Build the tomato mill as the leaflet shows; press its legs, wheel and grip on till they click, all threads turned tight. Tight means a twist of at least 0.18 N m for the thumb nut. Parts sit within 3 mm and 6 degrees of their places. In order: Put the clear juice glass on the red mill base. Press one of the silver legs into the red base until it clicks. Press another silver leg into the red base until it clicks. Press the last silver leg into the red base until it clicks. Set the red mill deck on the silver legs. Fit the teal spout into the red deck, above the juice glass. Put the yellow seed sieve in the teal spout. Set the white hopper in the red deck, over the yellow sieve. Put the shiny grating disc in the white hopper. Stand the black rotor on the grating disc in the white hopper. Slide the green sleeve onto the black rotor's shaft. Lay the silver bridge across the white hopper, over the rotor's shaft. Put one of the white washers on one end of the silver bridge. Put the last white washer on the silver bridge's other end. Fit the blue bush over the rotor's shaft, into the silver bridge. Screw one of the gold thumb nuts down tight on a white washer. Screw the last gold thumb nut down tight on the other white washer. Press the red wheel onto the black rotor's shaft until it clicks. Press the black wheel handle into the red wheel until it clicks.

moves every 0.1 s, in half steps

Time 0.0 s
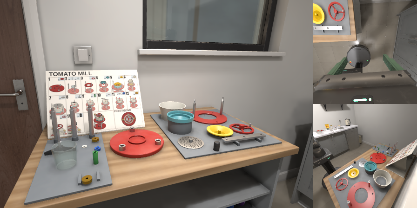C517 R667518420500600500593500537110e660433331

R501498498
B501502500
R499500497 B504508500
R496500499 B508517500
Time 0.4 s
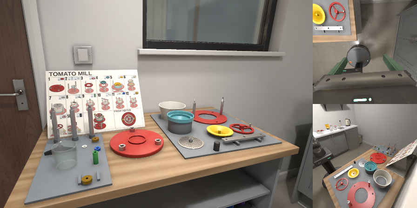C517 R666518420500600500593500537110e658433331

B513526500
B517534500
B520541500
B523547500
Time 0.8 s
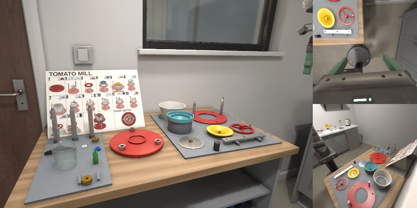C517 R648518421500600500593500537110e643433332

B526552500
B528556500
B529559500
B530562500
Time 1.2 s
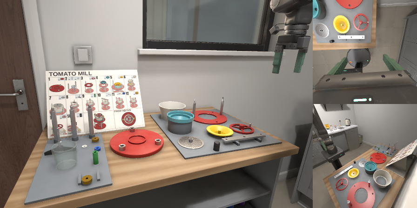C517 R620518423500600500593500537110e616433335

B531563501
B531562501
B530560500
B528557500
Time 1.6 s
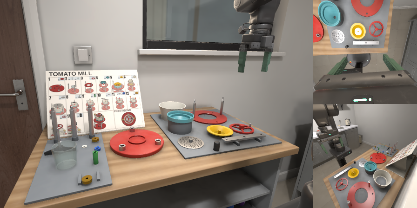C517 R590518426500600500593500537110e586433337

B526553500
B524548500
B521542500
B517535500
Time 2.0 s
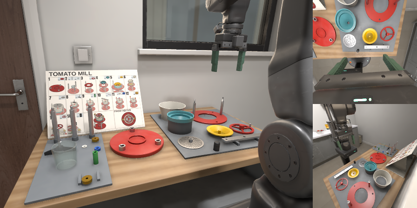C517 R568518427500600500593500537110e563433339

B513527500
B509519500
B505510500
hold
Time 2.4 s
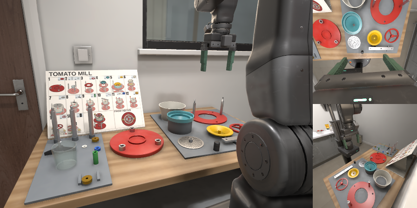C517 R560518428500600500593500537110e553433339

hold
hold
hold
hold
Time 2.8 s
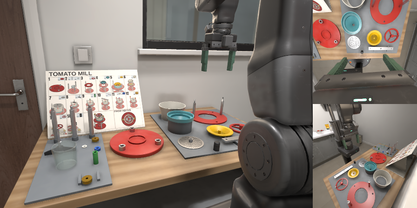C517 R561518428500600500593500537110e553433339

hold
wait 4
R480506490500500500484
R458514481
R433520473
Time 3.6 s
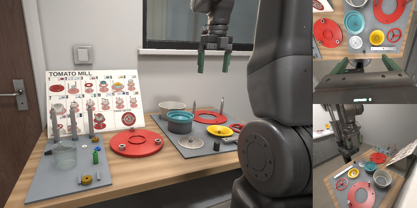C517 R556519426500600500593500537104e552433338

R417526466500498500500
R407530463
R404530461500498500500
R404530461500496500500
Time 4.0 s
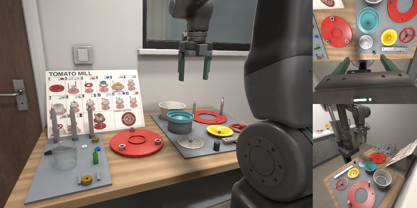C517 R537526419501600500592499538094e549432334

R404532461
R406532460501496503500
R405532462
R405532462499496502500
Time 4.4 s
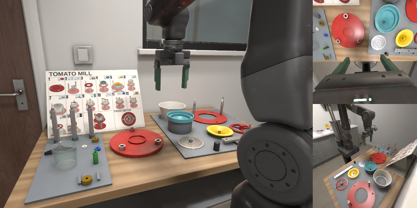C517 R514533410501600500591499541094e545432333

R404532461
R404530461499496502500
R403532463
R405532464499496502500
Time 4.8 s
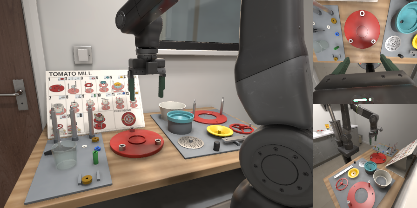C517 R493541402501600500590499543094e537434335

R405532462
R405530462499496502500
R403530463
R403532463500496500500
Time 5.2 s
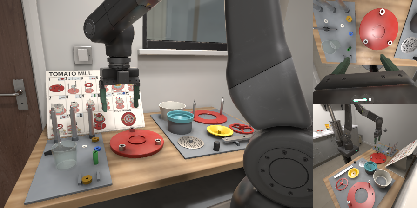C517 R474547395501600500589500545094e526437337

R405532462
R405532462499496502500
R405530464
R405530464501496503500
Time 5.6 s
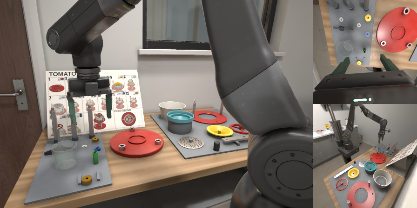C517 R450555386501600500588499548094e512442338

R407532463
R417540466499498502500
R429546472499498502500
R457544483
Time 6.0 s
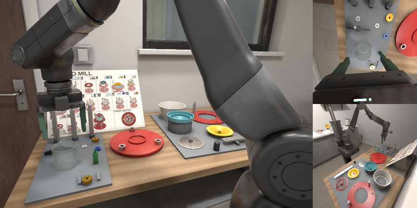C517 R433564379501600500587499550094e497450338

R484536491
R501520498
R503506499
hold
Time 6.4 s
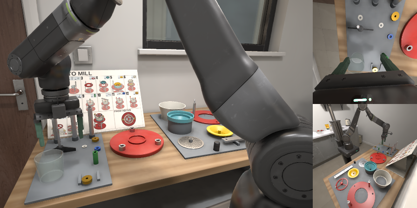C517 R432568379500600500587500550094e494452338

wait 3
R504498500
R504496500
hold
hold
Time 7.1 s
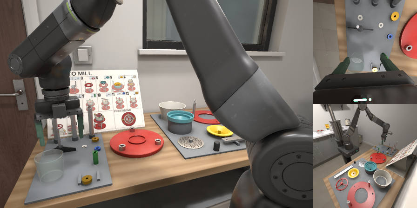C517 R432568379500600500587500550094e494452338

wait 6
R503476499
R503452499
R503428499
R503420499
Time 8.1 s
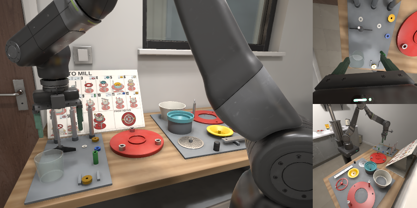C517 R432559379500600500587500550094e498449337

R503430499
R503450499
R502472501
hold
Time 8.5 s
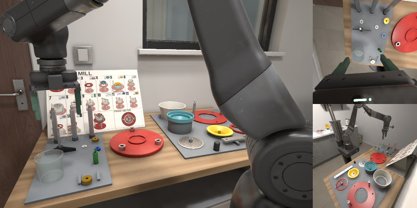C517 R432547379500600500587500550094e503446335

hold
hold
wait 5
R496484509
R489466522
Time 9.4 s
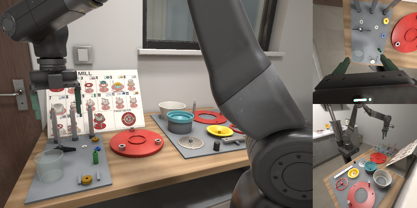C517 R432546379500600500587500550094e503446336

R481446537
R476436544
R476446544
R481466537
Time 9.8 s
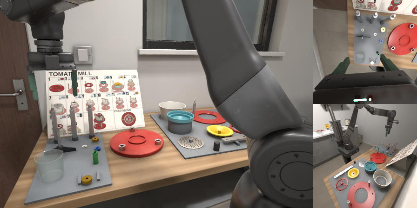C517 R427535388500600500587500550094e501448339

R488496523
R496518509
R501516503
hold
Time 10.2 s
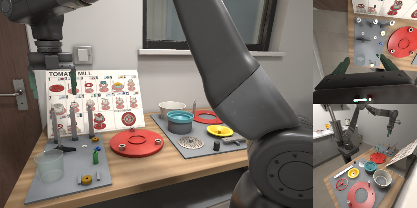C517 R425536392500600500587500550094e498450341

hold
hold
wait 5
R506510481
R508524458
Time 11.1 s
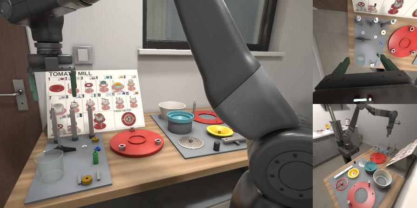C517 R425537390500600500587500550094e498450341

R511538435
R512550421500498500500
R515560415
R512568421
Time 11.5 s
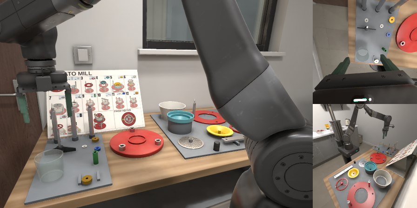C517 R427550373500600500586500550094e499448334

R511576440
R508582460500498500500
R506568479
R504548491
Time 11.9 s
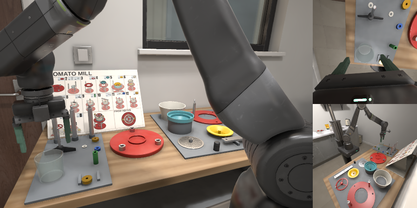C517 R428566365501600500586499551094e495450331

R503522497
R503506499
hold
hold
R502514501
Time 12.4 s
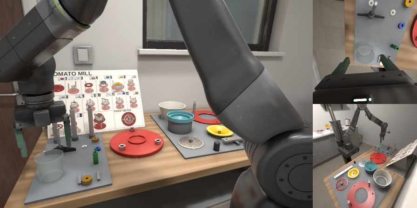C517 R428568365500600500586500551094e493451332

R502530501
R502538501
R502538501
R503530499
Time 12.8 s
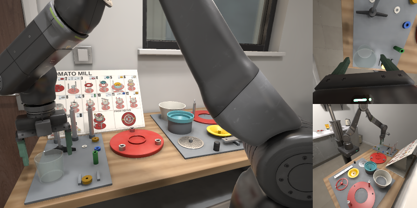C517 R428575365500600500586500551094e489455333

R503522499
R503510499
hold
hold
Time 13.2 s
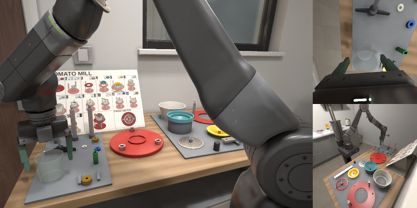C517 R429578365500600500586499551094e488456333

R503498499500500500470
hold
hold
hold
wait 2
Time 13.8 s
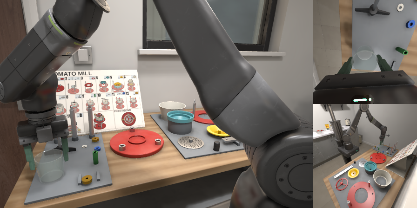C517 R429578365500600500586499551071e488456333

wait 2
R502478501499500502490
R504456501
R511438509500500500500
R519436516500498500500
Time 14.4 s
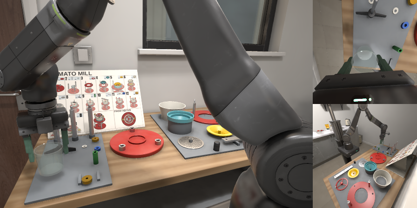C517 R429571366500600500586500551071e492452332

R536444534500496500500
R553460550500496500500
R568480562500494500500
R574494568500492500500
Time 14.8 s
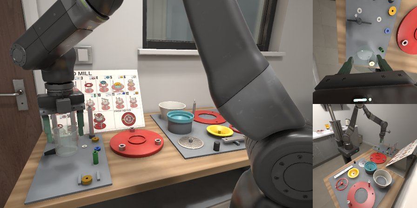C517 R438563374500600500584500554071e501447336

R579502573501494498500
R578504574501494498500
R578504574500492500500
R579504573500492500500
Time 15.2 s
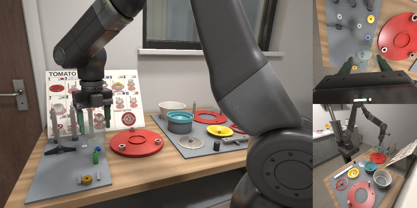C517 R456563392500600499581501559071e508445343

R579504573502494501500
R579504573502494501500
R579506573501494498500
R577508572501494498500
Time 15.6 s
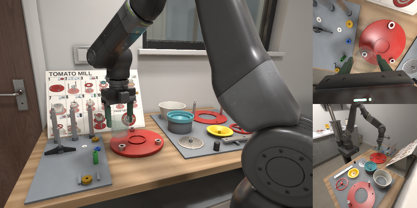C517 R473565408500600499578501563071e514445352

R569514564500494500500
R558522554
R537532532503498499500
R516534513
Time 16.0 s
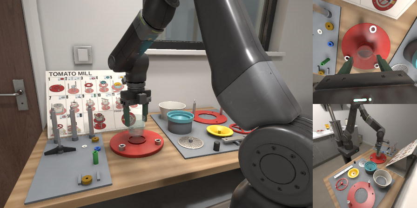C517 R485570419500600499576501565071e516448360

R504520501
hold
hold
hold
hold
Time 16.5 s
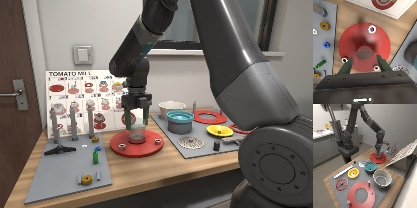C517 R485573420500600500576500565071e515449361

hold
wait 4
R503504497
R503512497
R503514499
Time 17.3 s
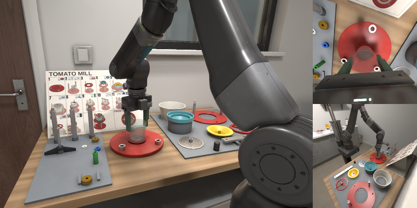C517 R485575419500600500576500565071e515449362

R500512500
hold
hold
R503498499
hold
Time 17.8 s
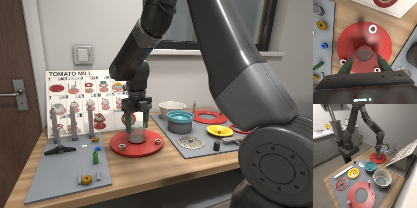C517 R485576420500600500576500565071e514450363

R503500499500500500523
hold
hold
hold
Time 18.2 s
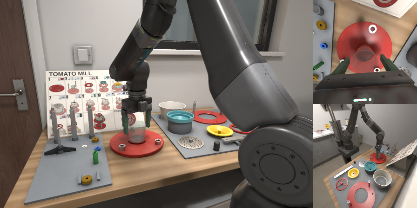C517 R485577420500600500576500565094e514450363

R501494498
R501478498
R501458498
R498436499
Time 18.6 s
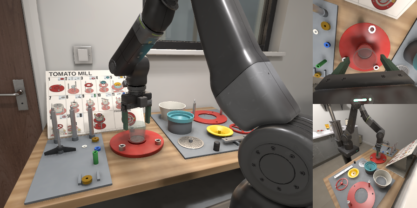C517 R485570420500600500576500565094e516449361

R488424502500500500460
R462428504500502500460
R436440509500502500460
R418452512498502499460
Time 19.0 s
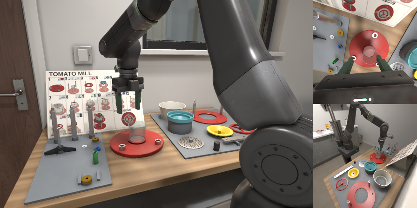C517 R477557421500600500576500565071e517446356

R408460515500504500469
R406464514499504502500
R408464515499504502500
R409464513
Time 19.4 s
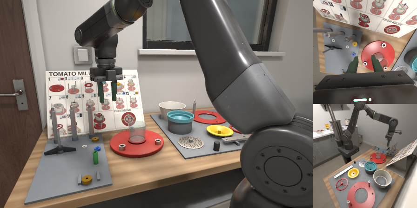C517 R454548425500600500578500562040e508451358

R409466513500502500500
R422478512
R438496510501502503500
R465516506501502503500
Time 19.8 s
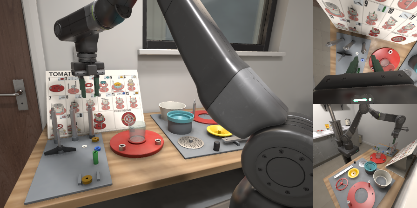C517 R439545427500600500579500561040e498459361

R487526501
R498518499
hold
hold
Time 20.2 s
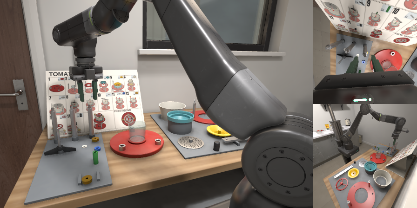C517 R437549427500600500579500561040e496461362

R503516499
R503536499
R503548499
R503550499
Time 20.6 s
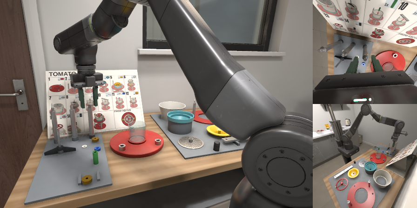C517 R437557427500600500579500561040e494463363

R503550499
R504546500
R504534500
R503522499
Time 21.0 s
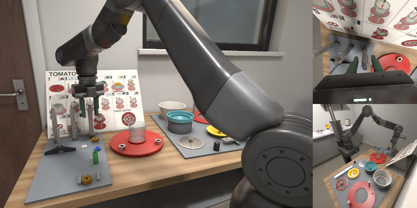C517 R437566428500600500579500561040e492466365

R503512497
hold
hold
R503496499500500500460
hold
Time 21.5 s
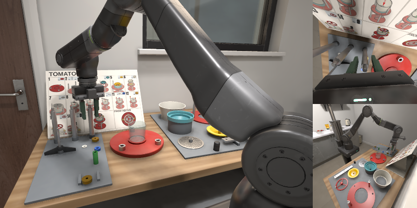C517 R437567427500600500579500561040e492466365

hold
hold
hold
hold
R503496499
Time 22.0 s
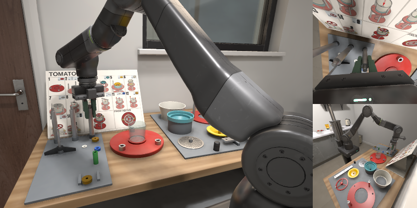C517 R437567427500600500579500561017e492466365

R503478499
R503458499
R505442498
R510434497
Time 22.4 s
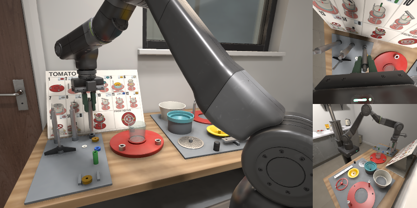C517 R438558427500600500579500561017e494464363

R519432497
R531436493
R552446489
R571454485
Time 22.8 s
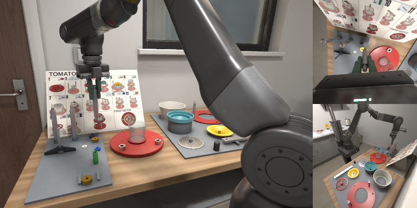C517 R446546426500600500579500561017e501456360

R587470481
R597486479
R601494478
R601494478
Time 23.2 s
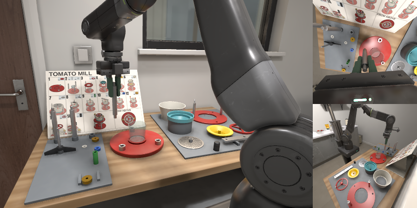C517 R466543421500600500579500561017e514446354

R602494476
R602496476
R601496478
R601500478
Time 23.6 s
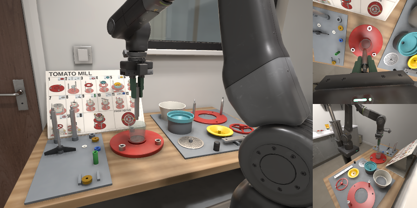C517 R488542417499600500579501561017e527439347

R597514479
R588532479
R566554486
R541568490
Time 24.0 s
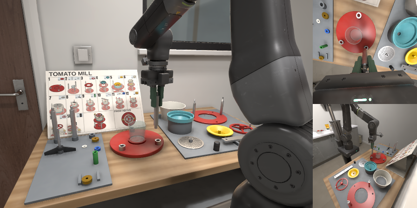C517 R505552413500600500579501561017e534436345

R519562495
R508542497
R503520499
R501504498
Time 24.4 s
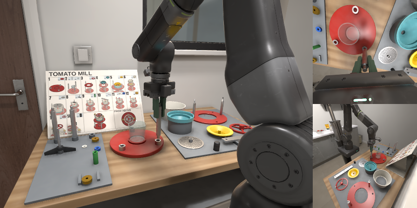C517 R506560413500600500579500561017e532438349

hold
hold
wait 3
R499500497
hold
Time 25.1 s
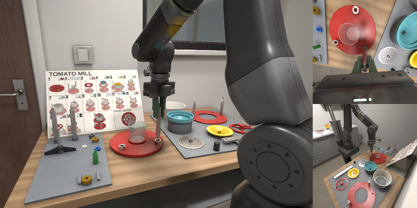C517 R506560413500600500579500561017e531438349

hold
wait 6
R503504499
R503510499
R501512498
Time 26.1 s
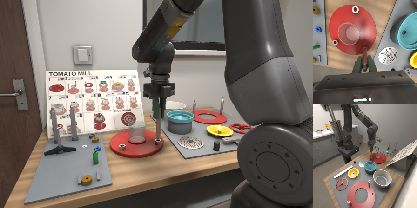C517 R506561413500600500579500561017e531439350

R501512498
R501512498
R501514498
R501514498
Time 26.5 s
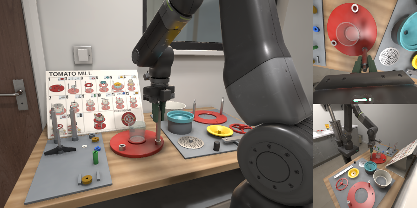C517 R506564413500600500579500561017e530440352

R501514498
R503514499
R503518499
R501520498
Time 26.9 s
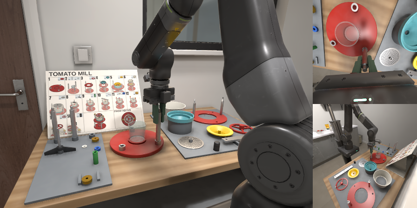C517 R506565413500600500579500561017e529440353

R501518498
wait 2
R501512498
R501506498
R501500498
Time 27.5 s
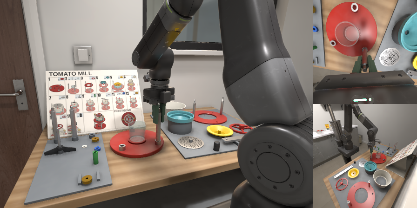C517 R506565413500600500579500561017e529440352

R501494498
hold
hold
R501494498500500500523
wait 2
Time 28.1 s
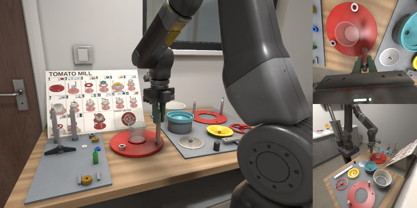C517 R506565413500600500579500561021e529440352

hold
hold
hold
R503496499
R503478499
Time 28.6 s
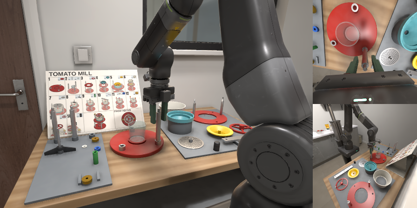C517 R506564413500600500579500561040e530440352

R501456498
R499434497
R492422499
R474422500
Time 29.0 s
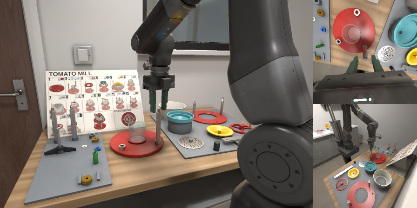C517 R505551413500600500579500561040e534436345

R451432504
R425456509
R406480509
R397496510
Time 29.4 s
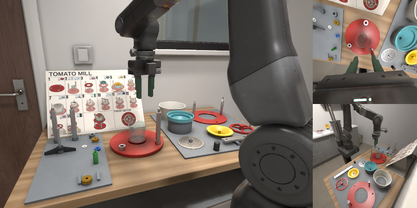C517 R490541414500600500579500561040e530437344

R397500510
R397500510
R397500510
R397500510
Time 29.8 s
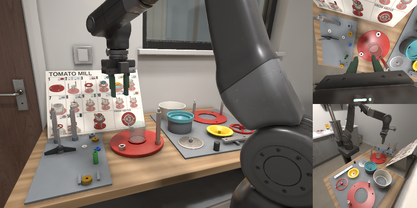C517 R467541417501600500579500561040e517443350

R397500508
R399500509
R399500509
R399500511501502503500
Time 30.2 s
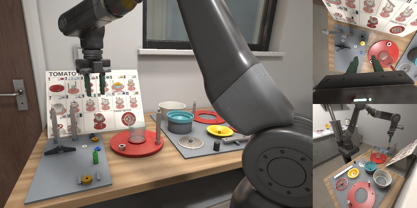C517 R444542419501600500579500561040e503452355

R399502509
R410510509
R426520507
R455530504
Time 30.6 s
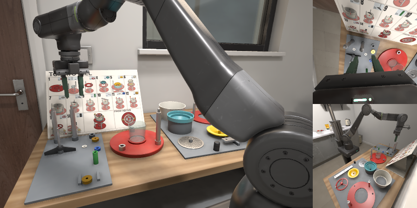C517 R424544422500600500580500560040e490464359

R484532502
R500518500
R503506499
hold
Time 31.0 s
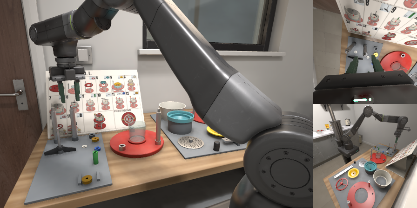C517 R422549422500600500580500560040e487467360

R503498499
hold
hold
hold
R504496500
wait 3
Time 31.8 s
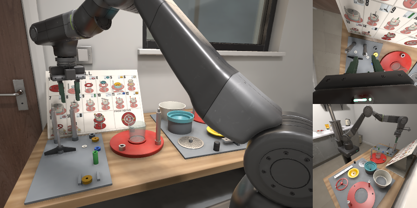C517 R422549422500600500580500560040e488467360

R503516499
R503536499
R503548497
R503550499500500500500
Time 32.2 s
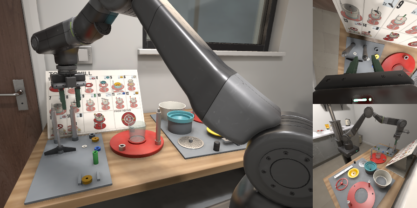C517 R422557422500600500580500560040e486469361

R503550499
R503546499
R503534499
R505524498
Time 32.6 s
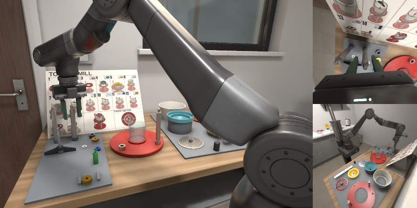C517 R422566422500600500580500560040e484472362

hold
R503502499
hold
R502498501500500500460
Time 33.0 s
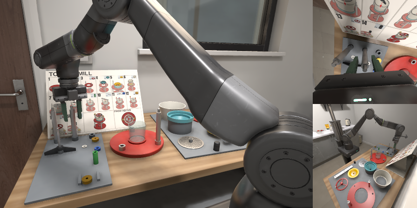C517 R422567422500600500580500560040e484472362

hold
hold
hold
hold
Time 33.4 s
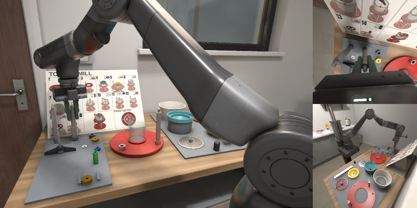C517 R422567422500600500580500560017e484472363

hold
R503486499
R503468499
R513452501
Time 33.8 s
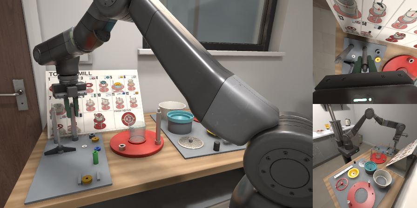C517 R422563422500600500580500560017e484471362

R531450508
R558458517
R582476527
R596486530
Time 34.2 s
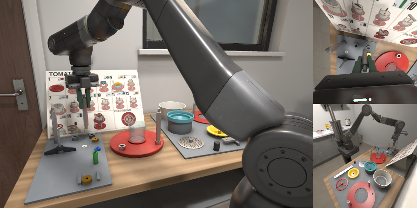C517 R433556426500600500580500560017e492464362

R599490531
R599488531
R599488531
R599490531
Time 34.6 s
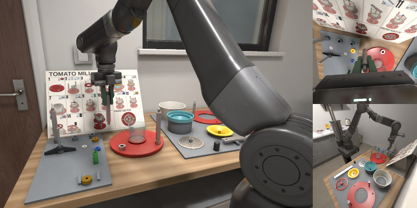C517 R454555433500600500580500560017e504457364

R599490531
R593496531
R582506527
R559520519
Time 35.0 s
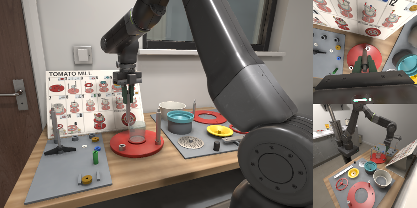C517 R476555440500600500580500560017e513453367

R531530508
R510526502
hold
R501500496
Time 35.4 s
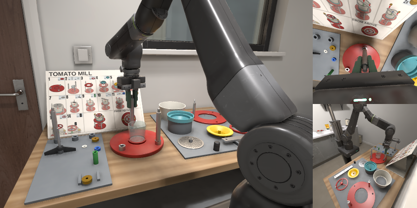C517 R478560441500600500580500560017e514454369

hold
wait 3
R500498500
hold
hold
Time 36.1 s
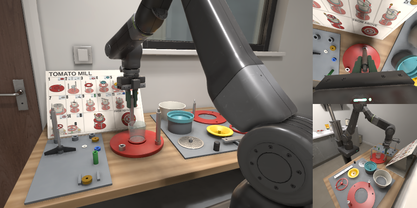C517 R478560441500600500580500560017e514454369

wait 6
R503504499
R503510497
R503514497
R501512498
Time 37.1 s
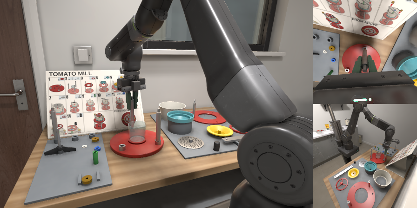C517 R478562440500600500580500560017e513455369

R501512498
R503514499
R503514499
R503514499
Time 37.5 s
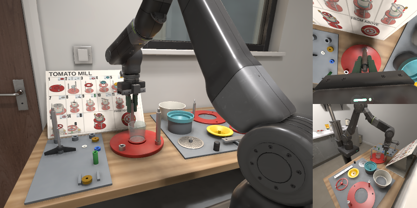C517 R478565441500600500580500560017e512456371

R501514498
R501518498
R501520498
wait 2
R503512499
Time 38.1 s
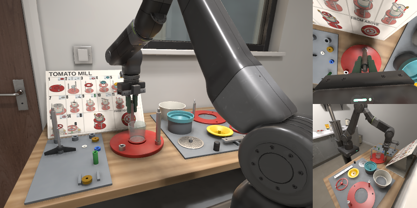C517 R478565440500600500580500560017e512456371

R503506499
R503500499
R503496499
R503494499
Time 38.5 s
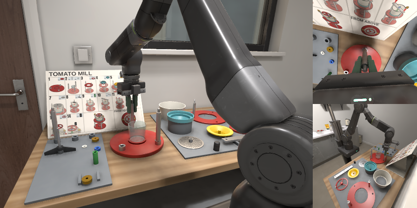C517 R478565440500600500580500560017e512456371

hold
hold
R503494499500500500523
hold
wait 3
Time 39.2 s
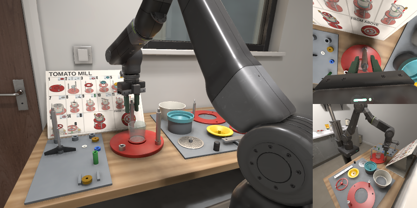C517 R478565441500600500580500560040e512456370

hold
R501490498
R501468496
R500444496
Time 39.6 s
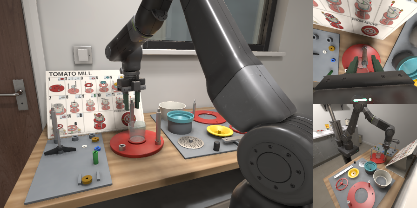C517 R478560440500600500580500560040e513455369

R493426495
R475422492500498500500
R451434482
R427454473500496500500
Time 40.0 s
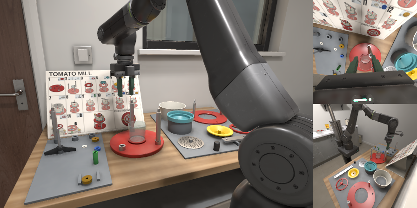C517 R470545438500600500579500561040e514451364

R410474466
R403486463500498500500
R400490464500498500500
R400490464499496502500
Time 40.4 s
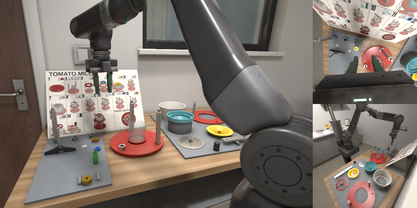C517 R451542431501600500578499563040e505455361

R403490463499496502500
R405490464
R402490465500498500500
R402490465500496500500
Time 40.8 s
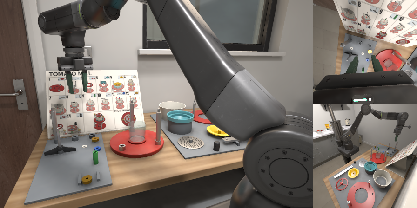C517 R429540424501600500577500564040e493462360

R402492465
R412504467499498502500
R427528473
R454542481
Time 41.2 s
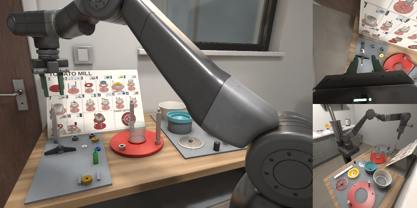C517 R408544417501600500575500566040e480473358

R480542492
R497528497
hold
hold
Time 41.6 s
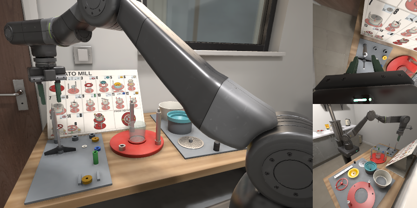C517 R407549416500600500575500566040e478476359

R503498499
hold
R503508499
R503524499
R503540499
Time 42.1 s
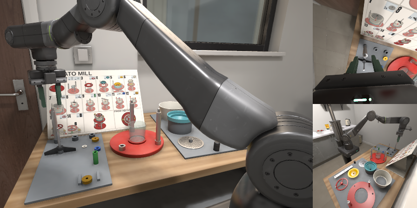C517 R407552416500600500575500566040e478477359

R503550499
R503552499
R503548499
R504538500
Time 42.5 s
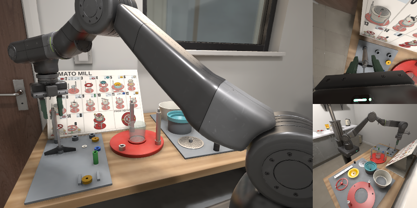C517 R407564416500600500575500566040e476480360

R503528499
R503516499
R503506499
hold
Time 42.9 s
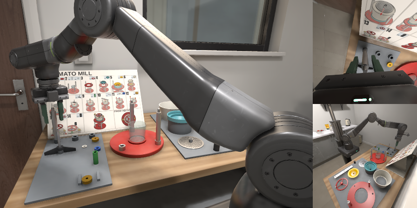C517 R407567416500600500575500566040e475481360

R503498499500498500460
hold
hold
hold
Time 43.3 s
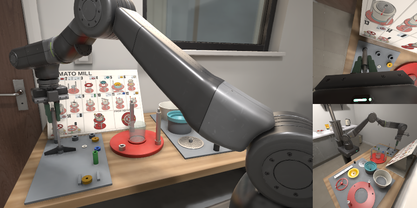C517 R407567416500600500575500566017e475481360

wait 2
R503494499
R503478499
R507458499
R522450494
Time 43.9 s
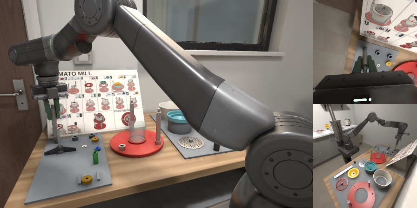C517 R407563416500600500575500566017e476480360

R543452489
R569466485500496500500
R590482480500494500500
R600490478500492500500
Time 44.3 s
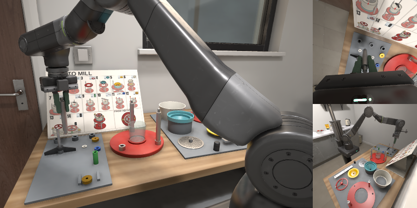C517 R420557413500600500573500568017e486466356

R602490476500492500500
R602490476500492500500
R601490478500492500500
R600490478501492498500
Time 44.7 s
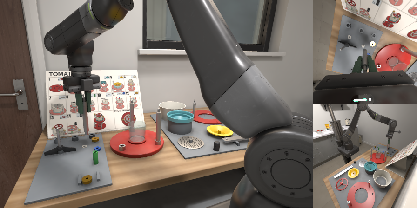C517 R442555408499600500569501572017e501452351

R600490476501492498500
R602490476500492500500
R600492478500492500500
R588504479499492497500
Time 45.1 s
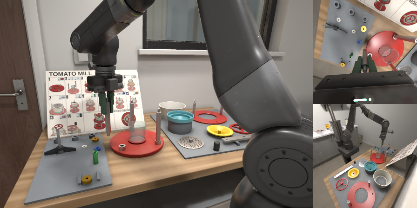C517 R461554404499600500565500576017e514443346

R571516483
R542526491500498500500
R519528495
R505520498
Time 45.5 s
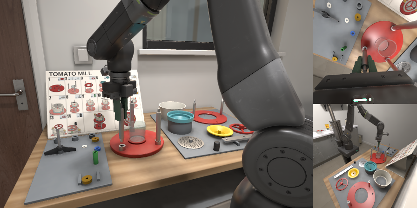C517 R473559401500600500562500578017e518441345

hold
hold
hold
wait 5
R503504497
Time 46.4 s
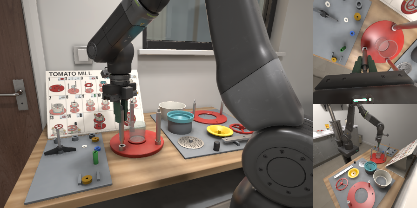C517 R473560401500600500562500578017e518442346

R501510496
R501512498
R503512499
R503512499
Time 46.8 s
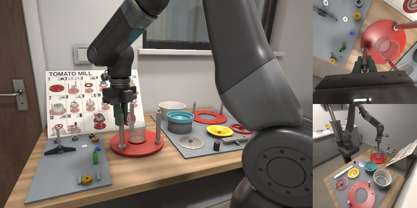C517 R473563401500600500562500578017e516443347

R503512499
R503514499
R503514499
R503514499
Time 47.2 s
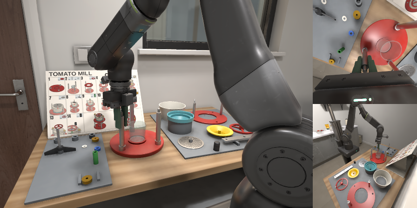C517 R473565401500600500562500578017e515443348

R503518499
hold
hold
R503510497
R503504497
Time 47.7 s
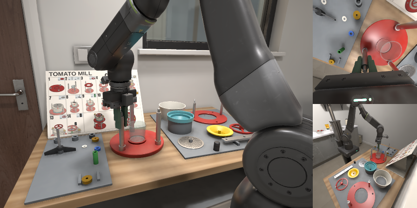C517 R473565401500600500562500578017e515444348

R503500497
R503494497
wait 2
R503494497500500500523
hold
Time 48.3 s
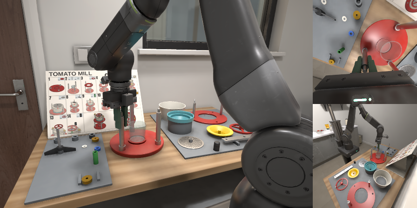C517 R473565401500600500562500578017e515443348

hold
hold
hold
hold
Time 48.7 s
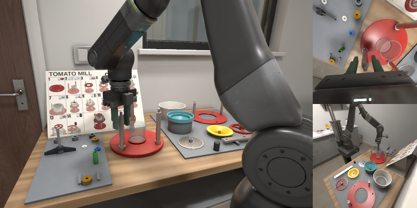C517 R473565401500600500562500578040e515443347

R502496501
R503478499
R503456499
R504434500500498500500
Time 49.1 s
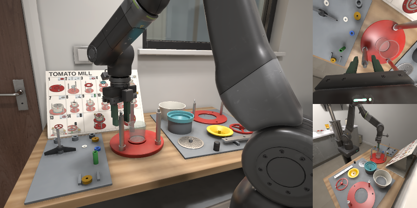C517 R473560401500600500562500578040e517442346

R509420504500496500500
R519416512500494500500
R531420519500490500532
R546432531500488500500
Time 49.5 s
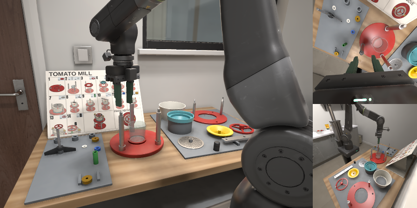C517 R477543404500600500558500581040e526437341

R561448542500486500500
R574474551500484500500
R583496557500484500500
R586514558501484498500
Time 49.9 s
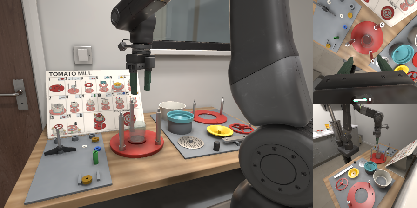C517 R492537414499600500549501587072e533436342

R585526558501484498500
R583532557501484498500
R583534557500484500500
R583534555500484500500
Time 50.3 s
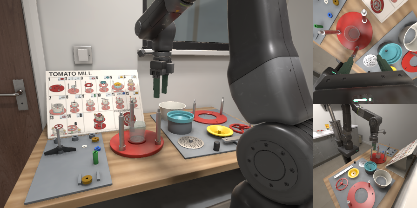C517 R510543427499600499538501593072e535438351

R582534554503484499500
R582534554503484499500
R582534554501484498500
R581534556501484498500
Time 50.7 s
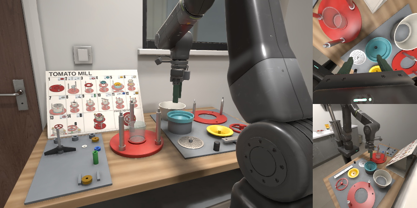C517 R527551439500600500526501597072e539442362

R581534556500484500500
R582534554502484501500
R582534554503484499500
R582532554501484498500
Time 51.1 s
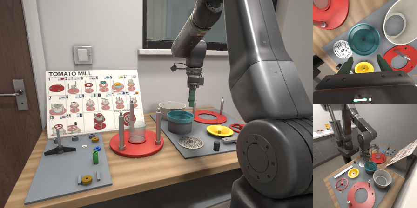C517 R545559452500600500514500599072e544448374

R581534556501484498500
R581534556502484501500
R582532554502484501500
R582534554501486498500
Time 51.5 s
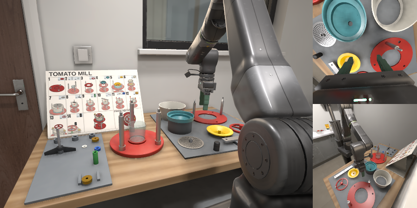C517 R563566464499600500502500600072e552457387

R576538552501488498500
R563552542503490499500
R547562532502494501500
R526556517
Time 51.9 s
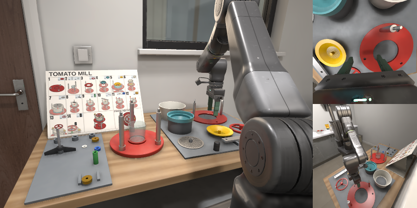C517 R576576473500600500494500600072e558468398

R507542503
R499520497501500498500
hold
hold
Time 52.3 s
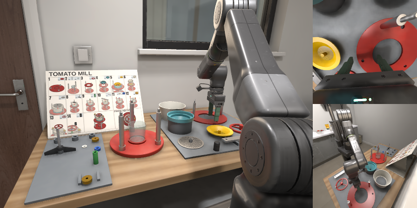C517 R578583475500600500494500600072e559472401

hold
hold
hold
R497498497
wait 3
R499512497
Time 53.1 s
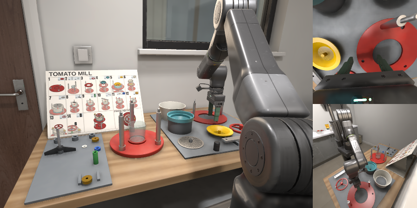C517 R578583475500600500494500600072e559472401

R499526497
R499530497
R499520497
R499510497
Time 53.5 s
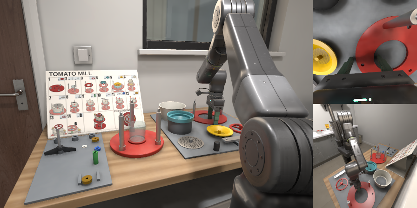C517 R578589475500600500494500600072e559474403

hold
hold
R499498497500500500460
R499498497500500500460
R499498497500500500460
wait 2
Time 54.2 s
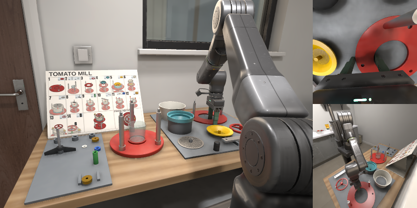C517 R578589475500600499494501600055e559475403

R499498497500500500460
R499498497500500500490
R499498497500500500490
R499498497500500500490
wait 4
R499480497
R499462497
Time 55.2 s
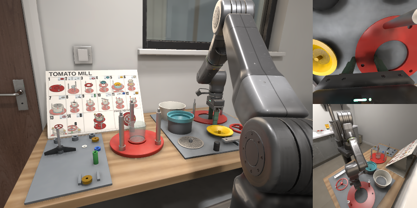C517 R578589474500600498494502600055e559474403

R496446499504504500500
R493438497504508500500
R487440495504514500500
R483446495504520500500
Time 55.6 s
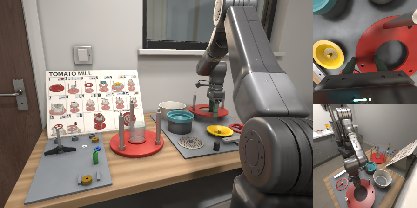C517 R577578474500600498501502600055e558469399

R477450493504528500500
R468450487504536500500
R454450481503550499500
R441450476503562499500
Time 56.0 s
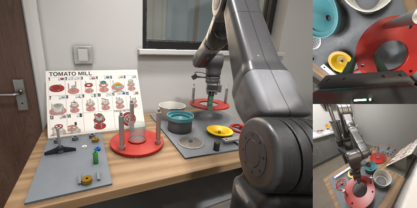C517 R570568471500600499530501595055e554463393

R429458472504568500500
R426466470504570500500
R423468471502570501500
R423470471502570501500
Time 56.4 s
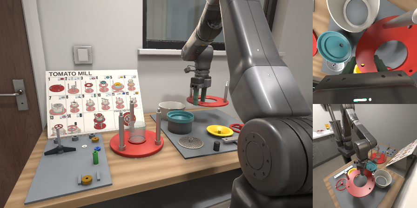C517 R554561466499600499575501567055e547456386

R422472469503568499500
R422470469503568497500
R424470469501570496500
R424470469501570498500
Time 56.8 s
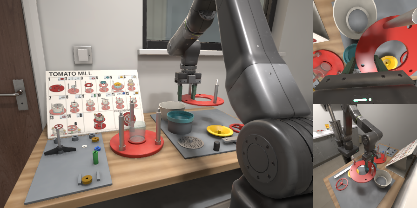C517 R537556459499600500598501518055e540452378

R424472469501570498500
R424470469501570498500
R424470469501570498500
R426472470501568498500
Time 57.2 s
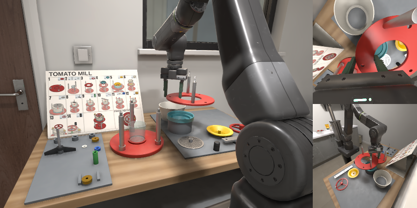C517 R520550453499600500593501464055e534448372

R426472470499568497500
R424472469499570497500
R424472469499570497500
R425472468499570497500
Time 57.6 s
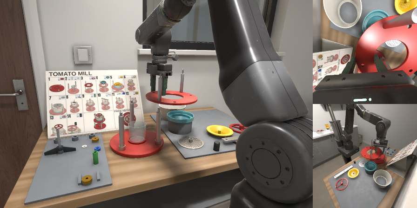C517 R506546448499600501566501425055e529447366

R425470468498568499500
R423474467498564499500
R429496472496548499500
R442520477496532499500
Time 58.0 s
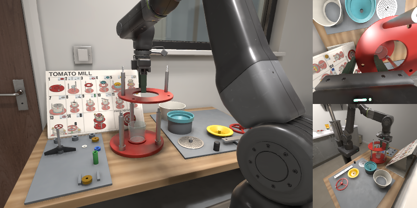C517 R487542440500600501518501402055e523446362

R467534485496516499500
R489534491
R501518496497500501500
hold
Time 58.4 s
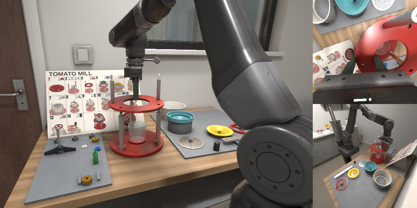C517 R482549439500600501511501401055e519448363

R503496497
hold
R503496499494500498500
hold
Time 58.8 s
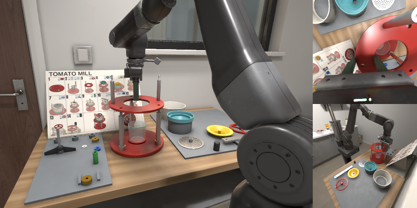C517 R482549439500600501511501401055e519449364

hold
hold
R501494496496500500500
hold
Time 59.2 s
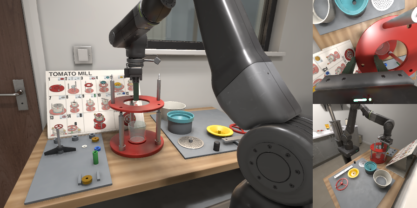C517 R482549439500600500511500401055e519449364

hold
R502502494
R502508494
R502512494
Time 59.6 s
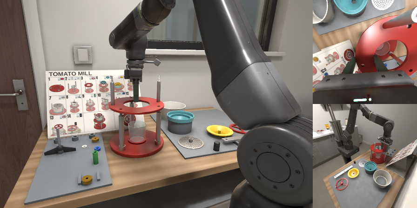C517 R482551439500600500511500401055e518449364

R501512496
R501514496
R501512496
R501504496
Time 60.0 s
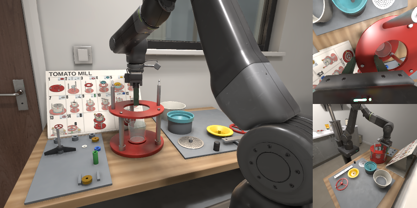C517 R483554439500600500510500401055e518450366

R501498496
hold
hold
R501500496502500501517
hold
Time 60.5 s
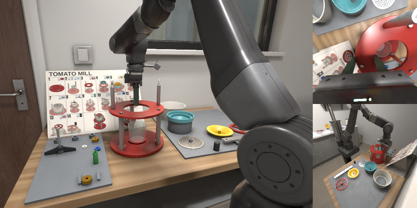C517 R483554438500600500510500401055e518450365

hold
hold
hold
hold
R503486499
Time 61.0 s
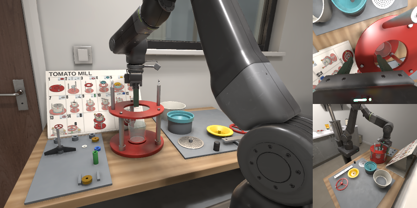C517 R483555438500600500510500401072e517450365

R501466498
R503440499
R503420499500498500500
R509410499500496500500
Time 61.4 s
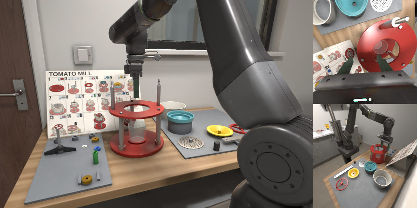C517 R483543438500600500511500401072e520447362

R515408500500492500500
R533416498500490500460
R553426498500490500460
R574446498498488499460
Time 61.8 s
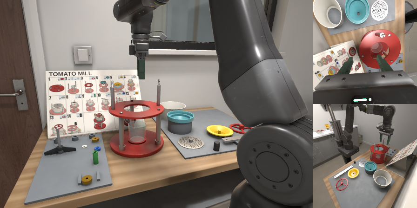C517 R489525438500600500517500402072e527442357

R596470498498488499500
R607496498500488500464
R608516498500488500500
R604532499500486500500
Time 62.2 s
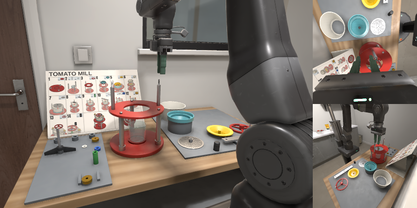C517 R511523438500600500527500404024e536439353

R600546499500486500500
R592558496501488498500
R581570496501488498500
R566582496500488500500
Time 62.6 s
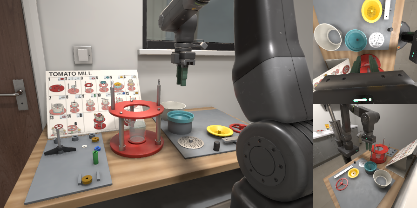C517 R531536438500600500536500407024e542438355

R548594498500486500500
R533600498501488498500
R518600499501492498500
R510584497500494500500
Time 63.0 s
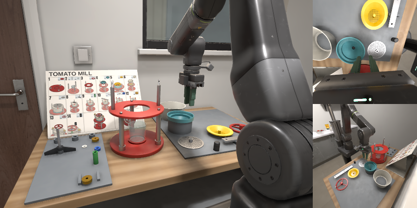C517 R538555438500600499543499410024e542443364

R503562497
R501536496
hold
hold
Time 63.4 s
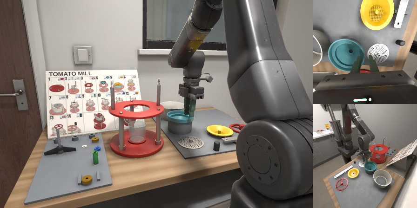C517 R539567437500600499545499411024e541446369

hold
hold
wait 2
R500500500
hold
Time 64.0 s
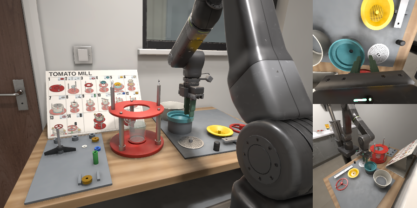C517 R539567438500600499545499411024e541446369

hold
hold
hold
R501498498
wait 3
R501516498
R502532501503500499500
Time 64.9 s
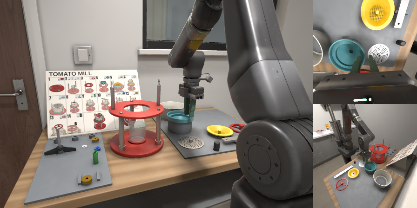C517 R539568438500600499545499411024e541446370

R502534501
R501526498
hold
R499502497
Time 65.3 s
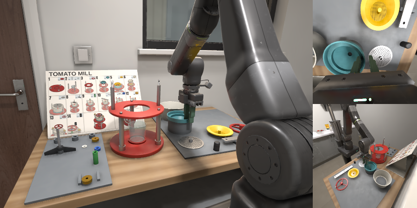C517 R539574438500600500545500411024e540448373

hold
R501500498500500500476
hold
hold
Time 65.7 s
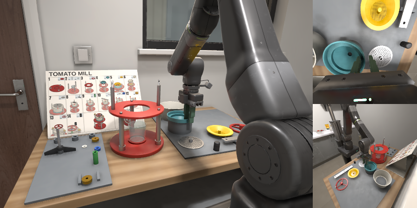C517 R539574438500600500545500411024e540448374

hold
hold
hold
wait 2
R501486498
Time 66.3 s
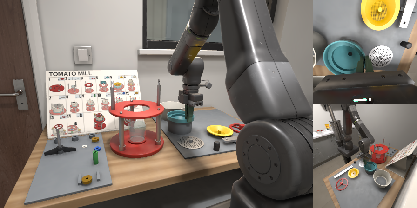C517 R539574438500600500545500411004e540448374

R501466498
R501446498
R501432498
R499426497
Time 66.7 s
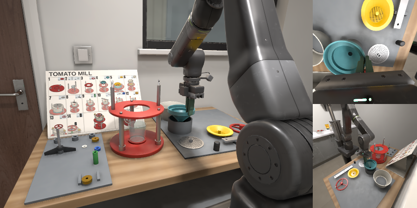C517 R539564438500600500545500411004e541445368

R499424497
R501426498
R500426500500498500500
R499426497500496500500
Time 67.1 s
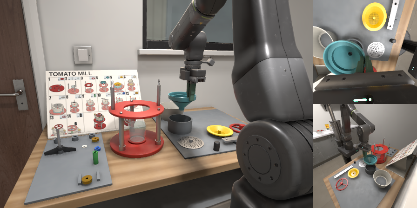C517 R539548438500600500546500411004e544440359

R496426494500494500500
R490426492500492500500
R486428488500492500500
R480430485500492500500
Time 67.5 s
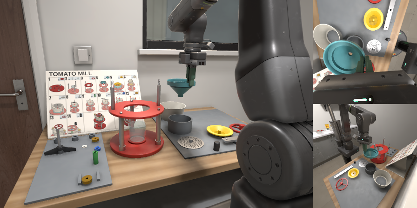C517 R537532437501600500550500413004e545437352

R475434481500492500500
R466434473499492502500
R452430464499490502500
R439432454500488500500
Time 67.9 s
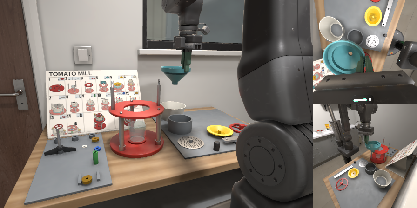C517 R530518432500600500556500417004e545434343

R426440449500488500500
R419452444500488500500
R416464440499488502500
R415486438499488502500
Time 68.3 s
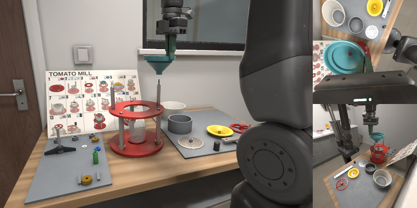C517 R515508422501600500562500422004e544432334

R416514440499488502500
R430548450499490502500
R451578465499490502500
R473598481500490500500
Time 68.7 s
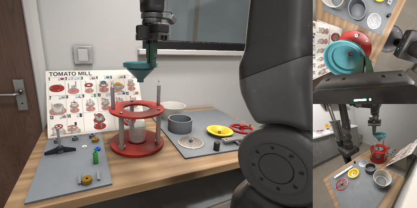C517 R497516409500600500569500428004e542432332

R489606491502490501500
R497606497
R501602498
R503586499
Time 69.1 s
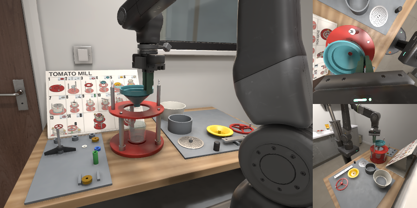C517 R496539408500600500573500431004e535435338

R503562499
R503536499
hold
hold
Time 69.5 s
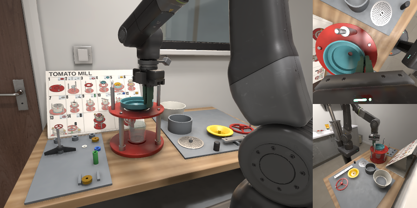C517 R496548409500600500573500431004e532436342

hold
hold
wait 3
R502506501
R499512502
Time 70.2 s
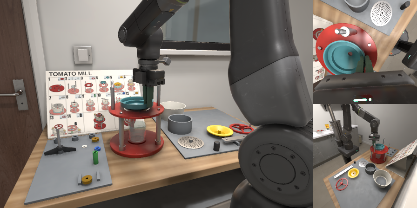C517 R496549409500600500573500431004e532436342

R500514500
R501512498
R501508498
hold
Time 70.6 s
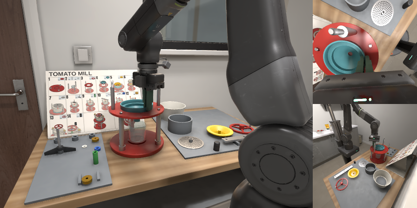C517 R496552409500600501572500431004e531437344

hold
R503498499
R503498499500498500520
hold
hold
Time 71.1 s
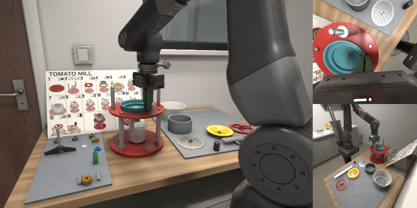C517 R496552409500600501573500432004e531437344

hold
hold
hold
hold
hold
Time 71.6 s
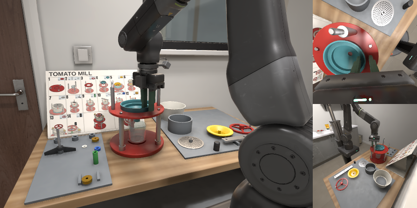C517 R496552409500600501573500432024e531437344

R501496498
R501480498
R503460499500500500503
R514442503
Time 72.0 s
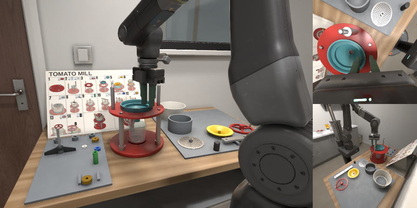C517 R496546409500600501573500432027e533436342

R529436509
R555458520499496502500
R577488529500492500500
R587512535500490500500
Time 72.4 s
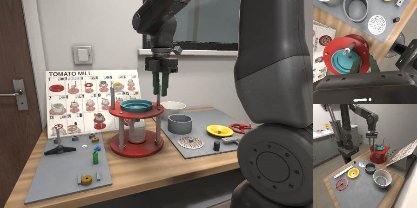C517 R509539414500600501576501435027e539434339

R592522535500488500500
R594526535500488500500
R594526535501488498500
R592528535501488498500
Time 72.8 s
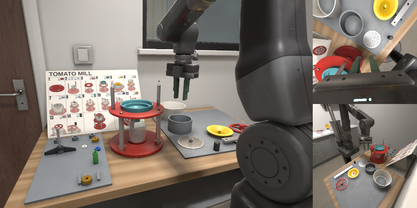C517 R529545422499600500581501442027e543435345

R592528535501488498500
R591528537501488498500
R594526535501488498500
R592526535501488498500
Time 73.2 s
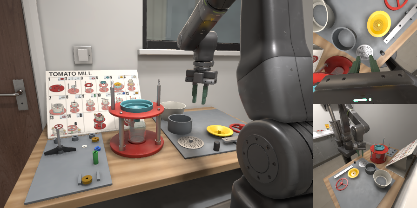C517 R549551430500600500586500449027e547437354

R592526535500488500500
R590532534500488500500
R586540532501488498500
R575554528501488498500
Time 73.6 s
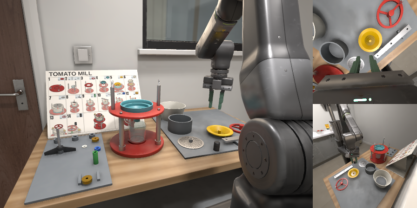C517 R568559437499600500591500458027e553442365

R561568525501488498500
R541580516501492498500
R523582507503494499500
R510564502
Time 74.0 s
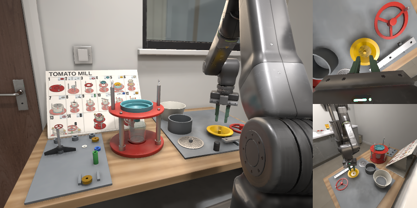C517 R576574441500600500593500463027e557450378

R503542499
R500520496500500500500
hold
R499498497
hold
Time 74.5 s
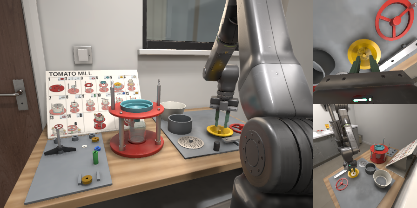C517 R576580440500600500593500463027e558452381

hold
hold
hold
R497498497
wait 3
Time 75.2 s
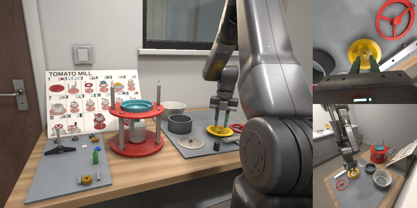C517 R576580440500600500593500463027e558452381

R499512497
R499524497
R499528497
R499526497
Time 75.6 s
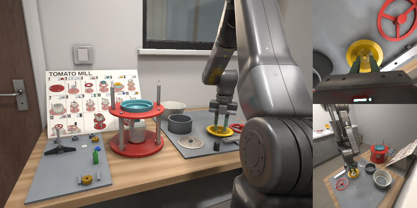C517 R576585440500600500593500463027e558454384

R499522497
R499516497
R501508498
hold
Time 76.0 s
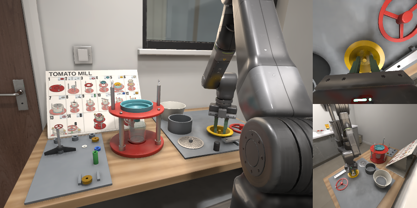C517 R576589440500600500593500463027e558457386

hold
R499498497500500500473
hold
hold
hold
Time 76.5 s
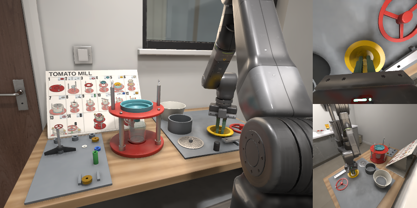C517 R576589440500600500593500463010e558457386

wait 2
R499496497
R499478497
R499458497
R499440497
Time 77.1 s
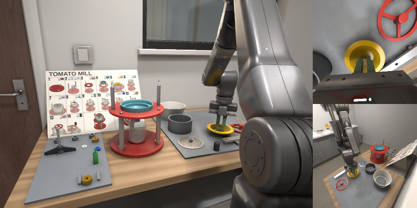C517 R576584440500600500593500463010e558454384

R497432497
R494428498500498500500
R491428496500496500500
R487430495500496500500
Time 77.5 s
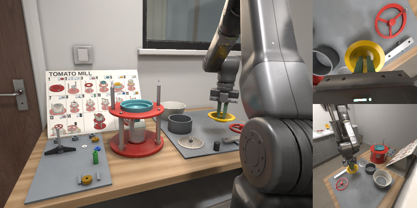C517 R575571440500600500593500464010e557448374

R483430493500496500500
R479432494500494500500
R475434492500494500500
R471436491500494500500
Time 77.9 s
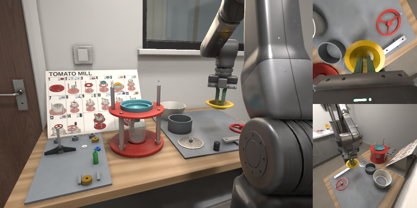C517 R570555439500600500595500468010e555442365

R468436489500494500500
R458436487500494500500
R448436485500494500500
R436436483500494500500
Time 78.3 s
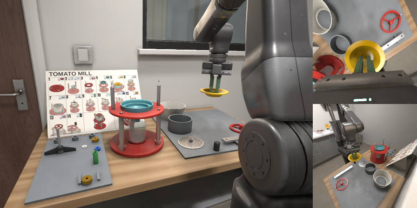C517 R563543437500600501596500472010e552438356

R424436480500492500500
R416442477498492499500
R411450475497492501500
R406458475499492502500
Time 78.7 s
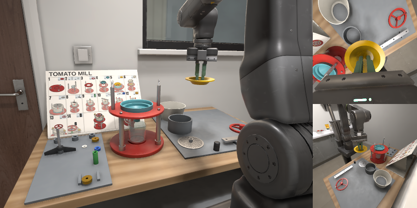C517 R544529433501600500598499478010e548435347

R404464476499492502500
R402468476500492500500
R401472473500492500500
R401474473499492502500
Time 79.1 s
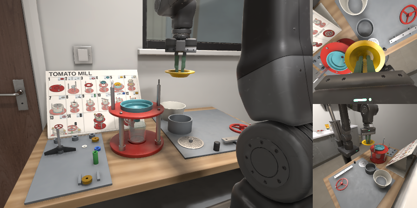C517 R525523428501600500599499483010e543434342

R402476476499492502500
R402486476499492502500
R400498475501492503500
R406522475501492503500
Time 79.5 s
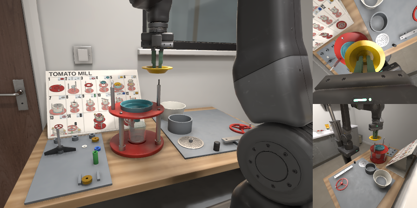C517 R503519423500600500599500490010e537435342

R416546479500492500500
R438572484500492500500
R457588489499492502500
R479594494
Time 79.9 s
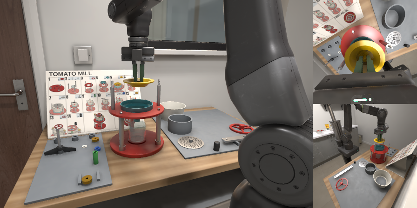C517 R487531419501600500600499496010e529438346

R491590496
R499568497
R501544496
R503520497
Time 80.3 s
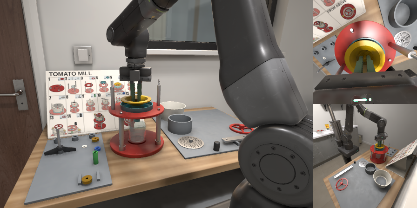C517 R484549419500600500600500497010e524441351

R503504499
hold
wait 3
R503498499
R505498498
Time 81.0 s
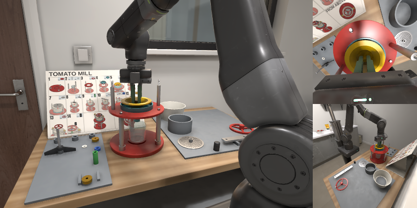C517 R485550419500600500600500497010e524441351

hold
R503498499
hold
hold
R501506496
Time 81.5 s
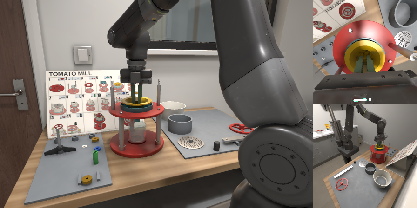C517 R485550419500600500600500497010e524441351

R501512496
R501516496
R501516496
R501516496
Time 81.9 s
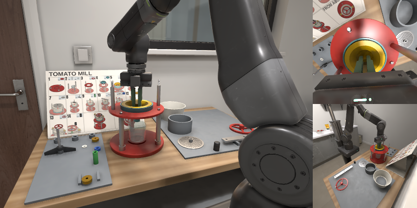C517 R485553419500600500600500497010e523442352

R501514498
hold
hold
R503500499500498500517
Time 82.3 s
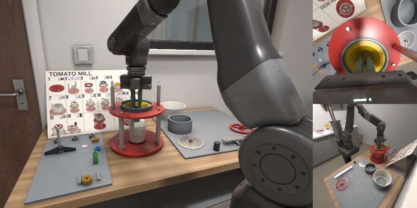C517 R485555419500600500600500497010e522443353

hold
hold
hold
hold
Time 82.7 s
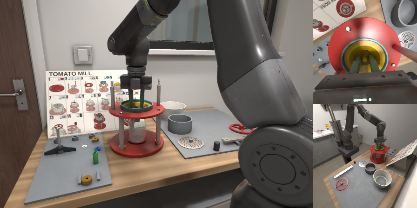C517 R485555419500600500600500498027e522443353

hold
R501494498
R501476498
R501454498
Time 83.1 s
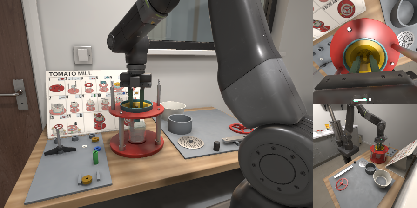C517 R485552419500600500600500498027e523442352

R503432499
R506418500
R513412510501500503500
R521418522500500504500
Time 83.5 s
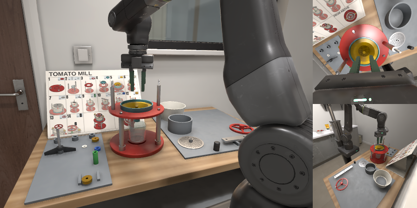C517 R486537420499600500600501498027e528439347

R536436540500500504500
R552456558500500506500
R562484570500500506500
R566506576500500506500
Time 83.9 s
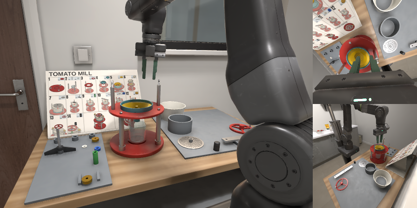C517 R496527431495600500600505498027e533439350

R568522577501498507500
R568528577501498509500
R569530575501500509500
R567530574501500507500
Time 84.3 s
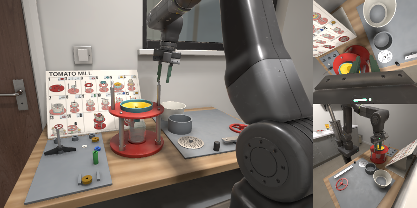C517 R512534450488599500599512498027e536443363

R567530574501500507500
R566528576501500507500
R566528576501498507500
R565530574501498507500
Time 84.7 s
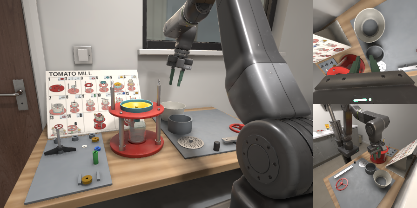C517 R527540467482598500598518500027e540451377

R567530574501500507500
R565532574501500507500
R560544570501500507500
R553558560501500507500
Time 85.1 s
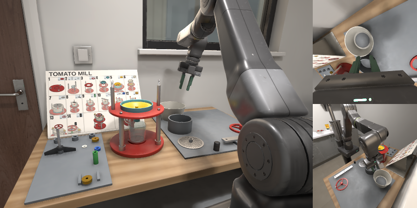C517 R540549483477597500597523500027e547463392

R540572544500500506500
R526578528500500504500
R510568513
R502546501
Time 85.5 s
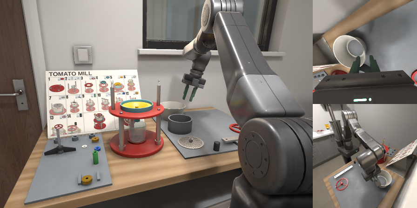C517 R545565489474597500597526500027e550473402

R499520497
hold
R499500497
hold
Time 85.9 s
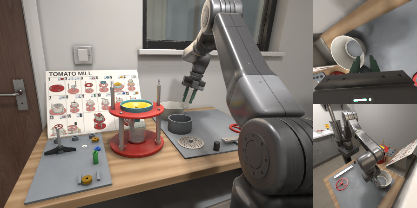C517 R545567489474597500597526500027e550474403

R499498497
hold
hold
R497498497
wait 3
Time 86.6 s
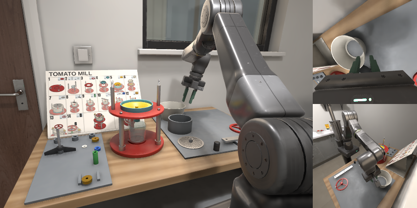C517 R545567489474597500597526500027e550474403

R494512498
R491528496
R488538497
R490536498
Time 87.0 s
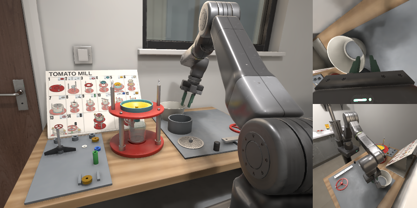C517 R543572489474597500597526500027e549476404

R490528498
R493520497
hold
hold
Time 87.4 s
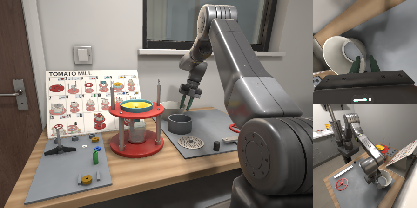C517 R542577489474597500597526500027e548478405

R501498498
R501498498500500500473
hold
R499498497
hold
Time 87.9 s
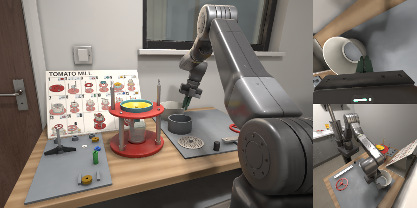C517 R542577489474597500597526500003e548478405

hold
hold
R499488497
R499466497
R499444497
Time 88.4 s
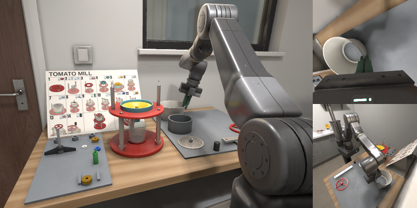C517 R542574489474597500597526500003e548477405

R498432495
R497428492
R495426491
R493428486
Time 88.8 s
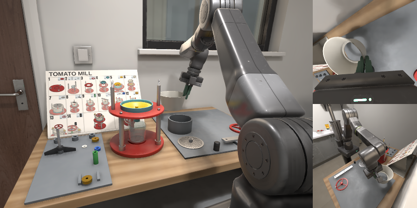C517 R542559488474597500597526500003e548471400

R490430481
R487430478
R484432474
R481432467
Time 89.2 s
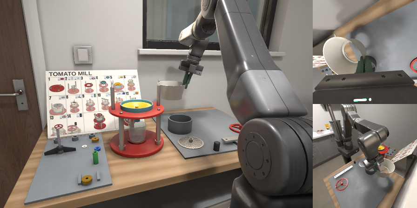C517 R540546484474597500597526500002e548463393

R475428460
R471426449
R464426438
R457428429
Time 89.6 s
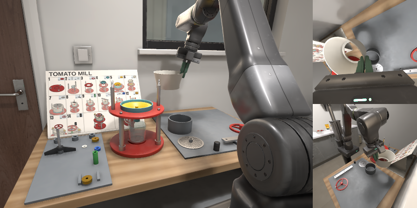C517 R533529473474597500597526500002e546453382

R456434422
R453442419
R452448416
R452450416
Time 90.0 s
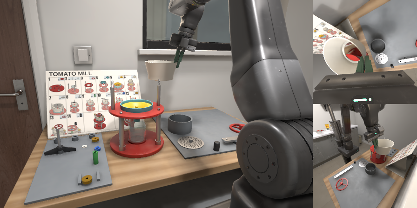C517 R523517456474597500597526500002e544443365

R452450416
R451456413
R450462411
R448480410
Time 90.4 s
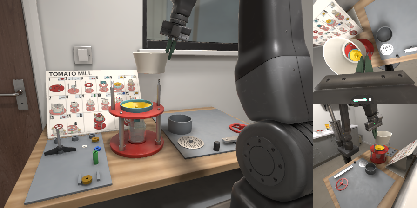C517 R512508438475597500597525500002e544436347

R450504411
R456534422
R466564439
R479586461
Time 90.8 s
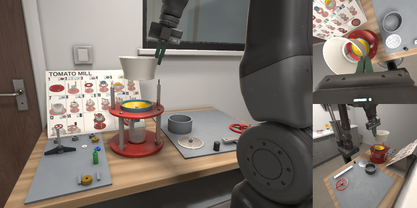C517 R503512423475597500597525500002e545433336

R489594480
R495582491
R500560496
R501534496
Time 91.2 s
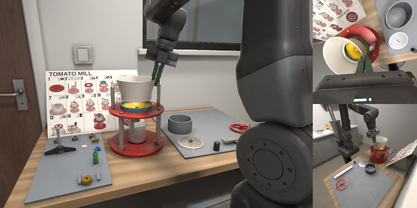C517 R500532419474597500597526500002e542434340

R503512499
hold
hold
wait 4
R503500499
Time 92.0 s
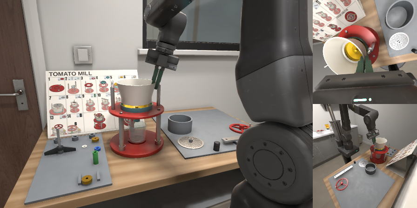C517 R501534419474597500597526500002e542434341

hold
hold
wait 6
R500504500
R500508500
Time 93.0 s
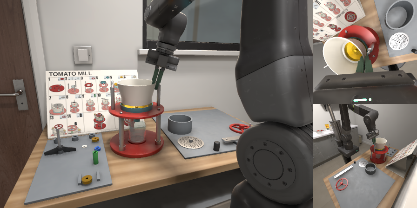C517 R501535419474597500597526500002e541434341

R500510500
R501512498
R501512498
R501510498
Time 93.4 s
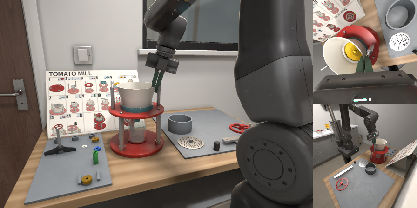C517 R501537419474597500597526500002e541435342

R501506498
hold
R503500499502500501500
hold
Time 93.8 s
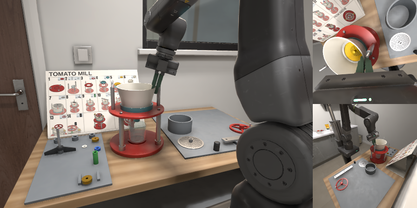C517 R501538419474597500597526500002e541435343

hold
R501500498501500498523
hold
hold
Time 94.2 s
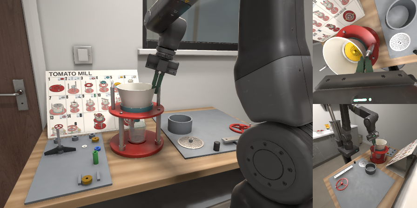C517 R501538419474597500597526500002e541435343

hold
hold
hold
R501496498
R505480498
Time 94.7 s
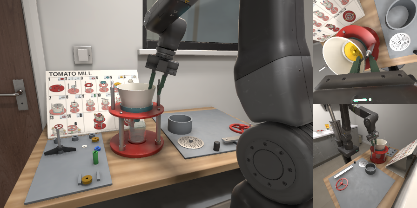C517 R501538419474597500597526500025e541435342

R512460498
R515440500
R517432500500500500505
R520450499
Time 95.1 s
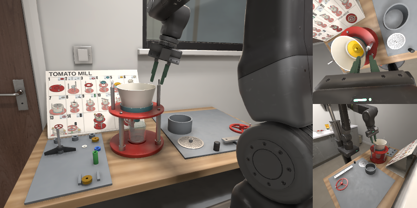C517 R503527419474597500597526500025e544433338

R524480499501498498500
R537520500501494496500
R552554499501492492500
R562572501502492490500
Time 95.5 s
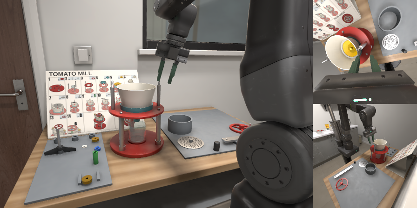C517 R510528419476597500597524503030e545433338

R565578500503490488500
R566578501503490486500
R565578500502490486500
R565578500502490486500
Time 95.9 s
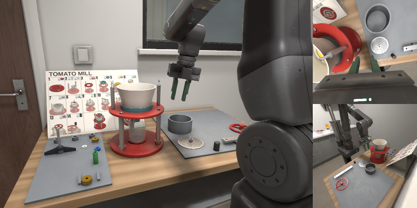C517 R525547420486599500598514511030e544435345

R560580500501488487500
R552586499501488487500
R543590500503490486500
R529588499503492488500
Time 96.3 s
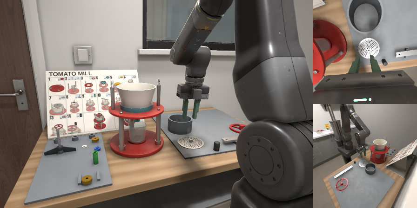C517 R537566420496600500598504520030e542439357

R519582497501494492500
R510562497
R505542498501498498500
R501520498
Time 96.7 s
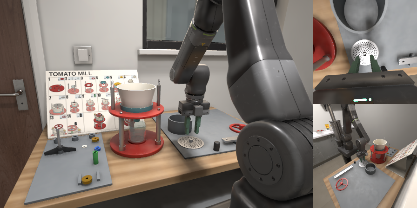C517 R539580420500600500597500523030e539445368

hold
hold
hold
R501516498
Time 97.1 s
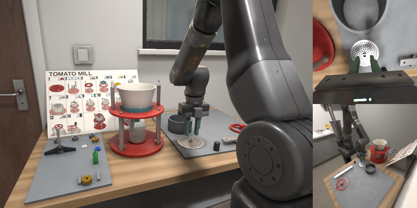C517 R539581420500600500597500523030e539445368

R501534498
R500536500
R501526498
R501514498
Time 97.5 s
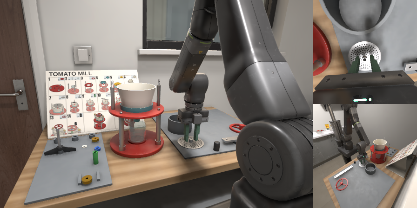C517 R539587420500600500597500523030e537449374

hold
hold
R499498497500500500469
hold
R501498498
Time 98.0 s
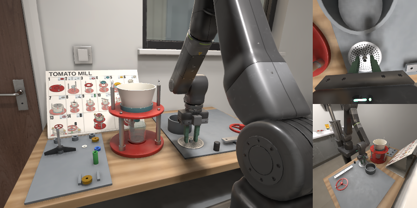C517 R539589420500600500597500523030e537449374

hold
hold
hold
R501496498
R501478498
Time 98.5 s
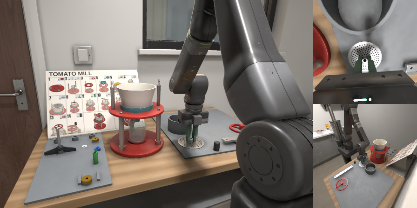C517 R539588420500600500597500523015e537449374

R501456498
R501438498
R501428498
R499426497500498500500
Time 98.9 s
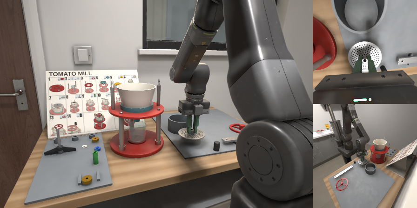C517 R539576420500600500597500523015e540443365

R499426497500496500500
R501426498500496500500
R500426500500496500500
R500428500
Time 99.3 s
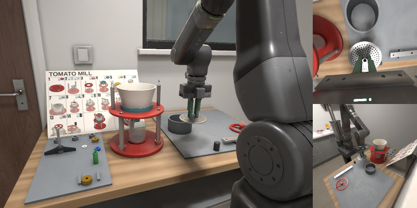C517 R539560420500600500597500526015e544438353

R501428498500496500500
R499426497500496500500
R496426499500496500500
R490428498
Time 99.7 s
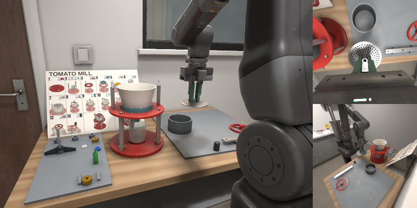C517 R539545420500600501596500528015e547434343

R484430498500496500500
R475434498
R466436499500496500500
R449438499498496499500
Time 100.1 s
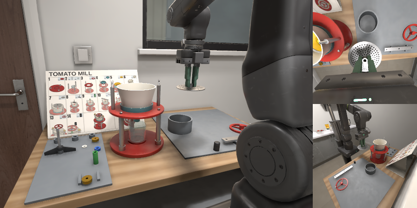C517 R534530420500600501595500531015e548433337

R432444498498496499500
R413454497500494500500
R402466497
R395478499499494502500
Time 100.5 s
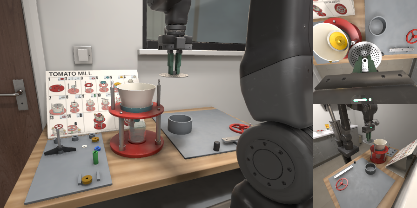C517 R516520420501600500594499534015e544433336

R393486498499494502500
R393494498500494500500
R396504497502494501500
R417536497
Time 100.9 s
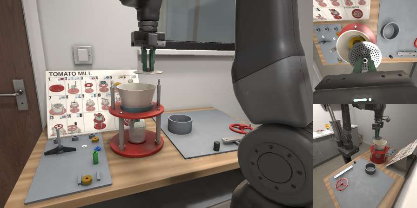C517 R493519420501600500592499538015e535435341

R445568497499498502500
R472590500
R492592499
R503572499
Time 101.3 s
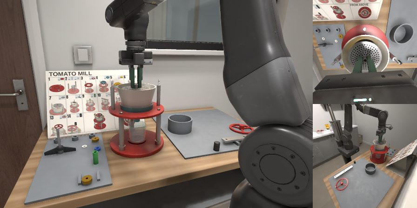C517 R484536420500600500592500539015e527439347

R505548498
R503524497
hold
hold
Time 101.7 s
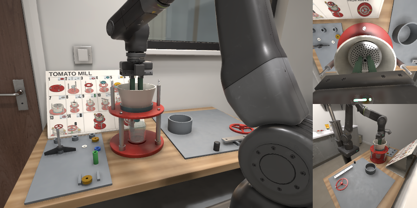C517 R485543419500600500592500539015e526440349

hold
R503506499
R503514499
R503518499
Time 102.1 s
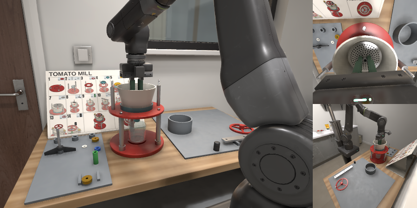C517 R485545419500600500592500539015e525440350

R503518499
R503516499
R501514498
hold
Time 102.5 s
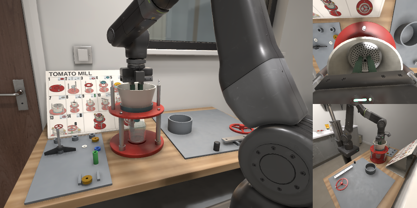C517 R485549420500600500592500539015e524441351

hold
hold
R503500499500500500516
hold
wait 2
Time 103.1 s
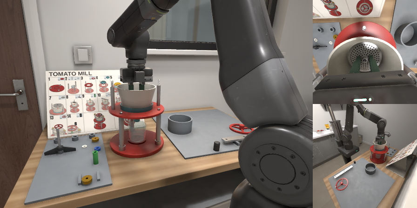C517 R485549420500600500592500539031e524441351

hold
hold
R501486496
R501466496
R503442499
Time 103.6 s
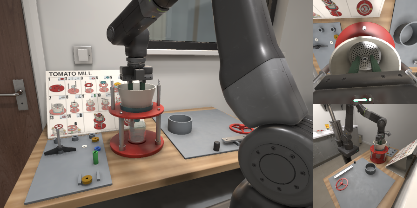C517 R485546419500600500592500539031e525441350

R503424499
R499414497
R495410496
R478422491500498500497
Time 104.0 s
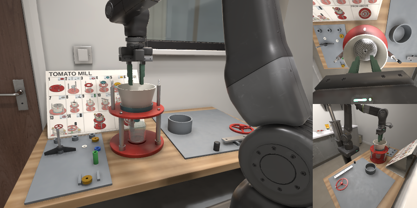C517 R484531419500600500592500539031e529438345

R452440481500496500500
R425466472500494500500
R408490467500494500500
R402506465500492500500
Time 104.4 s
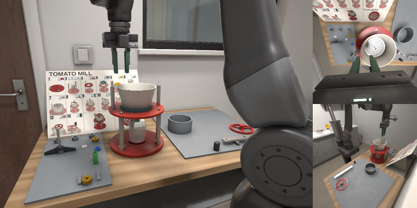C517 R469520414501600500591499543028e524439343

R402510465499492502500
R403512463499492502500
R403512463499492502500
R403518463499492502500
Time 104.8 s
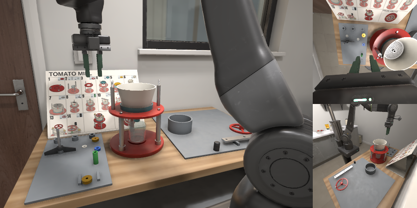C517 R448523407501600500588500548028e513443344

R406528465501492503500
R414542468502492501500
R421556471500492500500
R434572476499492502500
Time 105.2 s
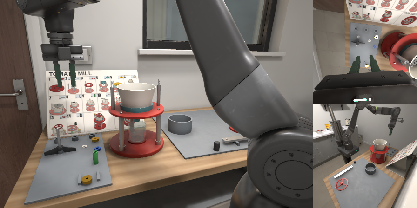C517 R428532400501600500585499553028e499451345

R452586481499492502500
R469592485499494502500
R483594493501496503500
R493580495501496503500
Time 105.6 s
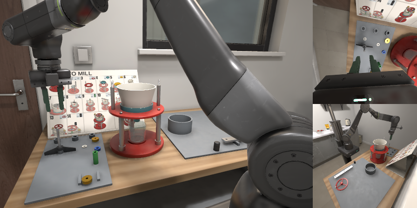C517 R419552397500600500582500557028e489459347

R499558497
R503534499
R503512499500500500500
hold
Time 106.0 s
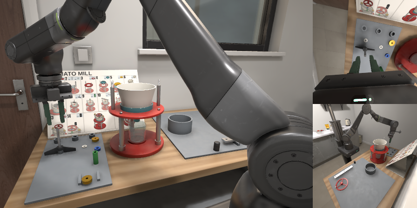C517 R419561397500600500582500558028e487461348

R503498499
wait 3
R504496500
hold
R504498500
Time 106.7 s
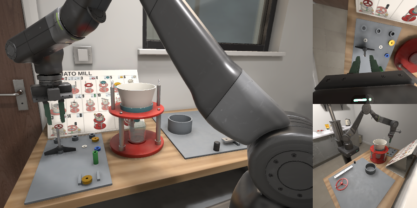C517 R419561397500600500582500558028e487461348

hold
hold
R503516499
R503536499
R503548499
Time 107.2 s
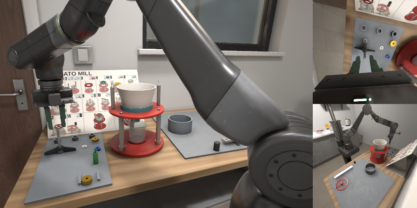C517 R419566397500600500582500558028e486463348

R503548499
R503538499
R503526499
R503512499
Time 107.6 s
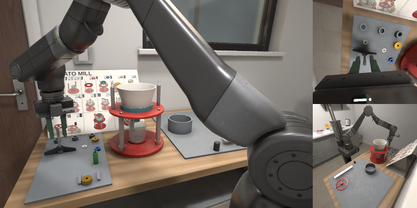C517 R419574397500600500582500558028e483466350

hold
hold
R503498499500500500472
hold
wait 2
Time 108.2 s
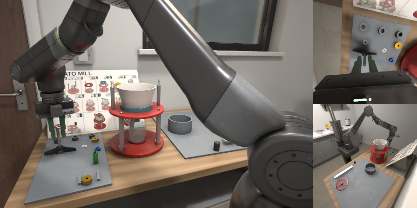C517 R419574397500600500582500558009e482466350

hold
hold
R503494499
R503476499
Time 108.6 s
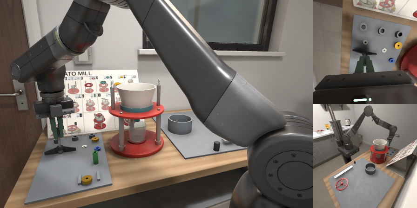C517 R419574397500600500582500558007e483466350

R503456499
R503440499
R501430498
R503426499
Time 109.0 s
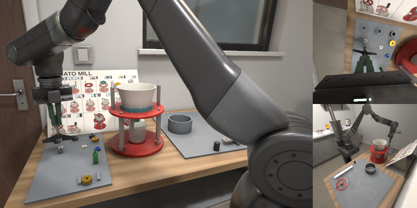C517 R419563397500600500582500558007e486462348

R503428499
R503428499
R504428500
R506428500
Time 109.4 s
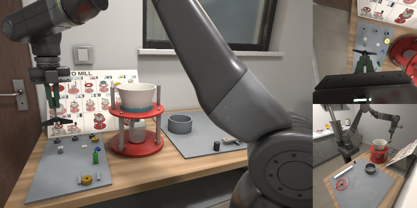C517 R420545397500600500582500558007e491457346

R510428502
R516430504
R522432504
R527434507500502500500
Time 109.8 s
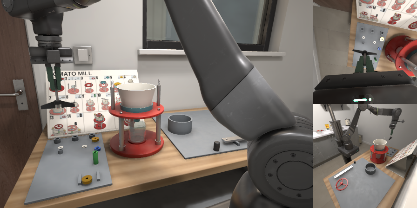C517 R423531398500600500582500558007e496453345

R531434508
R540436512
R552436516
R566438522
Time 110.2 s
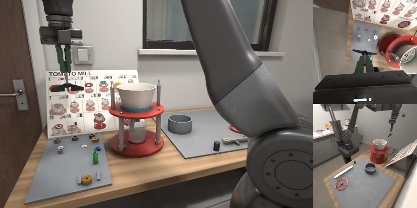C517 R432517401500600500582500557007e503448344

R578440525
R588448527
R593458531
R597468533
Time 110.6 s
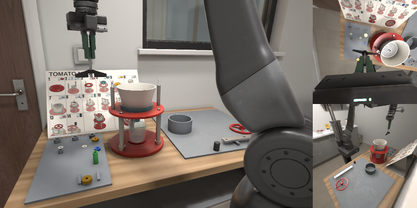C517 R451507408500600500582500557007e515442343

R599472533
R601474532500502500500
R601476532
R598490531
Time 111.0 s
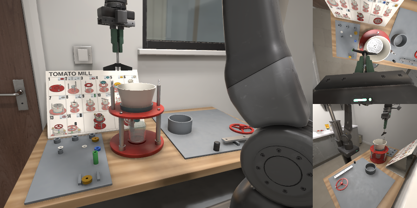C517 R472502415499600500583501556007e527437341

R591510530
R568546523
R544578513
R520592504
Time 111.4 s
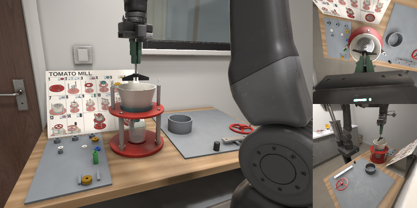C517 R485514420500600500583501556007e532436342

R506588500
R501570498
R501546498
R501520498
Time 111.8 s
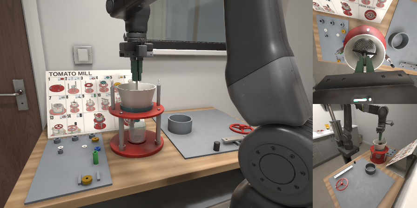C517 R485528420500600500583500556007e530437345

hold
hold
R503498497
hold
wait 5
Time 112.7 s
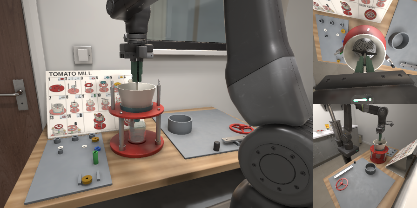C517 R485528419500600500583500556007e530437345

R501504498
R501510498
R501512498
R501512498
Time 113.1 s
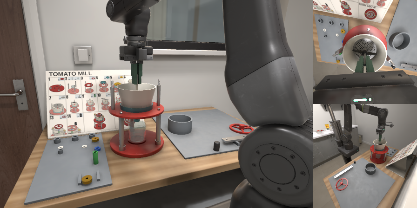C517 R485530419500600500583500556007e529438345

R501512498
R503512499
R503512499
R503510499
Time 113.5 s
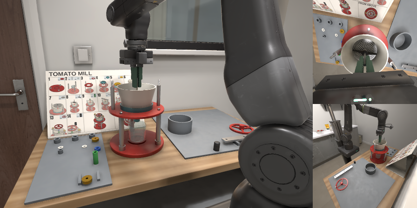C517 R485533420500600500583500556007e529438346

hold
R501500498
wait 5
R501500498
hold
hold
R501500498500500500521
hold
hold
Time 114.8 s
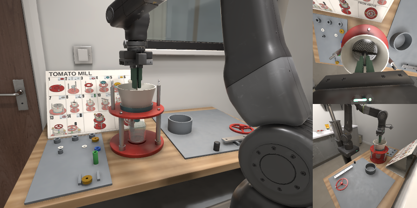C517 R485534420500600500583500556007e528438346

hold
hold
hold
R503486499
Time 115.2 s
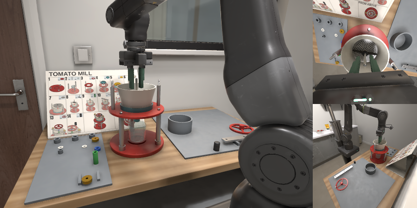C517 R485534419500600500583500556028e528438346

R503466497
R500442496
R496424490500498500500
R484430476500498500505
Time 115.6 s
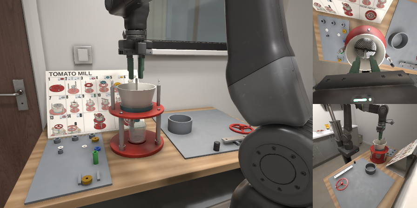C517 R484523419500600500582500557028e531437343

R468454457500498500500
R453490440500498500500
R446526431500496500500
R447552429
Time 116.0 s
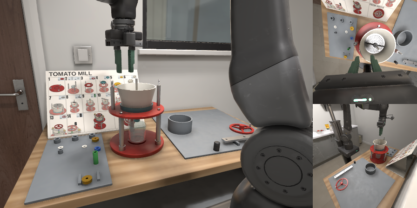C517 R475520407500600500581500559033e530436338

R446562431500496500500
R449566434
R454572438499496502500
R460578445
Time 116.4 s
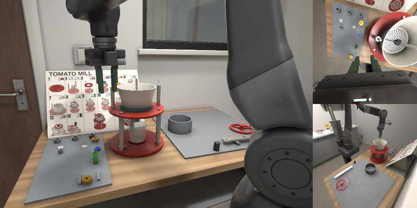C517 R464533395501600500580499560033e524437335

R463586453499496502500
R469592459
R477598467500498500500
R486598477500496500500
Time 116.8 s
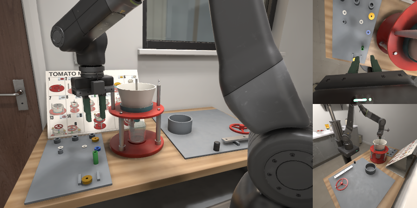C517 R457552385500600500578500562033e513441337

R493596486
R496582494
R501560496
R503534499
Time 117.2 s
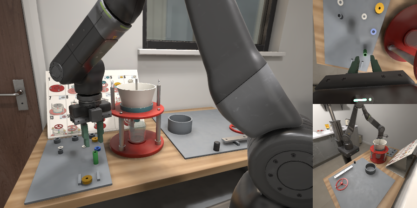C517 R454573382501600500577499563033e503447341

hold
R503500499
hold
hold
R502514501
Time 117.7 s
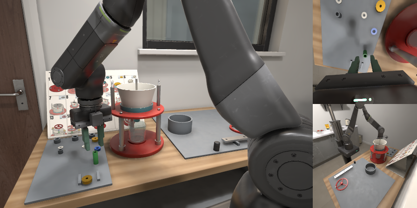C517 R454575382500600500577500563033e502448341

R502530501
R503538499
R503536499
R503530499
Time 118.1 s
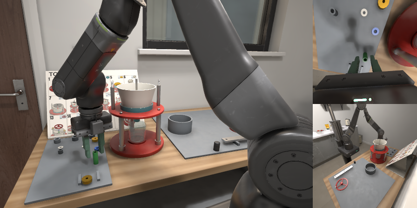C517 R454582382501600500577500563033e498451344

R502522501
R503510499
hold
R503498499
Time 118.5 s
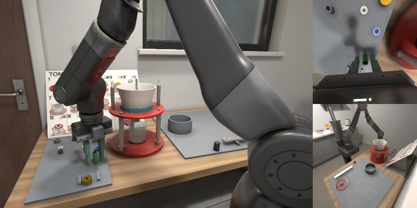C517 R455585382500600500577500563033e496453344

R503498499500500500467
hold
hold
hold
hold
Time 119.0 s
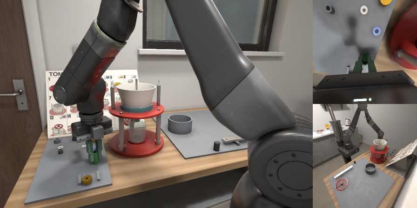C517 R454585382501600500577500563015e496453344

hold
R502494501
R502478501
R503458499
R503440499
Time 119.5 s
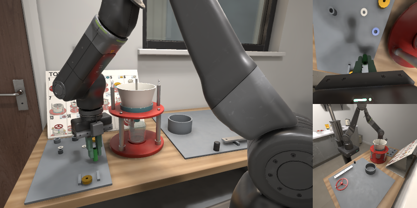C517 R454581382500600500577500563015e498451343

R503430499
R504428501
R506430502
R509430506
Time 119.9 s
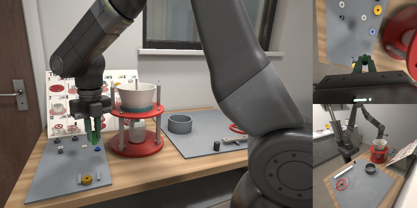C517 R455568383500600500577500563015e507445339

R511430509
R514430514
R515432517
R520430521
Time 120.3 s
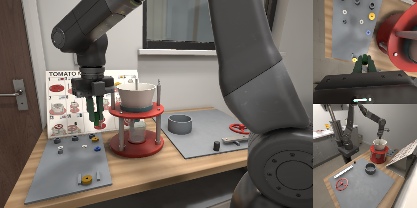C517 R457551386500600500577500563015e516440337

R526428528
R534424538
R540420546
R547422555
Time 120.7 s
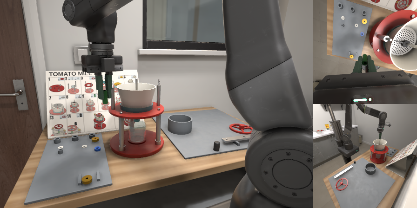C517 R464535393500600500577500563015e524437336

R551428561
R552434564
R554436565
R554438563
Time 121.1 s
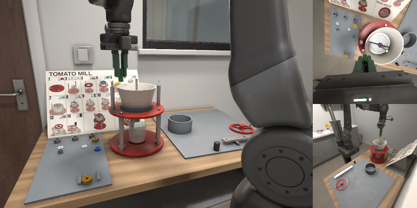C517 R474520407500600500577500563015e530436338

R553446560
R544474550
R534504539
R519526523
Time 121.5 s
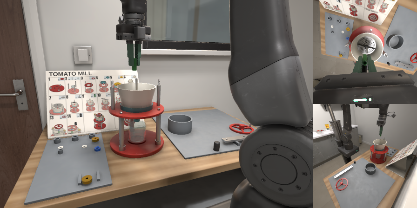C517 R484514419500600500577500563015e532436342

R508532507
R503522499
hold
hold
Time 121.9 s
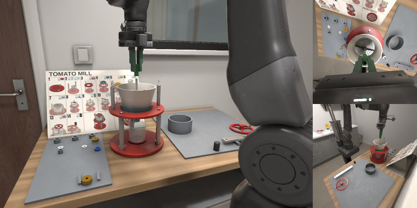C517 R485519420501600500577500563015e531437343

hold
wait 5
R503506499
R501512496
R501516496
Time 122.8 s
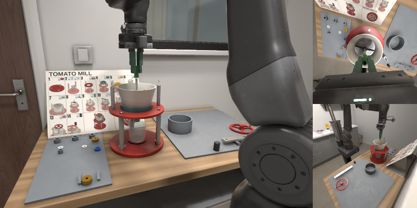C517 R485521419501600500577500563015e531437343

R501516498
R503526499
R503536499
R503542499
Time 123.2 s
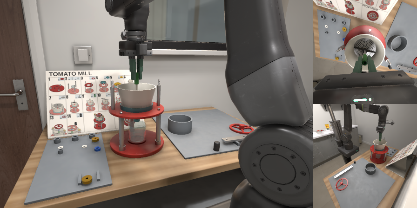C517 R485527420501600500577500563015e530437344

R501544498
R501544498501500503500
R501540498
R503532499
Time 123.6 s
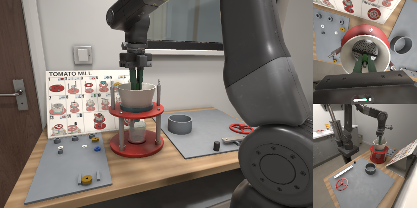C517 R485537419500600500577500563015e528439347

R503522499
R503510499
hold
hold
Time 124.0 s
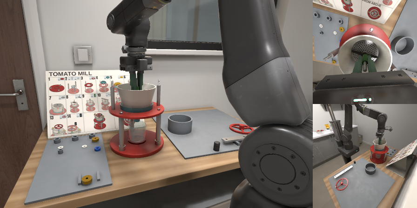C517 R485539420500600500577500563015e527439348

R501500498500500500518
hold
hold
hold
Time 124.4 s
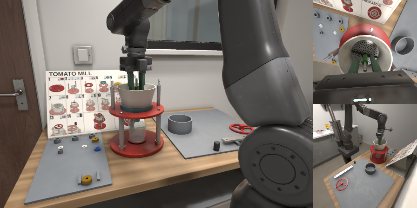C517 R485539420500600500577500563033e527439348

R503486499
R503466499
R503444497
R505426498500498500500
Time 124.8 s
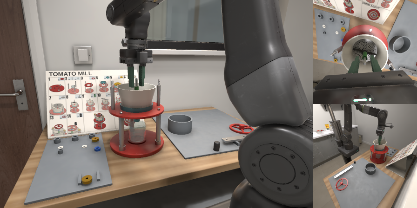C517 R485531419500600500577500563033e529438346

R516420498500496500511
R535428499500492500500
R559454502500486500500
R584490506500480500500
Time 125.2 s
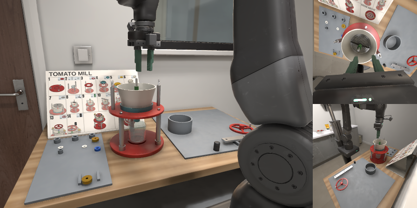C517 R494518420499600500572500570044e535435341

R595520504500474500500
R598536503500472500500
R595544504501472498500
R595546504501472498500
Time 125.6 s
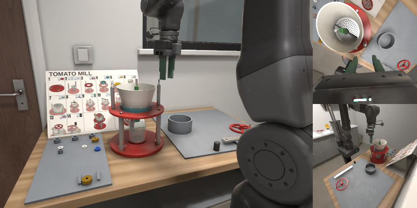C517 R515526421499600500556500583044e542434339

R595544504501470498500
R595544504501470498500
R595544504500470500500
R594546503500472500500
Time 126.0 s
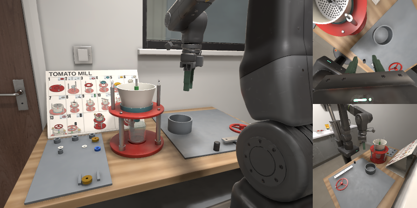C517 R533535422499600500538500592044e546434341

R594546503501472498500
R595544504501470498500
R595544504501470498500
R594546503501470498500
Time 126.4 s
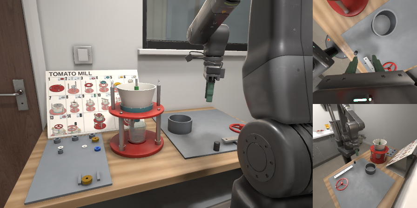C517 R556547423499600500514500599044e550435346

R593544505501470498500
R593544505501472498500
R594544503501472498500
R594546503501470498500
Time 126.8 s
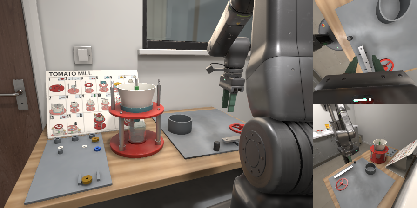C517 R574555424499600500495500600044e556438355

R593548505501470498500
R587554505500472500500
R572564503500478500500
R551576501501486498500
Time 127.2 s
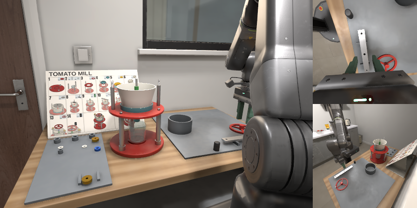C517 R594570425499600499474500597044e565443366

R530572501501492498500
R511554500501496498500
R501532498
hold
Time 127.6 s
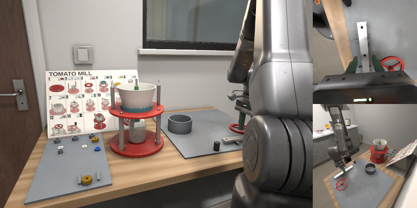C517 R597580425500600499471501596044e569449375

hold
R499498497
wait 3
R496498499
hold
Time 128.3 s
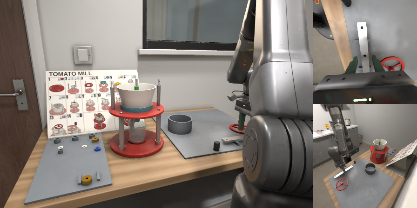C517 R596580425500600500472500596044e569449375

hold
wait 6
R499512497
R499526497
R499530497
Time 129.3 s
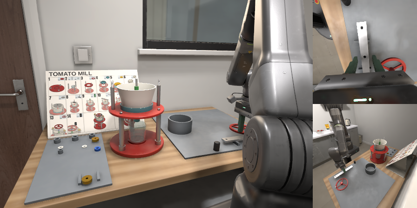C517 R596582425500600499472500596044e569450377

R499522497
R499512497
hold
hold
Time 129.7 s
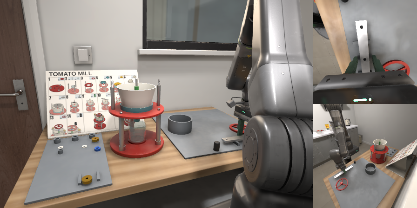C517 R596587425500600499472501596044e569452379

R498498499500500500460
R499498497500500500460
R499498497500500500460
hold
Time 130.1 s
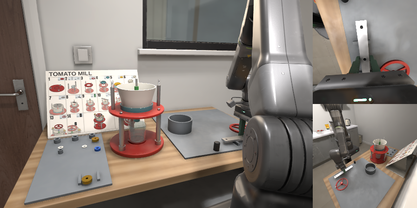C517 R596586425500600499472501596026e569452379

R498498499502500501471
hold
R499494497
R499476497
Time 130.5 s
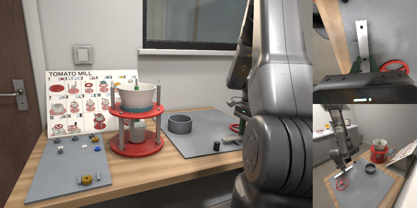C517 R596586425499600500472500596026e570452379

R499454497
R494438498
R489430496
R483426495
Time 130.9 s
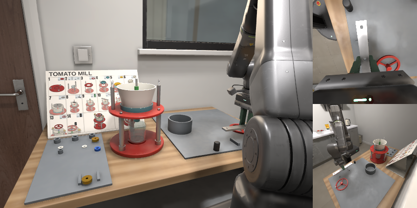C517 R595572425499600500472500596026e567446371

R475428497498498499500
R465430497
R454430497
R436430494
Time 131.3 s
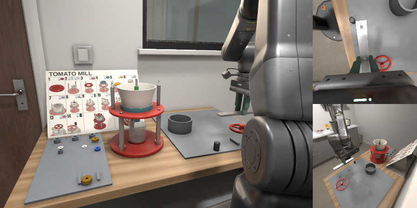C517 R586557425500600499471501596026e562440360

R419434493
R406442492502498501500
R402448493
R400452492
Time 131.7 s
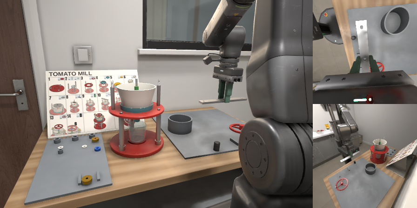C517 R566545423500600500470500595026e555435348

R399454494499498502500
R399454494
R399456494
R399456494
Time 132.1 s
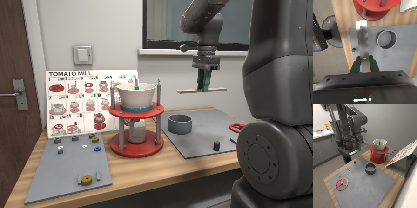C517 R545535422500600500469500595026e550433341

R399454494500498500500
R399454494
R398454491499498502500
R399454494
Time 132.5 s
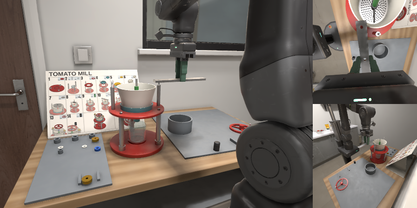C517 R523525421500600500468500595026e545433338

R399454494
R399456494
R399456494500498500500
R399460494
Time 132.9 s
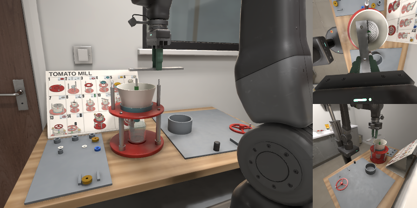C517 R503517420501600500467500595026e540434339

R403468493499498502500
R421500494
R443534497
R471548497
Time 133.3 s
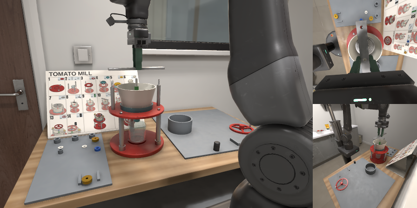C517 R485518419500600500467500594026e532436342

R492540499
R501522498
hold
hold
hold
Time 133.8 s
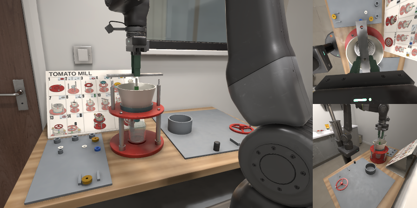C517 R484523419500600500466500594026e530437344

hold
hold
R505498498
hold
hold
R503498499
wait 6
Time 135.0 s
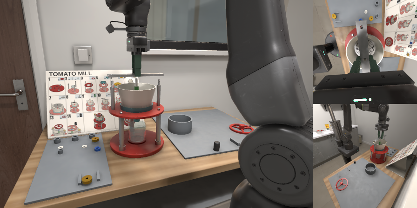C517 R485523419500600500466500594026e531437344

R503504499
R503510499
R503512499
R503510499
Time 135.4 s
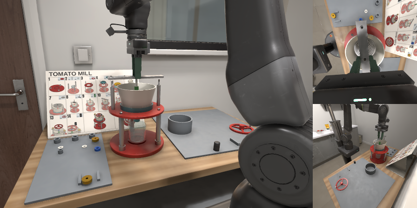C517 R485525420500600500466500594026e530437344

R501508498
R501508496
R501516496
R503522499
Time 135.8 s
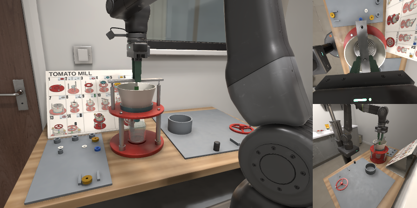C517 R485528419500600500466500594026e530437345

R503524499
R503520499
hold
hold
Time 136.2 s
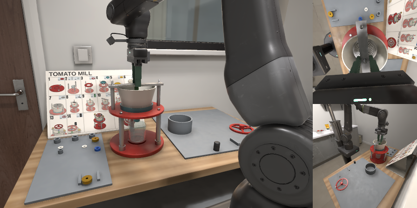C517 R485532419500600500466500594026e529438346

hold
R501500498500500500518
hold
hold
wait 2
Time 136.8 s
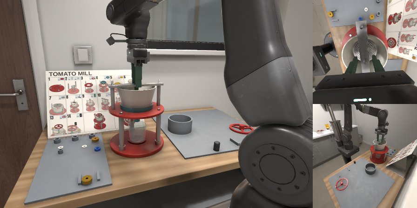C517 R485532419500600500467500594044e529438346

hold
R503486497
R503464499
R497442497502502501500
R487426495500504500500
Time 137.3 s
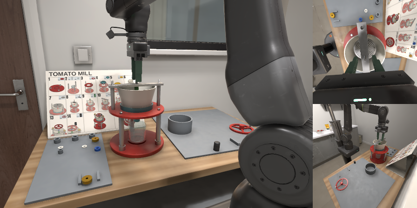C517 R485525419500600500467500594044e530437344

R465434490500508500486
R436462487500514500500
R415496481500520500500
R407526480500524500500
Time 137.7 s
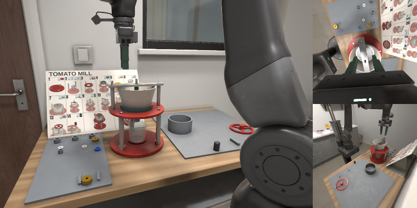C517 R475516417500600500474500597044e526438344

R407544480500524500500
R407550480499526502500
R407548480499526502500
R407548480501524503500
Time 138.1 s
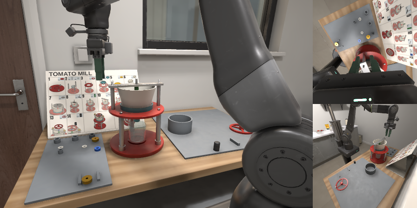C517 R454526413500600500493500600030e512444348

R411552481501524503500
R415556481500526500500
R419564481500526500500
R425572483499524502500
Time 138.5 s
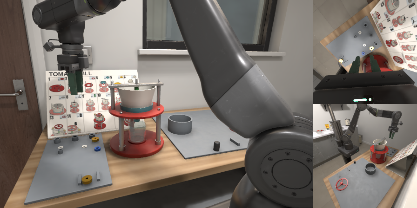C517 R432540409501600500515500599030e498454350

R435578485501524503500
R444586488501526503500
R457594489499526502500
R467598491500524500500
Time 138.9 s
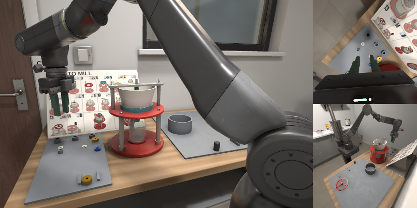C517 R419559406500600500533500594030e486465353

R477600493502520501500
R486598497501516503500
R496582499499510502500
R501560498
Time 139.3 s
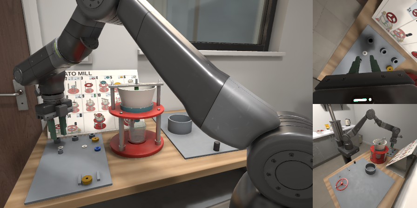C517 R415580406500600500545500589030e478475355

R503534499
R503512499
hold
hold
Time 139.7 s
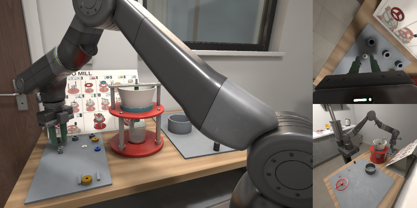C517 R415585406500600500545500589030e476477356

R503510499
R503520499
R503524499
R503518499
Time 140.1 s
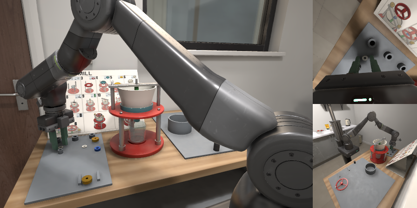C517 R415589406500600500545500589030e475479357

hold
hold
R501498498500500500484
hold
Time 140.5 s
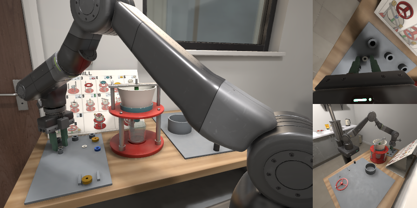C517 R415590406500600500545500589030e475479357

hold
hold
R503494499
R503478499
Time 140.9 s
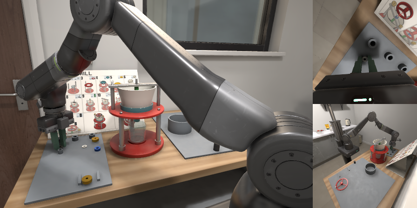C517 R415589406500600500545500589017e475479357

R503456499502502501495
R503438499
R504430500500500500500
R504428500
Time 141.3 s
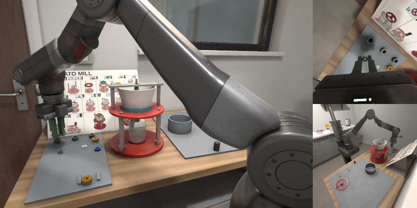C517 R415578406500600500545500589017e478473355

R506428500500502500500
R508426501
R512426503500502500500
R516430502498504499500
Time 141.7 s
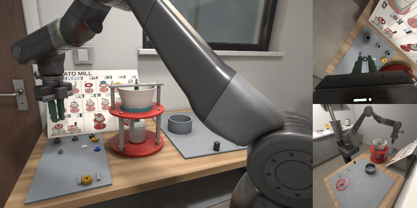C517 R416562406500600501547500589017e483467353

R523430503
R526432504500504500500
R530432506
R536436508500502500500
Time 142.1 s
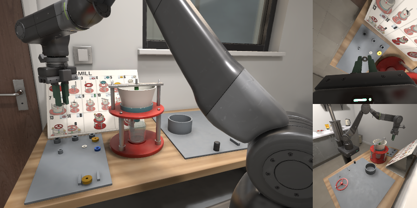C517 R422546407500600500549500587017e490460351

R542438508500504500500
R554438511
R568436514500504500500
R579438517500504500500
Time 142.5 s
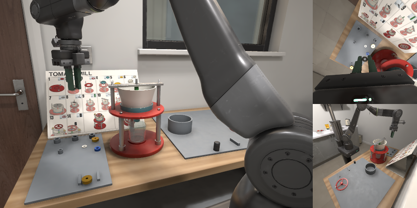C517 R434533410499600500552500586017e500452350

R589444519501504498500
R595452521501504498500
R599462522500506500500
R601470521
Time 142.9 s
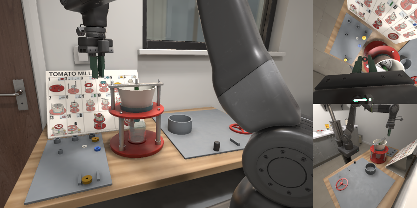C517 R455524415499600500555500584017e513444348

R603474522498504499500
R605478523501504498500
R605480523501504498500
R605480523501506498500
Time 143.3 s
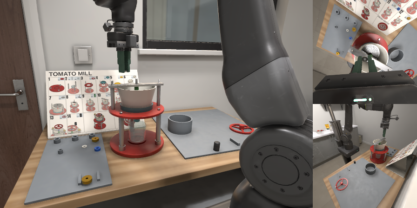C517 R474520419500600500556500583017e526439345

R605480523
R605480523500504500500
R601484521500504500500
R587506520
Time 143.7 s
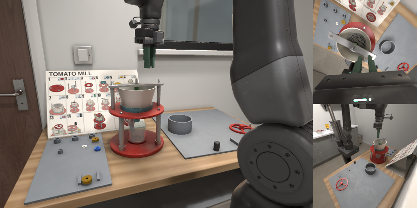C517 R496516425499600500559500580017e536436343

R568530514501502498500
R538542507
R514538502
R503522499
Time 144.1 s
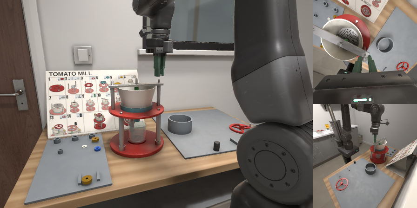C517 R506524427500600500560500580017e538436345

hold
hold
hold
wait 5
R501508498
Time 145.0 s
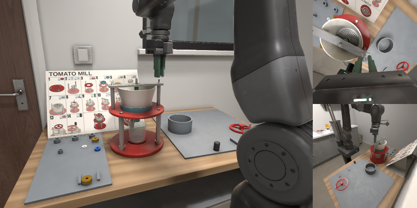C517 R506525427500600500560500580017e537436345

R501514498
R501516498
R501514498
R501516498
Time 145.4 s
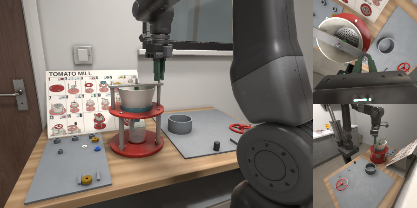C517 R506528427500600500560500580017e537436346

R501516498
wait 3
R501500498500500500513
hold
hold
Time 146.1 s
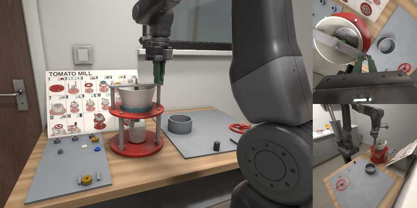C517 R506530427500600500560500580017e536437347

hold
hold
hold
hold
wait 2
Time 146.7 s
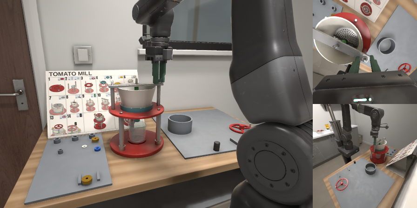C517 R506530427500600500560500580030e536437347

hold
R501488498
R499468497
R483456493
R458454485
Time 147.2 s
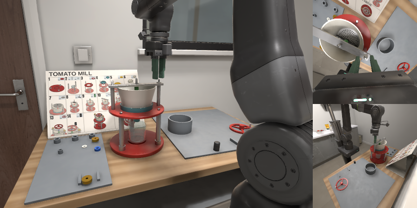C517 R504525426500600500560500580030e537436345

R433464479
R415482475
R405498473
R402502471
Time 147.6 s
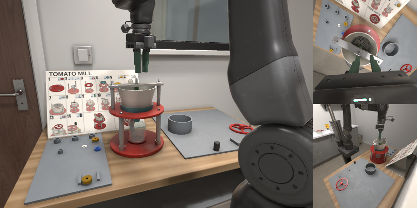C517 R489520422500600500560499580030e531437344

R402502471
R403502472
R403508472
R405514473
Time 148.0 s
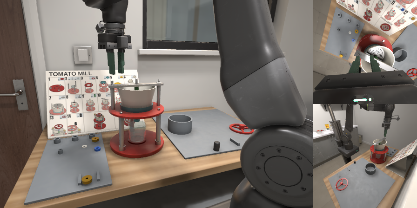C517 R465521416501600500560499580030e521440346

R409526474
R414538474
R423554478
R435568480
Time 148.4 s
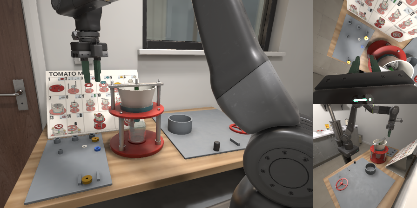C517 R446530411501600500560499580030e509446348

R450582484
R464590488
R480594492499498502500
R489598496
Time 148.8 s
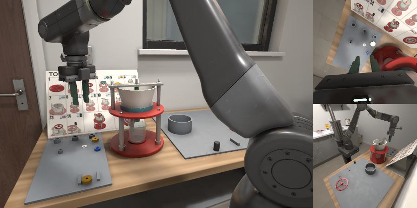C517 R437549408501600500560500580030e499453351

R496600499
R501600498
R503596499
R503590499
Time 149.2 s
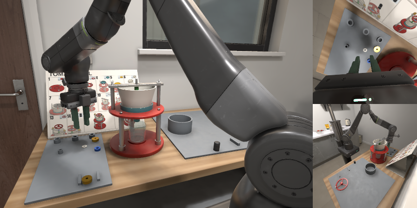C517 R436569408500600500559500580030e491461355

R504576500
R504554500
R503530499
R503510499
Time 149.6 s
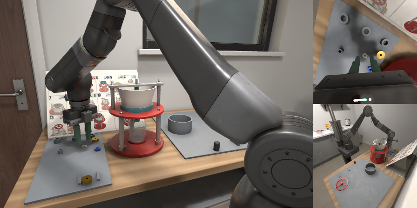C517 R436584408500600500559500580030e487466358

hold
R503498499
hold
R501504498
R503516499
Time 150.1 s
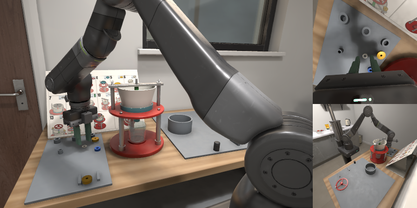C517 R436585408500600500559500580030e487467358

R503522499
R502520501
R503512499
R503504499
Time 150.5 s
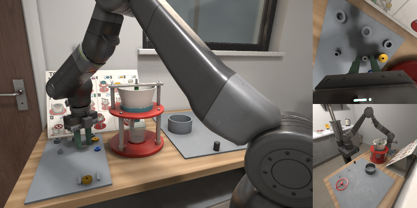C517 R436589408500600500559500580030e485469359

R503500499
R503498499500500500484
R503498499
hold
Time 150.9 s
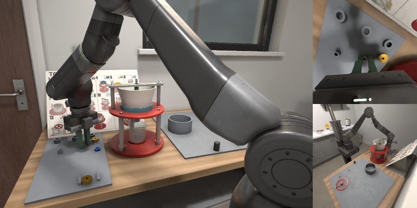C517 R436590408500600500559500580016e485469359

hold
R503496499
R503478499500500500496
R503458499
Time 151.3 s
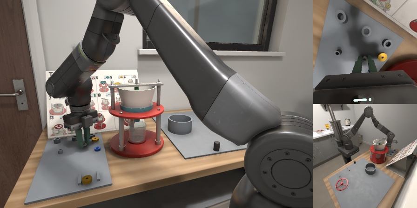C517 R436587408500600500559500580017e485468359

R503442499
R503432499
R500430500
R503430499
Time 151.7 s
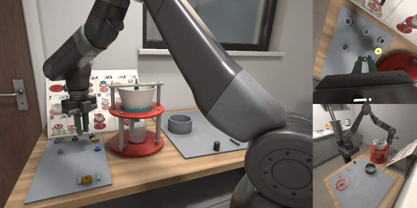C517 R436573408500600500559500580017e490462356

R503430499
R503430499
R504430500
R509430499
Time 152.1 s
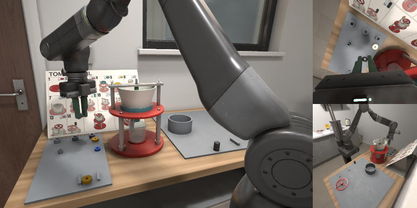C517 R436560408500600500559500580017e496456353

R514430502
R521432502
R531430504
R540426503
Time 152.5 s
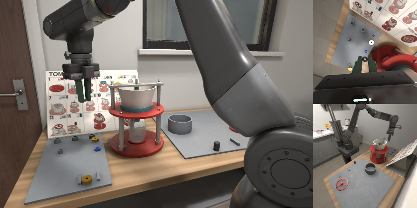C517 R441543409500600500559500580017e502451350

R552420506
R564420506
R571424507
R572432508
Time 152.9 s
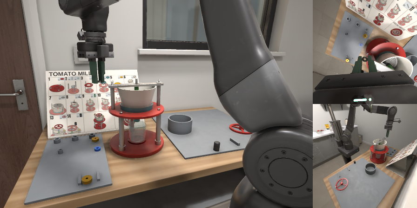C517 R455526411500600500559500580017e514443346

R565450509
R553470506
R532500502
R515522500
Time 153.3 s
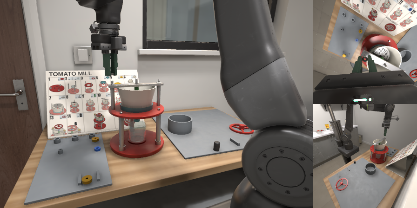C517 R464523412500600500559500580017e521440344

R504518500
R503506499
hold
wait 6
R503506499
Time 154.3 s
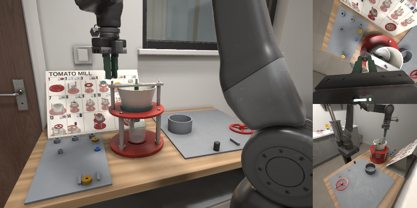C517 R464525412500600500559500580017e521440344

R503512499
R503516499
R503514497
R503516497
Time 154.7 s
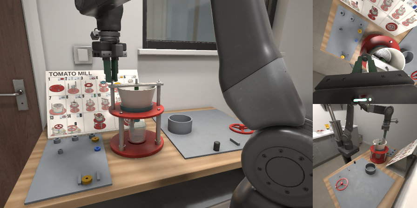C517 R464528412500600500559500580017e520440345

R503514499
R503508499
hold
hold
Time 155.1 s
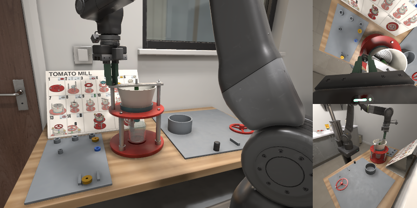C517 R464530412500600500559500580017e520441345

R503498499502500501513
hold
hold
hold
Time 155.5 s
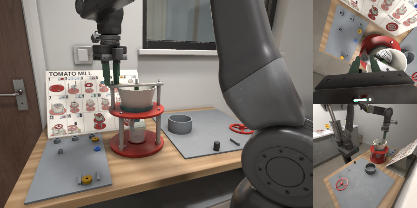C517 R464530412500600500559500580030e520440345

R503496499
R501478498
R500460496500502500507
R495452491500510500500
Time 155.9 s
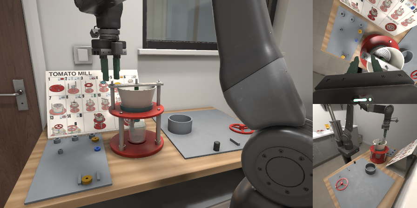C517 R464526412500600500560500580037e521440344

R487458488501520498500
R482474486503540497500
R480490485505560498500
R480500485507570499500
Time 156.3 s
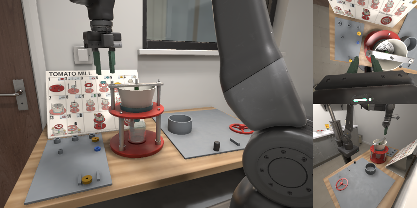C517 R460520409502600502580497560037e520440342

R483506484508570497500
R483512484508570497500
R484514487507570499500
R486514488508570501500
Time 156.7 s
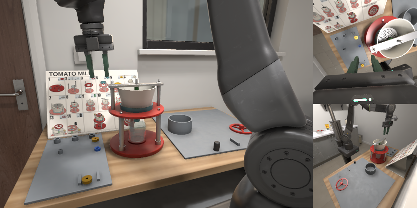C517 R455523406507600506600493504037e517441341

R486514488510572502500
R486516488511570500500
R487520490511570500500
R490522492512570503500
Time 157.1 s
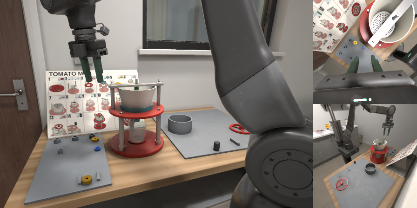C517 R451527404511599509588495452037e513442341

R493524491512566503500
R493530491510550502500
R492544493507532503500
R496566494504516501500
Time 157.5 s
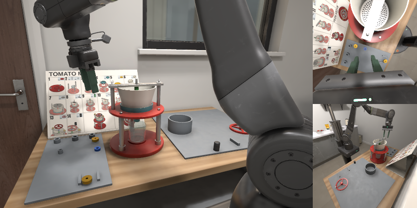C517 R449536403513598512568500426037e509444341

R501584498
R503598499
R503602499
R503604499
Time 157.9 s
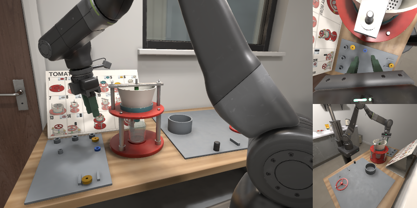C517 R449557402514598512567500426037e502449345

R503602499
R504598500
R503590499
R503570499
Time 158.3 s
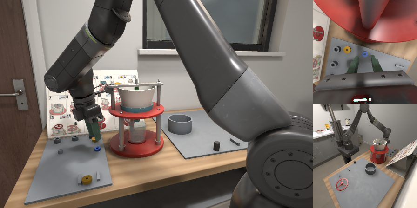C517 R449578402514598512567500426037e493457350

R503544499
R503520499
hold
R503498499
hold
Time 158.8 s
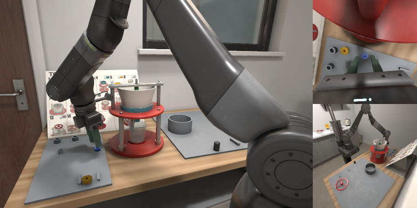C517 R449583402513598512567500426037e490460351

R503500499
R504512501
R506526502
R507528503
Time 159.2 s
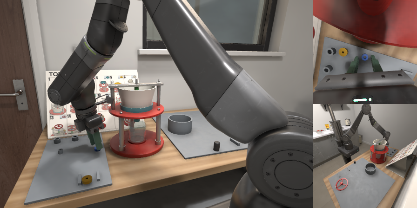C517 R450587403513598512567500426037e489461352

R506522502
R504510500
R503502499
hold
R503498499500500500463
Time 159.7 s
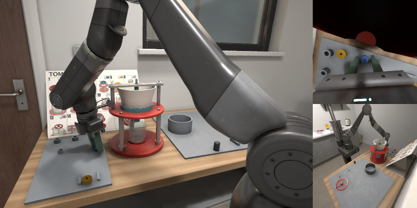C517 R450589403513598512567500426037e488463353

hold
hold
hold
R500494500
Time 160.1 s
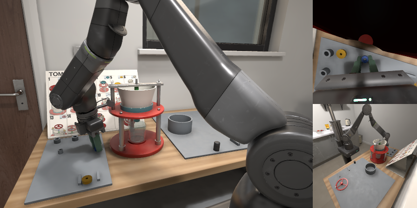C517 R450589403514598512567500426020e488463353

R500476500
R503456499
R503438497
R503430499500498500500
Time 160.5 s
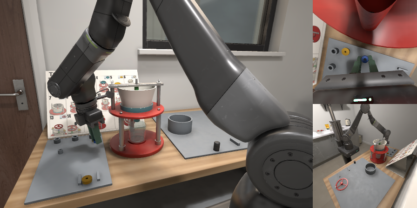C517 R450579403513598512567500426020e491459351

R503426499500496500500
R503426499500496500500
R502426501500496500500
R502428501500496500500
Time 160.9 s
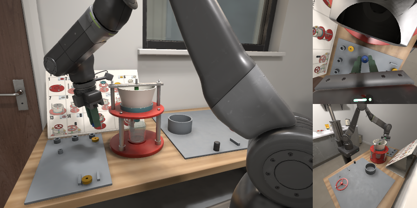C517 R450563403513598512570500428020e499452347

R503428499500496500500
R503426499500496500500
R503426499500496500500
R503426499500496500500
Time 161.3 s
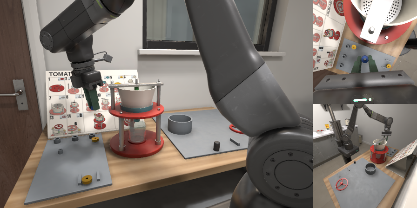C517 R450547403512598513572500431020e505447344

R504426500500496500500
R508428501500496500500
R515430506500496500500
R524430510500496500500
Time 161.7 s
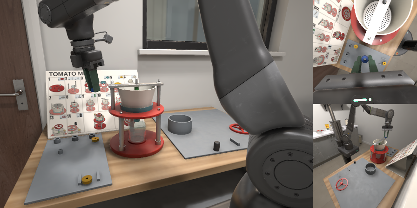C517 R451534404512598513574500433020e511443341

R537432515500496500500
R549436522500496500500
R569444532500494500500
R586452539500494500500
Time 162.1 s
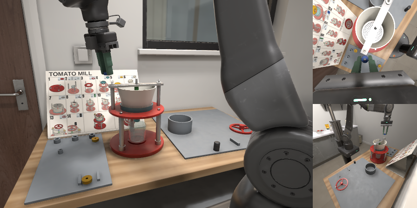C517 R464519410511599513577501436020e520439339

R593460542501494498500
R593470542501494498500
R580496537
R564522528500498500500
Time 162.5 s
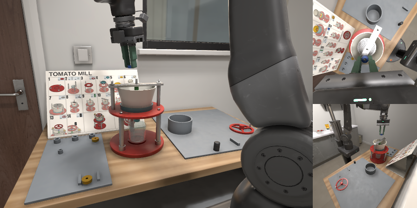C517 R482516418510599514579500438020e529436339

R537536515
R516536504
R504524500
hold
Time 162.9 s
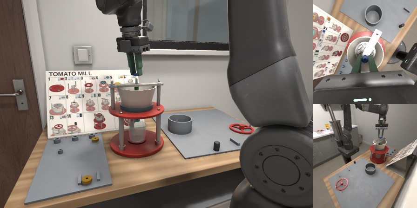C517 R485522420511598514579500439020e530436340

hold
hold
R501498498
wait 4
R503504499
R501510498
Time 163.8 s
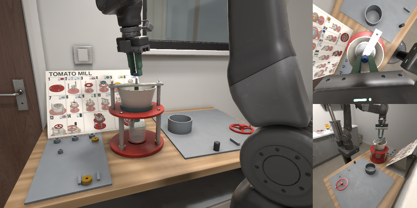C517 R485523420511598514579500439020e530436340

R501512498
R501512498
R503518499
R503522499
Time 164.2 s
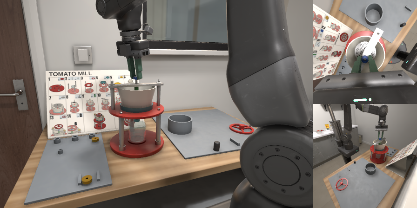C517 R485526420511598514579500439020e529437341

R503520499
R501514498
R503508499
R503502499
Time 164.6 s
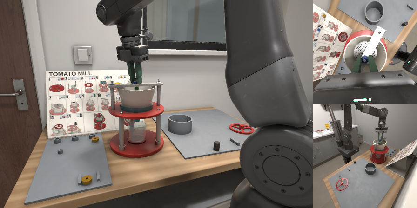C517 R485530420511598514579500439020e528437342

hold
hold
R501500498500500500517
hold
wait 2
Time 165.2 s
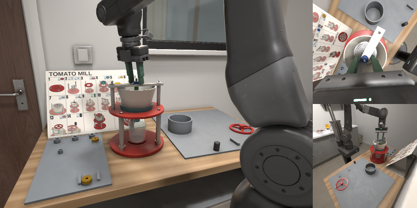C517 R485530420511598514579500439037e528437342

R503498499
hold
R501486498
R500466500
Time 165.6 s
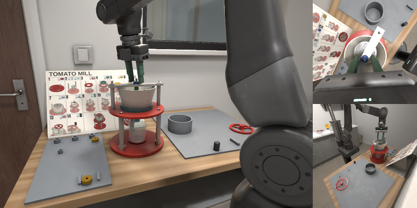C517 R485528420511598514579500439037e528437342

R486448498500504500506
R460442499499510502500
R432458498500518504500
R408486499500528506500
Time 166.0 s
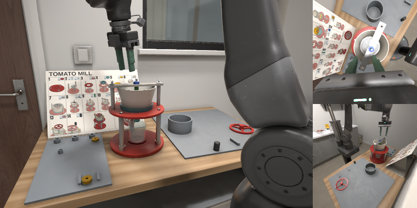C517 R474518420510599513572502431043e526438342

R395510499497536507500
R393524498496538509500
R404540498498538510500
R417560497499536508500
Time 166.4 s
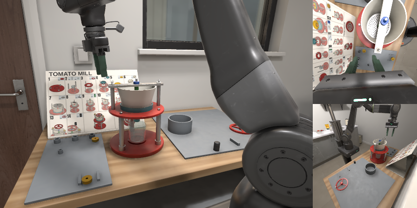C517 R451525420507599508550504413043e511445349

R438580499497536507500
R460596497497538507500
R482604497497538507500
R496606499497538507500
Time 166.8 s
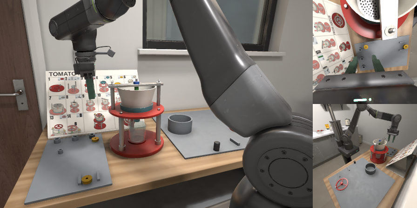C517 R443546419505600504524503403043e501453354

R503608499497538507500
R503608497497536507500
R501604496498532506500
R501600498496526505500
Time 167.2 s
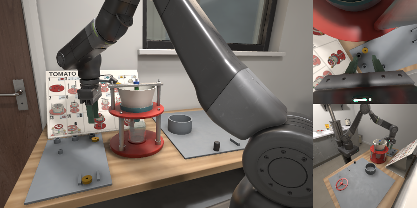C517 R443567419502600501500501400043e495460360

R503586499497518503500
R503562499499508502500
R503534497
hold
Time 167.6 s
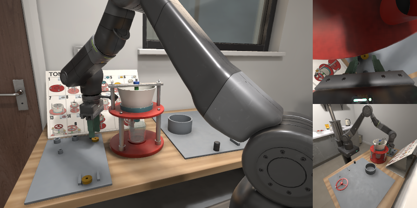C517 R443581419500600500492500400043e491466364

R503500499
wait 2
R503516499
R503532499
R502534501
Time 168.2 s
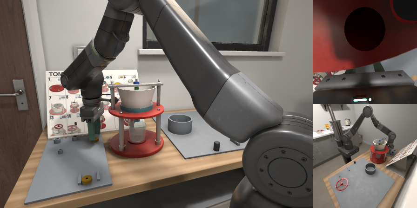C517 R443585419500600500492500400043e490468365

R502524501500500500472
R503512499
hold
hold
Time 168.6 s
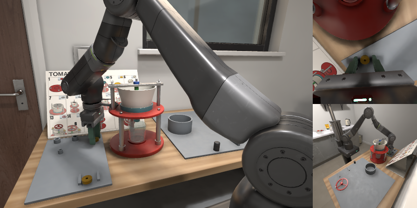C517 R443589419501600500492500400043e488470366

R503498499
hold
R503496499
R503478499
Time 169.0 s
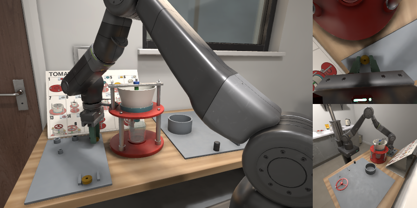C517 R443589419500600500492500400027e488470365

R503454499
R503436499
R501428498
R503426499
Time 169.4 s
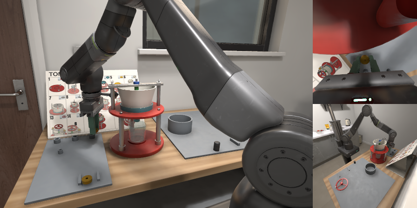C517 R443577419500600500492500400027e493464362

R503426499
R503426499
R503426499
R503426499
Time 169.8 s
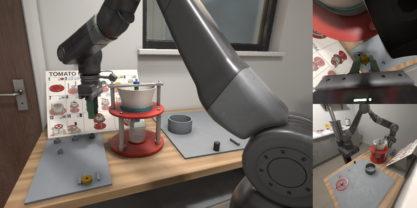C517 R443563419500600500492500400027e498458359

R503426499
R503426499
R506426500
R513426501
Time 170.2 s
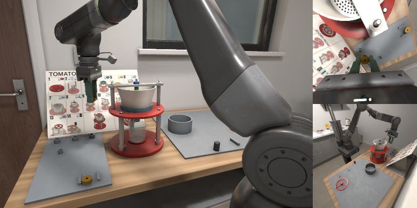C517 R443547419500600500492500400027e502453356

R517428500500498500500
R523434501500482500500
R529440503500464500500
R529452503500446500500
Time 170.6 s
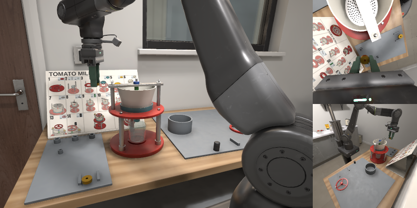C517 R448531420500600500506500400027e508449353

R525464502500434500500
R523474501500428500500
R525478502500426500500
R525480502500426500500
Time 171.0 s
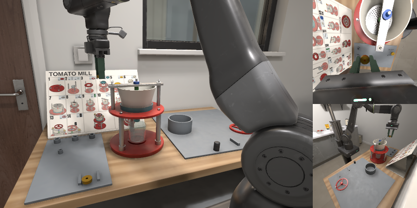C517 R453525420500600500555500416027e512446351

R525482502500428500500
R527482502500428500500
R527484502500428500500
R529486503500426500500
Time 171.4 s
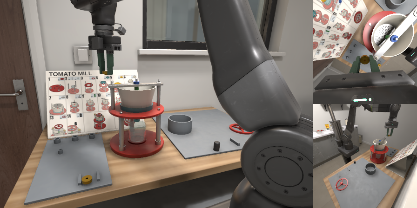C517 R458522421500600500590500457027e515444350

R530488501500426500500
R530488501500428500500
R530488501500428500500
R531490504500426500500
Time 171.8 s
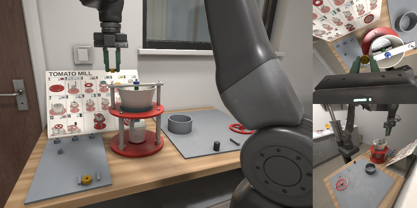C517 R464520422500600500599500511027e519442349

R531492504501426498500
R532494502501428498500
R530494501500428500500
R532494502500426500500
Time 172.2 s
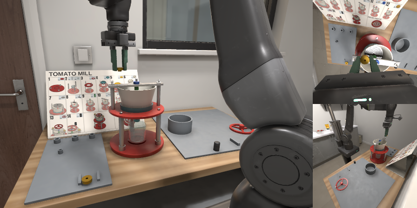C517 R469519422500600500583500555027e522441348

R532496502500426500500
R530496501500428500500
R532496502500428500500
R532496502500426500500
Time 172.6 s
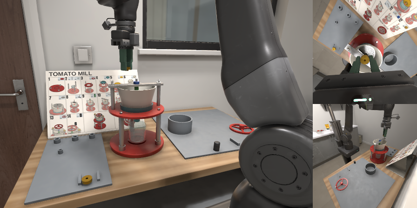C517 R476518423500600500542500591027e526439347

R532496502500426500500
R530498501500428500500
R532498502500428500500
R532498502500426500500
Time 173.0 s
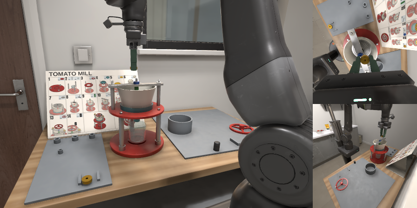C517 R483518424500600500482500598027e529438347

R532496502500426500500
R530496501502428501500
R530498501502428501500
R532498502501426498500
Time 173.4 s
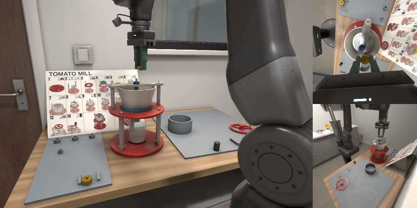C517 R489518425500600500433500574027e532437345

R532496502501426498500
R530496501500426500500
R530496501500428500500
R533498503500428500500
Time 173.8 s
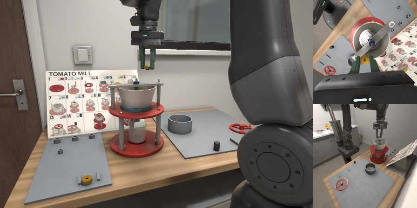C517 R495517426500600500404500528027e534436345

R535500503500428500500
R540508503500434500500
R544516503500446500500
R532526502500468500500
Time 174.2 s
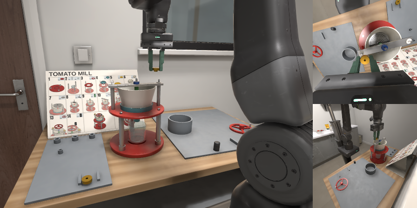C517 R504519427500600500402500480027e537436344

R517532500
R505522498
hold
R501498498
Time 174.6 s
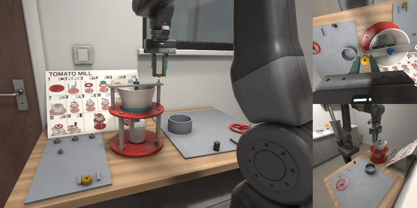C517 R506524427500600500403500475027e537436345

hold
hold
R501498498500498500500
hold
hold
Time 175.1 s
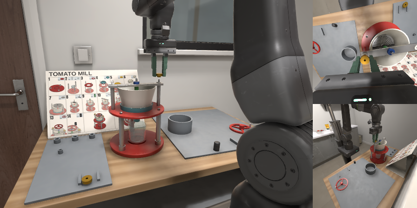C517 R506524427500600500403500474027e537436345

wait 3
R503504499
R503510499
R501514496
R501512496
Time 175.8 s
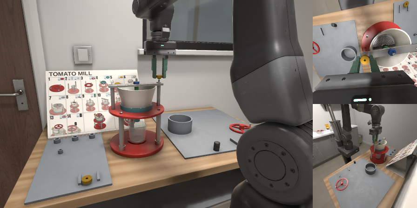C517 R506526427500600500403500475027e537436346

R501512498
R501510498
R501506498
hold
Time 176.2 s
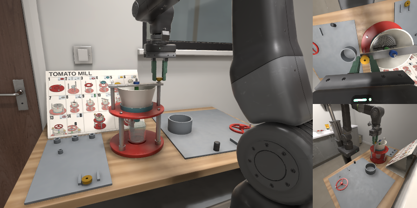C517 R506528427500600500403500475027e537436346

hold
R501502498500546500500
R501502498502592501500
R503502499502610501500
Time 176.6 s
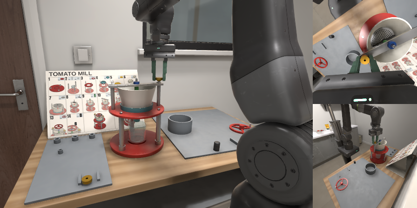C517 R506528427500600500402500517027e537436346

R503500499500610500500
R503500499500610500500
R503500499500610500500
R503500499500610500500
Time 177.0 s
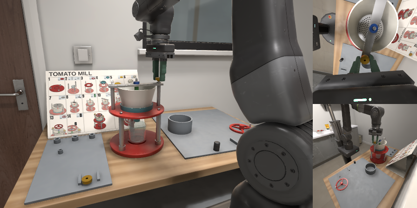C517 R506528427500600500437500578027e537436346

R503500499500610500500
R503500499502610501500
R503500499502610501500
R503500499500610500500
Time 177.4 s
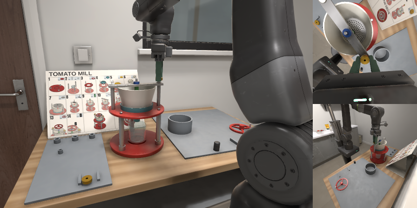C517 R506528427500600500525500597027e537436346

R503500499500610500500
R503500499500610500500
R503500499501610498500
R503500499501610498500
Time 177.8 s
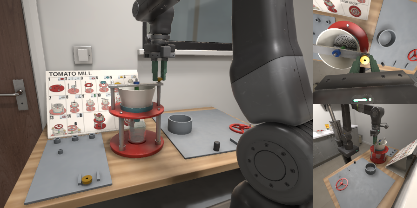C517 R506528427500600500588500548027e537436346

R503500499500610500500
R503500499500610500500
R503500499501610498500
R501500498501610498500
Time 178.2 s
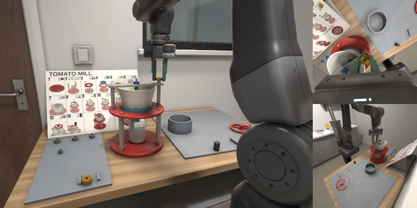C517 R506528427500600500595500468027e537436346

R501500498500610500500
R501500498500610500500
R503500499501610498500
R503500499500610500500
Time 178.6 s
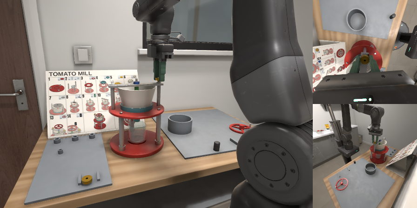C517 R506528427500600500541500409027e537436346

R501500498500610500500
R501500498500610500500
R501500498500610500500
R501500498500610500500
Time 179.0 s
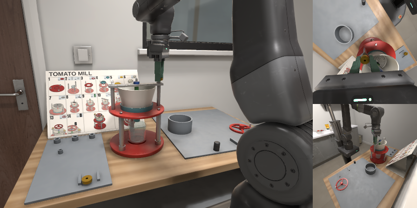C517 R506528427500600500461500408027e537436346

R501500498500602500510
R501500498500564500509
hold
hold
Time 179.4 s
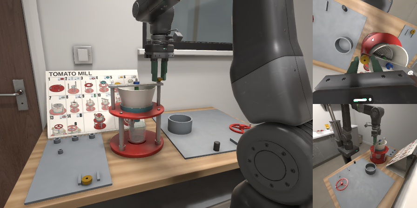C517 R506528427500600500429500430036e537436346

R503500499500500500500
hold
R501498498500492500500
R501498498500454500500
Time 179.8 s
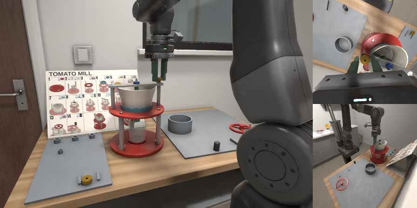C517 R506528427500600500434500425036e537436346

R501498498500414500500
R501498498500394500500
R501498498500390500500
R501500498500390500500
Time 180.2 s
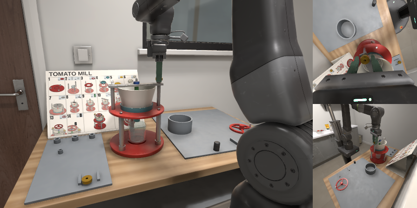C517 R506528427500600500505500400036e537436346

R501500498500390500500
R503498499500390500500
R503498499500390500500
R501498498500390500500
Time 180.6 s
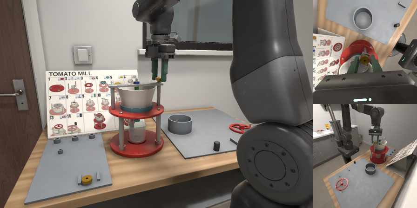C517 R506528427500600500577500436036e537436346

R501500498498392499500
R501500498498392499500
R501498498500390500500
R501498496500390500500
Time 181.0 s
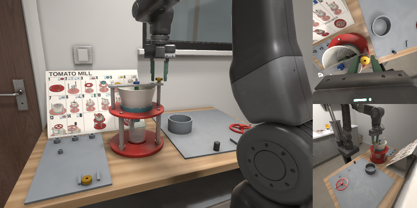C517 R506528427500600500599500513036e537436346

R501498496500390500500
R501500498500390500500
R503498499500390500500
R503498499500390500500
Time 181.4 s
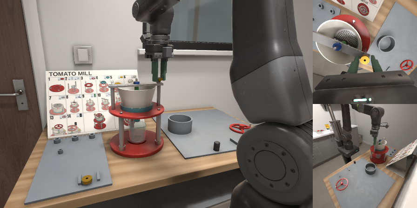C517 R506528427500600500558500581036e537436346

R501498498500390500500
R501500498500390500500
R501500498500390500500
R501498498500392500500
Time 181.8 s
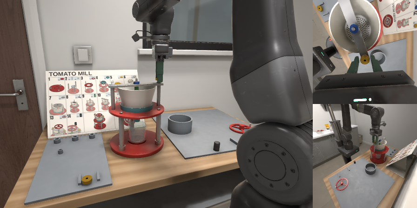C517 R506528427500600500480500598036e537436346

R501498498500392500500
R503498499500390500500
R503500499500390500500
R501500498500390500500
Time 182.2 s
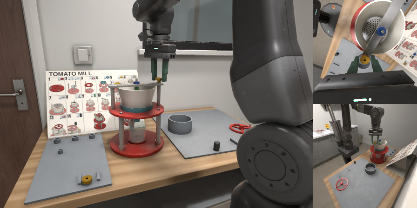C517 R506528427500600500415500552036e537436346

R501498498500390500500
R501498498500390500500
R501498498500398500500
R501500498500436500500
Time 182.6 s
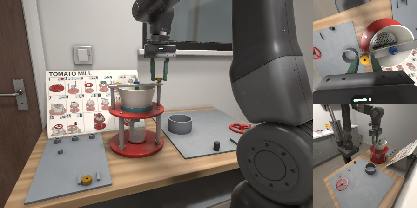C517 R506528427500600500401500485036e537436346

hold
hold
R501498498499500502479
hold
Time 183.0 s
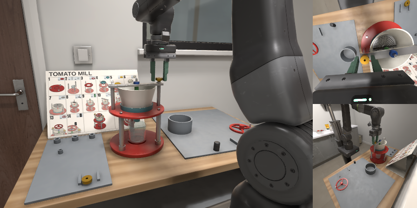C517 R506528427500600500403500475036e537436346

hold
hold
hold
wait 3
R503498497500546500500
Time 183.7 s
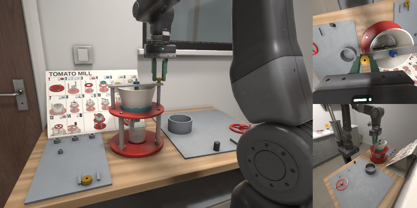C517 R506528427500600500403500475026e537436346

R503498497501592498500
R503498499501608498500
R501498498500608500500
R501498498500610500500
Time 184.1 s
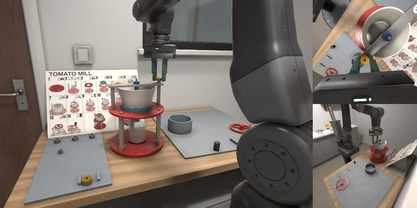C517 R506528427500600500411500547026e537436346

R501498498500610500500
R501498498500610500500
R501498498500610500500
R501498498500610500500
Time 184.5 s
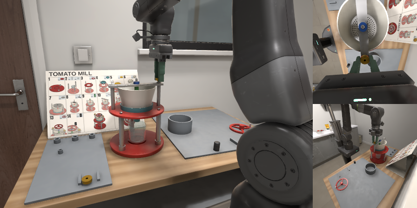C517 R506528427500600500474500597026e537436346

R501498498500610500500
R501498498500610500500
R501498498500610500500
R501498498500610500500
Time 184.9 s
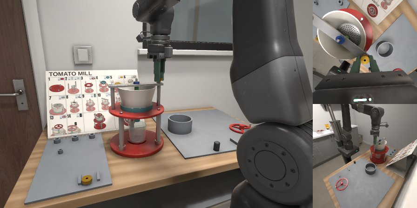C517 R506528427500600500553500585026e537436346

R501498498500610500500
R501498498500610500500
R503498499500610500500
R503498499500610500500
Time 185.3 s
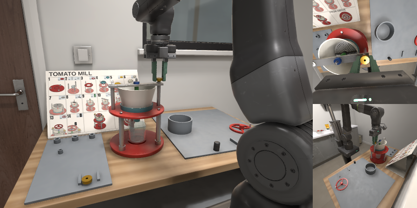C517 R506528427500600500598500518026e537436346

R503498499500610500500
R503498499500610500500
R503498499500610500500
R503498499500610500500
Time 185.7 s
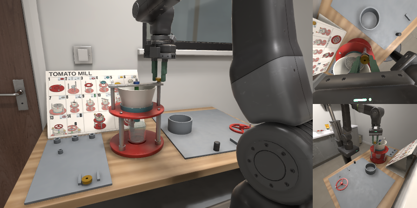C517 R506528427500600500580500440026e537436346

R503498499500610500500
R503498499500610500500
R503498499500610500500
R503498499500610500500
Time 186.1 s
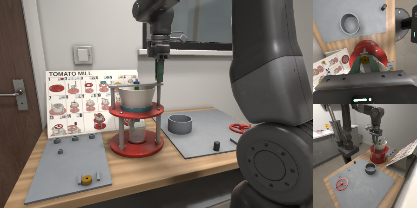C517 R506528427500600500511500401026e537436346

R503498499500610500500
R503498499500608500500
R503498499500602500510
R503498499500564500500
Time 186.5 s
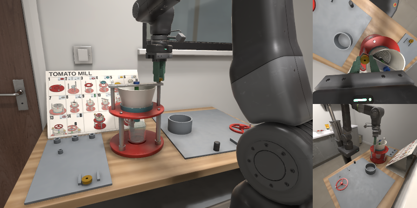C517 R506528427500600500436500423026e537436346

R503498499500524500500
hold
hold
hold
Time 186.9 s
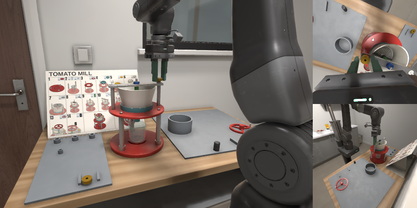C517 R506528427500600500428500430036e537436346

R501500496500492500500
R501500496500454500500
R501498498500412500500
R501498498500394500500
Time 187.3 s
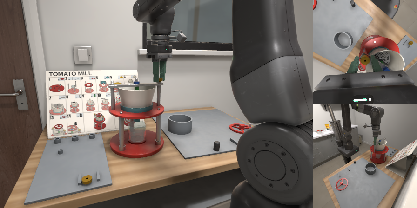C517 R506528427500600500456500410036e537436346

R501498498500390500500
R501498498500390500500
R501498498500390500500
R501500498500390500500
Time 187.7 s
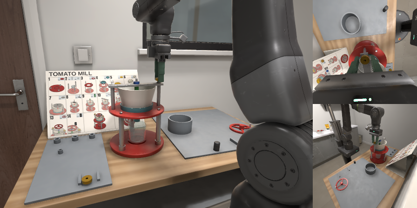C517 R506528427500600500526500403036e537436346

R501500498500390500500
R501500498500390500500
R501498498500390500500
R501498498500392500500
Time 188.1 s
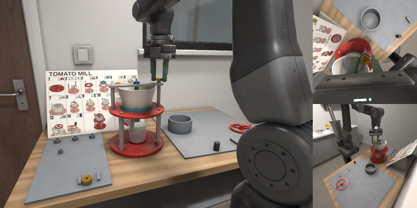C517 R506528427500600500593500463036e537436346

R501498498500392500500
R503500499500390500500
R503498499500390500500
R501498498500390500500
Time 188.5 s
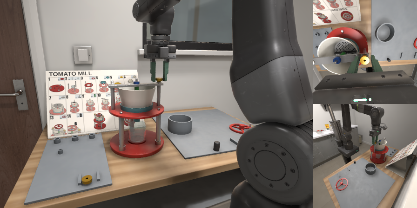C517 R506528427500600500591500542036e537436346

R501498498500390500500
R501500496500390500500
R501500498500390500500
R501498498500390500500
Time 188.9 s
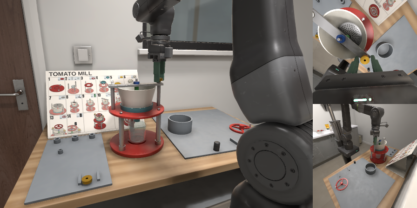C517 R506528427500600500530500595036e537436346

R501498498500390500500
R503498499500392500500
R503498499500392500500
R501500498500390500500
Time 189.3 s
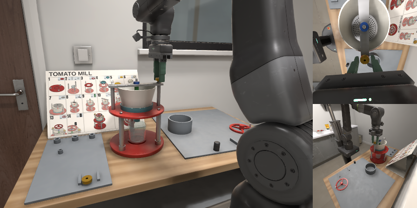C517 R506528427500600500451500587036e537436346

R501500498502390501500
R501498498502390501500
R501498496500390500500
R501498498500390500500
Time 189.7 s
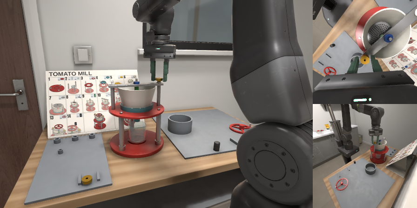C517 R506528427500600500403500523036e537436346

R501500498500398500500
R503498499500436500500
hold
R501498498
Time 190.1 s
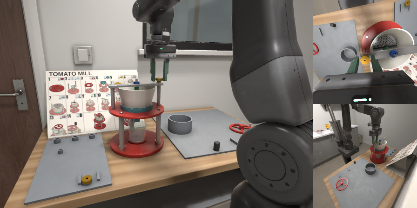C517 R506528427500600500403500475036e537436346

R501500498500500500479
hold
hold
hold
hold
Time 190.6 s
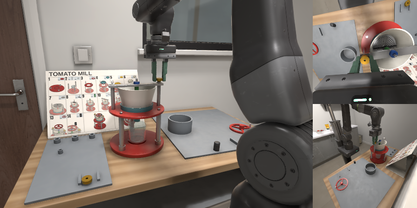C517 R506528427500600500403500475026e537436346

hold
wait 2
R501498498500546500500
R501498498500592500500
R501498498500608500500
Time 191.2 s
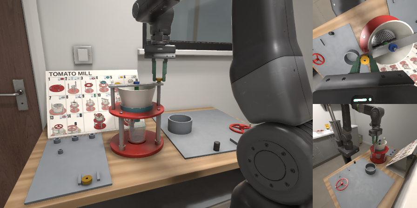C517 R506528427500600500400500498025e537436346

R501498498500608500500
R501498498502610501500
R501498498502610501500
R501498498500610500500
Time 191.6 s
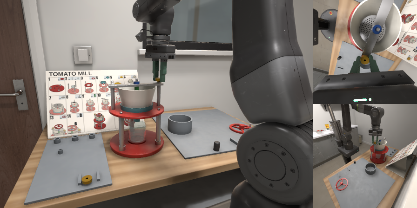C517 R506528427500600500438500578025e537436346

R501498498500610500500
R501498498500610500500
R501498498500610500500
R501498498500610500500
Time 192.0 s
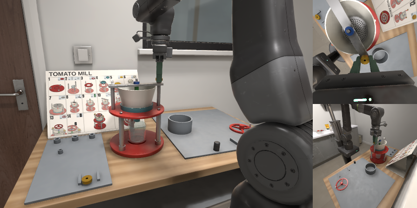C517 R506529427500600500515500599025e537436346

R501498498500610500500
R501498498500610500500
R501498498500610500500
R501498498500610500500
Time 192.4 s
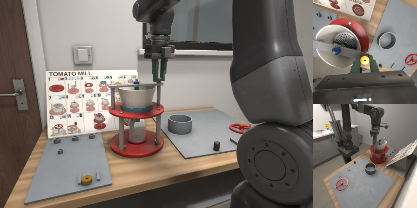C517 R506529427500600500577500564025e537436346

R501498498500610500500
R501498498500610500500
R503498499500610500500
R503498499500610500500
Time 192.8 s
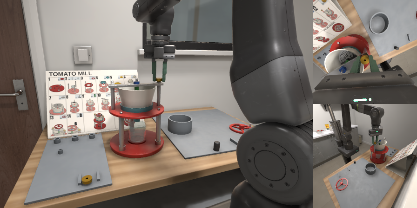C517 R506529427500600500597500477025e537436346

R503498499500610500500
R501498498500610500500
R501498498500610500500
R503498499500608500500
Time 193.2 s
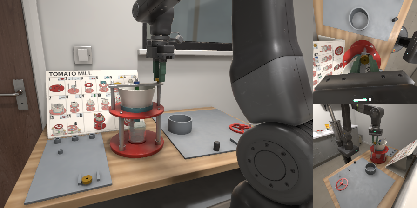C517 R506529427500600500550500413025e537436346

R503498499500608500500
R503498499500610500500
R503498499500610500500
R501498498500610500500
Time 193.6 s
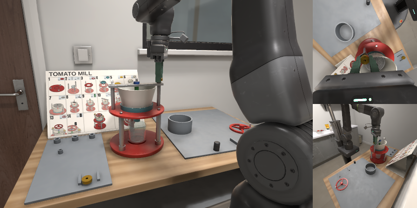C517 R506529427500600500471500404025e537436346

R501498498500604500511
R503498499500564500500
R503498499500522500500
R501498496500504500500
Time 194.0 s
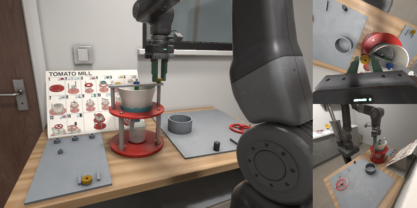C517 R506529427500600500429500430036e537436346

R501500496500492500500
R501500498500454500500
R501498498500414500500
R501498498500394500500
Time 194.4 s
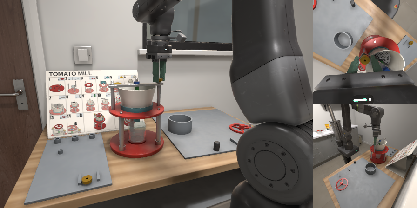C517 R506529427500600500455500411036e537436346

R501498498500390500500
R501500498500390500500
R501500498500390500500
R501498498500390500500
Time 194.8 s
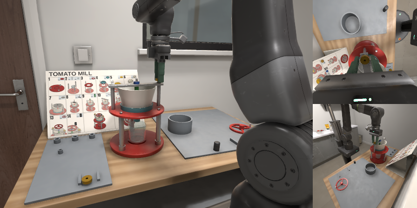C517 R506529427500600500535500406036e537436346

R503498499500390500500
R503498499500390500500
R501500498500390500500
R501498498500390500500
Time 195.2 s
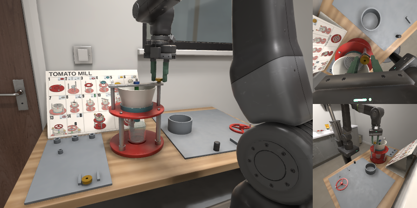C517 R506529427500600500588500453036e537436346

R501498498498390499500
R501498498498392499500
R501500498500392500500
R501500496500390500500
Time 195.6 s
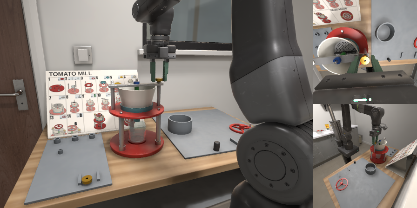C517 R506529427500600500591500542036e537436346

R503498497500390500500
R503498499500390500500
R501498498500390500500
R501500498500390500500
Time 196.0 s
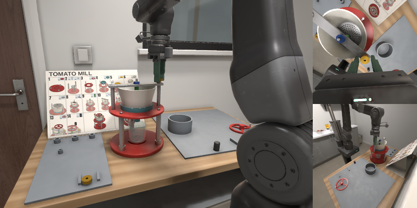C517 R506529427500600500531500595036e537436346

R501500498500390500500
R501498498500390500500
R501498498500390500500
R501498498500390500500
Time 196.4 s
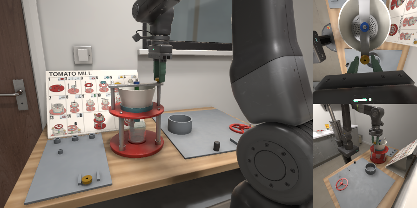C517 R506529427500600500451500587036e537436346

R501498498500392500500
R501498498499392502500
R503500499499390502500
R503500499500390500500
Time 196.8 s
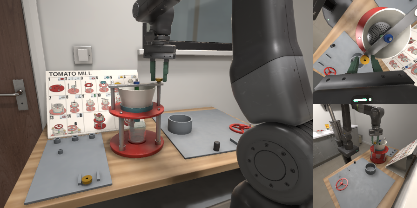C517 R506529427500600500403500524036e537436346

R501498498500398500500
R501498498500436500500
R501500498502476501500
hold
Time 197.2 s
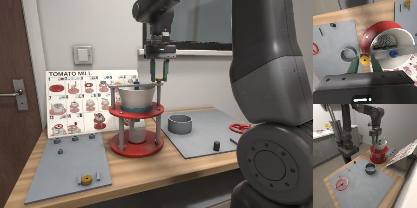C517 R506529427500600500403500474036e537436346

R501498498500500500479
hold
hold
hold
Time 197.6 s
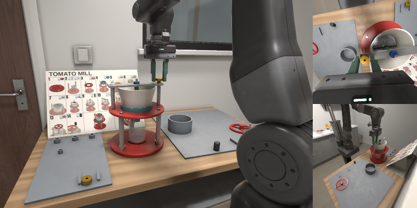C517 R506529427500600500403500474032e537436346

hold
hold
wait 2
R501498496500546500500
R501498496500592500500
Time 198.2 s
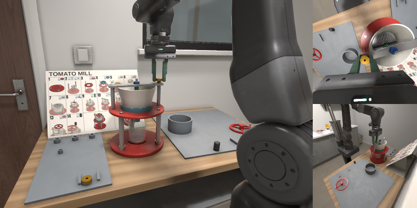C517 R506529427500600500400500497026e537436346

R501498498500610500500
R501498498500610500500
R501498498500610500500
R501498498500610500500
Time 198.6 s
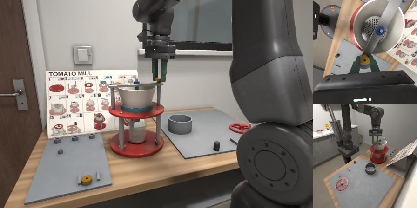C517 R506529427500600500430500572026e537436346

R501498498500610500500
R501498498500610500500
R501498498500610500500
R501498498501610498500
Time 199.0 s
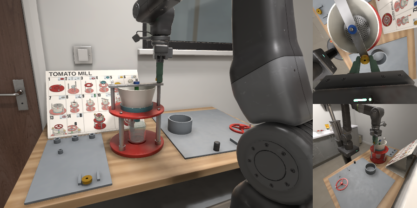C517 R506529427500600500505500600026e537436346

R501498498501610498500
R501498498500608500500
R501498498502608501500
R501498498502610501500
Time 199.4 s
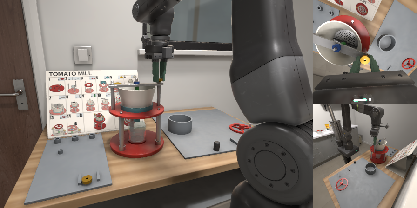C517 R506529427500600500576500565026e537436346

R501498498500610500500
R501498498500610500500
R501498498500610500500
R503498499500610500500
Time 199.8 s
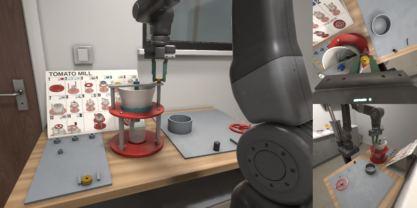C517 R506529427500600499599500488026e537436346

R503498499501610498500
R503498499501610498500
R503498499501610498500
R503498499500610500500
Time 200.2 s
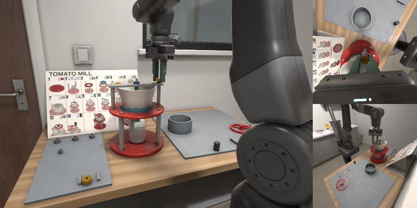C517 R506529427500600500559500419026e537436346

R503498499500610500500
R503498499500610500500
R503498499501610498500
R503498499500610500500
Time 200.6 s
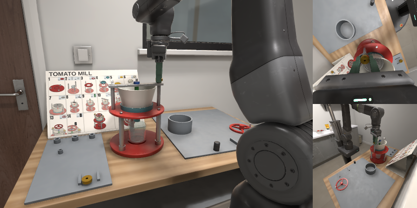C517 R506529427500600500480500402026e537436346

R503498499500610500500
R503498499500602500510
R503498497500564500500
R501498496500524500500
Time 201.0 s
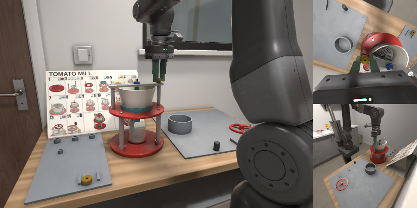C517 R506529427500600500429500430030e537436346

hold
R501498498500492500500
R501500498500454500500
R501500498500414500500
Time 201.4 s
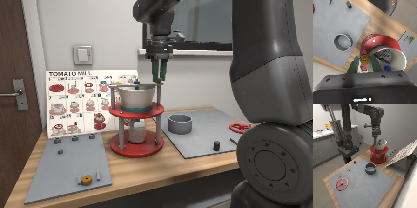C517 R506529427500600500446500416036e537436346

R501498498500394500500
R503498499500390500500
R503500499500392500500
R501500498500392500500
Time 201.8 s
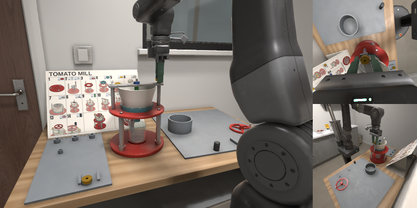C517 R506529427500600500524500403036e537436346

R501498498500392500500
R501498498500392500500
R501498498500392500500
R501498498500390500500
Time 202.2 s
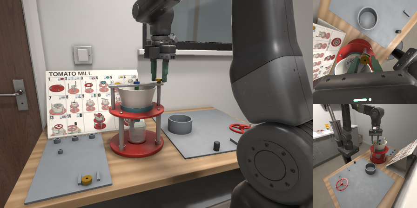C517 R506529427500600500587500451036e537436346

R501498498500390500500
R501500498500392500500
R501500498500392500500
R503498499500392500500
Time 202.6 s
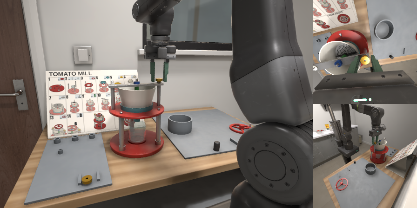C517 R506529427500600500598500520036e537436346

R503498499500392500500
R501498498500392500500
R501500498500390500500
R501500498500398500500
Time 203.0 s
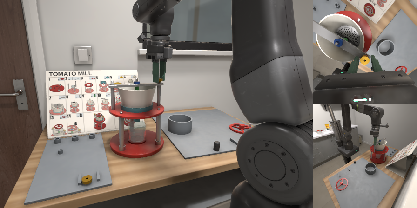C517 R506529427500600500544500590036e537436346

R501498496500436500500
R501498496
hold
R503500499500500500479
hold
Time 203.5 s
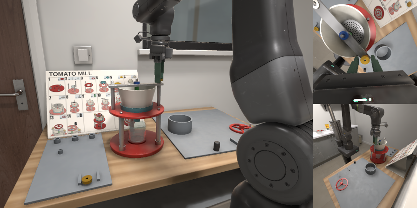C517 R506529427500600500526500597036e537436346

R501498498
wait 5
R499498497
hold
hold
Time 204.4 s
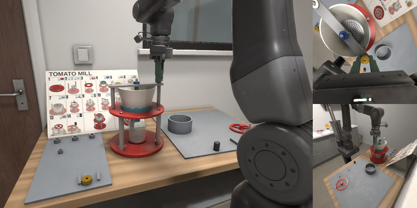C517 R506529427500600500526500596025e537436346

R499498497500544500500
R499498497500588500500
R499498497500606500500
R499498497500608500500
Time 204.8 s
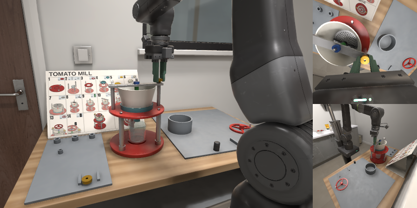C517 R506529427500600500577500564025e537436346

R499498497500606500500
R498498499500606500500
R501498498500606500500
R501498498500606500500
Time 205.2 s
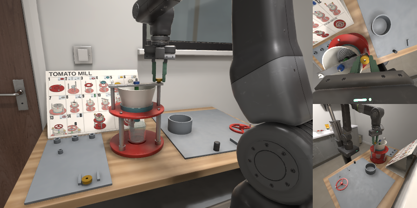C517 R506529427500600500600500499025e537436346

R501498498500606500500
R501498498500606500500
R501498498500606500500
R501498498500606500500
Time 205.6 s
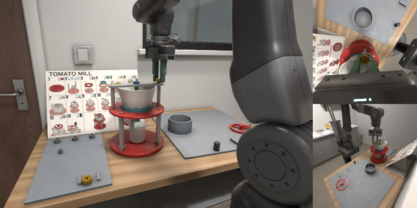C517 R506529427500600500562500422025e537436346

R501498498500606500500
R501498498500602500500
R501498498498584499500
R501498498498564499500
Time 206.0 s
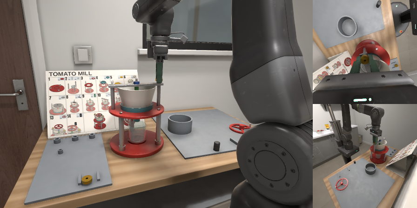C517 R506529427500600500501500400025e536436346

R501498498500546500500
R501498498500532500500
R501498498500522500500
R501498498500516500500
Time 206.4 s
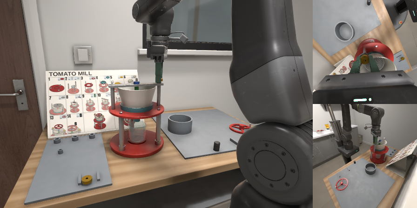C517 R505529427500600499482499402025e536437346

hold
hold
R501498498500506500518
hold
hold
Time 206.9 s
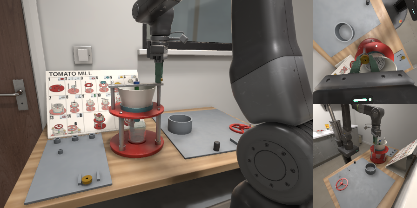C517 R505529427500600499480499402025e536437347

hold
hold
hold
R501494498
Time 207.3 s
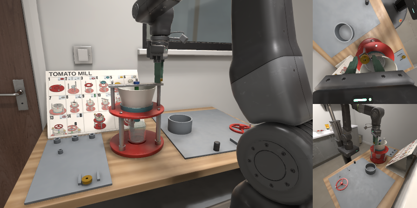C517 R505529427500600499479499402043e536437347

R501476496
R497458490500496500500
R484450474502484501500
R470456456500470500500
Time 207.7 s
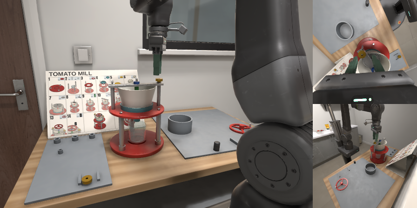C517 R503520423500600500487500401043e538435343

R459480442500450500500
R456506437500436500500
R456518437500428500500
R459518440500428500500
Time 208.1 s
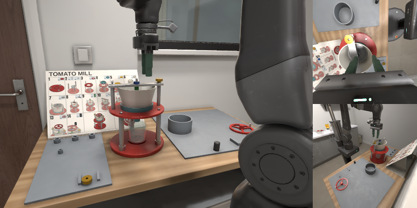C517 R494521412500600500528500404043e538434336

R459518442499428502500
R459518442497428501500
R460518443500428500500
R460520443500428500500
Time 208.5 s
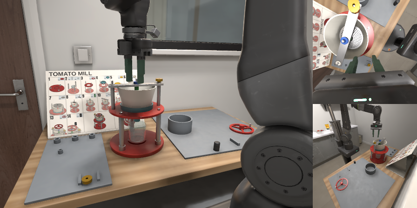C517 R484526398501600500578500437043e538433331

R460520443499428502500
R460520443497428501500
R460520443500428500500
R459522442500428500500
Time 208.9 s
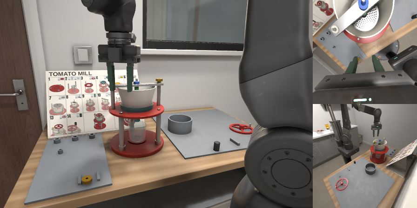C517 R475530386501600501599500487043e536433328

R460524443500428500500
R463528446497430501500
R464534449497430501500
R466540452499428502500
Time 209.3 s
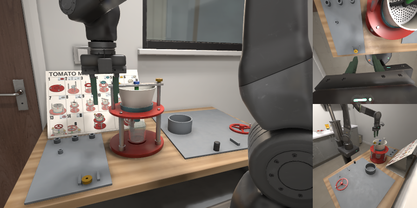C517 R467536376500600500594500534043e532433327

R467544454500428500500
R470548458500428500500
R474554462500428500500
R477558465499428502500
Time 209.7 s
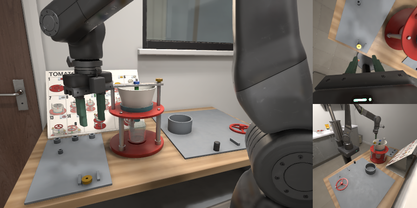C517 R460547366501600501563499578043e525435327

R481560471499428502500
R484564476500428500500
R486570481500428500500
R491574485499430502500
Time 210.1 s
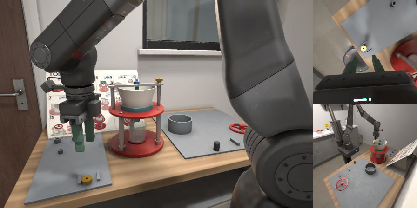C517 R456564361501600500507500600043e514439327

R496580490499440502500
R499584493500454500500
R500570496500474500500
R503546499
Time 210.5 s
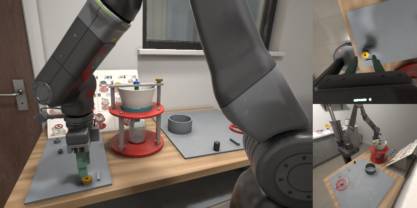C517 R455580359500600500478500598043e502446330

R504522500
hold
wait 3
R502498501
R503498503
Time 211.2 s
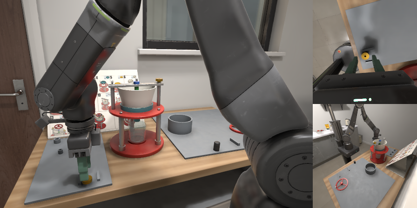C517 R455582359500600500479500598043e500447331

hold
R502500501
hold
hold
R503516499
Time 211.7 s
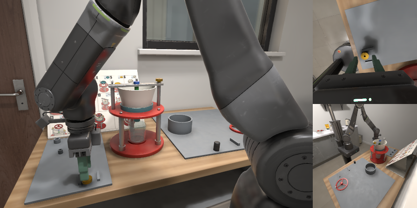C517 R455582360500600500479500598043e500447331

R503532499
R502534501
R502526501500498500472
R503514499
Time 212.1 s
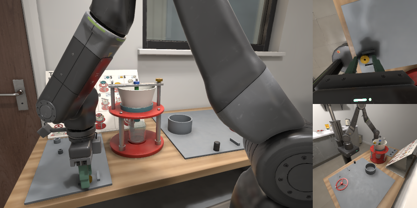C517 R455588360500600500478500598043e495451332

R503504499
hold
hold
hold
R502496501
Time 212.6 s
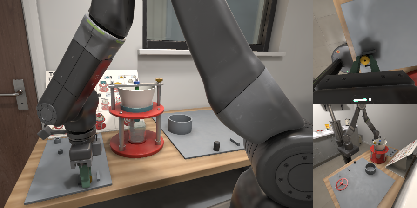C517 R455589360500600500478500598027e494451332

R502478501
R503458499
R502444501500498500500
R503436503500492500500
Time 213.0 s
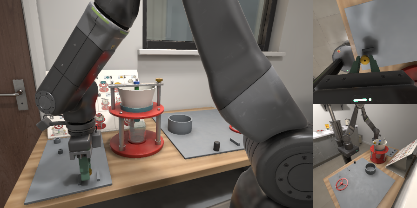C517 R455582360500600500477500597027e500447331

R503432508500480500500
R504432510500468500500
R506434517500458500500
R506434524500452500500
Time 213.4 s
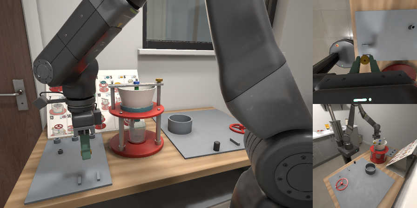C517 R456569362500600500460500592027e510441329

R507432535500444500500
R508428544500438500500
R511428554500434500500
R513432564500432500500
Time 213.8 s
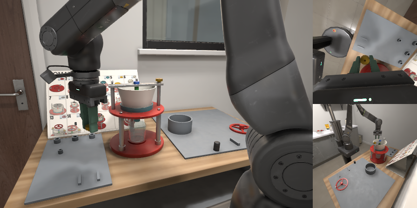C517 R457552371500600500421500562027e519438330

R514438568500432500500
R513440570500432500500
R513440570503432499500
R513440570502432501500
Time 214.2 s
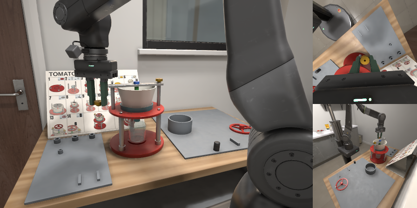C517 R460539387500600500401500515027e523437334

R514438568500432500500
R515440569500432500500
R514442568500434500500
R512446565500440500500
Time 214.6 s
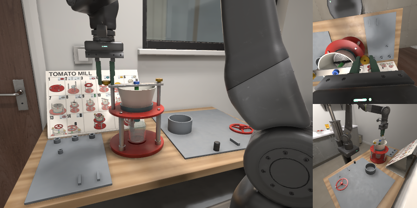C517 R462526402500600499406500466027e523438339

R511460558502458501500
R509480547502476501500
R507504526500488500500
R504522510
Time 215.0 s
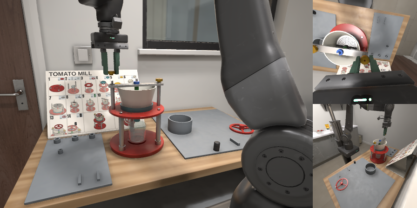C517 R464522412500600499416500446027e522439343

R504518501
hold
hold
hold
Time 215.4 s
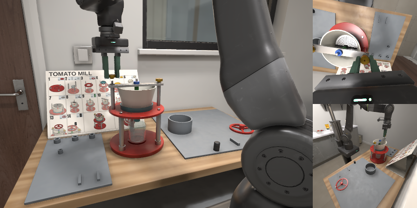C517 R464524412500600500416500446027e521440344

R501498498
hold
hold
R501498496
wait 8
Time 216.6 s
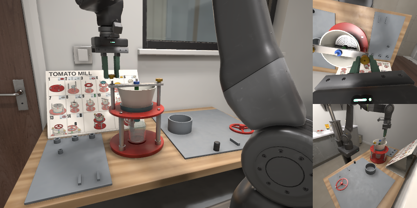C517 R464524412500600500416500446027e521440344

R504504500
R504510500
R504512501
R503510499
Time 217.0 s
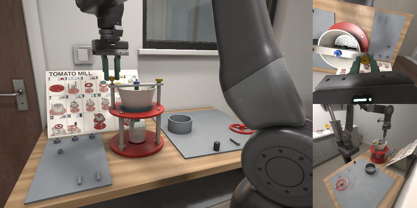C517 R464526412500600500416500446027e521440344

R503512499
R503512499
hold
R503502497500498500500
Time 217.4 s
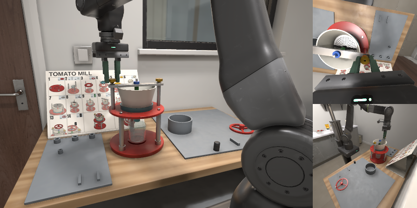C517 R464528412500600500416500445027e521440345

hold
R503502497500500500500
hold
R503502497500508500500
R503502497500546500500
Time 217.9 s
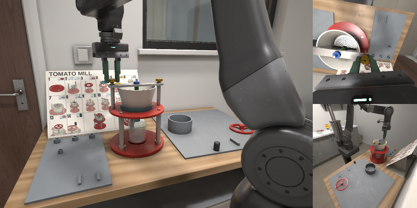C517 R464528412500600500413500451027e521440345

R503502499500586500500
R503502499500606500500
R503500499500610500500
R501500498500612500500
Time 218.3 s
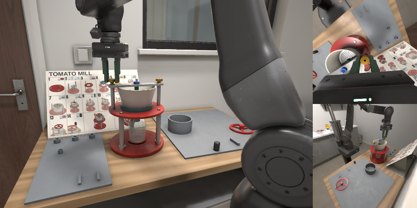C517 R464528412500600500403500526027e521440345

R501500498500612500500
R501500498500610500500
R501500498500610500500
R503500499500610500500
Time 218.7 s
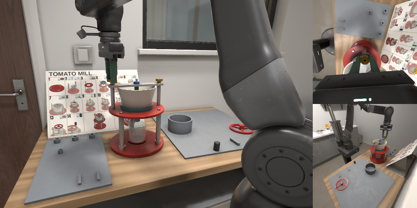C517 R464528412500600500454500589027e520440345

R503500499500610500500
R503500499500610500500
R503500499500610500500
R503500499500610500500
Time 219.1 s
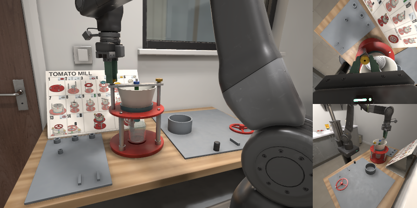C517 R464528413500600500534500594027e520440345

R503500499500608500500
R503500499500610500500
R501500498500610500500
R501500496500610500500
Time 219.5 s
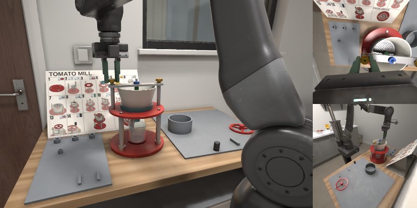C517 R464528413500600500592500540027e520440345

R503500497500610500500
R503500497500610500500
R501500498500610500500
R501500498500610500500
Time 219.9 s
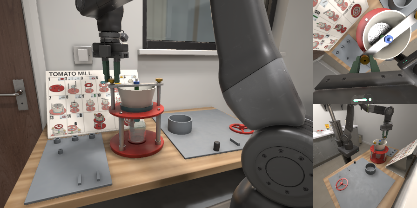C517 R464528413500600500591500460027e520440345

R501500496500610500500
R503500497500610500500
R501500498500610500500
R501500498500610500500
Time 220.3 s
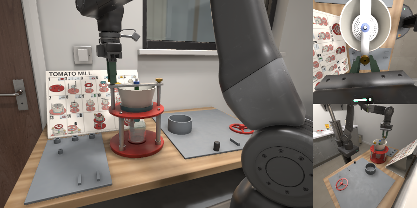C517 R464528413500600500533500405027e520440345

R501500496500610500500
R501500496500608500500
R501500498500602500510
R501500498500564500509
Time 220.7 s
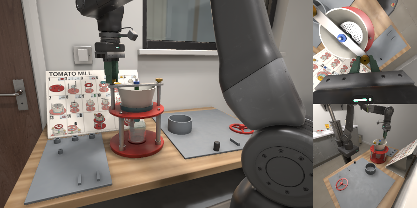C517 R464528412500600500464500407027e520440345

R501500498500524500500
hold
R503498499500492500500
R503498499500452500500
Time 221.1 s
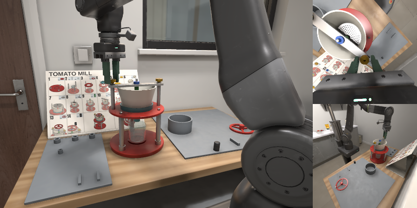C517 R464528412500600500461500408036e520440345

R503498499500412500500
R503498499500394500500
R503498499500392500500
R503498499499390502500
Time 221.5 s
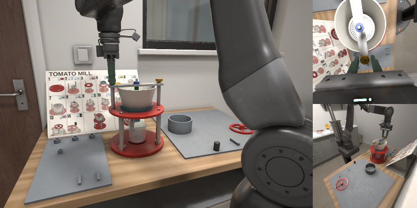C517 R464528412500600500537500407036e520440345

R503498497499390502500
R503498497500390500500
R503498499500390500500
R503498499500390500500
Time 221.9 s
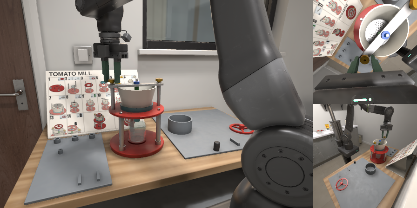C517 R464528412500600500593500464036e520440345

R503498499500390500500
R501498498500390500500
R503498499499392502500
R503500499499392502500
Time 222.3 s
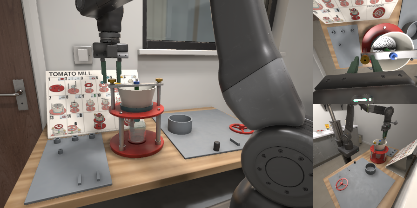C517 R464528412500600499590500543036e520440345

R503498499500390500500
R503498499500390500500
R503498499500390500500
R503500499502390501500
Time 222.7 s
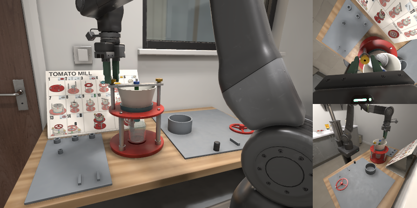C517 R464528413500600499539501592036e520440345

R501498498502390501500
R503498497500390500500
R503498499500390500500
R503498499500390500500
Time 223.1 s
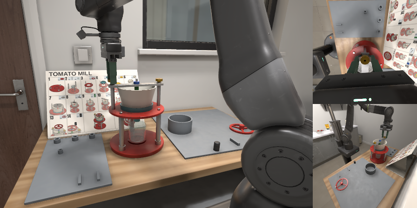C517 R464528413500600500449500586036e520440345

R503498499500390500500
R503498499500390500500
R503500499500392500500
R501500498499392502500
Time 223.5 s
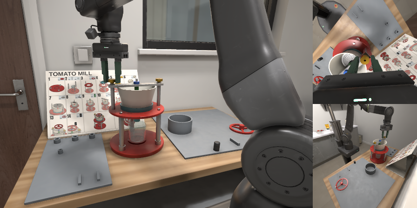C517 R464528413501600500402501522036e520440345

R501498498499390502500
R503498499502390501500
R503498499502398501500
R503498497500436500500
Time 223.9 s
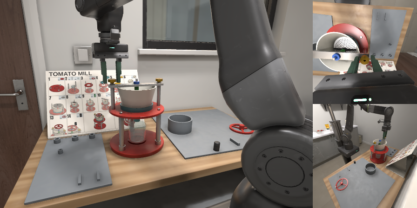C517 R464528412500600500414500449036e520440345

R503498499500476500500
hold
R503498499500500500479
hold
hold
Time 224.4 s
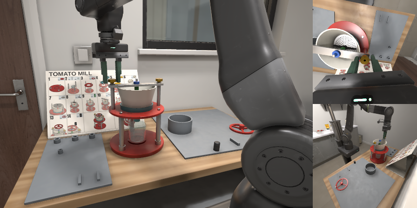C517 R464528413500600500417500445036e520440345

hold
hold
hold
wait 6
R503498497500546500500
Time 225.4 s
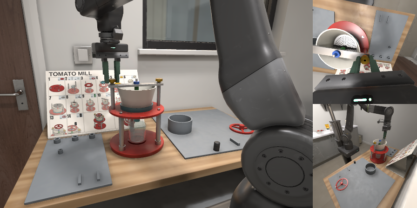C517 R464528413500600500417500445026e520440345

R503498497500592500500
R503498497500610500500
R503498499500610500500
R503498499500610500500
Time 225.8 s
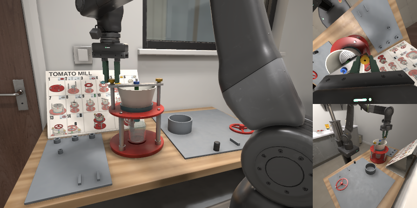C517 R464528413500600500403500526026e520440345

R503498497500610500500
R503498497500610500500
R503498499500610500500
R503498499500610500500
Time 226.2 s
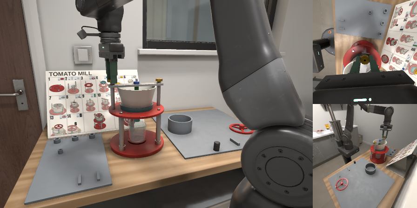C517 R464528413500600500454500589026e520440345

R503498499500610500500
R503498499500610500500
R503498499500610500500
R503498499500608500500
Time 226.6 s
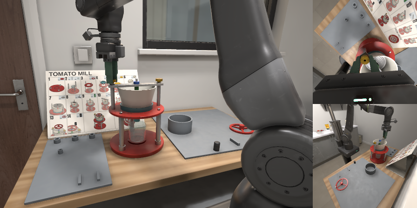C517 R464528413500600500533500594026e520440345

R503498499500608500500
R503498499500610500500
R503498499500610500500
R503498499500610500500
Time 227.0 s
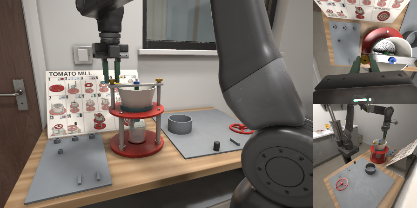C517 R464528413500600500587500549026e520440345

R503498499500610500500
R503498499500610500500
R503498499500610500500
R503498497500610500500
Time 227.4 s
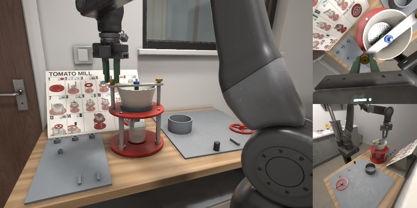C517 R464528413500600500592500460026e520440345

R503498497500610500500
R503498499498610499500
R503498499498610499500
R503500499500610500500
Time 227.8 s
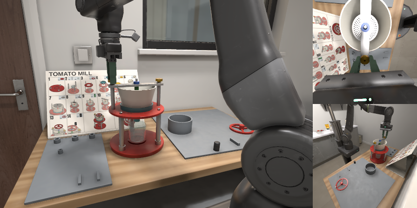C517 R464528413500600500533500406026e520440345

R503500497500610500500
R503500499500610500500
R503500499500602500510
R503498499500564500500
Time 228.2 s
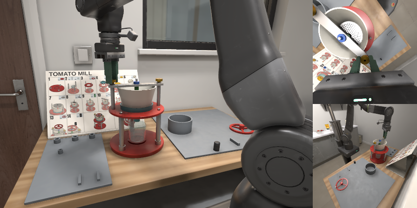C517 R464528413500600500459500409026e520440345

R503498499500524500500
hold
R503498497500492500500
R503498497500454500500
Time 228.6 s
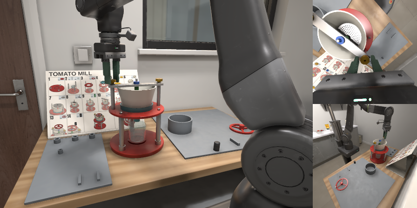C517 R464528413500600500457500410036e520440345

R503498499500412500500
R503500499500394500500
R503500499500390500500
R503498499499390502500
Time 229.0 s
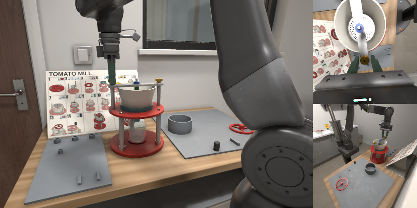C517 R464529412500600500537500407036e520440345

R503498499499390502500
R503498499500390500500
R501498498500390500500
R501498498500390500500
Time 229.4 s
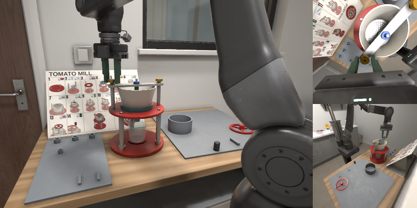C517 R464528413500600500589500455036e520440345

R503498499500390500500
R503498497500390500500
R503498499499392502500
R503498499499392502500
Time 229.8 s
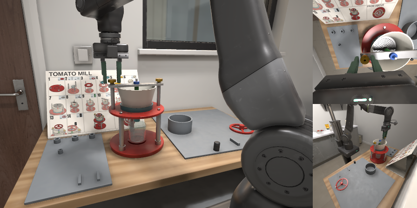C517 R464528413500600499590501543036e520440345

R503498499500390500500
R503500499500390500500
R503500499500390500500
R503498499502390501500
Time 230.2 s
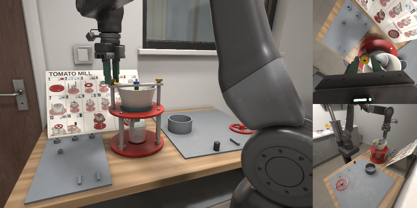C517 R464529413500600499539501592036e520441345

R503498497502390501500
R503498497500390500500
R503498499500390500500
R503498499500390500500
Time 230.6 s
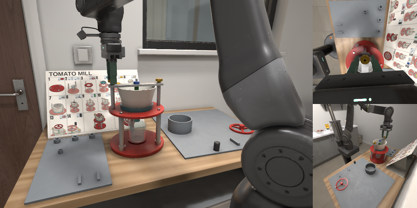C517 R464529413500600500449500586036e520440345

R503498499500390500500
R501498498500390500500
R501498498500392500500
R503498499500392500500
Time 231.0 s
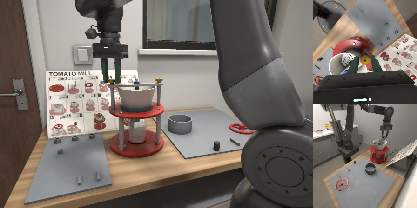C517 R464528412501600500402501522036e520440345

R503498499499390502500
R503500499499390502500
R503498499502398501500
R503498499502436501500
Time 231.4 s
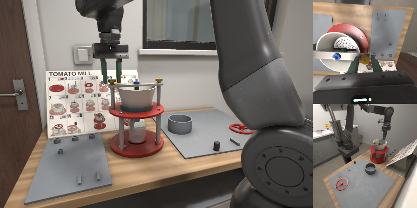C517 R464528413500600500414500449036e520440345

R503498497500476500500
hold
R503498499500500500479
hold
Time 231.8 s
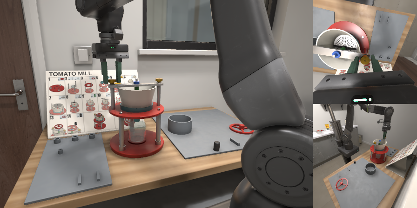C517 R464528412500600500417500445036e520440345

hold
hold
hold
hold
R503498499500546500500
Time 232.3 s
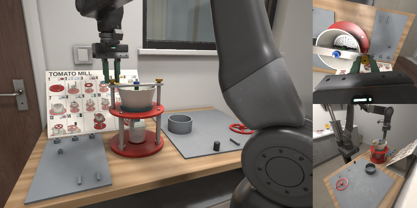C517 R464528412500600500415500448025e520440345

R503500499500592500500
R503500499500608500500
R503500499500610500500
R503500499500610500500
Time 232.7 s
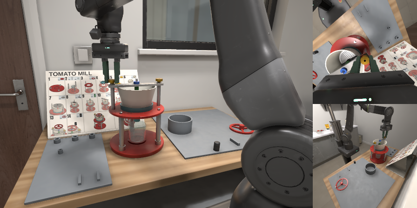C517 R464528412500600500403500526025e520440345

R503500499500610500500
R504500500500610500500
R504500500500610500500
R504500500500610500500
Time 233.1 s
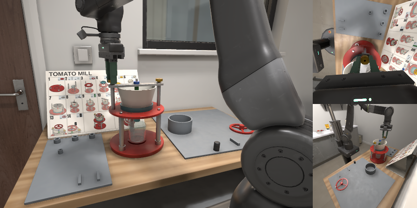C517 R464528412500600500453500588025e520440345

R504500500500610500500
R505500498500610500500
R505500498500610500500
R505500498500610500500
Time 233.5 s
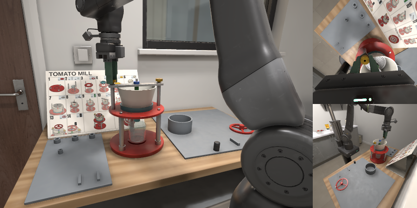C517 R464529413500600500533500594025e520440345

R505500498500610500500
R505500498500610500500
R503500497500610500500
R503500497500610500500
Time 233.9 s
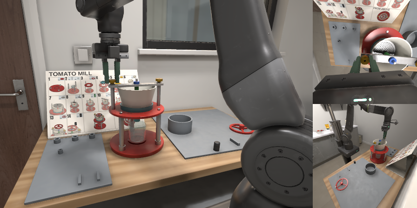C517 R464529413500600500592500540025e520440345

R503500497500610500500
R503500497500610500500
R503500497500610500500
R503500497500610500500
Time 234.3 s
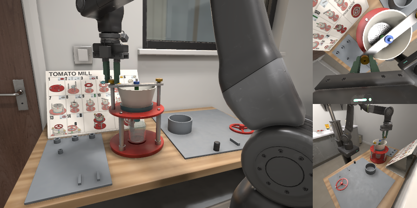C517 R464529413500600500591500459025e520440345

R503500497498608499500
R503500497500608500500
R503500497500610500500
R501500496500610500500
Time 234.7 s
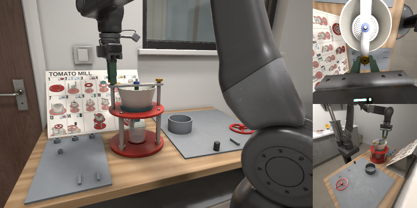C517 R464529413500600500533500406025e520440345

R501500496500610500500
R501500498500610500500
R501500498500602500511
R503498499500564500500
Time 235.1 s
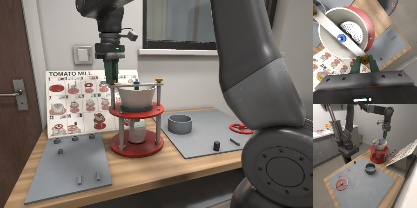C517 R464529412500600500465500406025e520440345

R503498499500524500500
hold
hold
hold
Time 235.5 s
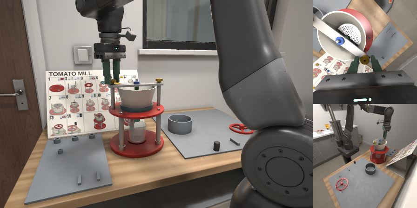C517 R464529413500600500455500411036e520440345

R501500498500492500500
R501500498500454500500
R503498499500414500500
R503498499499394502500
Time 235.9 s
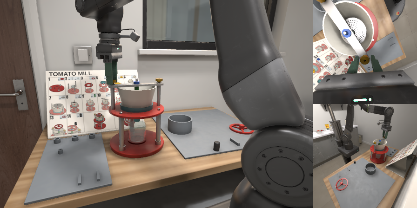C517 R464529413500600500496500400036e520440345

R503498499499390502500
R503498499500390500500
R503498499500390500500
R503498497500390500500
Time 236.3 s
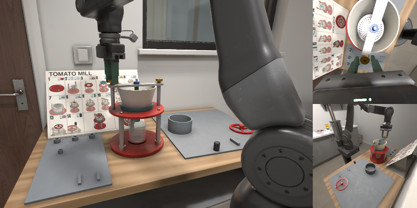C517 R464529413500600500571500430036e520440345

R503498497500390500500
R503498499500390500500
R503498499500390500500
R503498499500390500500
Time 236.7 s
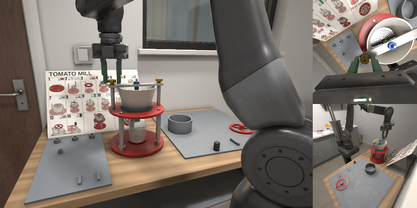C517 R464529412500600500600500505036e520440345

R503498499499392502500
R501500498499392502500
R503500499500390500500
R503498499500390500500
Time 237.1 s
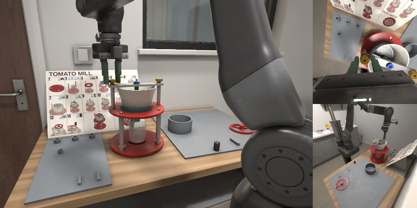C517 R464529412500600499572500569036e520440345

R503498499500390500500
R503498499502390501500
R503498499502390501500
R503498497500390500500
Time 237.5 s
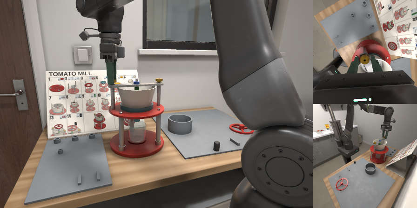C517 R464529413500600500488500599036e520440345

R503498497500390500500
R501498498500390500500
R501498498500390500500
R503500499500390500500
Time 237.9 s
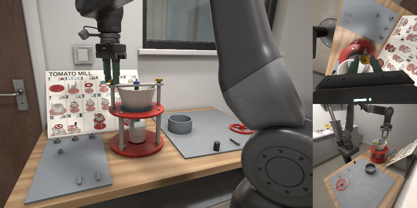C517 R464529412500600500419501559036e520441345

R503498499500392500500
R503498499499392502500
R503498499499390502500
R503498499502390501500
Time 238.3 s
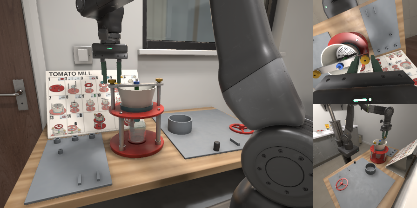C517 R464529413500600500402500481036e520441345

R503498499502398501500
R503498499500436500500
R503498499500476500500
hold
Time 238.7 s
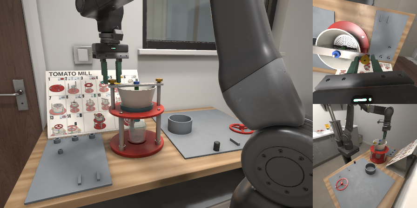C517 R464529413500600500417500445036e520440345

R503500497500500500479
hold
R503498499
hold
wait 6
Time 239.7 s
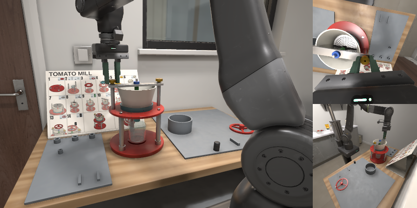C517 R464529412500600500417500445027e520440345

R503496499500546500500
R503496499500592500500
R503496499500610500500
R503496499500610500500
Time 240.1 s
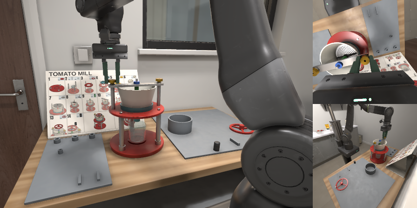C517 R464529412500600500400500496027e520440345

R504496500500610500500
R504496500500610500500
R504498500500610500500
R504498500501610498500
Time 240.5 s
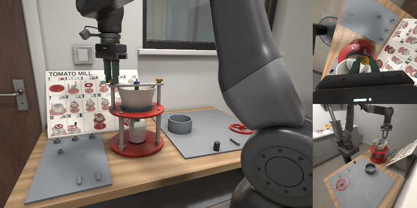C517 R464529413500600499429500570027e520440345

R504498500501610498500
R504496500500610500500
R505496498500610500500
R505496498501610498500
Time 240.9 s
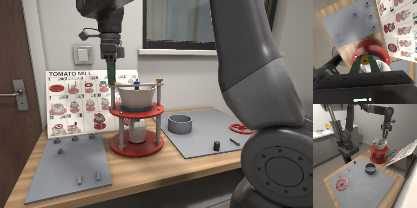C517 R464529413500600499503501600027e520440345

R505498498501608498500
R504496500500608500500
R504496500500610500500
R505496498500610500500
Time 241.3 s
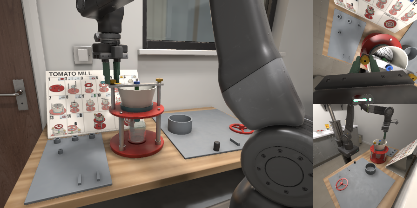C517 R464529413500600499575501566027e520440345

R503496497500610500500
R503496497500610500500
R503496499500610500500
R503496499500610500500
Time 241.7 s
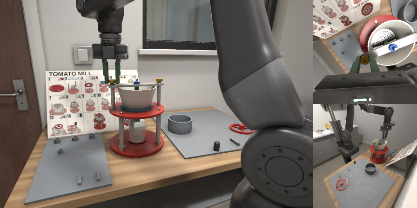C517 R464529413500600500599500490027e520440345

R503496499500610500500
R503496499500610500500
R503496499500610500500
R503496499500610500500
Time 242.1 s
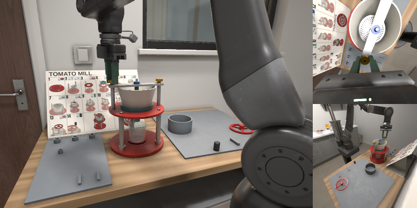C517 R464529413500600500568500427027e521440345

R503496499500610500500
R503496499500610500500
R501496498500610500500
R501496498500602500510
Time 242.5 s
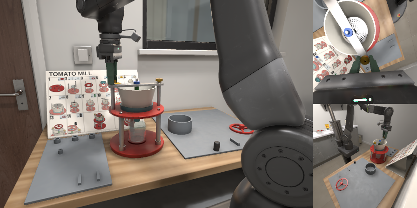C517 R464529413500600500482500402027e520440345

R503496499500564500500
hold
R503496499500504500500
hold
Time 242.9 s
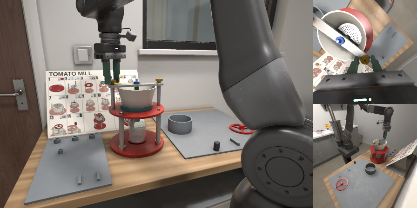C517 R464529413500600500455500411037e520440345

hold
R503500499500492500500
R503500499500454500500
R503498499500414500500
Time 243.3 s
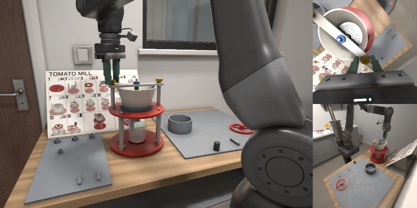C517 R464529413500600500468500405037e520440345

R503498497500396500500
R501498496500392500500
R501498498500390500500
R503498499500390500500
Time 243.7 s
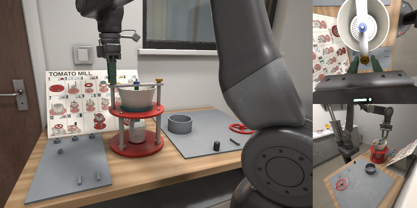C517 R464529413500600500545500411037e520440345

R503498499500392500500
R503498499500392500500
R503500499500392500500
R503500499500392500500
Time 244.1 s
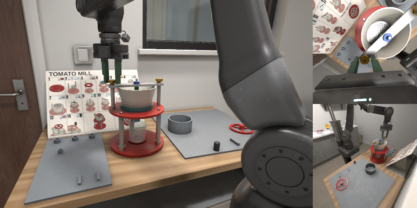C517 R464529413500600500596500472037e520440345

R503498499500392500500
R503498499500390500500
R503498499500390500500
R503498497500392500500
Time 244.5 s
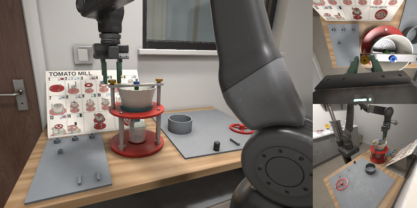C517 R464529413500600500586500551037e520440345

R503498497500392500500
R503498499500392500500
R503498499500392500500
R503498499500398500500
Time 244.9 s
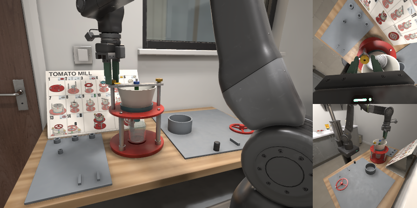C517 R464529413500600500523500597037e520440345

R501498498500436500500
hold
hold
R503498499500500500478
hold
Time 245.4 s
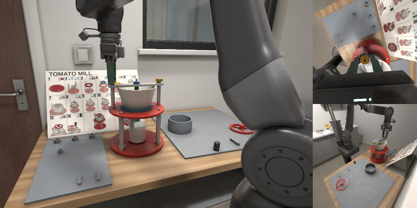C517 R464529413500600499494501600037e520441345

hold
hold
hold
hold
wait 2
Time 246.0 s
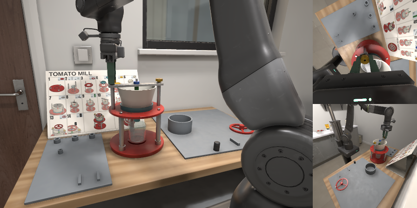C517 R464529413500600499494501600025e520441345

R503500499502544501500
R503500499502588501500
R503500499500604500500
R503498499500606500500
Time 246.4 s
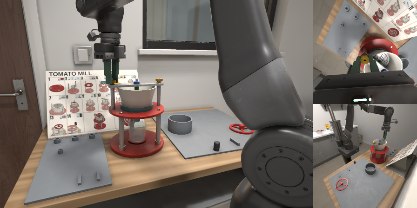C517 R464529413500600500553500585025e520441345

R503500499500606500500
R503500499500606500500
R503500499500606500500
R503500499500606500500
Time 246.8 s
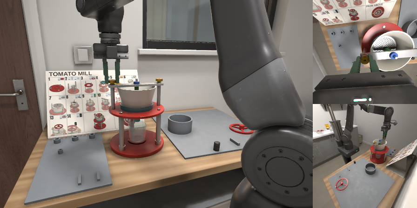C517 R464529413500600500598500522025e520440345

R503500499500606500500
R504500500500606500500
R504500500500606500500
R504500500500606500500
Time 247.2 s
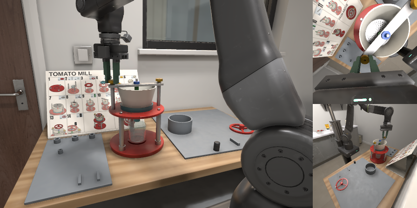C517 R464529413500600500584500446025e520440345

R504500500500606500500
R504498500500602500500
R503498499500584500500
R503498497500564500500
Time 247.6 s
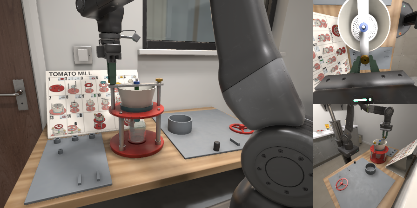C517 R464529413500600500533500406025e520440345

R503498497500544500500
R503498497500532500500
R503498499500522500500
R503498499500516500500
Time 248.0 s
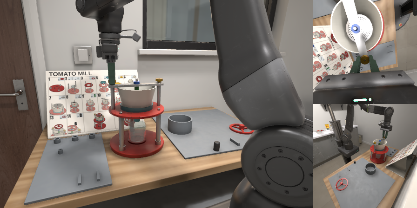C517 R464529413500600500515500401025e520440345

hold
hold
R503498497500506500518
hold
hold
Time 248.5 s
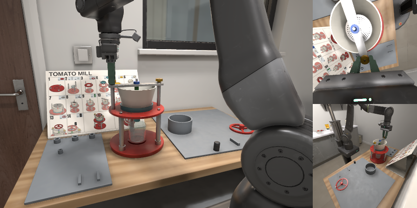C517 R464529413500600500513500401025e520440345

hold
R503498499
hold
R503496499
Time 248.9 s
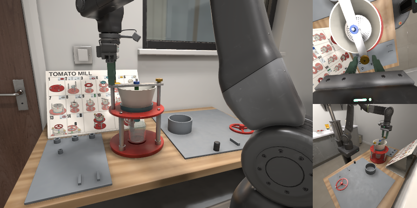C517 R464529413500600500511500401043e520440345

R503478499
R504456500
R514436502
R526426506500498500495
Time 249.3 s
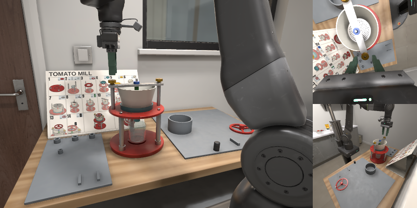C517 R466519413500600500511500401043e523439343

R550434514
R573456521500498500500
R589486525500496500500
R597510526500496500500
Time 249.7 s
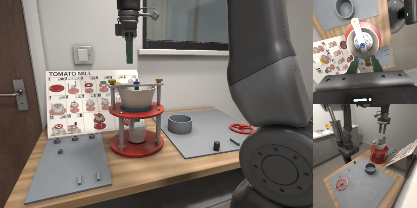C517 R479511417500600500513500401038e530436342

R599524527500496500500
R599530527500494500500
R597532528500494500500
R597532528501496498500
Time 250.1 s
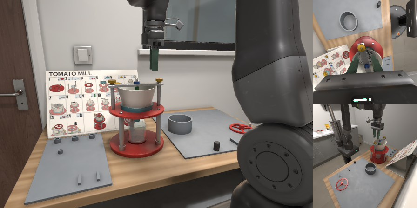C517 R503518424499600500517500402038e537435342

R597530526501496498500
R597530526500494500500
R597532526500494500500
R597532528501496498500
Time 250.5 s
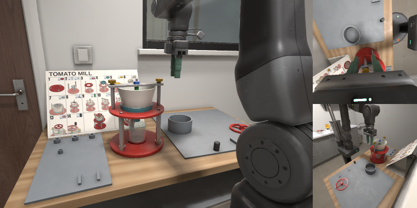C517 R521525429499600499521500402038e542435345

R597532528501496498500
R597530528501496498500
R595530525501494498500
R595532525503494499500
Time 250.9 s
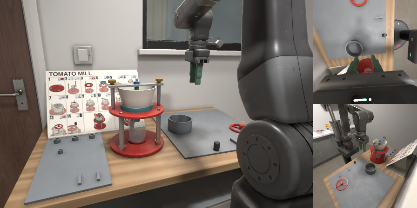C517 R545533436500600500525500403038e547436351

R595532527502496501500
R597530528500496500500
R597532528501494498500
R595532525501494498500
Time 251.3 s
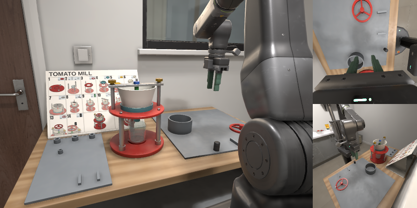C517 R566540443499600500529500404038e553440359

R595530525501496498500
R595530527501496498500
R595532527501496498500
R594534525500496500500
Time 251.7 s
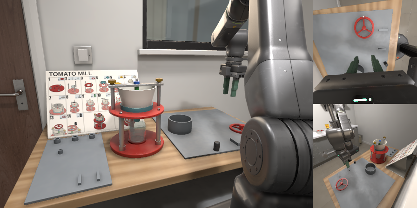C517 R586547449500600500532500405038e560445369

R590542523500494500500
R584552523501494498500
R570568519501496498500
R554580515503496499500
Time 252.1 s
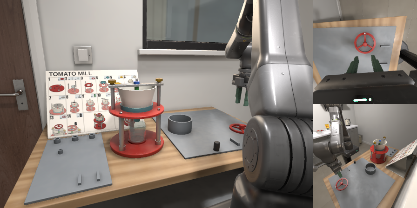C517 R604560454500600499535499406038e570453380

R536586508
R520584504
R509566499
R501544498
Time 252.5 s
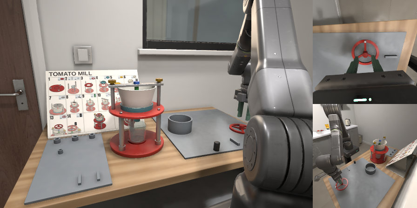C517 R608577455500600500536500407038e574461389

R499520497
hold
R499498497500500500500
hold
R499500497
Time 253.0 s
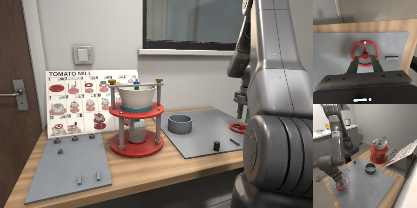C517 R608579455500600500536500407038e574462390

R499512497
R499524497
R498528499
R499528497
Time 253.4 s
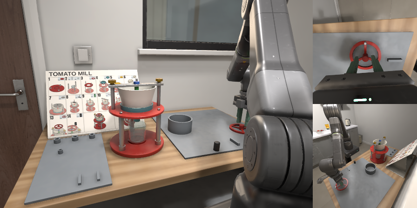C517 R608583455500600500536500407038e575464392

R499524497
R499516497
R499506497
hold
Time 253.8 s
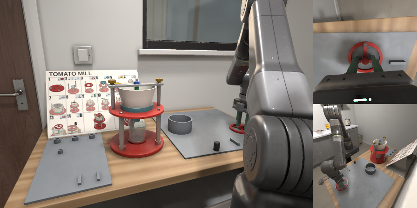C517 R608587455500600500536500407038e575466394

R499498497500500500462
hold
hold
hold
hold
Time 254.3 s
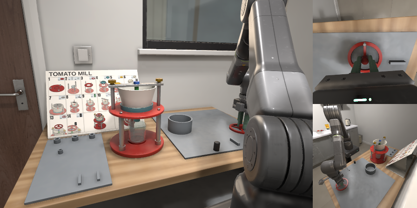C517 R608587455500600500536500407021e575466394

hold
R499496497
R499478497
R499456497
R495438496
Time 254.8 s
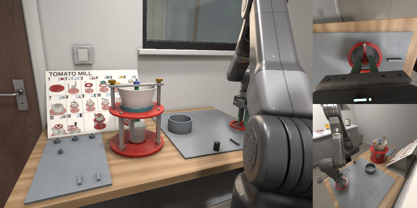C517 R608581455500600500536500407021e575464392

R489430496
R483428495
R475430492
R462430487
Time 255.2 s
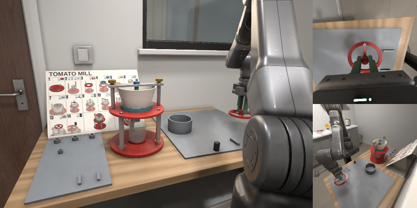C517 R604568454500600500536500407021e571457385

R449428482500498500500
R432432477
R418438473
R412444473
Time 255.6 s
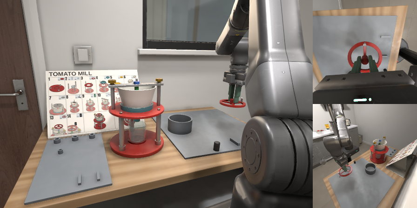C517 R588553449500600500537500407021e563448375

R408450472
R408452472
R408450472500498500500
R408450472
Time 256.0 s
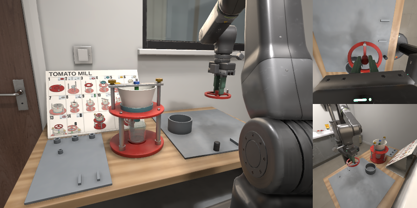C517 R568542444501600500537500407021e555442364

R409450470
R409450470
R408450472
R408452472499498502500
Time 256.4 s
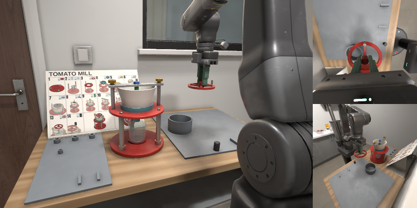C517 R548532438501600500538500407021e549437354

R408452472
R408450472
R408450472
R410450472
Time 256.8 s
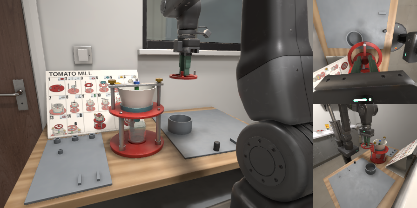C517 R528521432500600500538500408021e544435346

R410452472
R408452472499498502500
R408450472
R408452472
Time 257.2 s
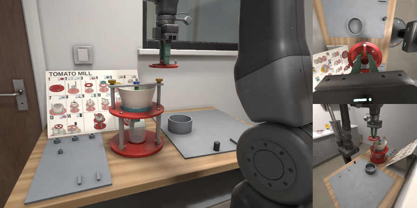C517 R508511427500600500539500408021e541435342

R410456472
R410474472500498500500
R415498475
R437536481
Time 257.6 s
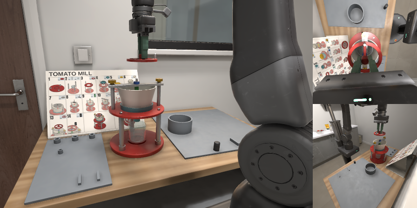C517 R489508421501600500540500408021e535435341

R462564487
R485564494
R497546497
R501522498
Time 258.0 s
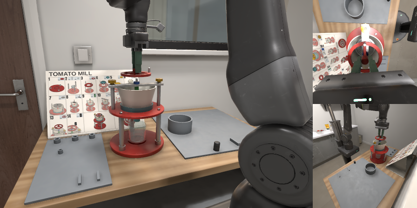C517 R485520420500600500540500408021e531437344

R503506497
R503498497
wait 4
R501498498
hold
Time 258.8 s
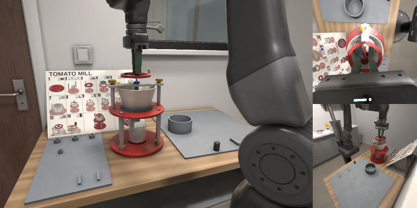C517 R485521420500600500540500408021e531437344

hold
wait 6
R505504498
R507510499
R504512500
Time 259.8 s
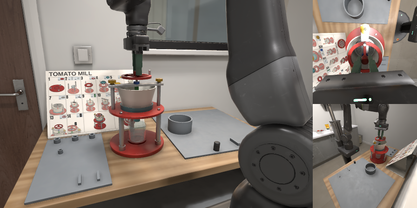C517 R486522420500600500540500408021e531437344

R503512499
R503512497
R503512497
R501512498
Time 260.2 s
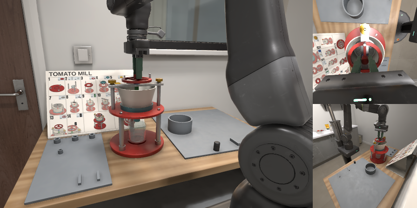C517 R486525420500600500540500408021e530437344

R501512498
R503518499
R503524499
hold
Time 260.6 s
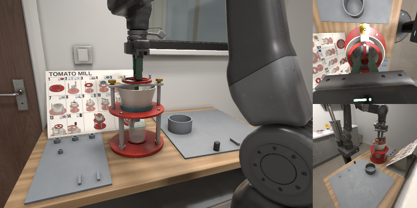C517 R486525420499600500540501408021e530437345

R500522500
hold
hold
R501514498
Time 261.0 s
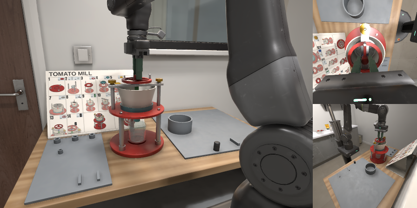C517 R486525420500600501540501408021e530437345

R501506498
R501500498
R501494498
R503492499
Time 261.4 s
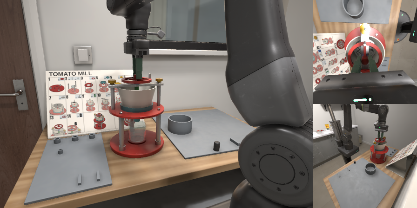C517 R486525420500600500540500408021e530437344

hold
hold
R501498496
R501500496502500501517
hold
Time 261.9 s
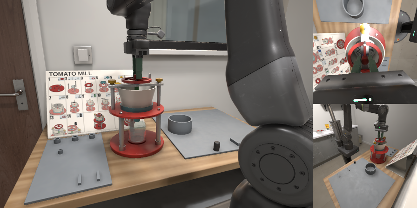C517 R486525420500600500540500408021e531437344

R503500499
hold
R503496499
R503478497
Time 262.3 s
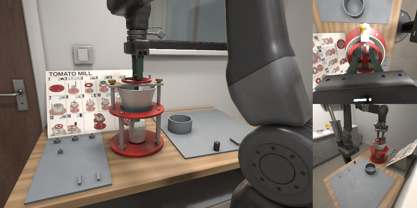C517 R486525420500600500540500408038e531437344

R506458496
R521444496500498500500
R542444491
R568470486500496500500
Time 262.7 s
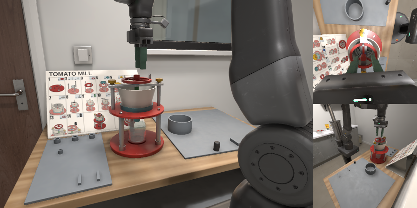C517 R490515419500600500541500409038e535435341

R589504482500494500500
R596528481500492500500
R596538481500492500500
R595540482501494498500
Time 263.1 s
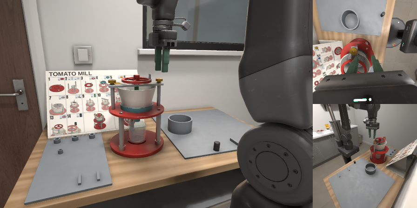C517 R510519416499600500546501411038e544432334

R595540482501494498500
R596540481500492500500
R596542481498492499500
R594544482499494497500
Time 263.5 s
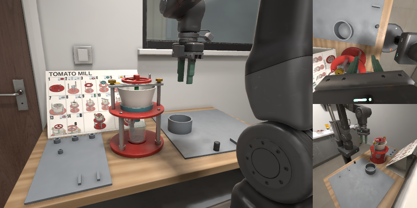C517 R528527412499600500550501413038e549431330

R591548483501494498500
R587556483501492498500
R580566485500492500500
R570576487500494500500
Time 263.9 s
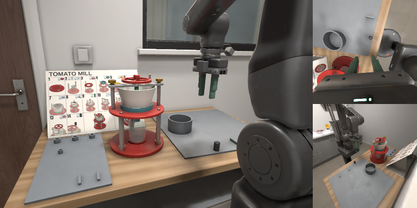C517 R549541408499600500555500416038e552431331

R560584490501494498500
R546592493501492498500
R533596494501492498500
R521596496
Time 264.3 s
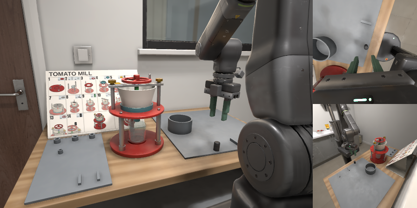C517 R559558406499600500559500419038e552434344

R512590496500498500500
R505568498500498500500
R501546498
R499522497
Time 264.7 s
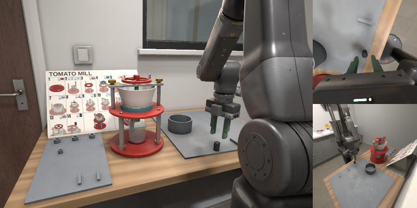C517 R561576406500600500560500420038e551439358

hold
R501498498
hold
R501502498
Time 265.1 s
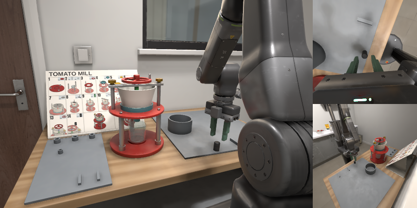C517 R561577406500600500560500420038e551439359

R499516497
R498530499
R500538500
R501538498
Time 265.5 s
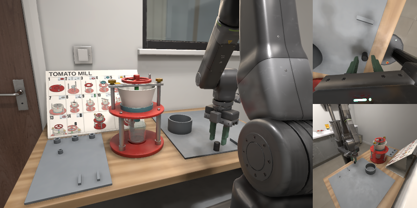C517 R561582406500600500560500420038e550442364

R499532497
R498522499
R501510498
R501502498
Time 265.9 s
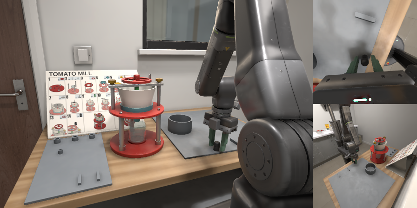C517 R561588406500600500560500420038e549445369

hold
R498500499500500500462
hold
R501498498
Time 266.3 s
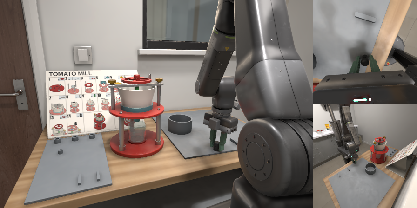C517 R561588406500600500560500420021e549445370

hold
hold
hold
R498496499
R498480499
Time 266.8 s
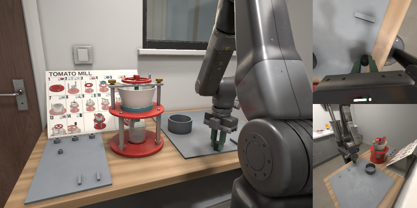C517 R561587406500600500560500420021e549445369

R501460498
R499442497
R496434500500498500500
R491432501
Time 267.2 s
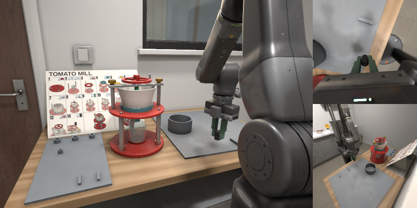C517 R561574406500600500561500421021e550439358

R488434502500498500500
R484434502500496500500
R479436504500496500500
R474436507500496500500
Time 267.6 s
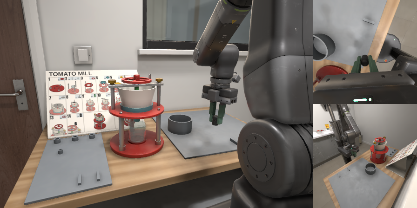C517 R557560407500600500563500422021e551435345

R469434507500496500500
R457430511500496500500
R445426514500494500500
R433428516500494500500
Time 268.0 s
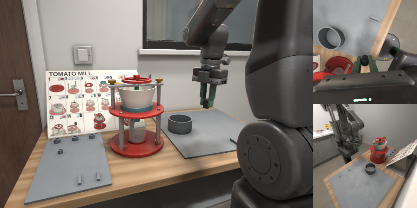C517 R547545410500600501566500425021e550432336

R426432518499494502500
R423438521499494502500
R419444524499494502500
R416446522500496500500
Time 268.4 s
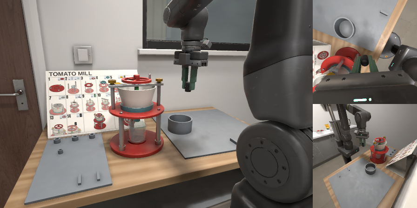C517 R532533414500600500569500427021e548432333

R416446520500496500500
R418444521499494502500
R418444523499494502500
R418446521500494500500
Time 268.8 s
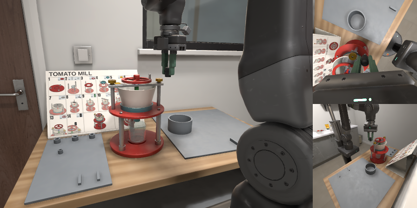C517 R511520420500600500572500430021e543433337

R421450520500496500500
R432466518
R447486513501498503500
R469508507
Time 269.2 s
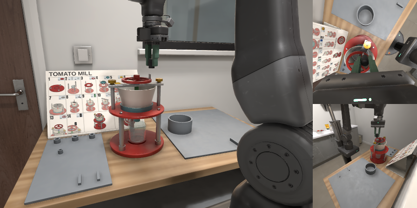C517 R498514424500600500573500432021e537435341

R488522502
R498520499500500500500
hold
hold
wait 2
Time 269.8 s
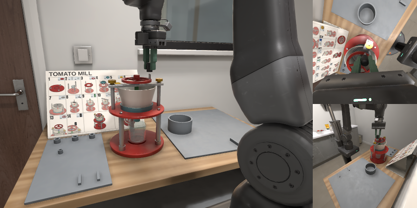C517 R497517424500600500573500432021e536436343

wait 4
R503504499
R503510499
R503514499
R503514499
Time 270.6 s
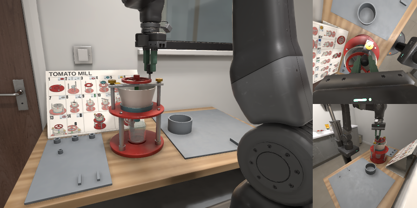C517 R497519424500600500573500432021e535436343

R503518499
R501520498
R501518498
R501516498
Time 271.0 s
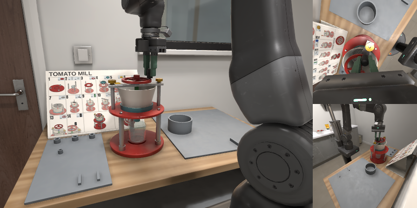C517 R497523424500600500573500432021e535436344

R501514498
R501518498
hold
hold
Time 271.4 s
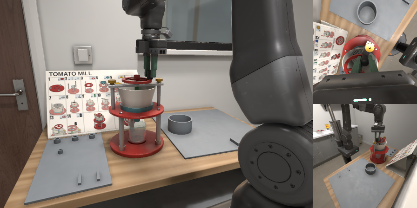C517 R497524424499600501573501432021e535436344

R501510498498500499500
R501502498
R501496498
R501492498
R501490498
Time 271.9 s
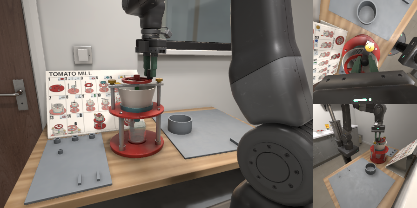C517 R497524424500600500573500432021e535436344

hold
hold
hold
R501500498
R501502498499500502517
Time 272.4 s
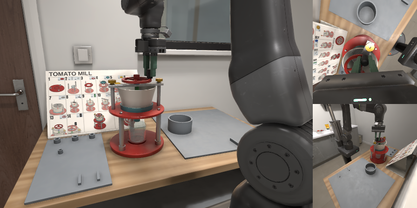C517 R497524424500600500573500432021e535436344

R503502499
hold
hold
hold
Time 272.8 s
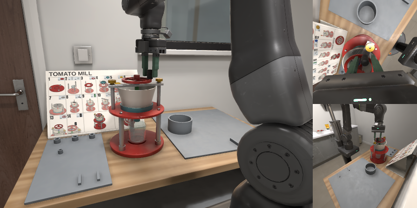C517 R497524424500600499573500432038e535436345

hold
R501496496
R501480496
R501460498
R501440498
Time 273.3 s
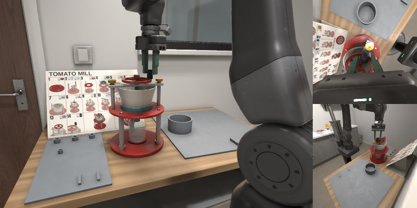C517 R497520424500600499573500432038e535436344

R496430494502500501532
R479438478
R458454459
R438474445
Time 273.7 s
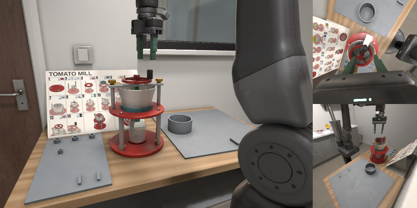C517 R494508421499600500573501432053e536435339

R428488439
R423494434
R424496433
R425496433
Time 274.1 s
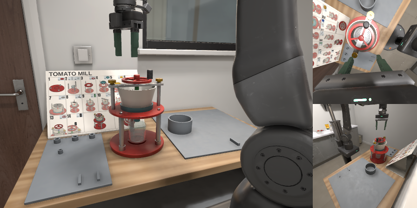C517 R475505406500600500573500432070e533434335

R425496433
R424494433
R425496433
R428496437
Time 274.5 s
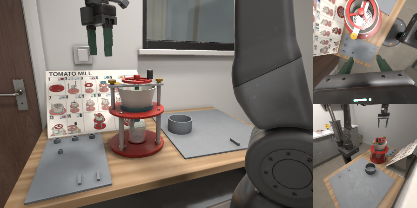C517 R459505392500600500573500432070e528435332

R436496444
R453496457
R469496470
R486498486
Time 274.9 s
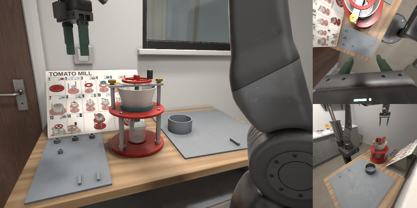C517 R447504382500600500573500432070e524436330

R497498497
hold
hold
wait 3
R504500500
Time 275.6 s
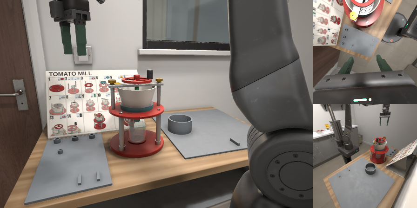C517 R446504382500600500573500432070e523436330

hold
hold
hold
hold
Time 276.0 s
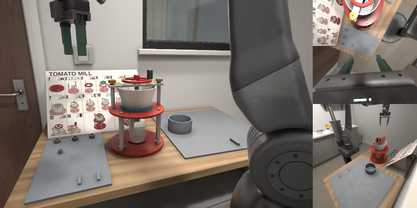C517 R447504382500600500573500432070e523436330

hold
hold
hold
hold
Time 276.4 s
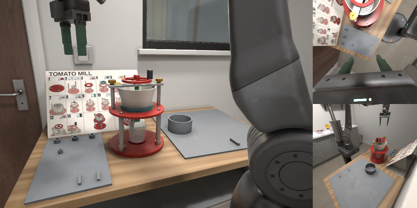C517 R447504382500600500573500432070e523436330

done
